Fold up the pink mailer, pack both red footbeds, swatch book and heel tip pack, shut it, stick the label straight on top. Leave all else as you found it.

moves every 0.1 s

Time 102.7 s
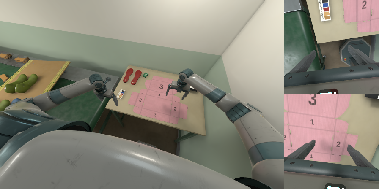C557 R572679360500600500596500471128e618604288 L433674343500600500596500471128e363604295

R501499499 L501499499
B502504495
B506513482
B511526464
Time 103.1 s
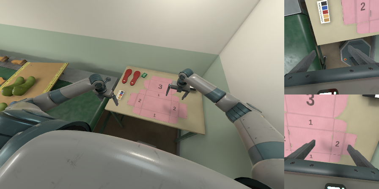C557 R572679361500600500596500471128e617604291 L432674344500600500596500471128e362604293

B517537449
B521545439
L497501501 B523548435
B523547435
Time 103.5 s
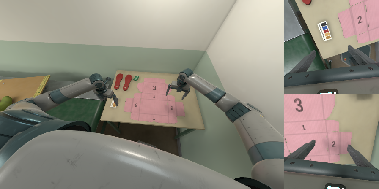C557 R572679360500600500596500471128e618604289 L433675343500600500596500471128e364605295

B520541442
B516533453
R503499496 B510521469
B504509486
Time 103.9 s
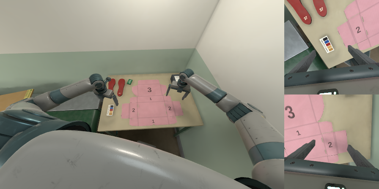C557 R573680359500600499596500471128e619604287 L434675342500600499596500471128e364604292

hold
hold
hold
hold
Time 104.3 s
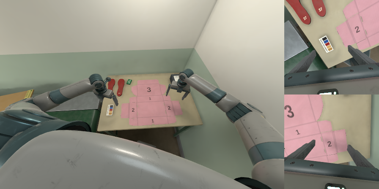C557 R572679360500600500596500471128e617604289 L433674343500600500596500471128e362604295

hold
hold
hold
hold
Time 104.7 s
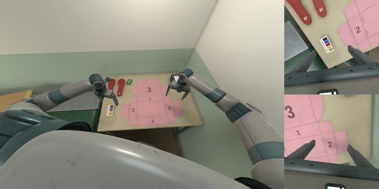C557 R572679360500600500596500471128e618604288 L433674343500600500596500471128e363604294

hold
hold
hold
hold
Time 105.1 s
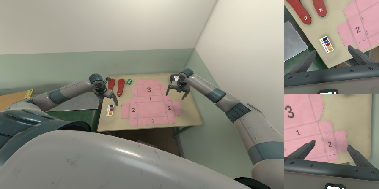C557 R572679360500600500596500471128e618604288 L433674343500600500596500471128e363604295

R503505504502497500460 L520507499502497500462
R506511508504494500460 L540516500504494500500
R508516512506492499460 L558523500506492499500
R509518514507491499460 L564526501507491499500
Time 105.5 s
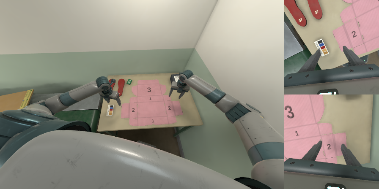C557 R573682362500600503597500475076e618605288 L442678343500600503597500475090e370613296

R508518515507491499460 L566526501508491499500
R508518515507491499460 L566526501507491499500
R507518515508491499464 L566526501507491499500
R508518515508491499500 L565526501507491499500
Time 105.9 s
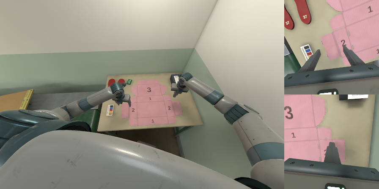C557 R576689368501599511599501486000e617606287 L464688344500599511599501486090e387628297

R508518515508491500500 L566526501508491499500
R508518516507491500500 L566526501508491499500
R508518516507491499500 L566526501508491499500
R507518516507491499500 L565526501508491499500
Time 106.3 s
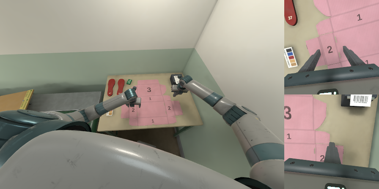C557 R578695373500598518600501496000e615608286 L484697345500598519600501496090e406639296

R507518515508491499500 L565526501507491499500
R507517514507491499500 L561525500507491499500
R505512510 L545517500e544511498
R503506505503496500500 L526510499
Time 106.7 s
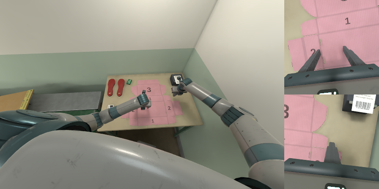C557 R580700377499597524600500504000e614610286 L501704345498597524600501505090e424646294

hold
L503501499
hold
hold
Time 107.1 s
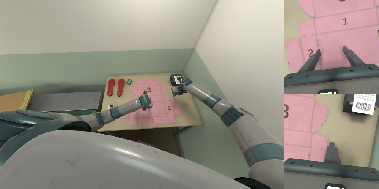C557 R580701378498597525600500506000e614610286 L504705345498597525600500506090e427646294

hold
hold
L499499499
R499498499
hold
hold
R500498499
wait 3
Re493512495
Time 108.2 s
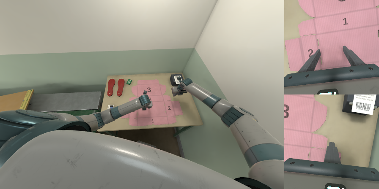C557 R580700378498597525600500506000e614610286 L503705345499597525600500505090e427646294

Re487520491
Re482527488
Re479527488 L499498499
Re477527488
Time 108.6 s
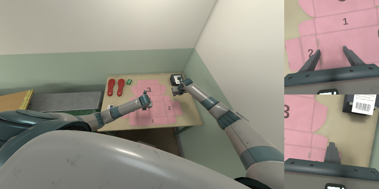C557 R580700378498597525600501506000e610617282 L503705345498597525600500505090e427646294

Re476526489
Re474525490
Re472524491
Re470523492
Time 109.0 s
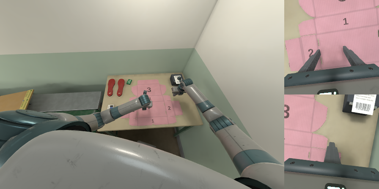C557 R580700378498597525600501506000e603625279 L503705345498597525600500506090e426646294

Re469521493
Re467520494
Re466518495
Re470514497
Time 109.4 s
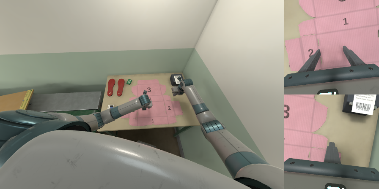C557 R580700378498597525600501506000e594632276 L503705345498597525600500506090e427646294

hold
hold
hold
hold
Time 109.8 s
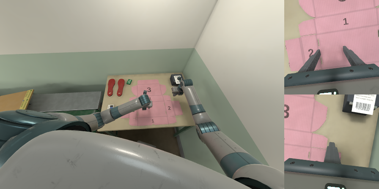C557 R580700378498597525600501506000e589634275 L503705345499597525600500505090e427646294

hold
R498517499501500499500 L500509499501500500500
R497533499 L499518499
R496540499 L499526499
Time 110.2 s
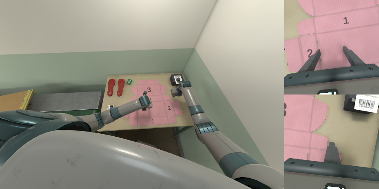C557 R579706378499597526600500506000e588634275 L503708345498597526600500506090e427646293

R497533499 L499526500
R496520499 L499519500
R495510499 L499511499
R493503499
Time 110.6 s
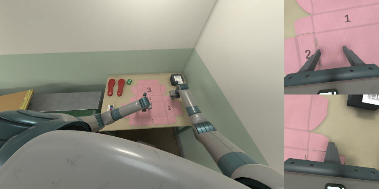C557 R578713378499596526600500506000e585635277 L503712346499596526600500506090e427647293

R492501499
R493500500
R494499500
R495494500
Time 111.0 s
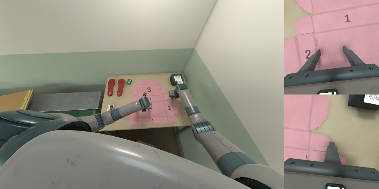C557 R577713378500596526600499506000e584635277 L503712346498596526600500506090e427647293

R495487500
R493479500
R490474499
R486471499
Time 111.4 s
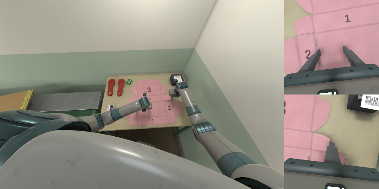C557 R576707378500596526600499506000e585635276 L503712346498596526600500506090e427647293

R482470499
R476471498
R470475498
R462483498
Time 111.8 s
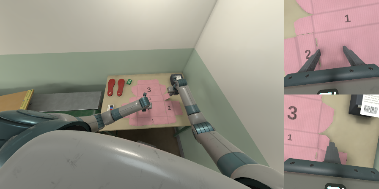C557 R571699378500596526600498506000e584636276 L503712346498596526600500506090e427647293

R455493497
R451503497
R452508497
R454517497
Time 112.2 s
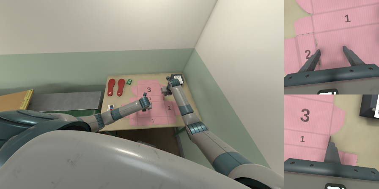C557 R557698377499596526600499506000e577637277 L503712346499596526600500506090e427647293

R459524497
R466531498
R476532498
R485524499
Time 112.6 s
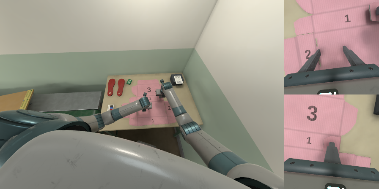C557 R545708376499597526600499506000e569638277 L503712346499596526600500506090e428647293

R492514499
hold
hold
hold
R501486487
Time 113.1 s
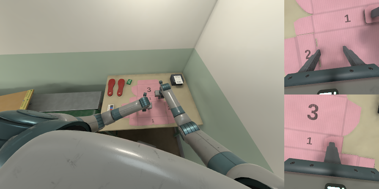C557 R544710377499596526600499506000e567638277 L503712346498596526600500506090e427647293

R504473473
R513470458
R521476449
R530487444
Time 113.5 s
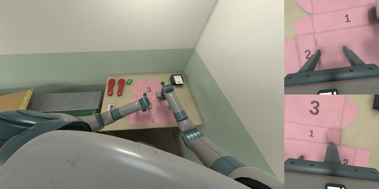C557 R547703366499596527600500506000e572643267 L503712346499596526600500506090e428647293

R536494443
R542500445
R545503447
R546505449
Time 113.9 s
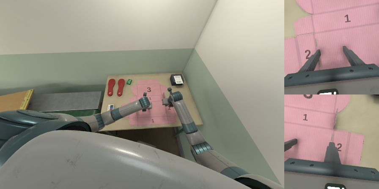C557 R557702351499596527600500506000e583648251 L503712346499596526600500506090e427647293

R547505450
R546506450
R546507450
R542514452
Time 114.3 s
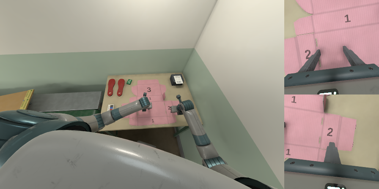C557 R571703336499596527600500506000e594649234 L503712346498596526600500506090e427647293

R536521458
R524525471
R512524484
R502517493
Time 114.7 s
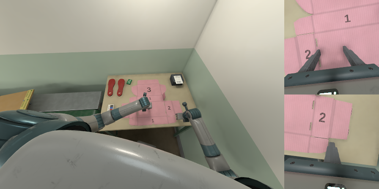C557 R582710324499596527600500506000e600648223 L503712347498596526600500506090e427647293

R497510497
R493503499
R492500499
R492500499
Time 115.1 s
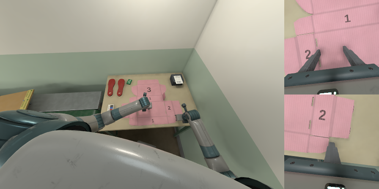C557 R581713323499596526600499506000e599648222 L503712347498596526600500506090e427647293

R494499500
R495494500
R495487500
R493480500
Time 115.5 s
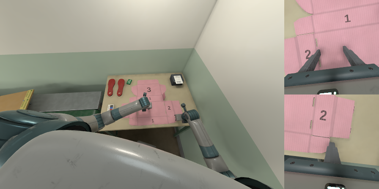C557 R580712323500596526600499506000e598648222 L503712347498596526600500506090e427647293

R490475500
R486471499
R482470499
R476471499
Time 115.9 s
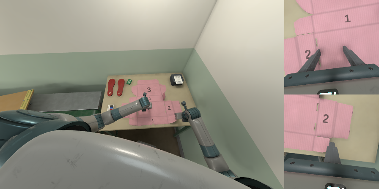C557 R578704323500596526600499506000e598648223 L503712347498596526600500506090e427647293

R470475499
R462484498
R455493498
R451503497
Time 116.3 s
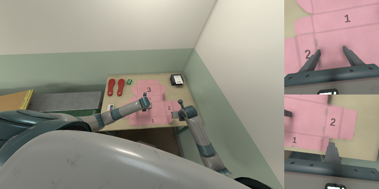C557 R570697322500597526600499506000e594650226 L503712347498596526600500506089e427647293

R451508497
R454517497
R458524498
R466530498
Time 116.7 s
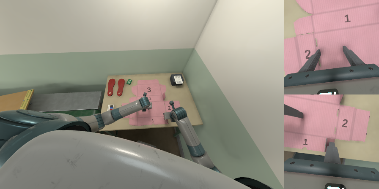C557 R555700321499596526600499506000e584653226 L503712346498596526600500506089e427647293

R475533498
R485525499
R492515499
hold
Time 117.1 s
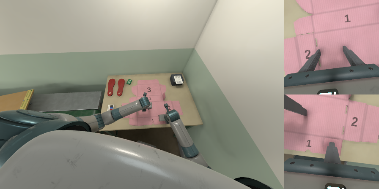C557 R548710321499596526600499506000e580654225 L503712346498596526600500506089e428647293

hold
hold
R497484510500498500540 L499500499500500500460
R494470519500495500540 L499493499500500500460
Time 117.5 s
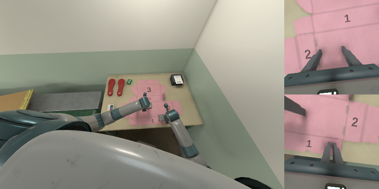C557 R547708322499596526600499507024e579654225 L503712346498597526600500506064e427647293

R490467526500483500540 L499485499500500500460
R488475524499471499537 L497477501500500500460
R487484521499461499500 L489472506500500500460e489493510
R487490519499456499500 L478471514500500500460e480489514
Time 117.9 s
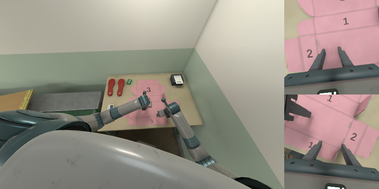C557 R543701329492597524593499536075e584651236 L502706347498597526600500506035e426647293

R486492519499453499500 L466475523e471486516
R485494519499453499500 L457481530500500500481e466484515
R480498519499452499500 L451487533e463483513
R476503518499453499500 L447491534e461481512
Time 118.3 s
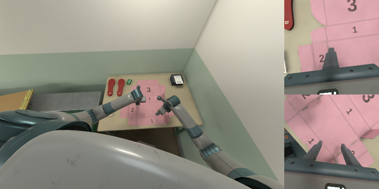C557 R538700335483597516563498577075e592646250 L489700356498597526600500506000e416642298

R471508517499453499500 L444495534
R468511517499453499500 L441498534
R466513517499452499500 L439501533
R467513516499455499500 L441502531
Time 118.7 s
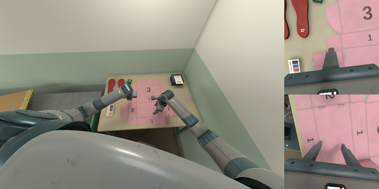C557 R528703341479598505517499598075e591639265 L471700366498597526600500506000e403636300

R476510512499467499500 L456502523
R487505507500481500500
R495501502
hold
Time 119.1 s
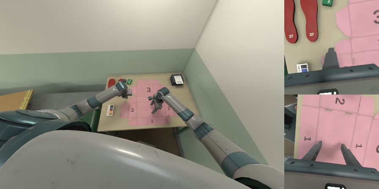C557 R524705343479598499495500600075e587636274 L462700371499597526600500506000e397632300

hold
hold
R499509499 L499518501
R497518500 L499534502
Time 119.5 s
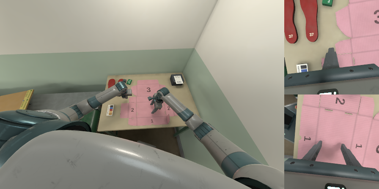C557 R523706343479598499495499600075e587636274 L462701371499597526600500506000e397632300

R496525499 L500540501500501500500
R496526499 L501533500
R498520499500501500500 L502520500
L505510499
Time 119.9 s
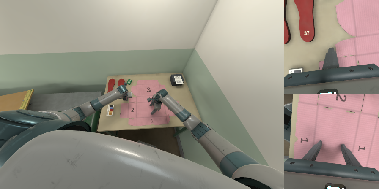C557 R522712344479598499494500600076e584637274 L462712372499597526600500505000e400635298

L507503499
R500510498500501500500 L509501501
hold
L507500501e503500504
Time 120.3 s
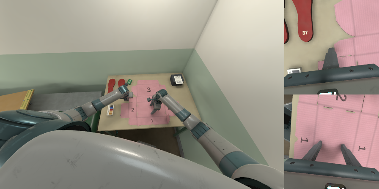C557 R523713345479598499495500600076e584636276 L464713373498597526600501505000e402636300

L506495501e500498505
L505488501
L506479501
L508473500
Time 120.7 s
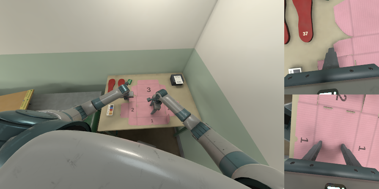C557 R523712344480598499495500600076e584636275 L464711373498597526600501505000e402635301

L513470500
L517469500
L523470500
L530474501
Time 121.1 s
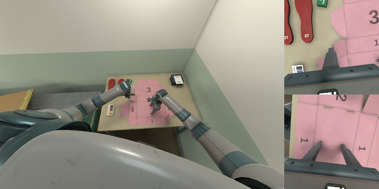C557 R523712345480598499495500600076e584636276 L469700373498597526600501505000e403634304

L537483501
L545492502
L550503502
L549508502
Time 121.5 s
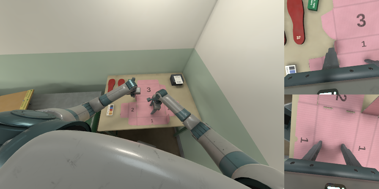C557 R522712344479598499495500600076e583636276 L482698374499597526600500505000e412636307

L545516502
L541524501
L533530501
L525532501e526506500
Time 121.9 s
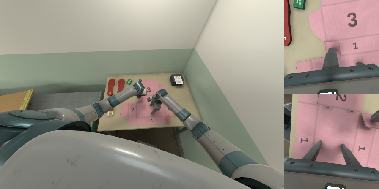C557 R522712344479598499495500600076e583636275 L493704374498597526600500505000e425639308

L515524500e516503500
L508514500
hold
hold
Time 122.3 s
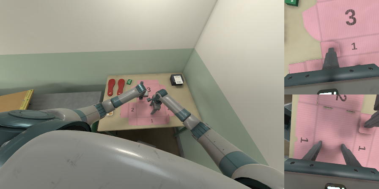C557 R522712344479598499495500600076e583636275 L497710374499597526600500505000e429640308

hold
hold
L501486487
L499473473
L493470457
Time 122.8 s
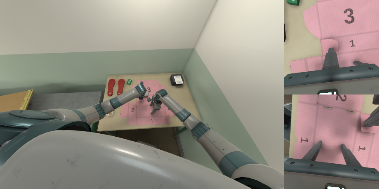C557 R522712344479598499495500600076e583636275 L497706369499596526600500505000e427640307

L484477448
L475487443
L470495441e459505467
L465500442
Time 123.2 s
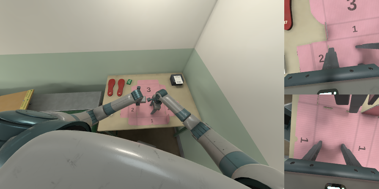C557 R522712345479598499495500600076e583636276 L490702352499596527600500505000e417643298

L462503443
L460505444
L459505445
L459506445e453490462
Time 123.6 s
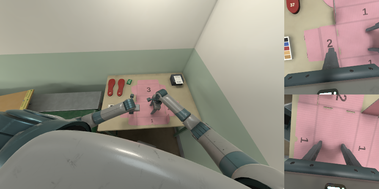C557 R522712345479598499495500600076e584636276 L478703335499596526600500505000e402642286

L460507446e454487463
L463514449e459486464
L469521454e467488466
L479525468
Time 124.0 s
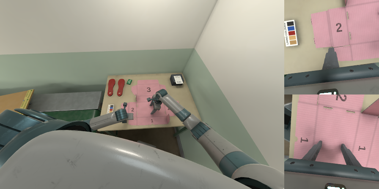C557 R522712345480598499495500600076e584636276 L467707321499596526600500505000e389638274

L490524482
L498517493
L503510498
L507503499
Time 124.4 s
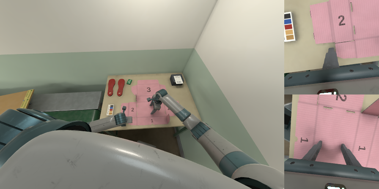C557 R522712345479598499495500600076e584636276 L465713317499596526600500505000e387638270

L509501500
L509501500
L507500500
L505495500
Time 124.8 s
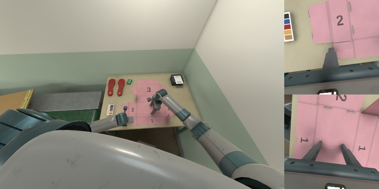C557 R523712345480598499495500600076e584636276 L467713317498597526600501505000e389639271

L504488500
L506480500
L509474501
L513470501
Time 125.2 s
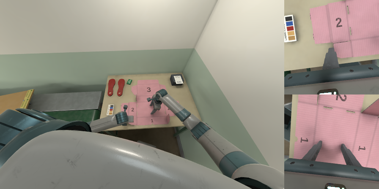C557 R523712345480598499495500600076e584636276 L468707317498597526600501505000e390639271

L518469501
L523471501e518508511
L529475502e525511512
L538483502e534515512
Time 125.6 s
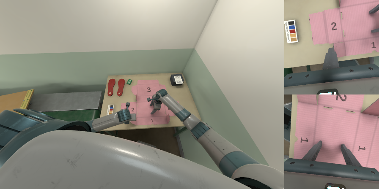C557 R523712345480598499495500600076e584636276 L474698317498597526600501505000e394641274

L545493503
L549503502
L548509502
L545516501
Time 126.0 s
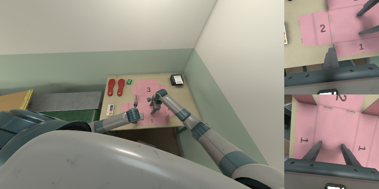C557 R522712345479598499495500600076e583636276 L488699318498597526600500505000e407647277

L541523502
L533530501
L525532501e522506499
L516525500e513503500
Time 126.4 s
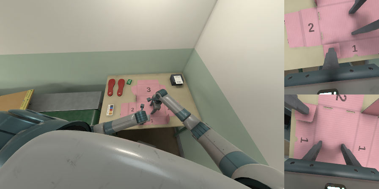C557 R522712345479598499495500600076e583636276 L498708318498597526600501505000e418650276

hold
hold
L501502500
hold
hold
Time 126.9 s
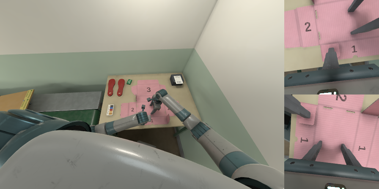C557 R522712345479598499495500600076e583636276 L500710318499597526600500505000e420651276

L501486492
L502473482
L500469468
L496474458
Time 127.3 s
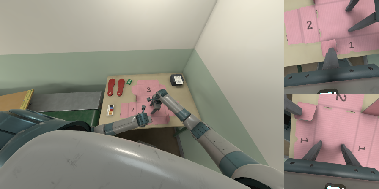C557 R522712345479598499495500600076e583636276 L500703312499597526600500505000e420651274

L489487455e488501476
L482499460e479499477
L472514473e469494482
L467525486e464490487
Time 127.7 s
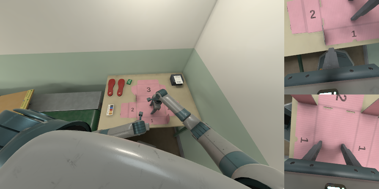C557 R522712345479598499495500600076e583636276 L494703301499596526600500505000e414651267

L472523495
hold
hold
L498502500
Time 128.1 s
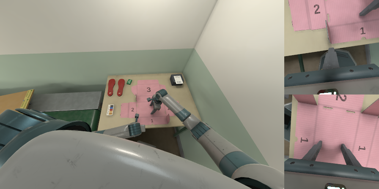C557 R522712345479598499495500600076e584636276 L489708301499597526600500505000e407649265

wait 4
L500500500
L500500501
hold
hold
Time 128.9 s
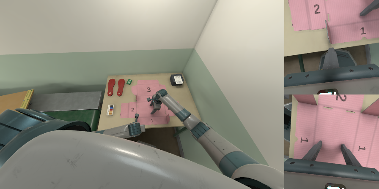C557 R522712345479598499495500600076e583636276 L489709301499597526600500505000e407649265

R500509498 L499502505
R500509499 L498502509
L498496511
L498488512
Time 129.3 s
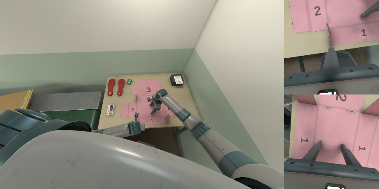C557 R522712345479598499495500600076e583636276 L488708303499597526600500505000e407648266

L499481512
L499477513
L500476515
L499475519
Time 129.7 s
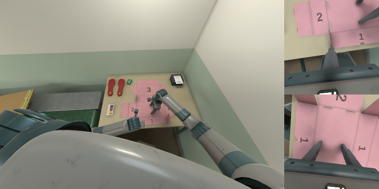C557 R522712345479598499495500600075e583636276 L488702307499597526600500505000e407648270

L499476524
L499478529e504497524
L498482533e503496526
L498486536e503495527
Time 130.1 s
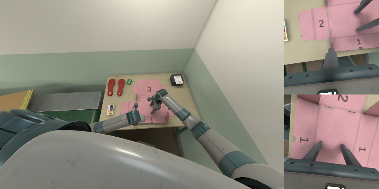C557 R522712346479598499496500600075e583636276 L488695315499597525600500505000e408647276

L498492538
L497498540
L497504539
L497509536
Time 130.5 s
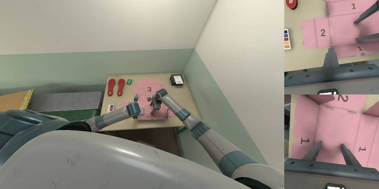C557 R522712346479598499496500600075e583636277 L487693326499596526600499505000e409646283

L497513533
L497514528
L497513519
L497508509
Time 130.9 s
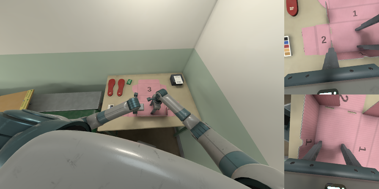C557 R522712345479598499496500600075e583636276 L487694335499596527600499505000e410645287

L498492497
L499475491e502499506
L499468504e504496515
L499471524e505492524
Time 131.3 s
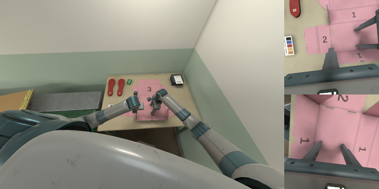C557 R522712345479598499496500600075e583636276 L487687334499597526600500505000e410644289

L498482546e506489532
L497491561e507486536
L497497570499500500500
L496500573
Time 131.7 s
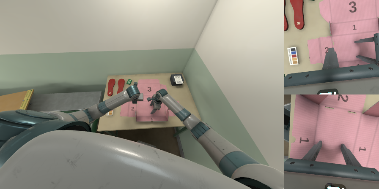C557 R522712345479598499496500600075e583636276 L486685353499597525600500505000e412640299

L496503574498500500500
L496504573498500500500
L497505573497500499500
L497508570497500499500
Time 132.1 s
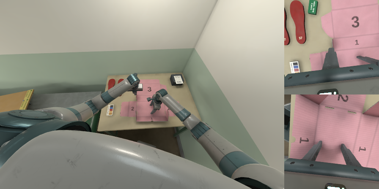C557 R522712345479598499496500600075e583636275 L485687375499597522600500505000e417635310

L497520557497500499500
L498534541
L499549522498500500500
L500556509498500500500e516504499
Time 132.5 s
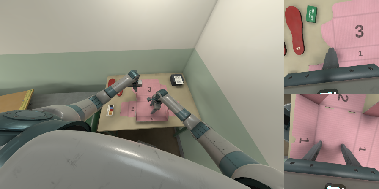C557 R522712345479598499496500600075e583636275 L484697388499598519600500505000e423632317

L500549498498500500500
L500533492
L500510489
L500494486
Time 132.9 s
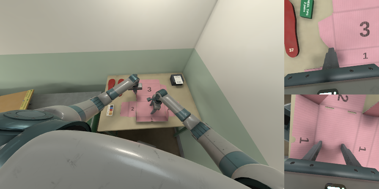C557 R522713345479598499495500600075e583636275 L484706388499598518600500505000e425634315

L501484483501500500500
L501478481
L502475478502500500500
L502473474502500500500
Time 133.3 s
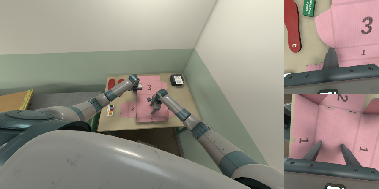C557 R522712344479598499495500600075e584636275 L484701384499598520600500505000e422635313

L502474470503500501500
L502477465504500501500
L503482462505500501500
L503488459505500500500
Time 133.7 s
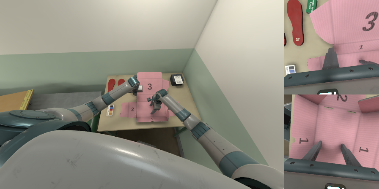C557 R522712344479598499495500600075e584636275 L484694375499597525600500506000e417637308

L502495458506500500500
L502502458506501500500
L502507460505501501500e488510475
L502512463504500501500e491509477
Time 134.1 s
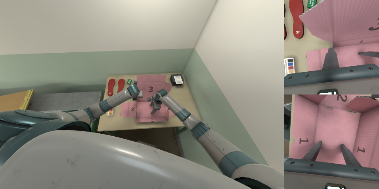C557 R522712345479598499495500600075e583636276 L485693362498595533600500505000e413640300

L502516471
L502517479501500500500
L501514488
hold
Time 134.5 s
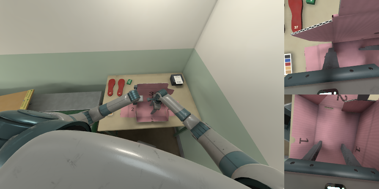C557 R522712345479598499495500600075e583636276 L485696357498594535600500505000e411642296

hold
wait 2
R500494498
R502478498500500499500
R512458495500500494500
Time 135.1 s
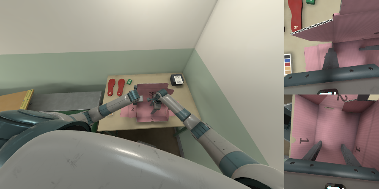C557 R522712345479598499495500600075e584636276 L486696357499594535600499505000e411642295

R523441492501500488500
R535439486501500484500
R542444480501500483500
R550459473500500487500
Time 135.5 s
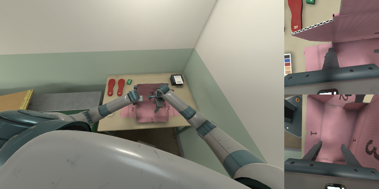C557 R531694341493600500495499600075e591632277 L485696357499594535600499505000e411642295

R556473465
R561486460
R560495459
R548510468
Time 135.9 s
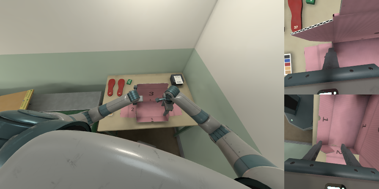C557 R548687330499600500495500600075e606631269 L485696357499594535600499505000e411642295

R534524480
R519529494
R511525505
R505512515
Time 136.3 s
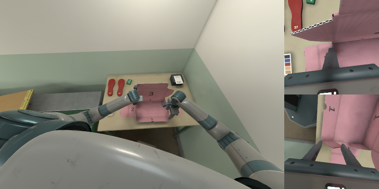C557 R556694326499600500495500600075e612631262 L485696357499594535600500505000e411642295

R501501522
R499494528
R498492531
R498496533
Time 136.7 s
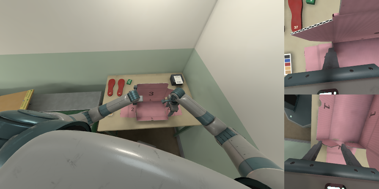C557 R557694333500600499495501600076e610629268 L485696357499594535600499505000e411642295

R499500534
R499504534
R499508532
R499512525
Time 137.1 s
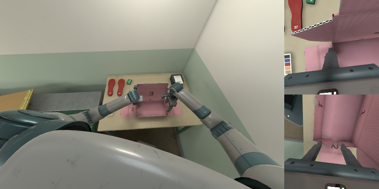C557 R557695344500600499495501600076e605627275 L485696357499594535600499506000e411642295

R499515516 L500506494
L497494491
R500510502 L493483488
L483479486
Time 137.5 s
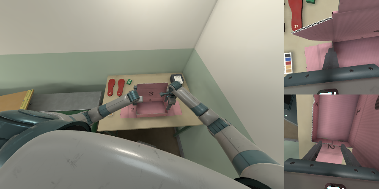C557 R556696348500600499495501600075e603627278 L485696356499594535600500505000e410642295

L471479488498500500500
L455493486497500500500
L442507484496500500500
L433516484496500500500e438475478
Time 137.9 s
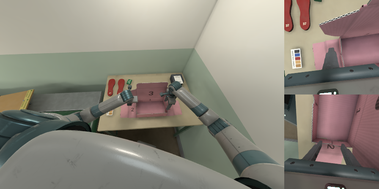C557 R556696349500600500495500600075e603627278 L475691352499595533600500505000e399638292

L429520484496500500500
L428521484495500500500
L431520484495500500500
L450515488
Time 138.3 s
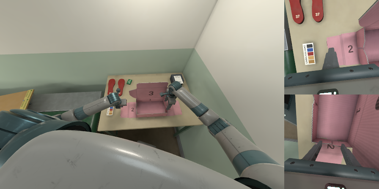C557 R557696349500600500495500600075e604627278 L451698346499596527600500505000e380629284

L471508493
hold
hold
hold
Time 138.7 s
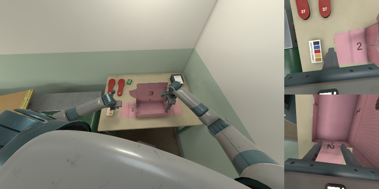C557 R557696349500600500495500600075e604627278 L444700345499597526600500505000e374625282

hold
L502519500
L503536501
L503542501
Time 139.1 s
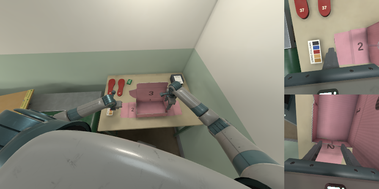C557 R557696349500600500495500600075e604627278 L444704345499597526600500505000e375626281

L503534501
L503521500
L505510500
L507503500
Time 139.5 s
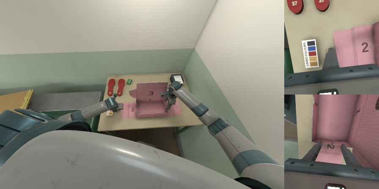C557 R557696349500600500495500600075e603627278 L445713345499597526600500505000e379629279

L509501500
L510501500
L509500500
L507494500
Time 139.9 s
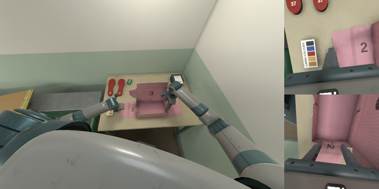C557 R557696349500600500495500600075e604627278 L447713345498597526600501505000e380631280

L505487500500500499500
L508478500500500493500e487488502
L512471501501500486500e478481499
L519468501501500479500
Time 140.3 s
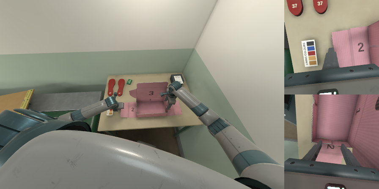C557 R557696349500600500495500600075e604626278 L447709345500597526600498505000e378628280

L526468501502500474500
L535472501501500475500
L540479502501500478500
L539497501501500482500
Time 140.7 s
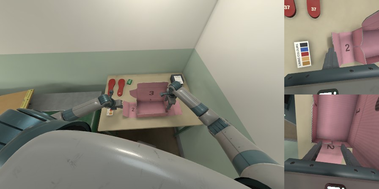C557 R557696350500600500495500600074e604627278 L456700346526593527596472505000e372623278

L531514501501500486500
L521529500
L514535500501500494500
L510528500
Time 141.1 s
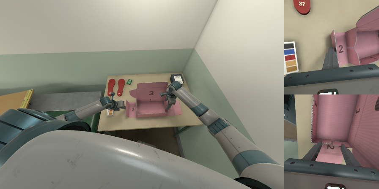C557 R557696349500600500495500600074e604627278 L463706346536589528592461505000e375627275

L507516499
L507498499
L508484500
L510473501
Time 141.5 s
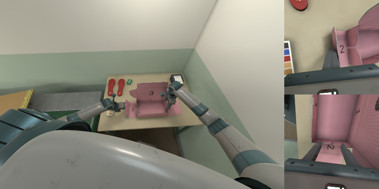C557 R557696349500600500495500600074e603627278 L465708346538588528591459505000e376628274

L514468501
L519467501
R500509497500500500500 L522468501
L518476501
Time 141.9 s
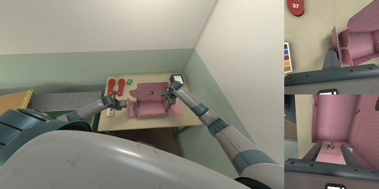C557 R557696349500600500495500600074e603626278 L469699346538588528591460505000e377628277

hold
hold
L502497500500500500500
hold
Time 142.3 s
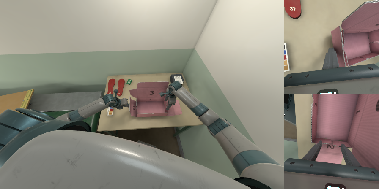C557 R557696349500600501495499600075e603627278 L472695346538588528591460505000e378629278

L501499500
hold
L503499500500500499540
L511498500500500494540
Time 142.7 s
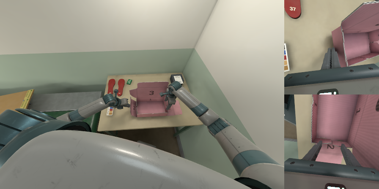C557 R557696349500600501495499600075e603627278 L472695346538588528591459505018e378629278

L520497501501500488540
R500509496 L531498502501500485520
L539498502501500486500
L541500501500500498500
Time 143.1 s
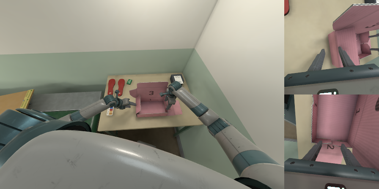C557 R557696349500600501495499600075e604627278 L481695347550582528585447504053e380631276

L537502501499500511500
L532503501499500523500
L527506500499500530500
L520509500498500534500
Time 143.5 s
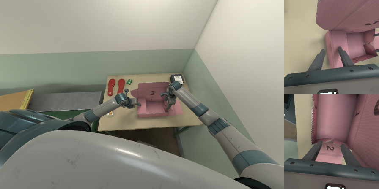C557 R557696349500600501495499600075e604627278 L490696347531591527594467504054e395639283

L512511500498499535500e571517540
L505514500499499530500
L500518500500500523500
L494522500500500514500
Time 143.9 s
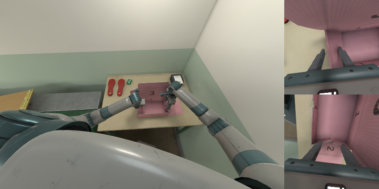C557 R556696349500600500495500600075e603627278 L492701347503596526600496505054e413644292

L490525500
L485524499
L484521499
L487515499
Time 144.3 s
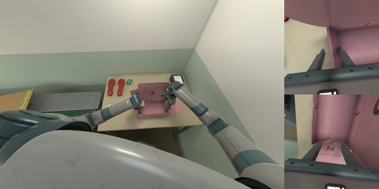C557 R556696349500600500495500600075e603627278 L489707347499597526600500505054e414644291

L492508499
hold
hold
hold
R505509499 L504500501
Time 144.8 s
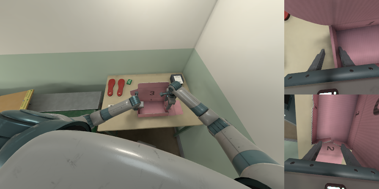C557 R556696349500600500495500600075e603627278 L487709347499597526600500505054e412644291

R509509500 L508500502
R510509501 L509500503
hold
hold
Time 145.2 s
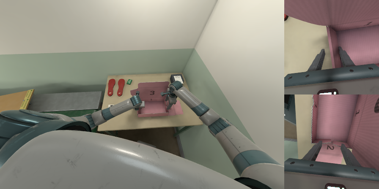C557 R558696350499600501494499600075e604626278 L489709348499597526600500505054e415645292

hold
hold
hold
L500500500500499500460
L500500500500499500460
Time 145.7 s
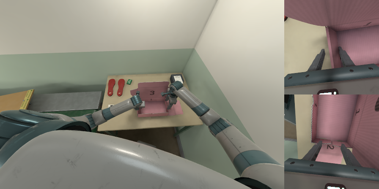C557 R559696350499600501494499600075e604626278 L490709348499597526600500505054e415645292

L500500500500499501460
L500500500500500501500
L500500500500500501460
L499500500500500500487
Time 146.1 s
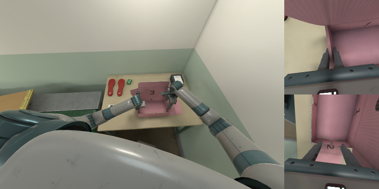C557 R559696350499600501494499600075e604626278 L490709348498597526600500506015e416645292

hold
hold
L500500500
L500502500
L500505500
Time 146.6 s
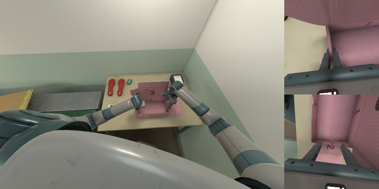C557 R559696350500600501495499600075e604626278 L490709348498597526600500506009e416645292

hold
hold
hold
R500492495499501500460
R497477493498505501460
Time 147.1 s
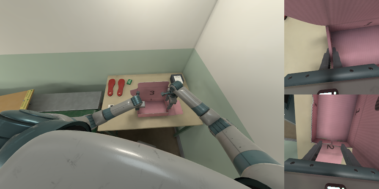C557 R559696350500600501495499600064e604626278 L490710348498597526600500506010e416645291

R485472492495517504460
R471474494493530508478
R458485495490540511500
R452492497489546512500e460519501
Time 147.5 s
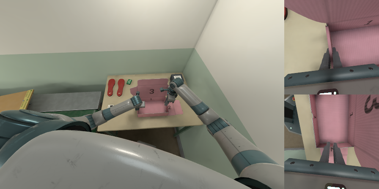C557 R553689348494600496514504599014e600627278 L489710347498597526600500506009e415645290

R449495498488549513500
R448497499488550513500
R448497500488550513500
R447497502488548512500
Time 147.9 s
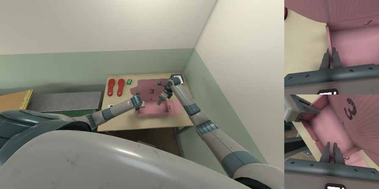C557 R536688347475596492564523573014e588634276 L489710347498597526600500506009e415645290

R442498505489543511500
R437498508491537510500
R432498511493531508500
R428498513494527507500
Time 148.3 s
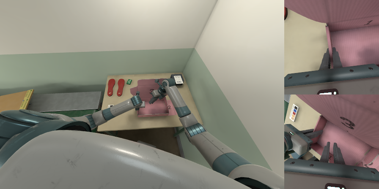C557 R517687350461592495585538537014e573639274 L489710347498597526600500506009e415645290

R426497515495525506500
R428499514495523506500
R439503511496519505500
R454509507497514504500e470498502
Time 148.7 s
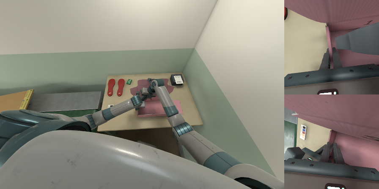C557 R497687354455589500588544514014e556639276 L490710347498597526600500506009e415645290

R471515503e488498502
R484519499500504501500e498499501
R492519498
R496518497
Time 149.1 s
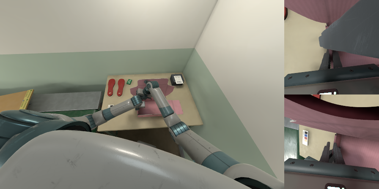C557 R487692355453588502588547505014e553639276 L490710347498597526600500506009e415645290

R496517497
R496521496
R496522496
R497520496
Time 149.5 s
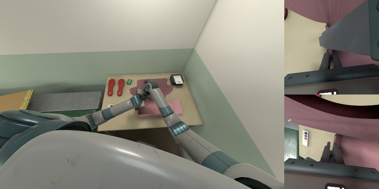C557 R486693357453588503588547505012e553638278 L489710348499597526600500506010e415645291

R500509497
R503497498
R508486499
R514476499
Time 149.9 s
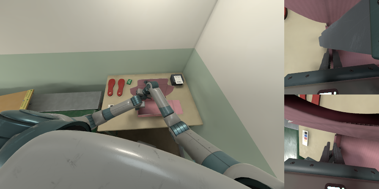C557 R487693356453588502588547505013e554638277 L490710347499597526600500506009e415645291

R529473497
R545478494
R558487491
R564492490
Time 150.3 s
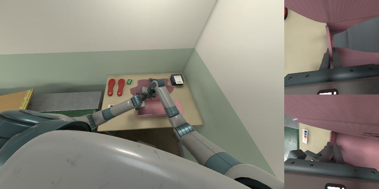C557 R499686355453588503588547505014e562640275 L490710347499597526600500506009e415645290

R566494489
R563495490
R547497492
R527498495
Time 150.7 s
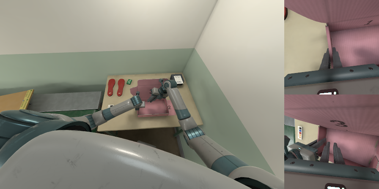C557 R518684352453588503588547505014e574641270 L489710347499597526600500506009e415645290

hold
hold
hold
hold
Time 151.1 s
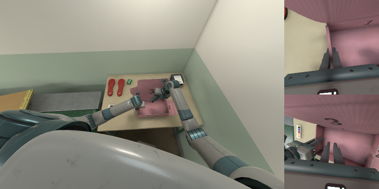C557 R520684351453588503588547505014e576641269 L489710347499597526600500506009e415645290

hold
R478501502 L501501499
R456503506 L501502500
R436504509
R430505510 L500502500
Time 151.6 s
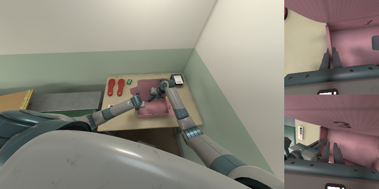C557 R510685353453588503588547505014e569641272 L489710347498597526600500506009e415645291

R431506510
R438508508
R455513505
R472518501
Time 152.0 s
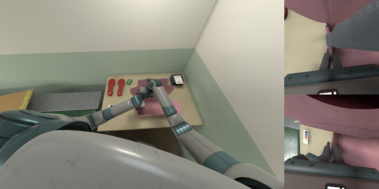C557 R491688356453588502588547505014e556638277 L490710347499597526600500506009e416645291

R486520499
R493520497
R495517497
R496518497
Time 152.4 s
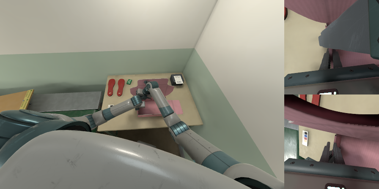C557 R487693356453588503588547505013e553638277 L489710347499597526600500506009e415645291

R495522496
R495527496
R495527495
R496525496
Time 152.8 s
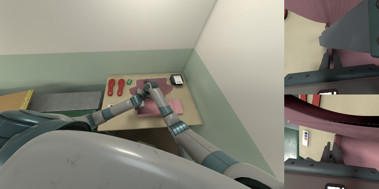C557 R486694358453588503588547506011e552638279 L489711349499597526600499506011e414645292

R499514497
R503501498
R506488499
R511477500
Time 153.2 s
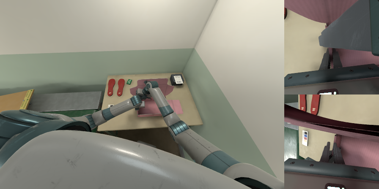C557 R487693356453588502588547505013e553638278 L490710348499597526600499506010e415645291

R526473498
R543476495
R558485491
R566491489
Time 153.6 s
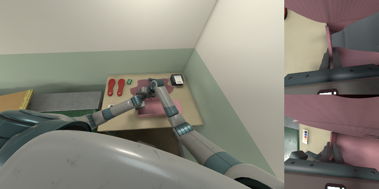C557 R495686355453588503588546505014e561639275 L490710347499597526600500506010e416645290

R569493489
R566495489
R549496492
R528498494
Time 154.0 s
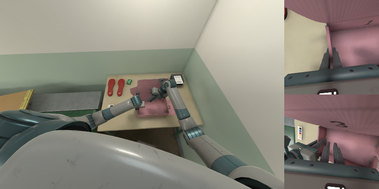C557 R517684352453588503588547505014e574641270 L489710347499597526600500506009e415645290

R512499497
hold
hold
hold
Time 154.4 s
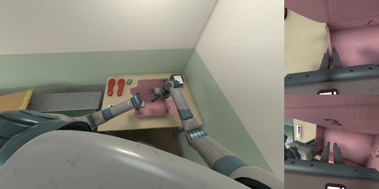C557 R520684352453588503588547505014e576641270 L489711347499597526600500506009e415645290

hold
hold
R479501502
R458502505
R440503507
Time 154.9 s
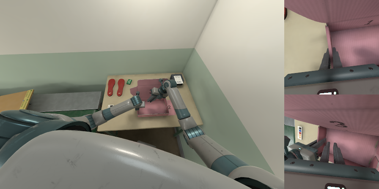C557 R515685352453588503588547505014e572641271 L489711347499597526600500506009e415645290

R434504508
R433505508
R437506507
R452511505
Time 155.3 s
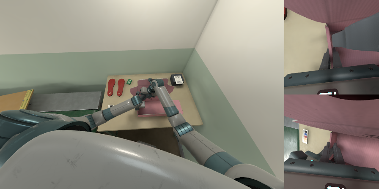C557 R493687355453588502588547505014e559639276 L490711347499597526600500506009e415645290

R470516502
R485519499
R492519497
R495517497
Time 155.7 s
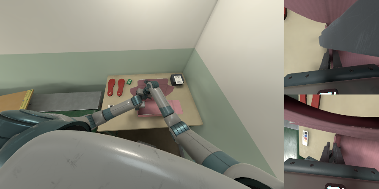C557 R487693356453588502588547505014e554638276 L489711347499597526600500506009e415645290

R496516497
R496518497
R495522496
R495522496
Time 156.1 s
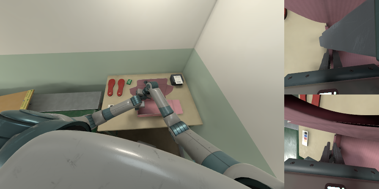C557 R486693357453588503588547506012e552638278 L489711349499597526600499506010e415645292

hold
hold
R496522496
hold
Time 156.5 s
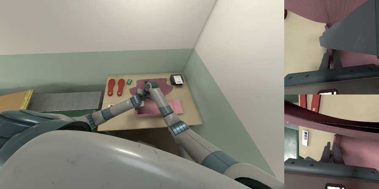C557 R486694357453588503588547505012e552638279 L489711349500597526600499506011e414645292

hold
hold
hold
R499508498
R502496499
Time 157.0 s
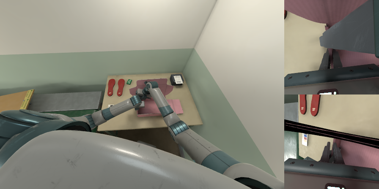C557 R486694357453588502588547505012e552638279 L489711349500597526600499506010e414645292

R506484500
R512474500
R528472497
R545478494
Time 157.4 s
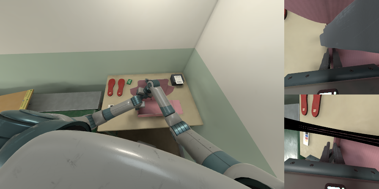C557 R490688356453588503588547505014e556638276 L490710347499597526600500506010e416645290

R558487491
R564492490
R567494489
R564495489
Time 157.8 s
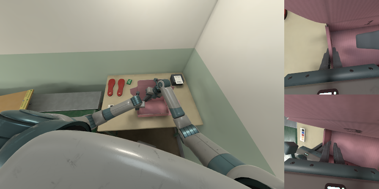C557 R508685354453588503588547505014e568641272 L489711347499597526600500506010e415645290

R547497492
R527498495
hold
hold
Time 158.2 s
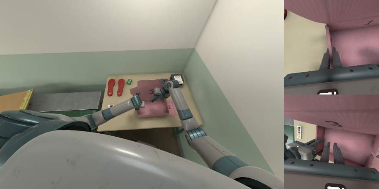C557 R520684352453588503588547505014e575641270 L489711347499597526600500506010e415645290

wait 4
R501500499
hold
hold
R524500499504501493486 L500502499500500501496
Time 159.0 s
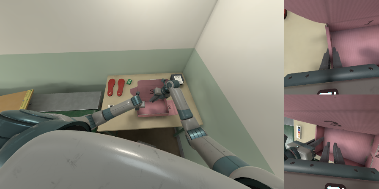C557 R520684352453588503588547505014e576641270 L489711347499597526600500506010e415645290

R548501499507501485500 L499503500
R568501498510502479500 L491504499
R576500498511502477500 L483504499
R578499499512502476500 L481504499
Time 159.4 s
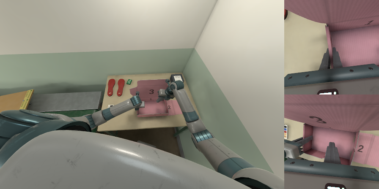C557 R534685352467594510594533507000e585641266 L489711348498597526600500506010e414645290

R577499499512501476500
R576499500511496478500 L493502498500500500500
R575500500508488482500
R574502501504479486500
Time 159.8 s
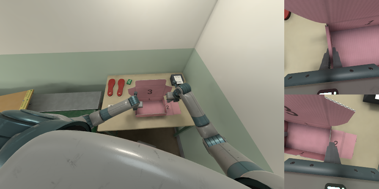C557 R558685352490597522599508510000e599639260 L485711348499597526600500506009e411644289

R572506502500474490500
R567515502499483495500 L499502498500500501504
R562525503500498499500
R557535502502516502500
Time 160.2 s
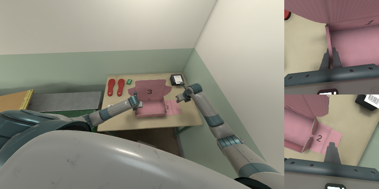C557 R580688353496598522595497532000e612633258 L484711347498597526600500506009e411644289

R551540502504526503500
R537532501504524503500
R521519500
hold
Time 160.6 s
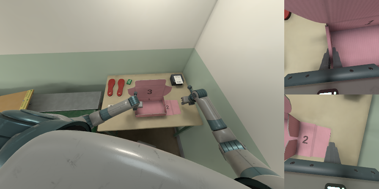C557 R595699354497597525600500510000e612635253 L484711347498597526600500506009e411644289

hold
hold
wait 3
R499499500
R498498500
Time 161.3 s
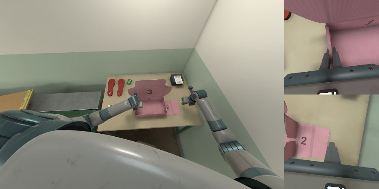C557 R596700354498597526600500506000e612635252 L484711347498597526600500506009e411644289

hold
hold
hold
R500518500
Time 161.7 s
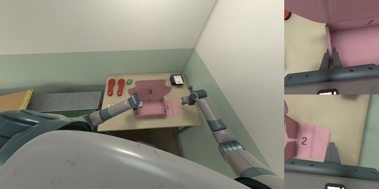C557 R596700354498597526600500506000e612635252 L484711347498597526600500506009e411644289

R500535501
R499541500
R498534500500500499500
R497520500
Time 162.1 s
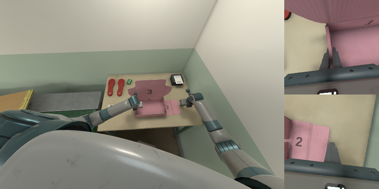C557 R596711354498597526600500506000e609637253 L484711347498597526600500506009e411644289

R495510499
R494503499
R491500499
hold
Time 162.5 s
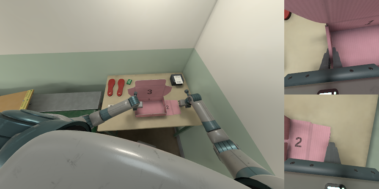C557 R594713354499597526600499506000e607638253 L484711348498597526600500506009e411644289

R493499499
R495494499
R494486499500500502500
R492477499499500507500
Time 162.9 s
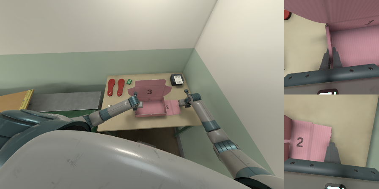C557 R594711354499597526600499506000e607638253 L484711347498597526600501506009e411644289

R488471499499500514500
R481468498499499521500
R474468498499499526500
R466472497499499525500
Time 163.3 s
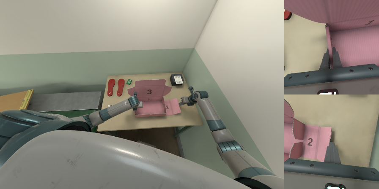C557 R589702354480595524598519506000e610636253 L484711348498597526600501506009e411644289

R461480497499500522500
R462498497499500518500
R469515498499500514500
R478529498499500510500
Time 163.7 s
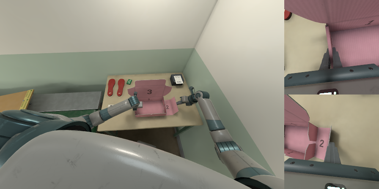C557 R579701353463590523593537506000e608638252 L484711348498597526600501506009e411644289

R485535498
R490529498
R493516498
R493499498
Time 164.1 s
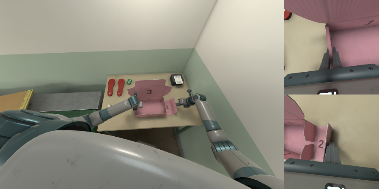C557 R577709353460589523591540506000e605639253 L484711348498597526600501506009e411644289

R491485498
R487475498
R484469498
R479468498
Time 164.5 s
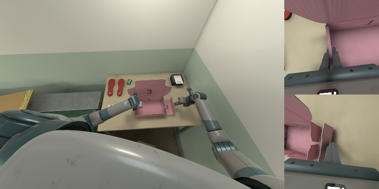C557 R575703353460589523592540505000e605639252 L484711347498597526600501506009e411644289

R477469498
R481477498
hold
hold
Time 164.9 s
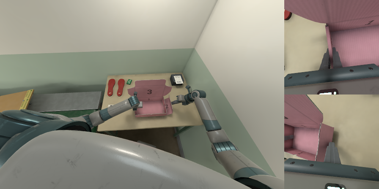C557 R569695353460589523592540505000e605639252 L484711348498597526600501506009e411644289

hold
hold
R498499499
R497499499500500501540
R489498499500500506540
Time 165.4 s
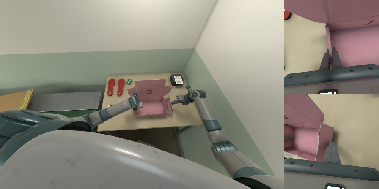C557 R569695353460589523591540506000e605639252 L484711348498597526600501506009e411644289

R479497498499500512540
R467498497499499515524
R461499496499500514500
R459501496500500502500
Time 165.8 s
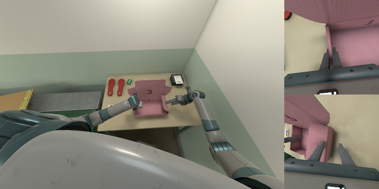C557 R561694352448583522585552505054e602641252 L484711347498597526600501506009e411644289

R463502496501500489500
R469503497502499477500
R474506497502499470500
R481509498502500466500
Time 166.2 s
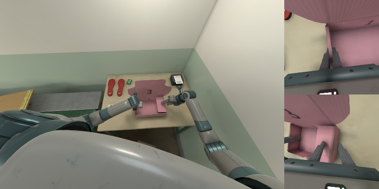C557 R551696351462590523593537506054e596643254 L484711348498597526600501506009e411644290

R489510499503500465500
R495514500503501471500
R500517500502500478500
R506522501
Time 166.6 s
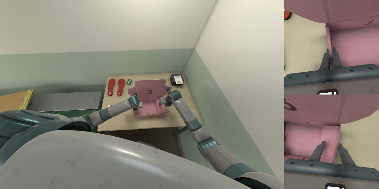C557 R548699351490596525599508507054e590644258 L484711347498597526600501506009e411644290

R510524501
R514523500
R516520500
R513513500
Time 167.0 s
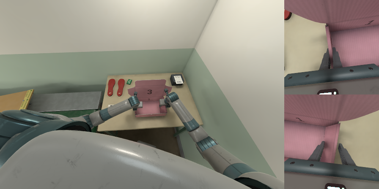C557 R551706351498597525600500507054e589644257 L484711347498597526600501506009e411644289

hold
hold
hold
hold
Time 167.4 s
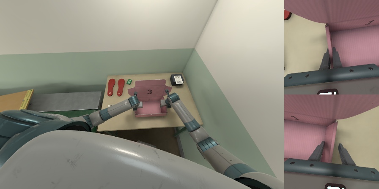C557 R553709352498597525600500507055e590644257 L484711347498597526600501506009e411644290

R501500499500500499460
R501500499500500499460
R502500499501501499471
hold
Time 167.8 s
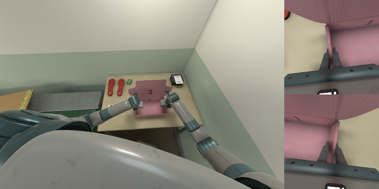C557 R553708351497597525600502507018e590644257 L485711347499597526600500506009e412644289

R502501499
R501504499
R500506499
R500507499
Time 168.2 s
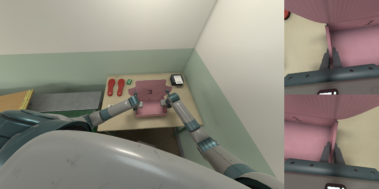C557 R553708352497597526600501506014e589644257 L485711348499597526600500506009e411644290

R500507499500499498490
hold
hold
R499507499500500500497
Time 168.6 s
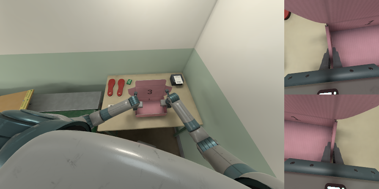C557 R554709352499597526600500506008e589644257 L485711348498597526600500506009e411644290

hold
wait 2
L500500500500500500500
hold
hold
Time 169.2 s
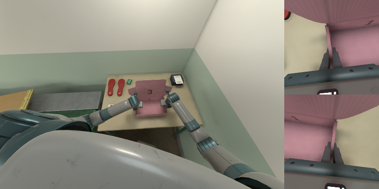C557 R554709352499597526600500506009e590644257 L485711348499597526600500506009e412644290

hold
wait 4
R499504499 L500500500500500500510
R499502500 L500497500500500500505
R499501500 L499481498
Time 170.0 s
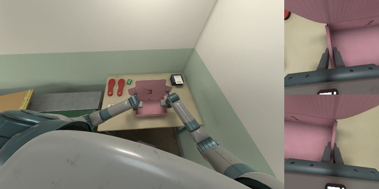C557 R554708352499597526600500506009e590644257 L485711348499597526600500506019e412644290

L499462496
L499447495
L502442496
L516450500499501497500
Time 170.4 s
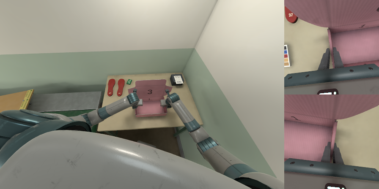C557 R554708352498597526600500506009e590644257 L485698347499597526600500506014e410643291

L533463504497501494500e523499519
L551478508496501490500e535502519
L564488512495501487500e542504518
L571494514495501485500e547504516
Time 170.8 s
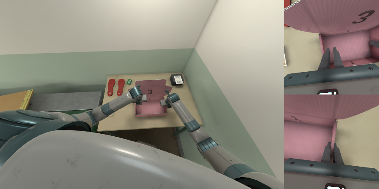C557 R554708352498597526600500506009e590644257 L497689349507597522599491505014e419643297

L575496515495501485500
L575497515495501484500
L576497515495501484500
L575496516495501484500
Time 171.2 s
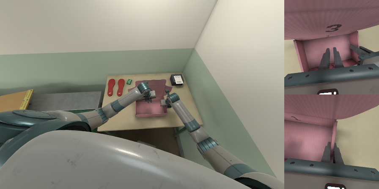C557 R553708352498597526600500506009e589644256 L521688354523596517597476505014e434644301

L576496515495502484500
L575496515495502484500
L572498514495501484500
L558504511496501487500
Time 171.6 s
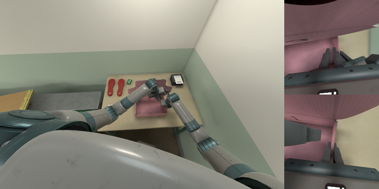C557 R553708351498597526600500506009e589644256 L544687358539591510592460505014e449643304

L540511506
L523517502
L512519499
L507519498
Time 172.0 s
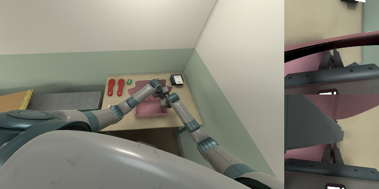C557 R553708351498597526600500506009e589644256 L554692360545589508589454506014e456642304

L504518498
L504519498
R499501499 L505523497
L504523497500500500500
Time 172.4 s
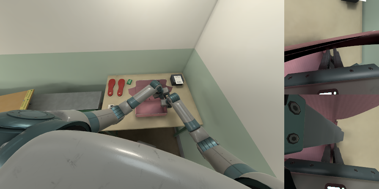C557 R554709353498597526600500506009e590644258 L556693361546588508588453506013e458642305

R499501499500500499508 L504523497
hold
R498501499
R497501499500500499505
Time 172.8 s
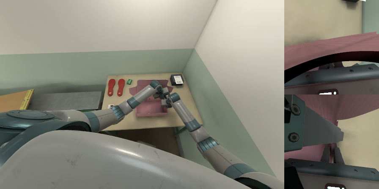C557 R555709353498597526600501506011e590644258 L557694361547588508588452506013e458642305

hold
hold
hold
hold
L500509498
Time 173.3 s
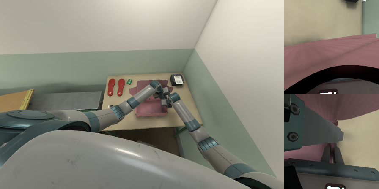C557 R555709353497597526600501506010e591644258 L557694362547588508588453506013e458642305

L496497499e494500501
L492485499e490499503
R499501499500499499508 L487475498e485499504
L471472494
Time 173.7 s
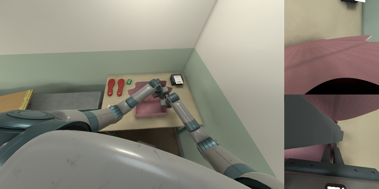C557 R553708351498597526600500506009e589644256 L553689360546588508588453506014e455642304

L455479489
L442488484
L437492483
L435494482
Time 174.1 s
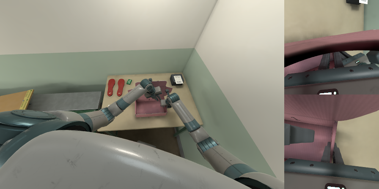C557 R554709352498597526600500507009e590644256 L536685356546588509588453506014e441645301

R499501498500500500500 L437495482
L454497486
L473498491
hold
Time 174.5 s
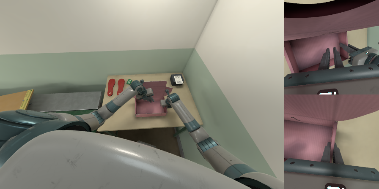C557 R554709351498597526600500507009e590644256 L523684352546588508588453506014e427645296

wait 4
R500499499
hold
hold
hold
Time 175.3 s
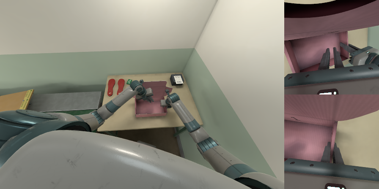C557 R554709351498597526600500506009e590644256 L522684352546588508588453506014e426645296

R500499499500500500530 L500499499500500500540
L500499499500500500540
L500500499500500500540
L500500499500500500526
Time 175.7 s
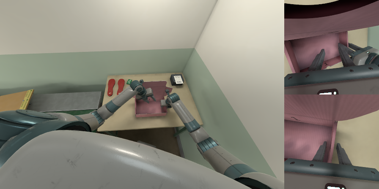C557 R554709351498597526600500506039e590644256 L522684352546588508588453506054e426645296

hold
hold
R500498499 L498499499
R499485499 L481500500502499503500
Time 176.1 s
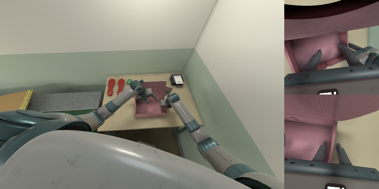C557 R553708351498597526600500507039e590644256 L522684352546588508588453506080e426645296

R499467499 L457501501504499506500
R501452499 L437502501505499509500
R504445499 L426502501506500510500
R517449496 L423503501506500511500
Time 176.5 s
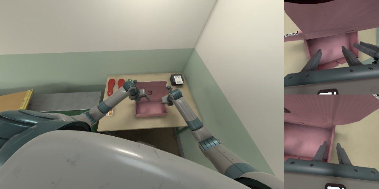C557 R554697351498597526600500507039e592643258 L506685352539591513592460505080e414643293

R532458494 L422503502506500512500
R547467491 L422504504507500513500
R557472490 L422505507508499515500
R561475489500501500500 L423507511509499517500
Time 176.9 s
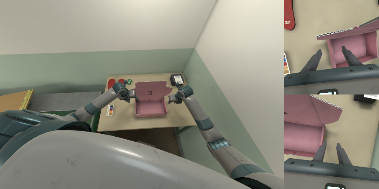C557 R568684349498597526600500506039e601639256 L479687354525595521597474502080e397638290

R562476489 L423510514510499520500
R548482491 L428510522510499520500
L435509530510499518500
R512495497 L448506542508499514500
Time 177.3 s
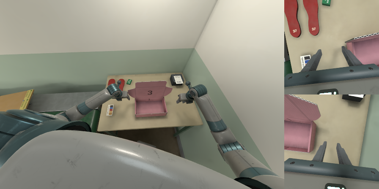C557 R582679347498597526600500506039e611636253 L459690360508595530600492501080e387632289

R504498499 L459504553505500510500
L470502562
L478500568
L482499571e516488540
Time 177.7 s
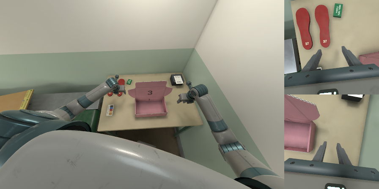C557 R583679347499597526600500506039e612635252 L448691378500594533600500501080e387629296

L484498572e520488542
L484498572e523487543
L485498570
L489498554
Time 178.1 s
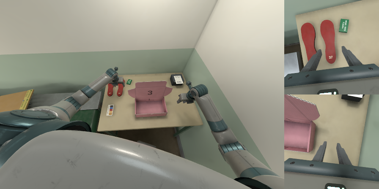C557 R583679347499597526600500505039e612635252 L442692403499594533600500501080e394625309

L494498532
L497498513
hold
L500498500
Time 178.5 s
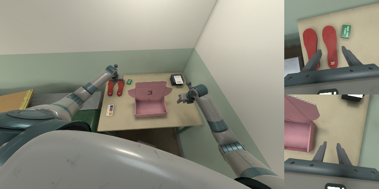C557 R583679346499597526600500505039e612635252 L441691409499594533600500501080e397623314

hold
hold
hold
R501499499
L501498498
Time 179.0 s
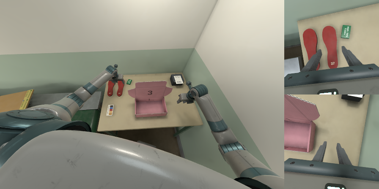C557 R583679346499597526600500505039e612635252 L441691409499594534600500501080e397623314

R502499498
L501498498
hold
hold
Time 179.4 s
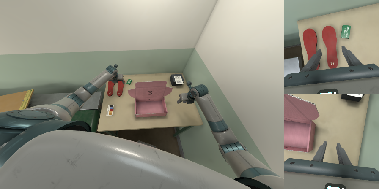C557 R583679346499597526600500506039e612635252 L441691409499594534600500501080e397623314

L500512499
L499525500
L499537500501500500500
L498540501
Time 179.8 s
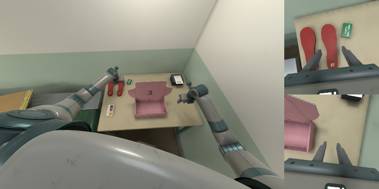C557 R583679346499597526600500505039e612635252 L441697409500594534600500501080e399625313

L498538500
L499533500
L500527499
L500521499
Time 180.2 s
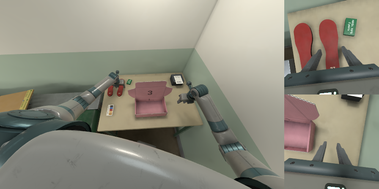C557 R583679346499597526600500505039e612635252 L441709410500594534600500501080e403628312

L500513499
L500506499
hold
hold
hold
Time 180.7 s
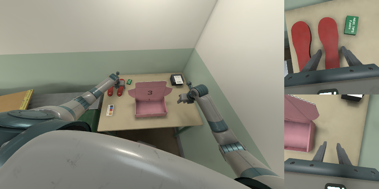C557 R583679346499597526600500505039e612635252 L441712410499594534600500501080e404629312

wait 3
L500498499
hold
hold
L500498499500500500467
hold
hold
L500499499
hold
hold
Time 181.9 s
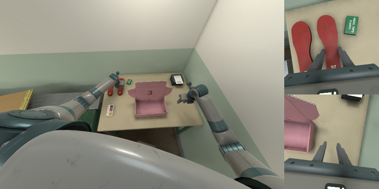C557 R583679346499597526600500505039e612635252 L440712410499594534600500501052e404629312

hold
hold
L500491499500500500492
L500476499
R500499499 L499464492500504500500
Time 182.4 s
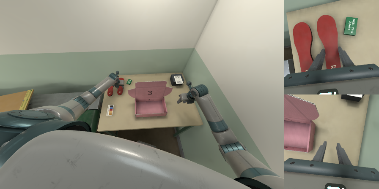C557 R583679346499597526600500505039e612635251 L440709410499594535600500501052e403628312

L497459478500512500500
L495461461500520500500
L492464446500528500500e438475473
L492465436500532500500
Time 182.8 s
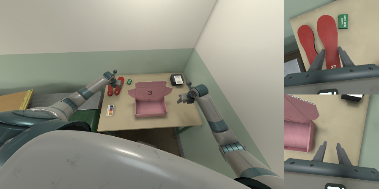C557 R583679346499597526600500506039e612635252 L439697399506594535598501480052e390624306

L491466431499535500500
L491467428499536499500
L491467428499537499500
L491467427499537499500
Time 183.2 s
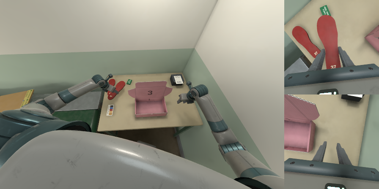C557 R583679347499597526600500505039e613635252 L436687378519594530584501445052e369611297

L491467427499537500500
L494467428499535500500
L499466429499531500500
L509465433499524500500
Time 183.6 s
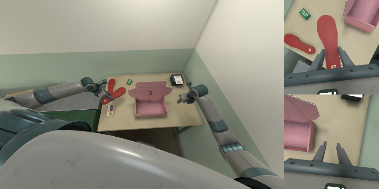C557 R583679347499597526600500506039e613635252 L434678359527594522562501421052e354591291

L520465438499517499500
L532469447499512499500
L543478459499510499500
L553491473500510500500
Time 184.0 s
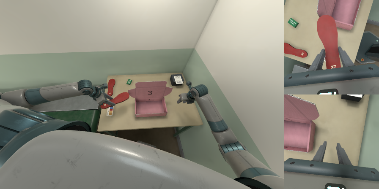C557 R583679347499597526600500505039e613635252 L443668341530594516547500412052e350584290

L562504488500510500500
L568513498500511500500
L572518504500512500500
L574520506500512500500
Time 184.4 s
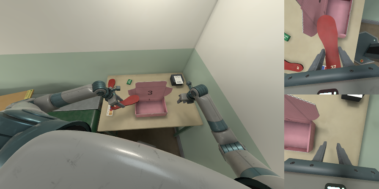C557 R583679347499597526600500505039e613635252 L464672339532594512536500407052e363604295

L575520506500512500500
L574520506501512500500
L574520506501512499500
L573521506501512499500
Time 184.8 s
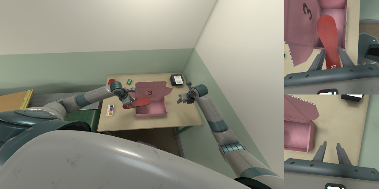C557 R583679347499597526600500505039e612635252 L484679341533594508525500403052e383621303

L573521506500512499500
L573521507501512500500
L573521507501512500500
L561517505501510500500
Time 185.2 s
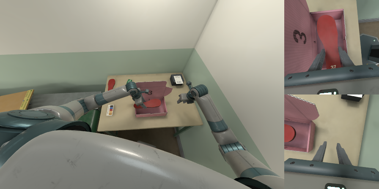C557 R583679346499597526600500505039e612635252 L509687344534594503511500401052e404630310

L540510502
L519504500
hold
hold
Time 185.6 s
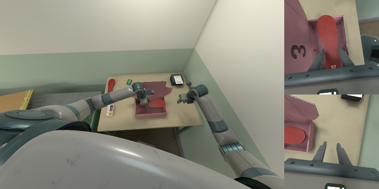C557 R583679346499597526600500505039e612635252 L516688345534594503507500400052e414632313

hold
hold
hold
L496501500500501500500
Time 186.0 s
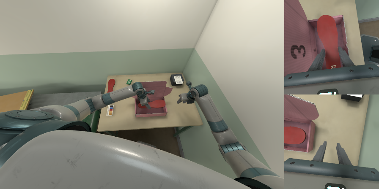C557 R583679346499597526600500505039e612635252 L516689345534594503507500400052e414632313

L493505500
L492516500
L494529499
L497538499
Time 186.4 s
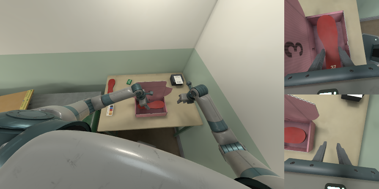C557 R583679346499597526600500505039e612635252 L515694345534594502506500400052e413633312

L499542499500500500500
L500539499
L500535499
L500528499
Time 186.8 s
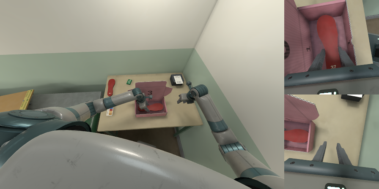C557 R583679346499597526600500505039e612635252 L514707345534594502506500400052e414635309

L499522499
L499514499
hold
hold
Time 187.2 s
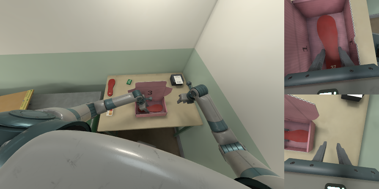C557 R583679346499597526600500505039e612635252 L514711345534594502506500400052e415637307

L500500499
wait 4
L499500499
hold
hold
L499500499500500500528
hold
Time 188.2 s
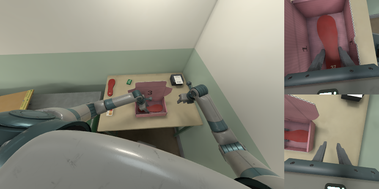C557 R583679347499597526600500505039e612635252 L514712345534594502506500400070e415637307

hold
hold
L500487500
L500467500
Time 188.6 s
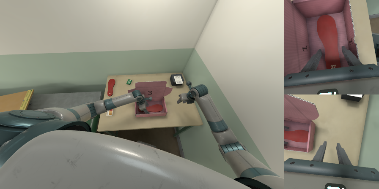C557 R583679347499597526600500505039e612635252 L514710345534594502506500400080e415637307

L499448500500499500500
L495439500500497500500
L483445501500490500500
L464461504500479500500
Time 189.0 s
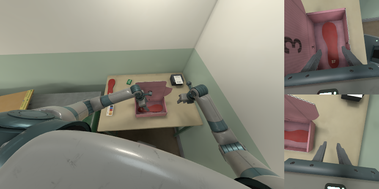C557 R583679346499597526600500505039e612635252 L512693345534594504512500401080e411633310

L444479507499468500500
L430491509499460500500
L424497512500458500500e452498460
L423499516500460500500
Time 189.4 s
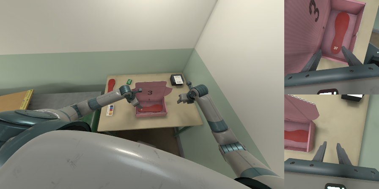C557 R583679346499597526600500506039e612635252 L491690349530594517550499413080e397632302

L426500523500466501500
L430499532500475501500
L435499539500482501500
L437499545501487500500
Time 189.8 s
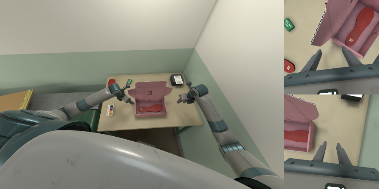C557 R583679347499597526600500505039e612635252 L470690359524594524572499431080e384627295

L439499549501488500500
L439499551501487500500
L440499552500483500500
L441500553500478501500
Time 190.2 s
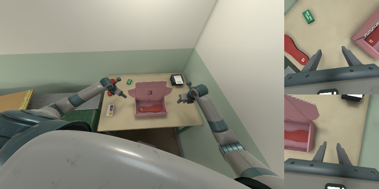C557 R583679347499597526600500505039e613635252 L451690375521594527582499442080e377621296

L441500554500473501500
L441500554501471501500
L441500553501470501500
L440500553501469500500
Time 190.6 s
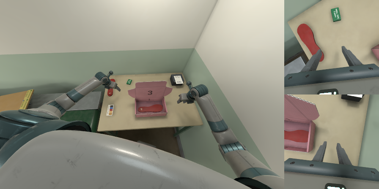C557 R583679347499597526600500505039e612635252 L435691390512594531594499466080e378619299

L440501552501469500500
L440500553501469500500
L451500543500474501500
L468499528500483501500
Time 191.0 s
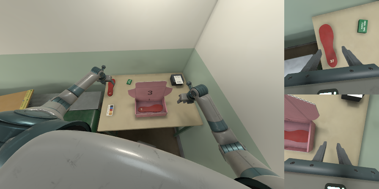C557 R583679346499597526600500505039e613635252 L415691408501594534600499501080e382619305

hold
hold
hold
hold
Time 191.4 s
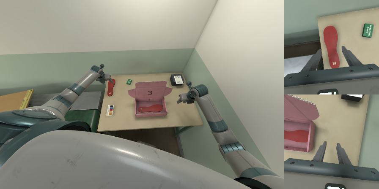C557 R583679346499597526600500505039e613635252 L412691410499594534600499505080e384619307

hold
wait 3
L502498499
hold
hold
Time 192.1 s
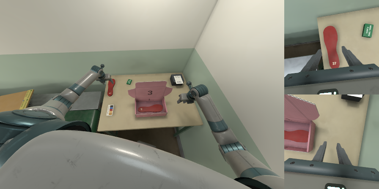C557 R583679346499597526600500505039e613635252 L413691410499594534600500505080e384619307

L500512499
L500525499
L499537499
L499540499501500501500
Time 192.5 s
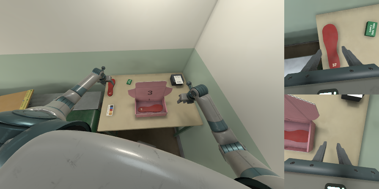C557 R583679346499597526600500505039e613635252 L412699410499594534600500505080e386621307

L499537499
L500533499
L500526499
L501521499
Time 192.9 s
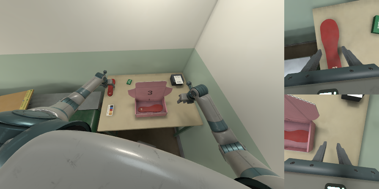C557 R583679346499597526600500505039e612635252 L412709410498594534600500505080e391624307

L500513499
hold
hold
hold
hold
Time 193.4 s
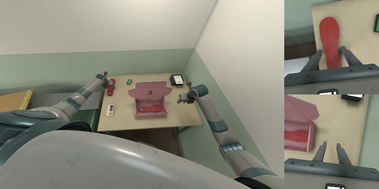C557 R583679346499597526600500505039e612635252 L412712410498594534600500505080e393625307

L500498499500500500467
hold
hold
hold
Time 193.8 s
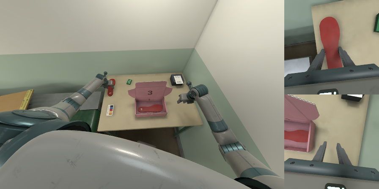C557 R583679346499597526600500505039e613635252 L412712410498594534600500505055e393625307

L501490499
L501476499
L502465492500504500490
L506459479500512500500
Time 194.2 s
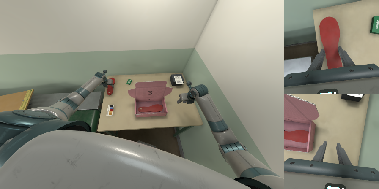C557 R583679346499597526600500505039e612635252 L412707410498594535600500504055e390624307

L510460462500522500500
L515461448500531499500
L518464437500537499500
L520465433499540499500
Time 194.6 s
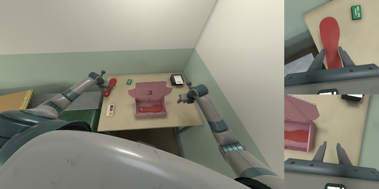C557 R583679346499597526600500506039e613635252 L417694394509594534596501472055e375617298

L521465430499541500500
L521465430499542500500
L523465430499542500500
L525465431499541499500
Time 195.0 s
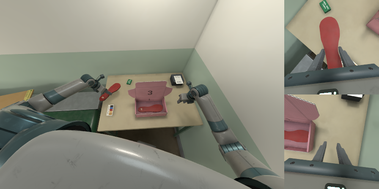C557 R583679347499597526600500505039e613635252 L423684374522594527575501434055e360603290

L530464433499540499500
L534464435499540499500
L538465438499539499500
L540467441499537499500
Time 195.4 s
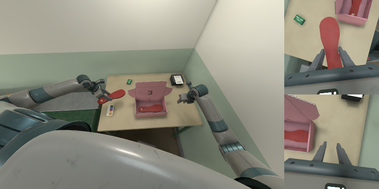C557 R583679347499597526600500505039e613635252 L433673354531594515541501409055e352589288

L545473449499532499500
L551483460499526500500
L558495474500519500500
L564506486500512500500
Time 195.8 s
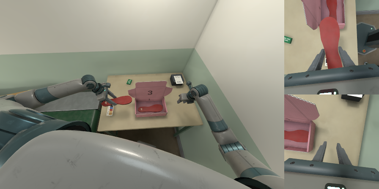C557 R583679347499597526600500505039e613635252 L449668343534594505515500401055e354592292

L569513495
L572518500500503500500
L573520502500502500500
L574520503501502500500
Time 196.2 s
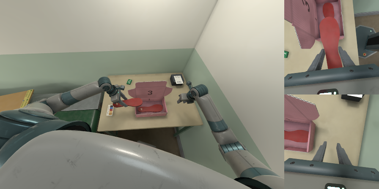C557 R583679347499597526600500505039e612635252 L470674342534594503511499401055e371612298

L574520502501502499500
L573520502501502499500
L573520502
L573520503501502500500
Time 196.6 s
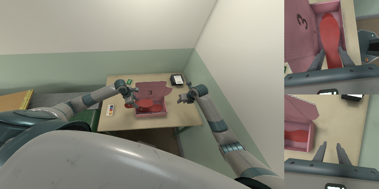C557 R583679347499597526600500505039e612635252 L493681343535594503509500400055e391626304

L573521503
L572521503500502500500
L560517501
L540510500
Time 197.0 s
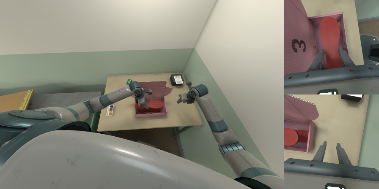C557 R583679346499597526600500505039e612635252 L512687344534594502507499400055e412634309

hold
hold
hold
hold
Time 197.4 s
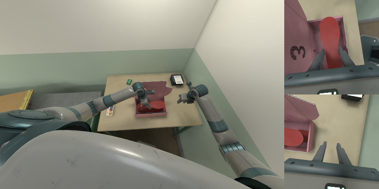C557 R583679346499597526600500505039e612635252 L517689345535594502507500400055e416636310

hold
hold
hold
L498499499
hold
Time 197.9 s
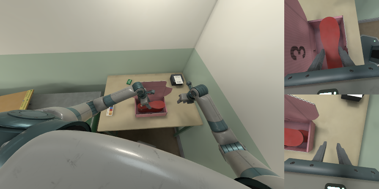C557 R583679346499597526600500505039e612635252 L517689345535594502507500400055e416636310

hold
hold
hold
L500512499
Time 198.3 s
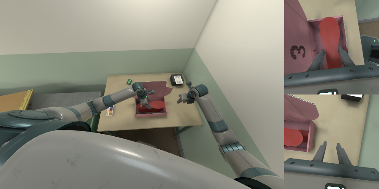C557 R583679346499597526600500505039e612635252 L517689345535594502507500400055e416635309

L500525500501500500500
L500536499
L499538499501500500500
L499536499
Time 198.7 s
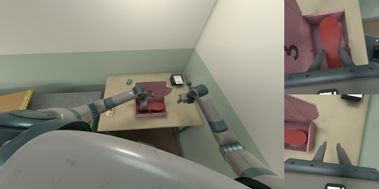C557 R583679346499597526600500505039e612635252 L517698345534594502506500400055e417637307

L499531499
L499525499e506507492
L499520499
L500513499
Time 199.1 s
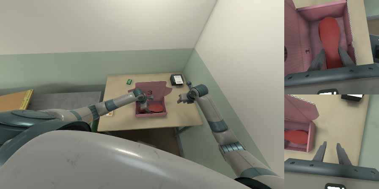C557 R583679346499597526600500505039e612635252 L517707345534594502506500400055e418639304

hold
hold
hold
L499499499
hold
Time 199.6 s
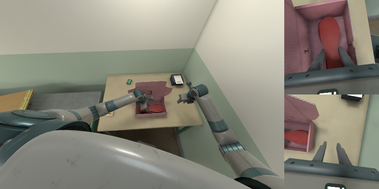C557 R583679347499597526600500505039e612635252 L517709345534594503506500400055e418640303

L499499499500500500525
hold
hold
hold
L500495500
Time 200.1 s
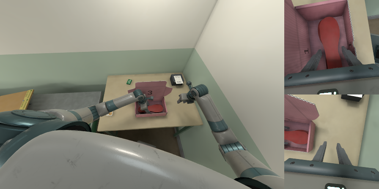C557 R583679347499597526600500505039e612635252 L517709345534594502506500400080e418640303

L500477500
L499456500
L492445499500497500500
L482446498500492500500
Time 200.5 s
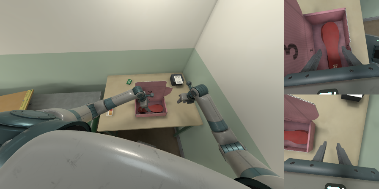C557 R583679346499597526600500505039e612635252 L516697345534594503508501400080e416638306

L462462498500482500500
L444478499500473500500
L429492499500467500500
L422498499500463500500
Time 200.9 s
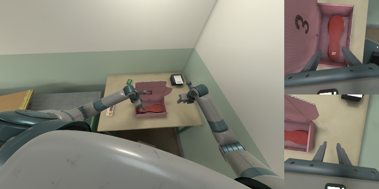C557 R583679346499597526600500506039e612635252 L499689345532594513535501406080e404636300

L419500499500462500500
L418500500500462500500e451492452
L418500500500462501500e454489452
L418501499500462501500e458487453
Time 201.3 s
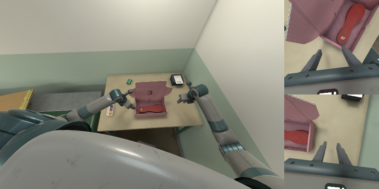C557 R583679347499597526600500506039e612635252 L477690345526594523566500425080e388634285

L418501498500462501500e461485454
L417501498500462501500
L417500498500461501500
L417500497500461501500
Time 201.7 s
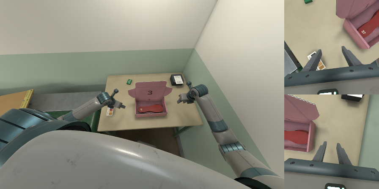C557 R583679347499597526600500506039e612635252 L451690345514594531591500458080e375629271

L417500497501461501500
L421500496501464501500
L441500497501473501500
hold
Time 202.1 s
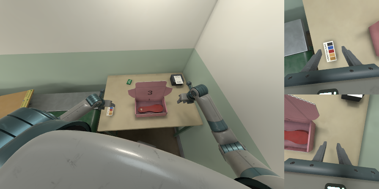C557 R583679347499597526600500506039e613635252 L426691344501594534600500498080e369624259

L486499498
L496499499
hold
hold
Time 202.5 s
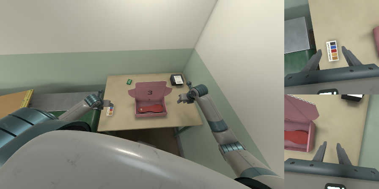C557 R583679347499597526600500505039e612635252 L424691344499594534600500502080e368624257

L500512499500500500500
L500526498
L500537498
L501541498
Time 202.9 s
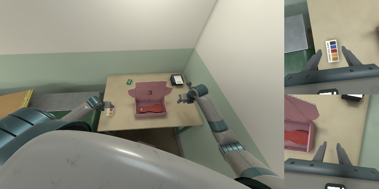C557 R583679347499597526600500505039e613635252 L424698344499594534600500502080e370626256

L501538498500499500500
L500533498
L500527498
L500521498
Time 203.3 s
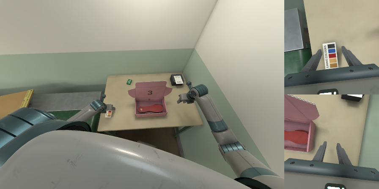C557 R583679347499597526600500505039e612635252 L424708344499594534600500502080e374630254

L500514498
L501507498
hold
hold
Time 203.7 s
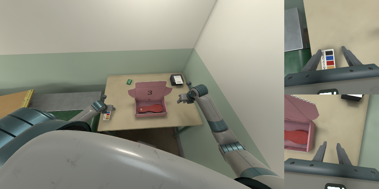C557 R583679347499597526600500505039e612635253 L423710345497594535600502502080e375631255

hold
hold
L500495497
L499485494
L493483482499501497500
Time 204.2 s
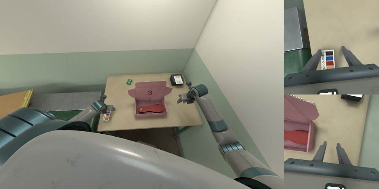C557 R583679347499597526600500505039e612635252 L423709343497594534600502502080e375630254

L487487470500502498500
L486497466
L488506470
L493512482
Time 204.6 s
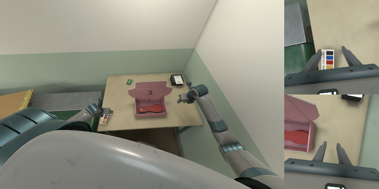C557 R583679347499597526600500505039e613635252 L420707336500594534600500501080e369625247

L496516491
L499513496
hold
L500507498
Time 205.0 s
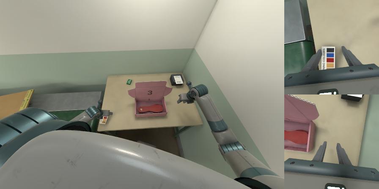C557 R583679347499597526600500505039e612635253 L418710333499594534600501501080e369625245

hold
hold
L500496498
L500486498
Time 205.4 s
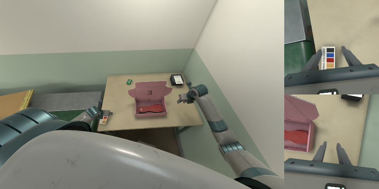C557 R583679347499597526600500505039e612635253 L418710333498594534600502501080e370625245

L500476499
L500469500
L501475499
hold
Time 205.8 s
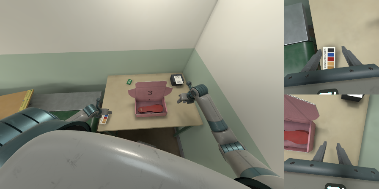C557 R583679347499597526600500505039e613635252 L419703333500594534600500501080e367622245

hold
hold
hold
L492502485500507500500e485483494
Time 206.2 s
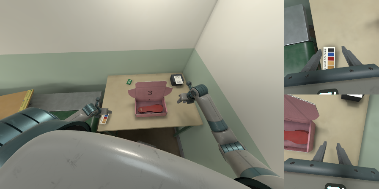C557 R583679347499597526600500505039e613635252 L419701333500594534600500501080e366622245

L486507473501513500500e475470488
L485516470501514500500e478472486
L490523478501510500500
L495525488
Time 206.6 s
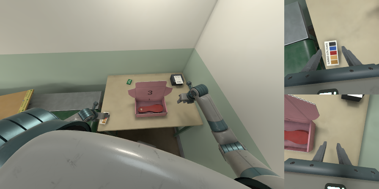C557 R583678347499597526600500505039e613635253 L415705326504594534599500488080e360614242

L498523494
L499516497
hold
hold
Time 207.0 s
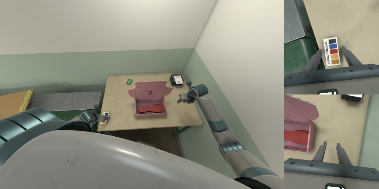C557 R583679347499597526600500505039e613635252 L414711324504594534599500487080e362616240

L501500499
hold
hold
hold
L500499499500500500472
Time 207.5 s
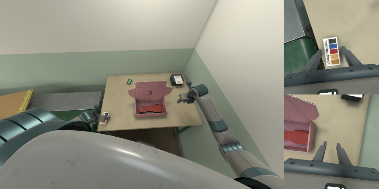C557 R583679347499597526600500505039e613635253 L414712325504594534599500487080e362616240

hold
hold
L500499499500500500495
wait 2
L501497499
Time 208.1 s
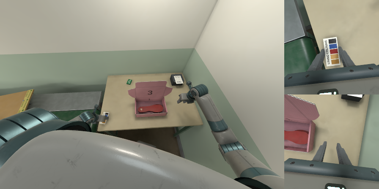C557 R583679347499597526600500505039e613635253 L414711324504594534599500487054e362616240

L501485499
L503472500500501500500
L514465502500506500500
L528466505500512500500
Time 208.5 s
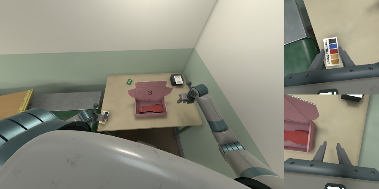C557 R583679347499597526600500505039e613635253 L415705325505594534599500485054e360613241

L546471509500518500500
L559475512500523500500
L567478514500527500500
L570480514500529500500
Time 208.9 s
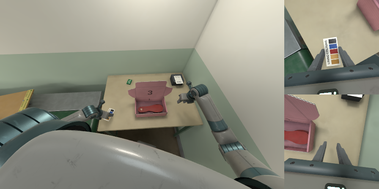C557 R583679347499597526600500505039e613635253 L431697328512594532593501464054e361615252

L571480514500531499500
L571480514500532499500
L571479513500533499500
L571479513500533500500
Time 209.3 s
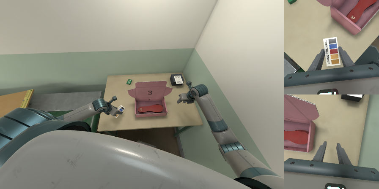C557 R583679347499597526600500505039e613635252 L450692332521594527579500439054e367622269

L571479513500534500500
L571479513500534500500
L571482513500533500500
L570486512500532500500
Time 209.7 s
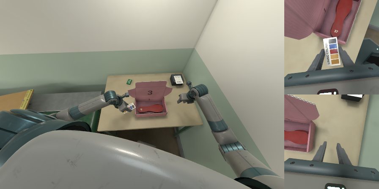C557 R583679347499597526600500505039e612635252 L475686337529594517548501412054e380628287

L570494513500529499500
L570501513500527499500
L569509514500524499500
L566512513500522500500
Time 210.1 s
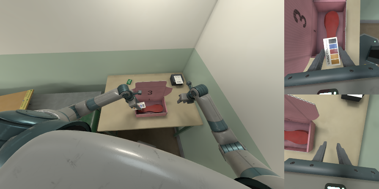C557 R583679347499597526600500505039e612635252 L494685341533594508523500403054e397632302

L548510509500515500500
L528505505
hold
hold
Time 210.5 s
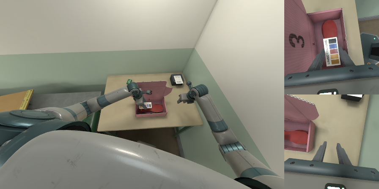C557 R583679346499597526600500505039e612635252 L508688344534594502507500400054e408634307

hold
hold
L499514500
L499528500500501500500
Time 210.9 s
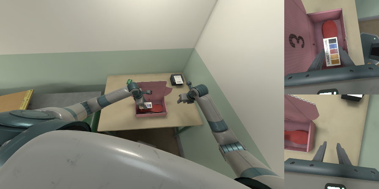C557 R583679347499597526600500505039e612635252 L509689344534594502507500400054e409634308

L498538499
L498538499
L498533498
L499526499
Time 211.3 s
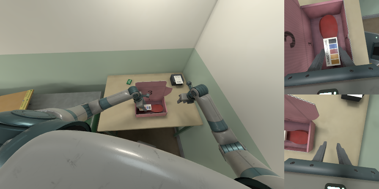C557 R583679347499597526600500505039e612635252 L508701344534594501506500400054e409636305

L499516499
hold
hold
hold
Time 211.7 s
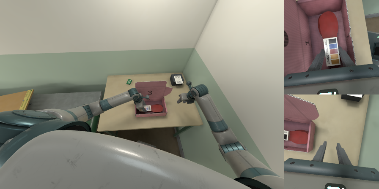C557 R583679347499597526600500505039e612635252 L508705344534594502506500400054e410637303

hold
L500499499500500500526
hold
hold
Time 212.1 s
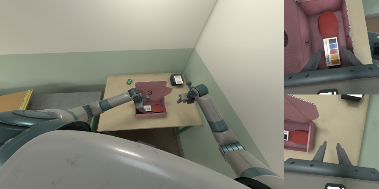C557 R583679347499597526600500505039e612635252 L508705344534594502506500400080e410637303

hold
L500496499
L500479499
L498460500500499500500e495494507
L488452501500496500500
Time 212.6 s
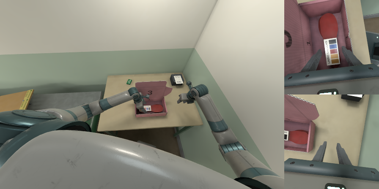C557 R583679347499597526600500505039e612635252 L508700344534594502506500400080e409636304

L475456502500492500500
L456471503500486500500
L441484504500481500500
L431493505500478500500
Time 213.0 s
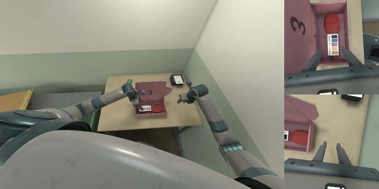C557 R583679346499597526600500505039e612635252 L497689345534594506518500402080e399633302

L429496508500477500500
L432499516500480500500
L439500526500483500500
L447502539500488500500
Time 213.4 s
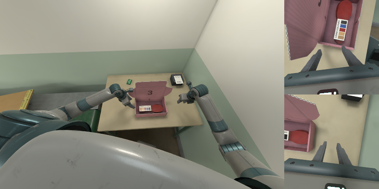C557 R583679347499597526600500505039e613635252 L477689350532594514540500408080e384626295

L455503550500492500500
L462503558501495501500
L467503564501495501500
L475502567501491501500
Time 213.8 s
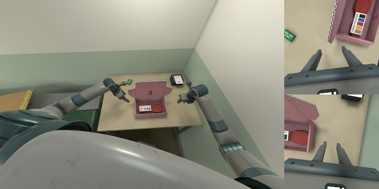C557 R583679347499597526600500505039e613635252 L465690364531594516546500411080e380621299

L483501569500486500500
L493500571500480500500
L500498573501475500500
L505498574501472501500
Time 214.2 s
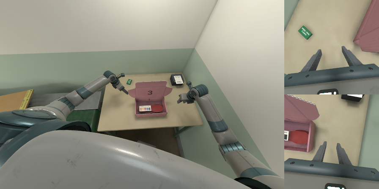C557 R583679347499597526600500505039e613635252 L459691389527594521562499422080e389622308

L507497574501470501500
L508497574501469501500
L508497574501469501500
L509497574501468500500
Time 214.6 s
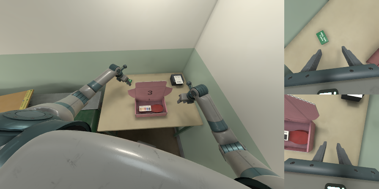C557 R583679346499597526600500505039e612635252 L461691412519594528584499445080e405623320

L508497570501470500500
L507497551501478501500
L504497528501487501500
hold
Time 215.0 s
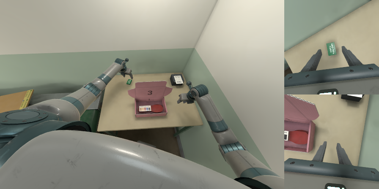C557 R583679346499597526600500505039e612635251 L463691430511594532595499469080e421619330

L500498502
hold
hold
L500512500
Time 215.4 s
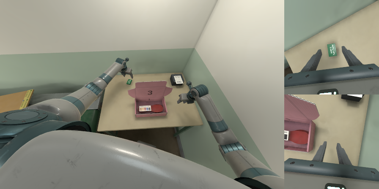C557 R583679346499597526600500505039e612635252 L463690431510594533596500471080e423619331

L500526500
L500537499
L500540499
L500537499
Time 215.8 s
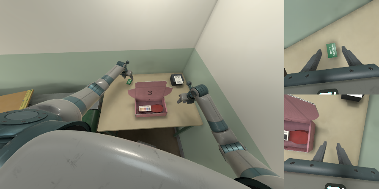C557 R583679346499597526600500505039e612635251 L463700432510594533596500471080e427620331

L499533499
L500527498
L499521498
L500512498
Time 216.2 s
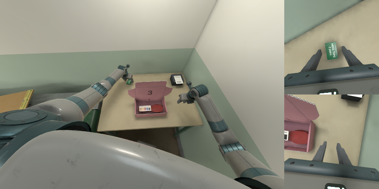C557 R583679346499597526600500505039e612635251 L463710432510594533596500471080e432620332

hold
hold
hold
L500499499
L500499499500501500500
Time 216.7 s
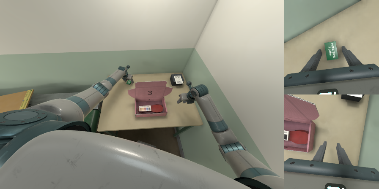C557 R583679346499597526600500505039e612635251 L463712432510594533596500471080e433620332

hold
hold
hold
L500498498500500500462
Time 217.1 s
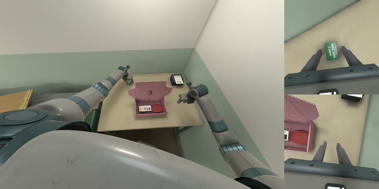C557 R583679346499597526600500505039e612635251 L463712432510594533595500470080e433620332

hold
hold
L499499498500500500496
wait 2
L500496499
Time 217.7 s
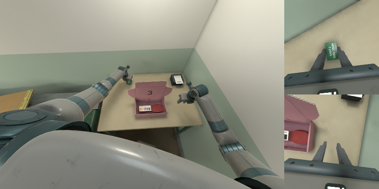C557 R583679346499597526600500505039e612635251 L463712432510594533595500470044e433620332

L500484499
L500470497
L497464483500505500500
L495467465500510500500
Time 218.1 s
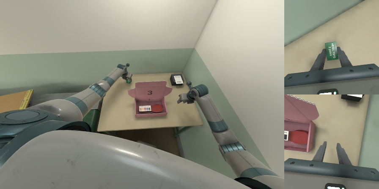C557 R583679346499597526600500506039e612635251 L462704430511594532595500468044e428621330

L492475446500516500500
L491480433500520500500
L489484425500523500500
L490485422499524499500
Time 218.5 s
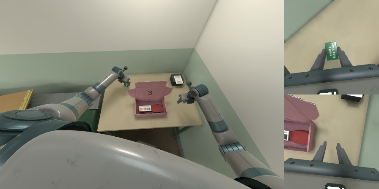C557 R583679346499597526600500506039e612635252 L460698410516594531586501450044e409626318

L490486421499524499500
L490486420499524499500
L490486420499524500500
L493486421499523500500
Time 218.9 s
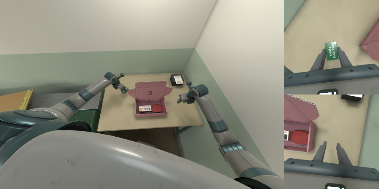C557 R583679346499597526600500506039e612635252 L456694387524594525571501430044e390625304

L501484423499519500500
L510483426499515499500
L522482430499511499500
L533482435
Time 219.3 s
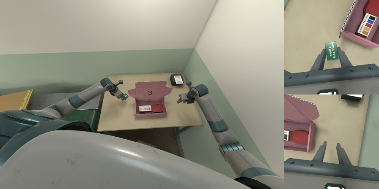C557 R583679347499597526600500505039e613635252 L458689367527594521560501420044e378622295

L544484444499507500500
L553488455500508500500
L563492469500511500500
L570497480500514500500
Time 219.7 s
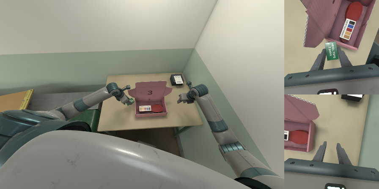C557 R583679347499597526600500505039e613635252 L473685352529594519553501415044e383627293

L575501487500516500500
L577502491500518500500
L578503493500518500500
L578503493500519499500
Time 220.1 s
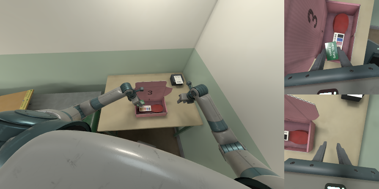C557 R583679347499597526600500505039e612635252 L500687348532594512534500406044e400634301

L578503493500519499500
L578503493500519499500
L578503493500518500500
L573503494500517500500
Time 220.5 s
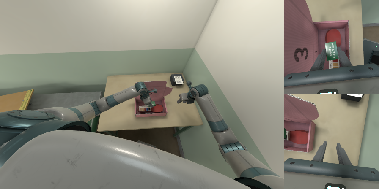C557 R583679346499597526600500505039e612635252 L524688347534594505515500401044e421637310

L554501495501513500500
hold
L512499498
hold
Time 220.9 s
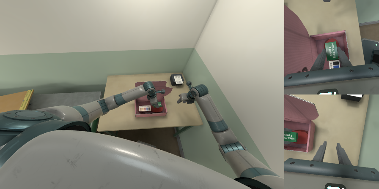C557 R583679346499597526600500505039e612635252 L534689346534594503506501400044e432637313

hold
hold
L500514500
L500528500499500500500
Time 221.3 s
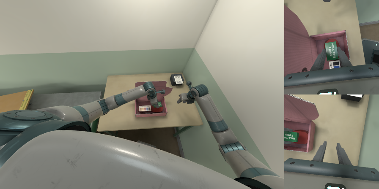C557 R583679346499597526600500505039e612635252 L535690346534594502506500400044e433637313

L500538499
L500537500
L500532500
L499525499
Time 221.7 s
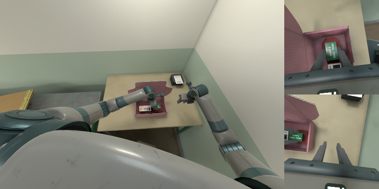C557 R583679346499597526600500505039e612635252 L535702346534594501506499400044e434639311

L499516499
L499508499
hold
hold
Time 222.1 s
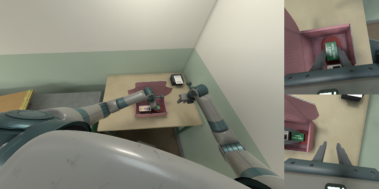C557 R583679346499597526600500505039e612635252 L535705346534594502506500400044e434639309

hold
hold
L499499499500500500518
hold
hold
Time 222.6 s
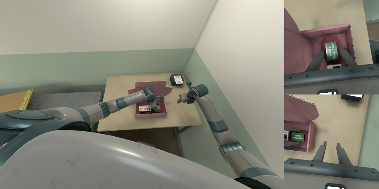C557 R583679346499597526600500505039e612635252 L535705346534594502506500400062e434639309

hold
L500487499
L500466499
L500444500
L500432499
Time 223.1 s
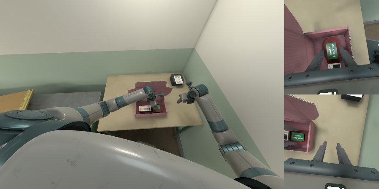C557 R583679346499597526600500505039e612635252 L535697346534594502506500400062e434638311

L499439499
L499459499500500500500
hold
hold
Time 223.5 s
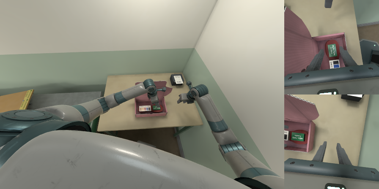C557 R583679346499597526600500505039e612635252 L535682346534594502506500400062e433635316

hold
hold
hold
B496500498
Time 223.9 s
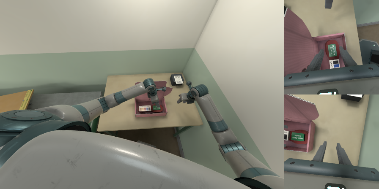C557 R583679346499597526600500505039e612635252 L535682346534594502506500400062e433635316

B483501492
B468502485
B458503480
B459503480
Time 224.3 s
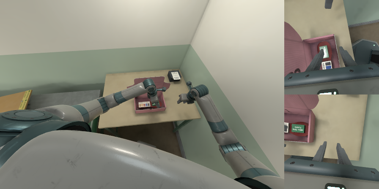C557 R582678345499597526600500505039e612635254 L534682345534594502506500400062e433635317

B468503485
B484502493
hold
hold
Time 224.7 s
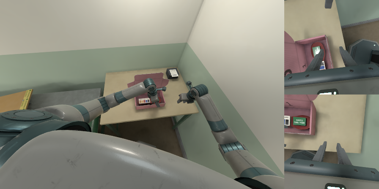C557 R583679348499597526600500505039e612635253 L535682347534594502506500400062e434635317

hold
hold
hold
hold
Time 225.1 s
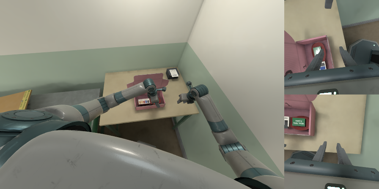C557 R583678346499597526600500505039e612635252 L535682346534594502506500400062e433635316

hold
hold
hold
hold
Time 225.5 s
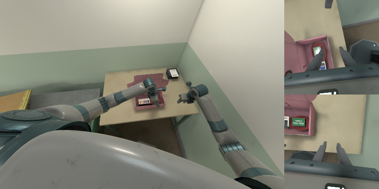C557 R583679346499597526600500505039e612635251 L535682346534594502506500400062e433635316

hold
hold
hold
R493493511499489499506 L481491506500500498484
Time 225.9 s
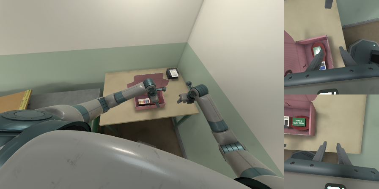C557 R583679347499597526600500506039e612635252 L535682346534594502506500400062e433635316

R486486523497477497500 L462482513500499497500
R480480534496468496500 L445475519500499495500
R476477537495464495500 L439472521500499495500
R477477537495463495500 L437471522500499494500
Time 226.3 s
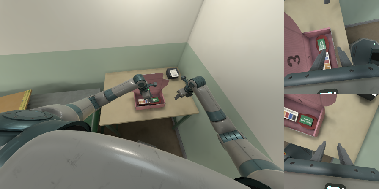C557 R577673356495598520593497538045e612629264 L519675352538592502507500400046e420632316

R477476537495462495500 L438471522500499494500
R479477537496462495500 L438472523500499493500
R479476537496462496500 L438472523500499493500
R479477537496463496500 L438472524501499493500
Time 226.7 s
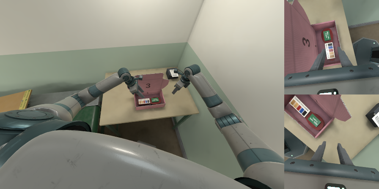C557 R570667368493599513570496572045e609619281 L500666359545589503508499400046e400624315

R479476537496463496500 L438473524500498493500
R479476537496463495500 L439474525500498493500e451472487
R480476537496462495500 L440475527500498492500e455473486
R480477537496462495500 L441480530501498491500
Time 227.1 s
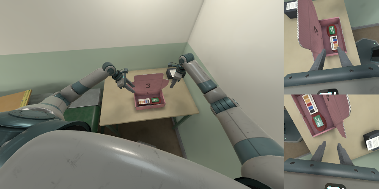C557 R565661379494600506540497592045e602606297 L483660366551586504510498401046e383615311

R481477537496462495500 L443487534501498490500
R481476538496463495500 L445495538501498489500
R482477536496465495500 L449500540501498489500
R487483526497474497500 L463501530501498491500
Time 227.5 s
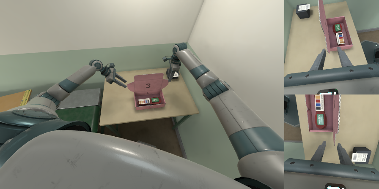C557 R559654391498600499501501600045e589591311 L466657377561579505511497401046e374609306

L479501517
R499495504500493499500
hold
hold
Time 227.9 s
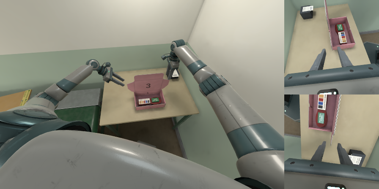C557 R557652395500600497487503599045e584586315 L461657382564576506512497401046e373608305

hold
hold
Le499494505
L501499499e494485508
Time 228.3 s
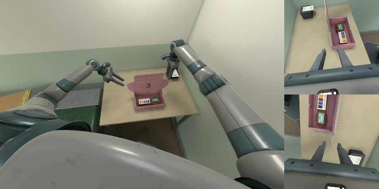C557 R557652395501600497487503599045e584586315 L461658382564576506513497401046e372608305

Le491478511
Le490475512
Le491475512
hold
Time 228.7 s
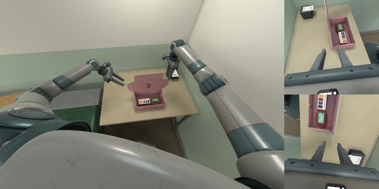C557 R557652395501600497487503599045e584586315 L461658382564577506513498401046e369600308

hold
hold
hold
hold
R501507498 L509508499
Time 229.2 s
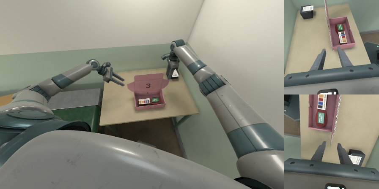C557 R557652395501600497487503599045e584586315 L461658382564576506513498401046e368598309

R501516498 L517518499
R501524497 L525527499
R501527498 L527530500500499500500
R501528497 L528531501
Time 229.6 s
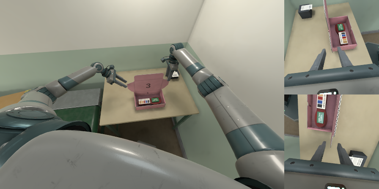C557 R557658394501600497487503599045e582589314 L467665382564576506513497401046e372603310

R500526497 L527529500
R500519497 L520521499
hold
hold
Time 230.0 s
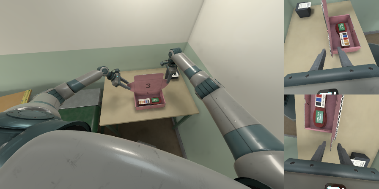C557 R557665394501600497487503599045e580591313 L473672383564576506513497401046e378609311

hold
hold
R501499498500499501500
hold
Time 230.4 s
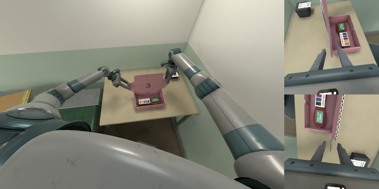C557 R557665394500600497487503599045e580591314 L474673383564576507513497401046e378609311

hold
hold
hold
R500498498500500500460 L501499498500500501460
R500498498500500500460 L501499498500500501460
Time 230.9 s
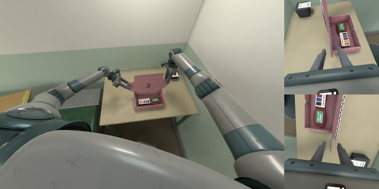C557 R557665394500600497486503599040e580591314 L474673383564576507513497401044e378609311

R500498498500500500460 L501499498500500500460
R501499498 L501499499500500500487
hold
hold
R501499495501508500500 L502499496500492500500
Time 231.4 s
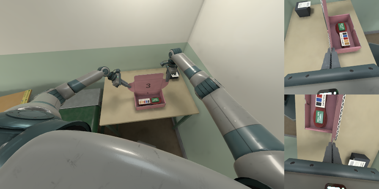C557 R557665394500600497486503599002e580591314 L474673383564577507513497401002e379609311

R501499489502521500500 L503499491501479501500e491511478
R500499484503534500500 L505499486502467501500e494527460
R499499480503541500500 L507499483502460501500e502540451
R497499479502545500500 L509500483502456500500e516550449
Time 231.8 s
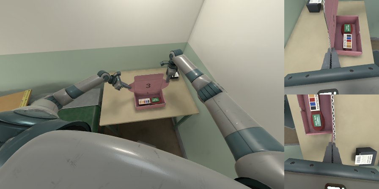C557 R557665391500600500514500599002e585596310 L474673380559577525540499408002e376614302

R495499480502547500500 L511500485502453500500e532558450
R492500481502548501500 L512500487503452499500e550564451
R490500482502549502500 L513500489503451499500e568567452
R489500482503549502500 L514501490504451498500
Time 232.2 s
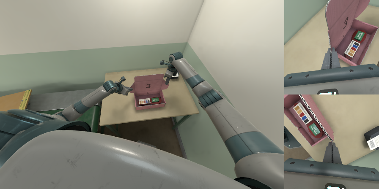C557 R555665386500600503561498580002e588604305 L477673376538576553579502439002e387633286

R487501481505548503500 L516502490506451497500
R486503480507548505500 L516503489508452497500
R486505479510548507500 L517504488511452496500
R486507479513547509500 L517506487514453495500e604530449
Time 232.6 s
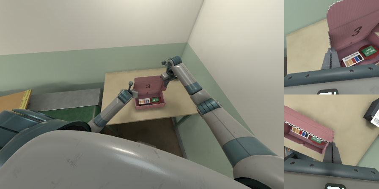C557 R551666380499600510592497539002e588614298 L481674373507570571599503488002e418651270

R486509478516544511500 L516507486518456494500e595519451
R489511478519537512500 L514509484521464494500e574510455
R494515477523524511500 L510511483524477497500e541504459
R500518476526512508500 L506514481526489500500e511500465
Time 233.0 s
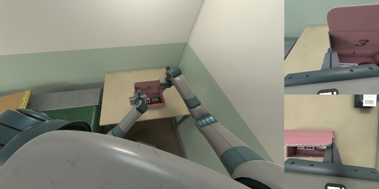C557 R547670374496595530600504498002e588630282 L485676370478554581595495529002e442656255

R503520476528502505500 L503516482527499504500
R506523477529495501500 L501518482527505507500
R508526479531491498500 L499520484528509511500
R508525482529489496500 L498520485525511512500
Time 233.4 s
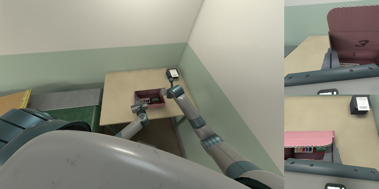C557 R548676369493584554600509500002e595641258 L486681365477530593596491527002e436656247

R506517487520492496500 L498514490518508509500
R503509492511495497500
hold
hold
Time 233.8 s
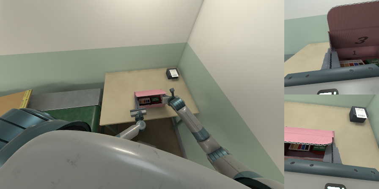C557 R550681365491571570599504509002e599644246 L486685363483509598598496517002e431655249

hold
hold
R499500498500500500540
R499500498500500500540
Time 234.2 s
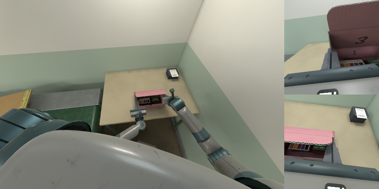C557 R550681365491571570599503510002e599644245 L486686362483509598598496517002e431655248

R499500499500500500540
R499499500500500500521 L500499499
hold
hold
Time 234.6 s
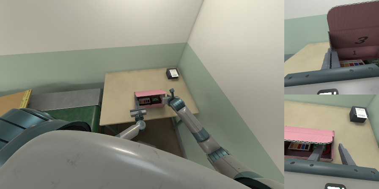C557 R550681365491571570599503510056e599644245 L486686362483509598598496517002e431655248

R501493494
R503480481e513497491
R512468472500498499500
R529463475499492495500
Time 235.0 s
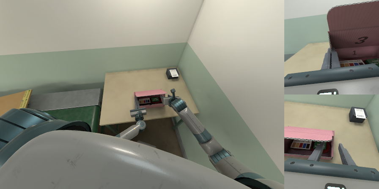C557 R551677361491571570599503510056e603643243 L486686362483510598598496517002e432655248

R539461488498485490500
R535456504496475484500
R519451516495468479500
R501447523493462475500
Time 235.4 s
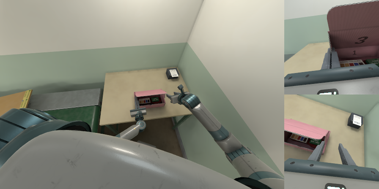C557 R561664360486574565595490531056e619632249 L486686363483509598598496518002e431655249

R482450522493458473500
R463462515492456471500
R447477506492455471500
R436489500492455471500
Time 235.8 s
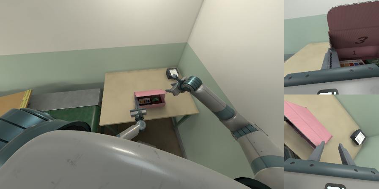C557 R555653365483583554570472566056e622615273 L486686362483510598598496517002e431655248

R432495497492456471500
R430497495493456471500
R435501493493458473500
R447508487492465477500 L499499499501500500500
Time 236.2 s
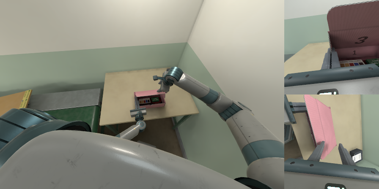C557 R531651364489592538514464592056e609606294 L486686362483510598598496517002e431655248

R463519482491474483500
R480532478487485489500
R491542481483492494500
R497547490482497497500
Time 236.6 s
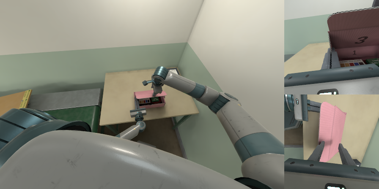C557 R523657360497596527488473596055e598603302 L486686362483509598598496517002e432655248

R497548501484500499500
R497542511489501500500
R496533516
R497521513
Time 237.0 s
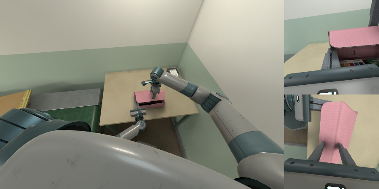C557 R522672361499600508486492599056e590605304 L485686362482509598598496518002e432655248

R498507504
R500490489
R502481480
R502483482
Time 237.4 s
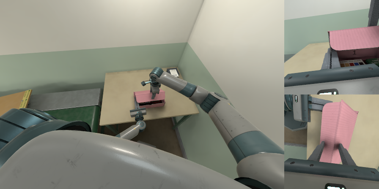C557 R522672360499600508486492599056e591605303 L486686362482509598598496518002e432655248

R502490488
hold
hold
hold
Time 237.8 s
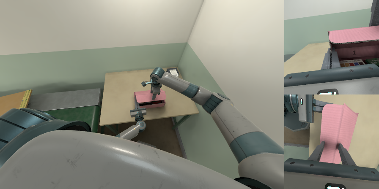C557 R522669357498600509487491599055e593605303 L486686362483509598598496517002e432655248

R500499499500500500500 L500498499500500500540
L500498499500500500540
L500499499500500500540
L500499499500500500522
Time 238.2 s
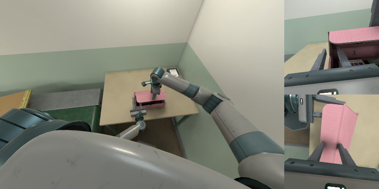C557 R522669357498600509487491599055e593605303 L486685362483509598598496517053e432655248

hold
hold
L500499498
L503498483
L506496464
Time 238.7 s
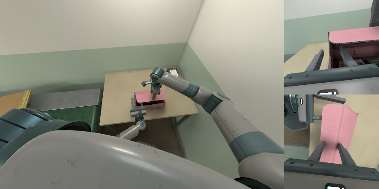C557 R522669357498600508487491599056e593605303 L486685361483509598598496517064e431655247

L505495449
L500493444
L481492453
L459491468
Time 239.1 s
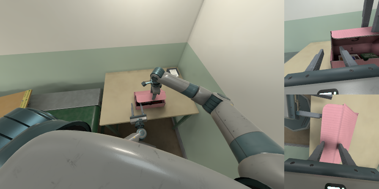C557 R522669357498600509487491599055e593605303 L486684346483510598598496517064e428653236

L445493486497501499500e444486486
L442494500492502497500
L454497515485504494500e454486496
L471499526479505492500e470490501
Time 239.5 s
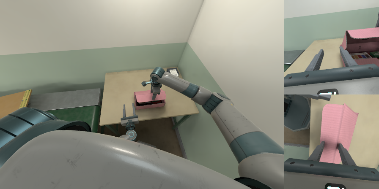C557 R522669357499600508487491599056e593605303 L471682343485515598599496516064e412649232

L485500534475506490500
L493500537473507489500
L496500538472508488500
L498501537471509488500
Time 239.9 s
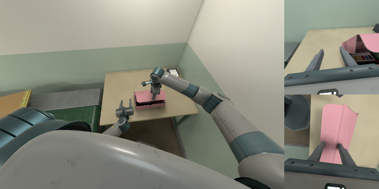C557 R522669357498600509487491599056e593605303 L465683354493541591599489513064e404647240

L498501536470509488500
L499501536469509488500e463479587
L498500536468509488500e465473591
L500499536467510487500e472469591
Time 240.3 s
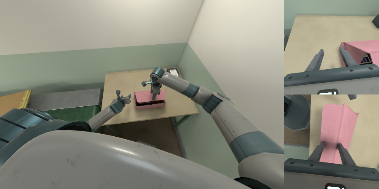C557 R522669357499600508487491599056e593605303 L464684367509570571597479508064e393642264

L500499537466509487500e488474583
L509500539466509487500e509481579
L523502541466509486500e529486580
L538505542467509486500
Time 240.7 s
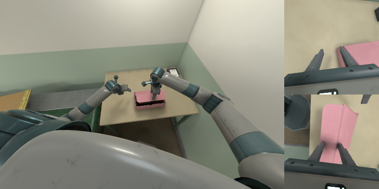C557 R523669357499600508487491599056e593605303 L465685380525588540595469509064e393635289

L549507543469508487500
L557508537474507489500
L563508528481505492500
L569510517489503495500
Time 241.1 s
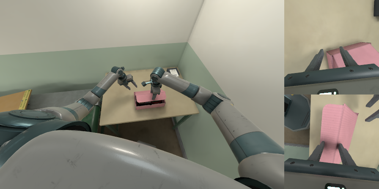C557 R522668356499600508487492599056e593605302 L481688392538592510591460512064e412632312

L572511509
L574512504
L575512503500500500500
L563511502
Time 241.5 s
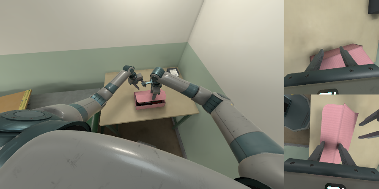C557 R522668356499600509487491599055e593605302 L504692395541591505590459513064e431631319

R501500499 L541507501
hold
hold
hold
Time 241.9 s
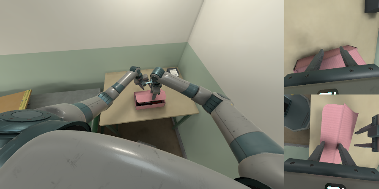C557 R522668356498600509487491599055e593605302 L513694396540591505591459513064e439631321

hold
L501506495
R500501500 L501513491
R499508505501500500500 L501517487
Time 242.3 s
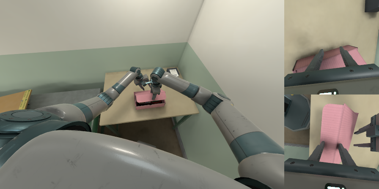C557 R522669356498600508487491599056e593605302 L514696395540591505590459513064e439632320

R497516511503500500500 L501516487
R496524514505500500500 L501511490
R497528513509500501500
R499530506515500502500
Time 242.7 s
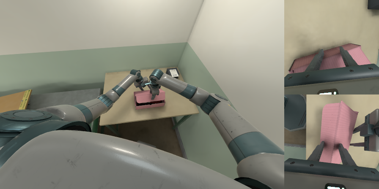C557 R521674360499599512487488598056e591607302 L514700393540591506590459512064e439634318

R500530498520500503500
R501528493524500503500
R501525491525500504500
R501522491523500504500
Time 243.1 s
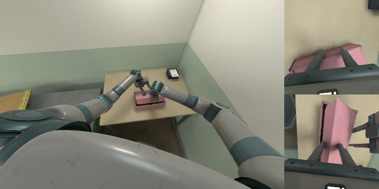C557 R522682360497595530487470594056e597615293 L514700393540591506591460512064e439634318

R501518492519500503500
R500511495513500502500
R500506497
hold
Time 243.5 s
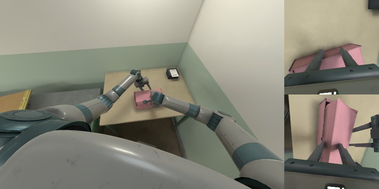C557 R522688357494588547488452587056e600621285 L514700393540591506591460512064e439634318

hold
hold
hold
R500500500491500499500
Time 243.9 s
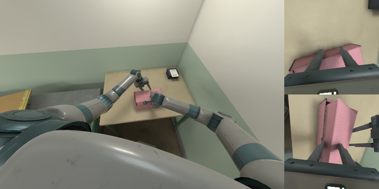C557 R522688357494587548488451587056e600622284 L514700393540591506591460512064e439634318

R500501499480499497500
R501503498472499496500
R500506496468500496500
R500512495469500496500
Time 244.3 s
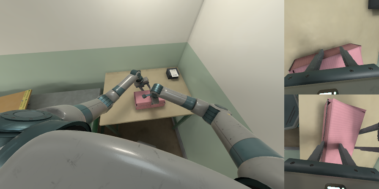C557 R522690357497598522486478597055e595616293 L514700392540592506591460513063e439634318

R500516494473500497500
R499518494481500498500
R499517495488500498500
R499512497
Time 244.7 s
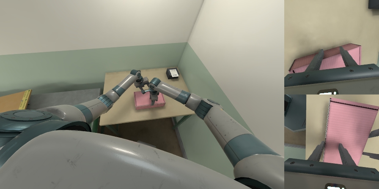C557 R522695356500600501486499599056e586614299 L514700392540592506591460513064e439634318

hold
hold
hold
hold
R500489497 L500481500
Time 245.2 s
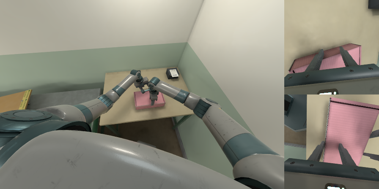C557 R522695356501600500486500599056e584613300 L514700393540592506591460512063e439634318

R500472497e510488505 L500460502
R500455499 L500440505
R500446499 L499434504
R500458499 L500449501
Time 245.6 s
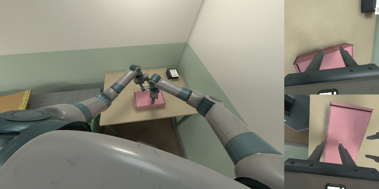C557 R522685355500600500486500599056e587609301 L514686393540591506590459513064e436631320

L500470500
hold
hold
hold
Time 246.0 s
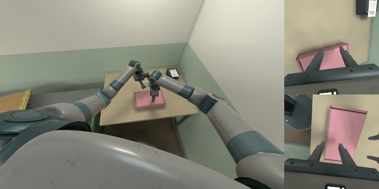C557 R522679355500600500486500599056e589607302 L514679394540591506590459513064e436630322

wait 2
L500499498
R501499498
hold
R501499498 L500499498
hold
R500499498
hold
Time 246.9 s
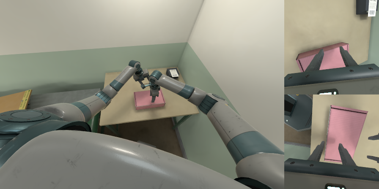C557 R522679355500600500486500599056e589607302 L514679393540591506590459513064e436630322

L500499499
hold
B501500504
B502501517
B504501534
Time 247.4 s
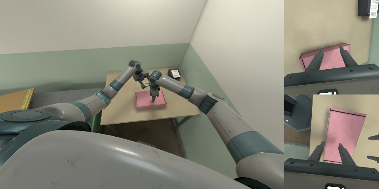C557 R522679355500600500486500599056e589607301 L513679394540591506591460513064e436630323

B505502550
R498499500500500500500 B506502560
B507502564
B507502562
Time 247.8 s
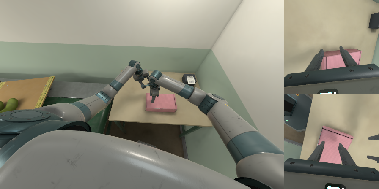C557 R522679355500600500486500599056e589607302 L514679394540591505590459513064e436630322

B506502555
B504502543
B503501526
hold
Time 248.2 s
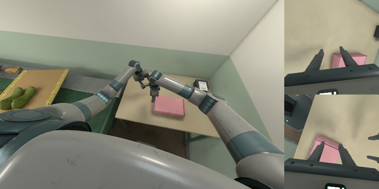C557 R522679355501600500486500599056e590607302 L514679393541591505590459513064e437630322

hold
hold
hold
hold
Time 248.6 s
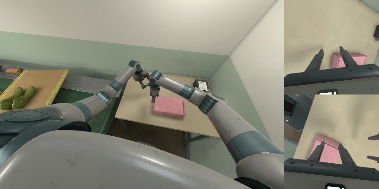C557 R522679355500600500486500599056e588607302 L513679394540591506590459513064e435630322

R522501502501501500500 L506498494501501502500
R546503505503501499500 L513498488503503504500
R566504508504502499500 L520497483504504506500
R574504509505502500500 L522497481504504507500
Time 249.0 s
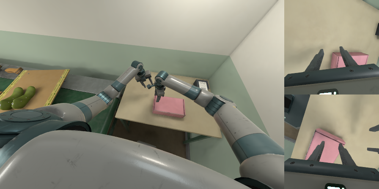C557 R535680357501600503487497599056e597607299 L518679390537593507592463509064e438630322

R576504509506503499500 L522496481504504507500
R575505510507504499500 L520496481504504507500
R574505511509505498500 L520497482504504507500
R575504512511506498500 L520497482504504507500
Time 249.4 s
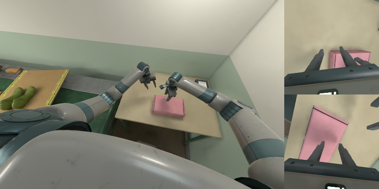C557 R555682360502600509490491599056e611605292 L523678386531595509595469504064e441631321

R576504512514507497500 L521497481504504507500
R576503512515508497500 L521497481505505507500
R576503512516509497500 L520497481505505507500
R576503513517509496500 L520496482504505506500
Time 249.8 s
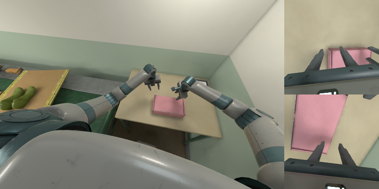C557 R582683365507597525499475597056e625604281 L530677379523596513597477497064e447631321

R576503513519510496500 L520496482504504506500
R576502514521511496500 L520496483504504507500
R576501514524512495500e525504459 L520496482504504507500
R577500515527513494500e520508459 L520496482504504507500
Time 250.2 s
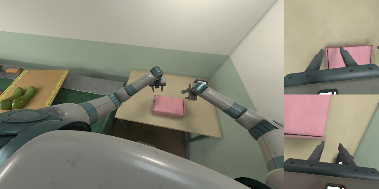C557 R603684369514590542508457590056e634605268 L536677375517597516598484493064e453631321

R577500515529514494500 L520496482504504507500
R576499514530515494500 L519497481504504507500
R576498514530516494500 L519497482504504507500
R577498513530516494500 L519497482504504507500
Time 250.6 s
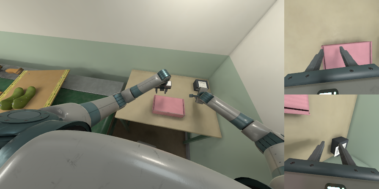C557 R630685375529569566518428567056e638610255 L543676369510598520599493488064e460630321

R577497513531516494500 L520496482504505506500
R573498511529515494500 L518496484504505506500
R552499506522511495500 L513497488503503504500
R529500501 L507498493
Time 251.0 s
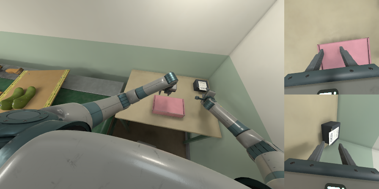C557 R651684379543547577522412541056e633619248 L548675365505597524599499483064e466629320

hold
hold
R500498500
hold
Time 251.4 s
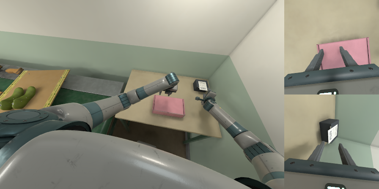C557 R653684378544544578522410538056e631622247 L549675364505597524599500483064e468629320

hold
hold
R498498500 L498499499
R497498500 L497499500
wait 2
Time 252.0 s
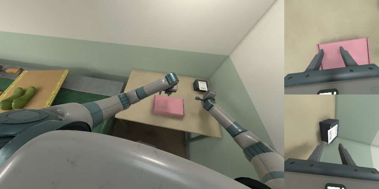C557 R653684379545544578522410538056e631622247 L548675364505597524599500483064e467629320

hold
hold
R501506503505500497474 L499499499500500500462
R502514507509500495500e473522508
R502523509513500493500e462528514
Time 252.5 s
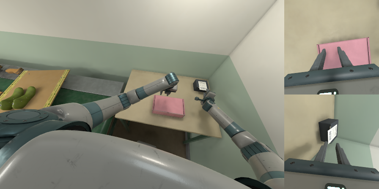C557 R653685379545541579521409536033e628625248 L548675364504597524599500483046e467629320

R503523513513499492500
R501522517511499493500
R501516520507499495500
R500508522504499498500
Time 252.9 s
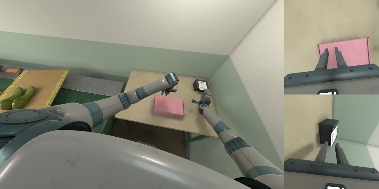C557 R655692384547527584513404523030e616631255 L548675364504597524599500483026e468629320

R502502522
R502498521
R502498515
hold
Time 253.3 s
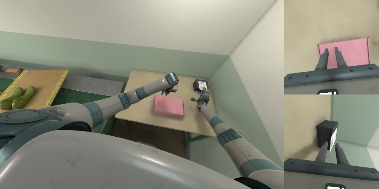C557 R656694391547524585512403521030e611629264 L549675364504597524599500483026e468629319

hold
hold
hold
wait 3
R498497498
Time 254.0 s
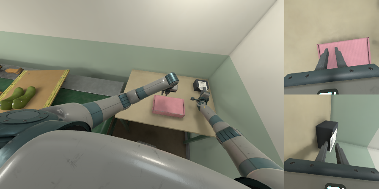C557 R656694393547525585512403521030e610629266 L549675364504597524599500483026e468629319

hold
R498497498
hold
hold
R498498499500500499470
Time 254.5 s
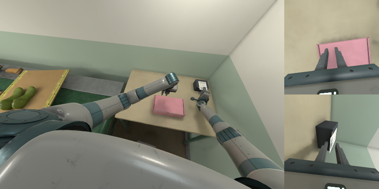C557 R656694392547525585512403521030e611629266 L549675364504597524599500483026e468629320

hold
hold
hold
R498498498
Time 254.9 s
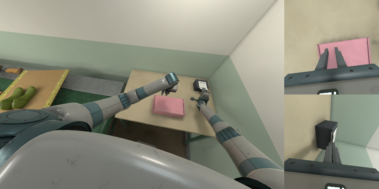C557 R656693393547523585510403521000e610629266 L549675364504597524599500483026e468629320

R499490498498501503500
R499479498497501504500
R499464498497501504500
R496455496498500503500
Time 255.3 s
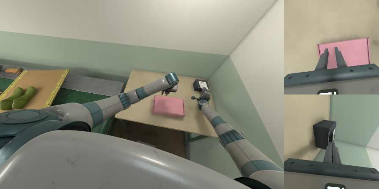C557 R656689392548527584512404524000e614629261 L549675364504597524599500483026e468629319

R484458491
R469469483499499501500
R451482475
R440491469
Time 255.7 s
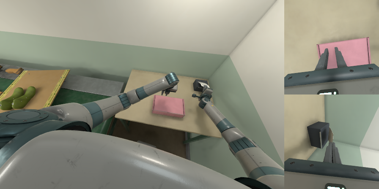C557 R649678388547529584514404525000e621628252 L548675364504597524599500483026e467629320

R432496465e493516471
R430498464
R429499463
R428500464501499499500
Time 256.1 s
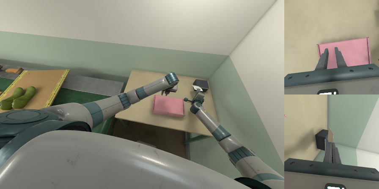C557 R628678378546529584514404525000e619634243 L549675364504597524599500483026e468629320

R428500464
R428500464
R428500463e471521480
R428500463502500499500e469520482
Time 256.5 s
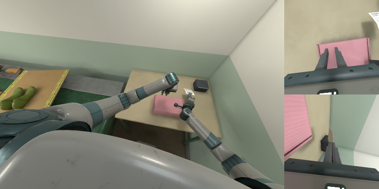C557 R606678367546528584513404525000e611641235 L549675364504597524599500483026e468629320

R428500463
R429500464
R428500464
R428501464501499500500
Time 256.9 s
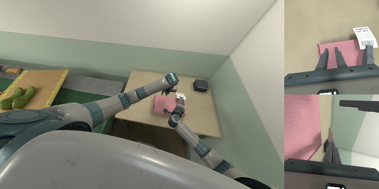C557 R584679355546527585512404524000e600647229 L549675364504597524599500483026e468629320

R428501463
R432500465e460514485
R450499474
R471499485
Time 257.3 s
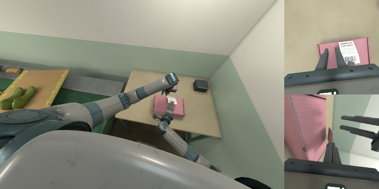C557 R563679345545526585512404523000e588652224 L549675365504597524599500483026e468629320

hold
hold
hold
hold
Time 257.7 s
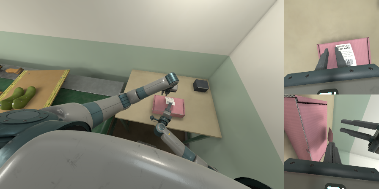C557 R560680343545526585512404523000e586652223 L549675365504597524599500483026e468629320

hold
hold
hold
R500500500
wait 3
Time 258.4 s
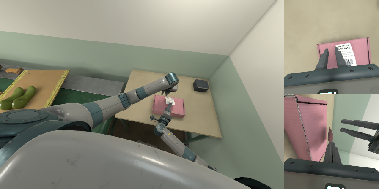C557 R560680344545526585512404523000e586652223 L549675364504597524599500483026e468629320

R499508497
R499516495501499500500 L501500499
R498523493 L510508500
R498524491 L520517500
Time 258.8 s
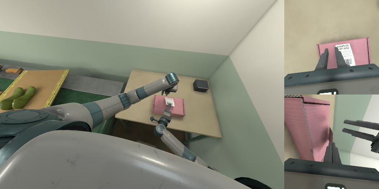C557 R560683343545526585512403523000e586652222 L549675364504597524599500483026e469629320

R498523492 L529525500
R498519493 L532528500
R499513496 L532528500501501500500
L528527500
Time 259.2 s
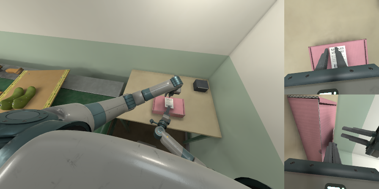C557 R560690341545525586512403522000e584653221 L559684365504597523599500483026e478628317

L519524500
L510521499500500500500e513496498
L504519499
L500517499
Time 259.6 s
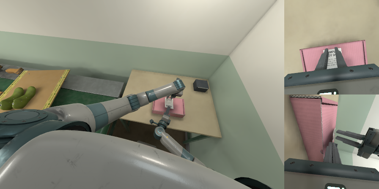C557 R560691341545526586512403522000e584653221 L564691365504597524598501482026e483627316

R499499499 L499513499
hold
L499505499
R499499499500500500500
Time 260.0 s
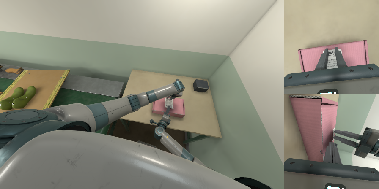C557 R560691341545525586512403523000e584653222 L564694365504597524598501483026e484627316

hold
hold
R499500499500500501510
R499500499500500501509
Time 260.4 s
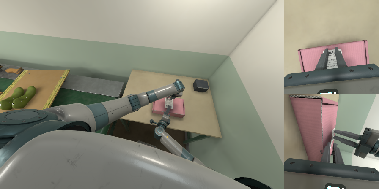C557 R560691341545525586511403523010e584653222 L564694365503597524598501483026e484626316

hold
hold
R499499497
R497499486
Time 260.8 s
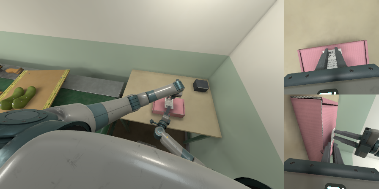C557 R560691341545526586512403523008e584653222 L564694365504597524598500483025e484627316

R495499474e505499483
R493499464
R493501461
R494509468
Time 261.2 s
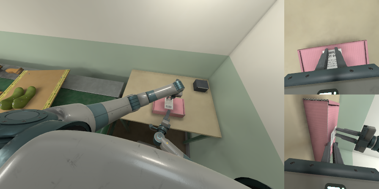C557 R558691330544526586512403523008e585653215 L564694366504597524598500483025e483627316

R496519479 L498503497
R499523492 L497504489
R500521501 L495504479
R500514504 L494504470
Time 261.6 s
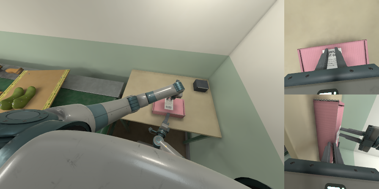C557 R558697327545525586512403522009e584653212 L564694363504597524598500482026e482628315

L492504466
L492505464
L492505463
L492505463
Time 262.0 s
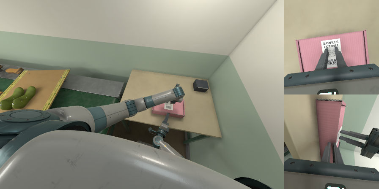C557 R558699328545525586512403522009e583653213 L562694353505597525598500483026e479633311

L492505462
L492505464e490513486
R500499500 L492502464e491511487
R498497489 L493491472e494506493
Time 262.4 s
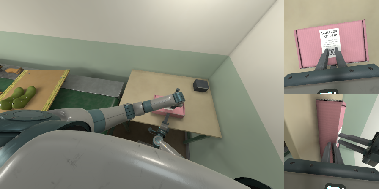C557 R557699327545525586512403522008e583653213 L560694343505597526598500483026e476637306

R496494479 L495479481e498501499
R496494478 L498477492
hold
L499492498
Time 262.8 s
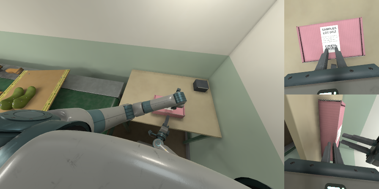C557 R557698322545526586512403523008e584652209 L560689340504597524598500483026e475637306

R499499498
hold
hold
R499483490500500500540 L499492499500500500540
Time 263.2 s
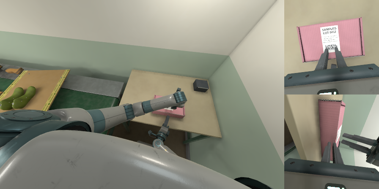C557 R556697322545526586512403523008e584652208 L560689340504597524598500483026e475637306

R501467481500500500540e514494484 L499485499500500500540
R512456474500500500540e526489477 L499479499500500500540
R525454473500500499540 L499477499500500500519
R538455474501500499532 L499476500
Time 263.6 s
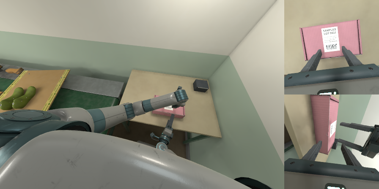C557 R561685314544526586512404523080e590650202 L560683340504597524598500483081e476636307

R545455474 L499476500
R548455474 L499475500
R546457475e550471477 L499476499
R534468482 L499481499
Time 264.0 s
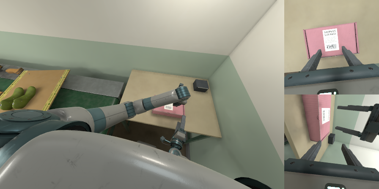C557 R575672307544526586512403523080e605642193 L560676340504597524598500483081e477635308

R519481490
hold
hold
hold
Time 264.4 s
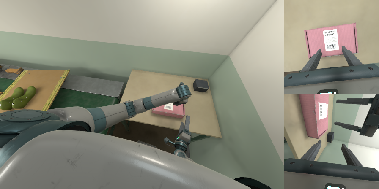C557 R579669305544525586512403523080e611638192 L559674340504597523598500483081e477634309

hold
R499499499500500500500
hold
hold
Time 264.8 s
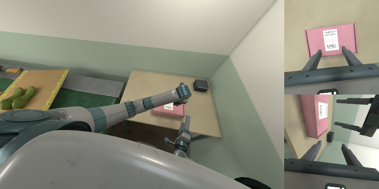C557 R579669305545525586512403523080e611638192 L560674340504597524598500483081e477634309

hold
hold
hold
hold
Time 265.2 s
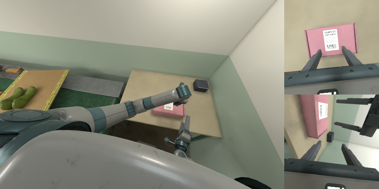C557 R579669305544525586512403523080e611638191 L560674340504597524598500483081e477634309

done
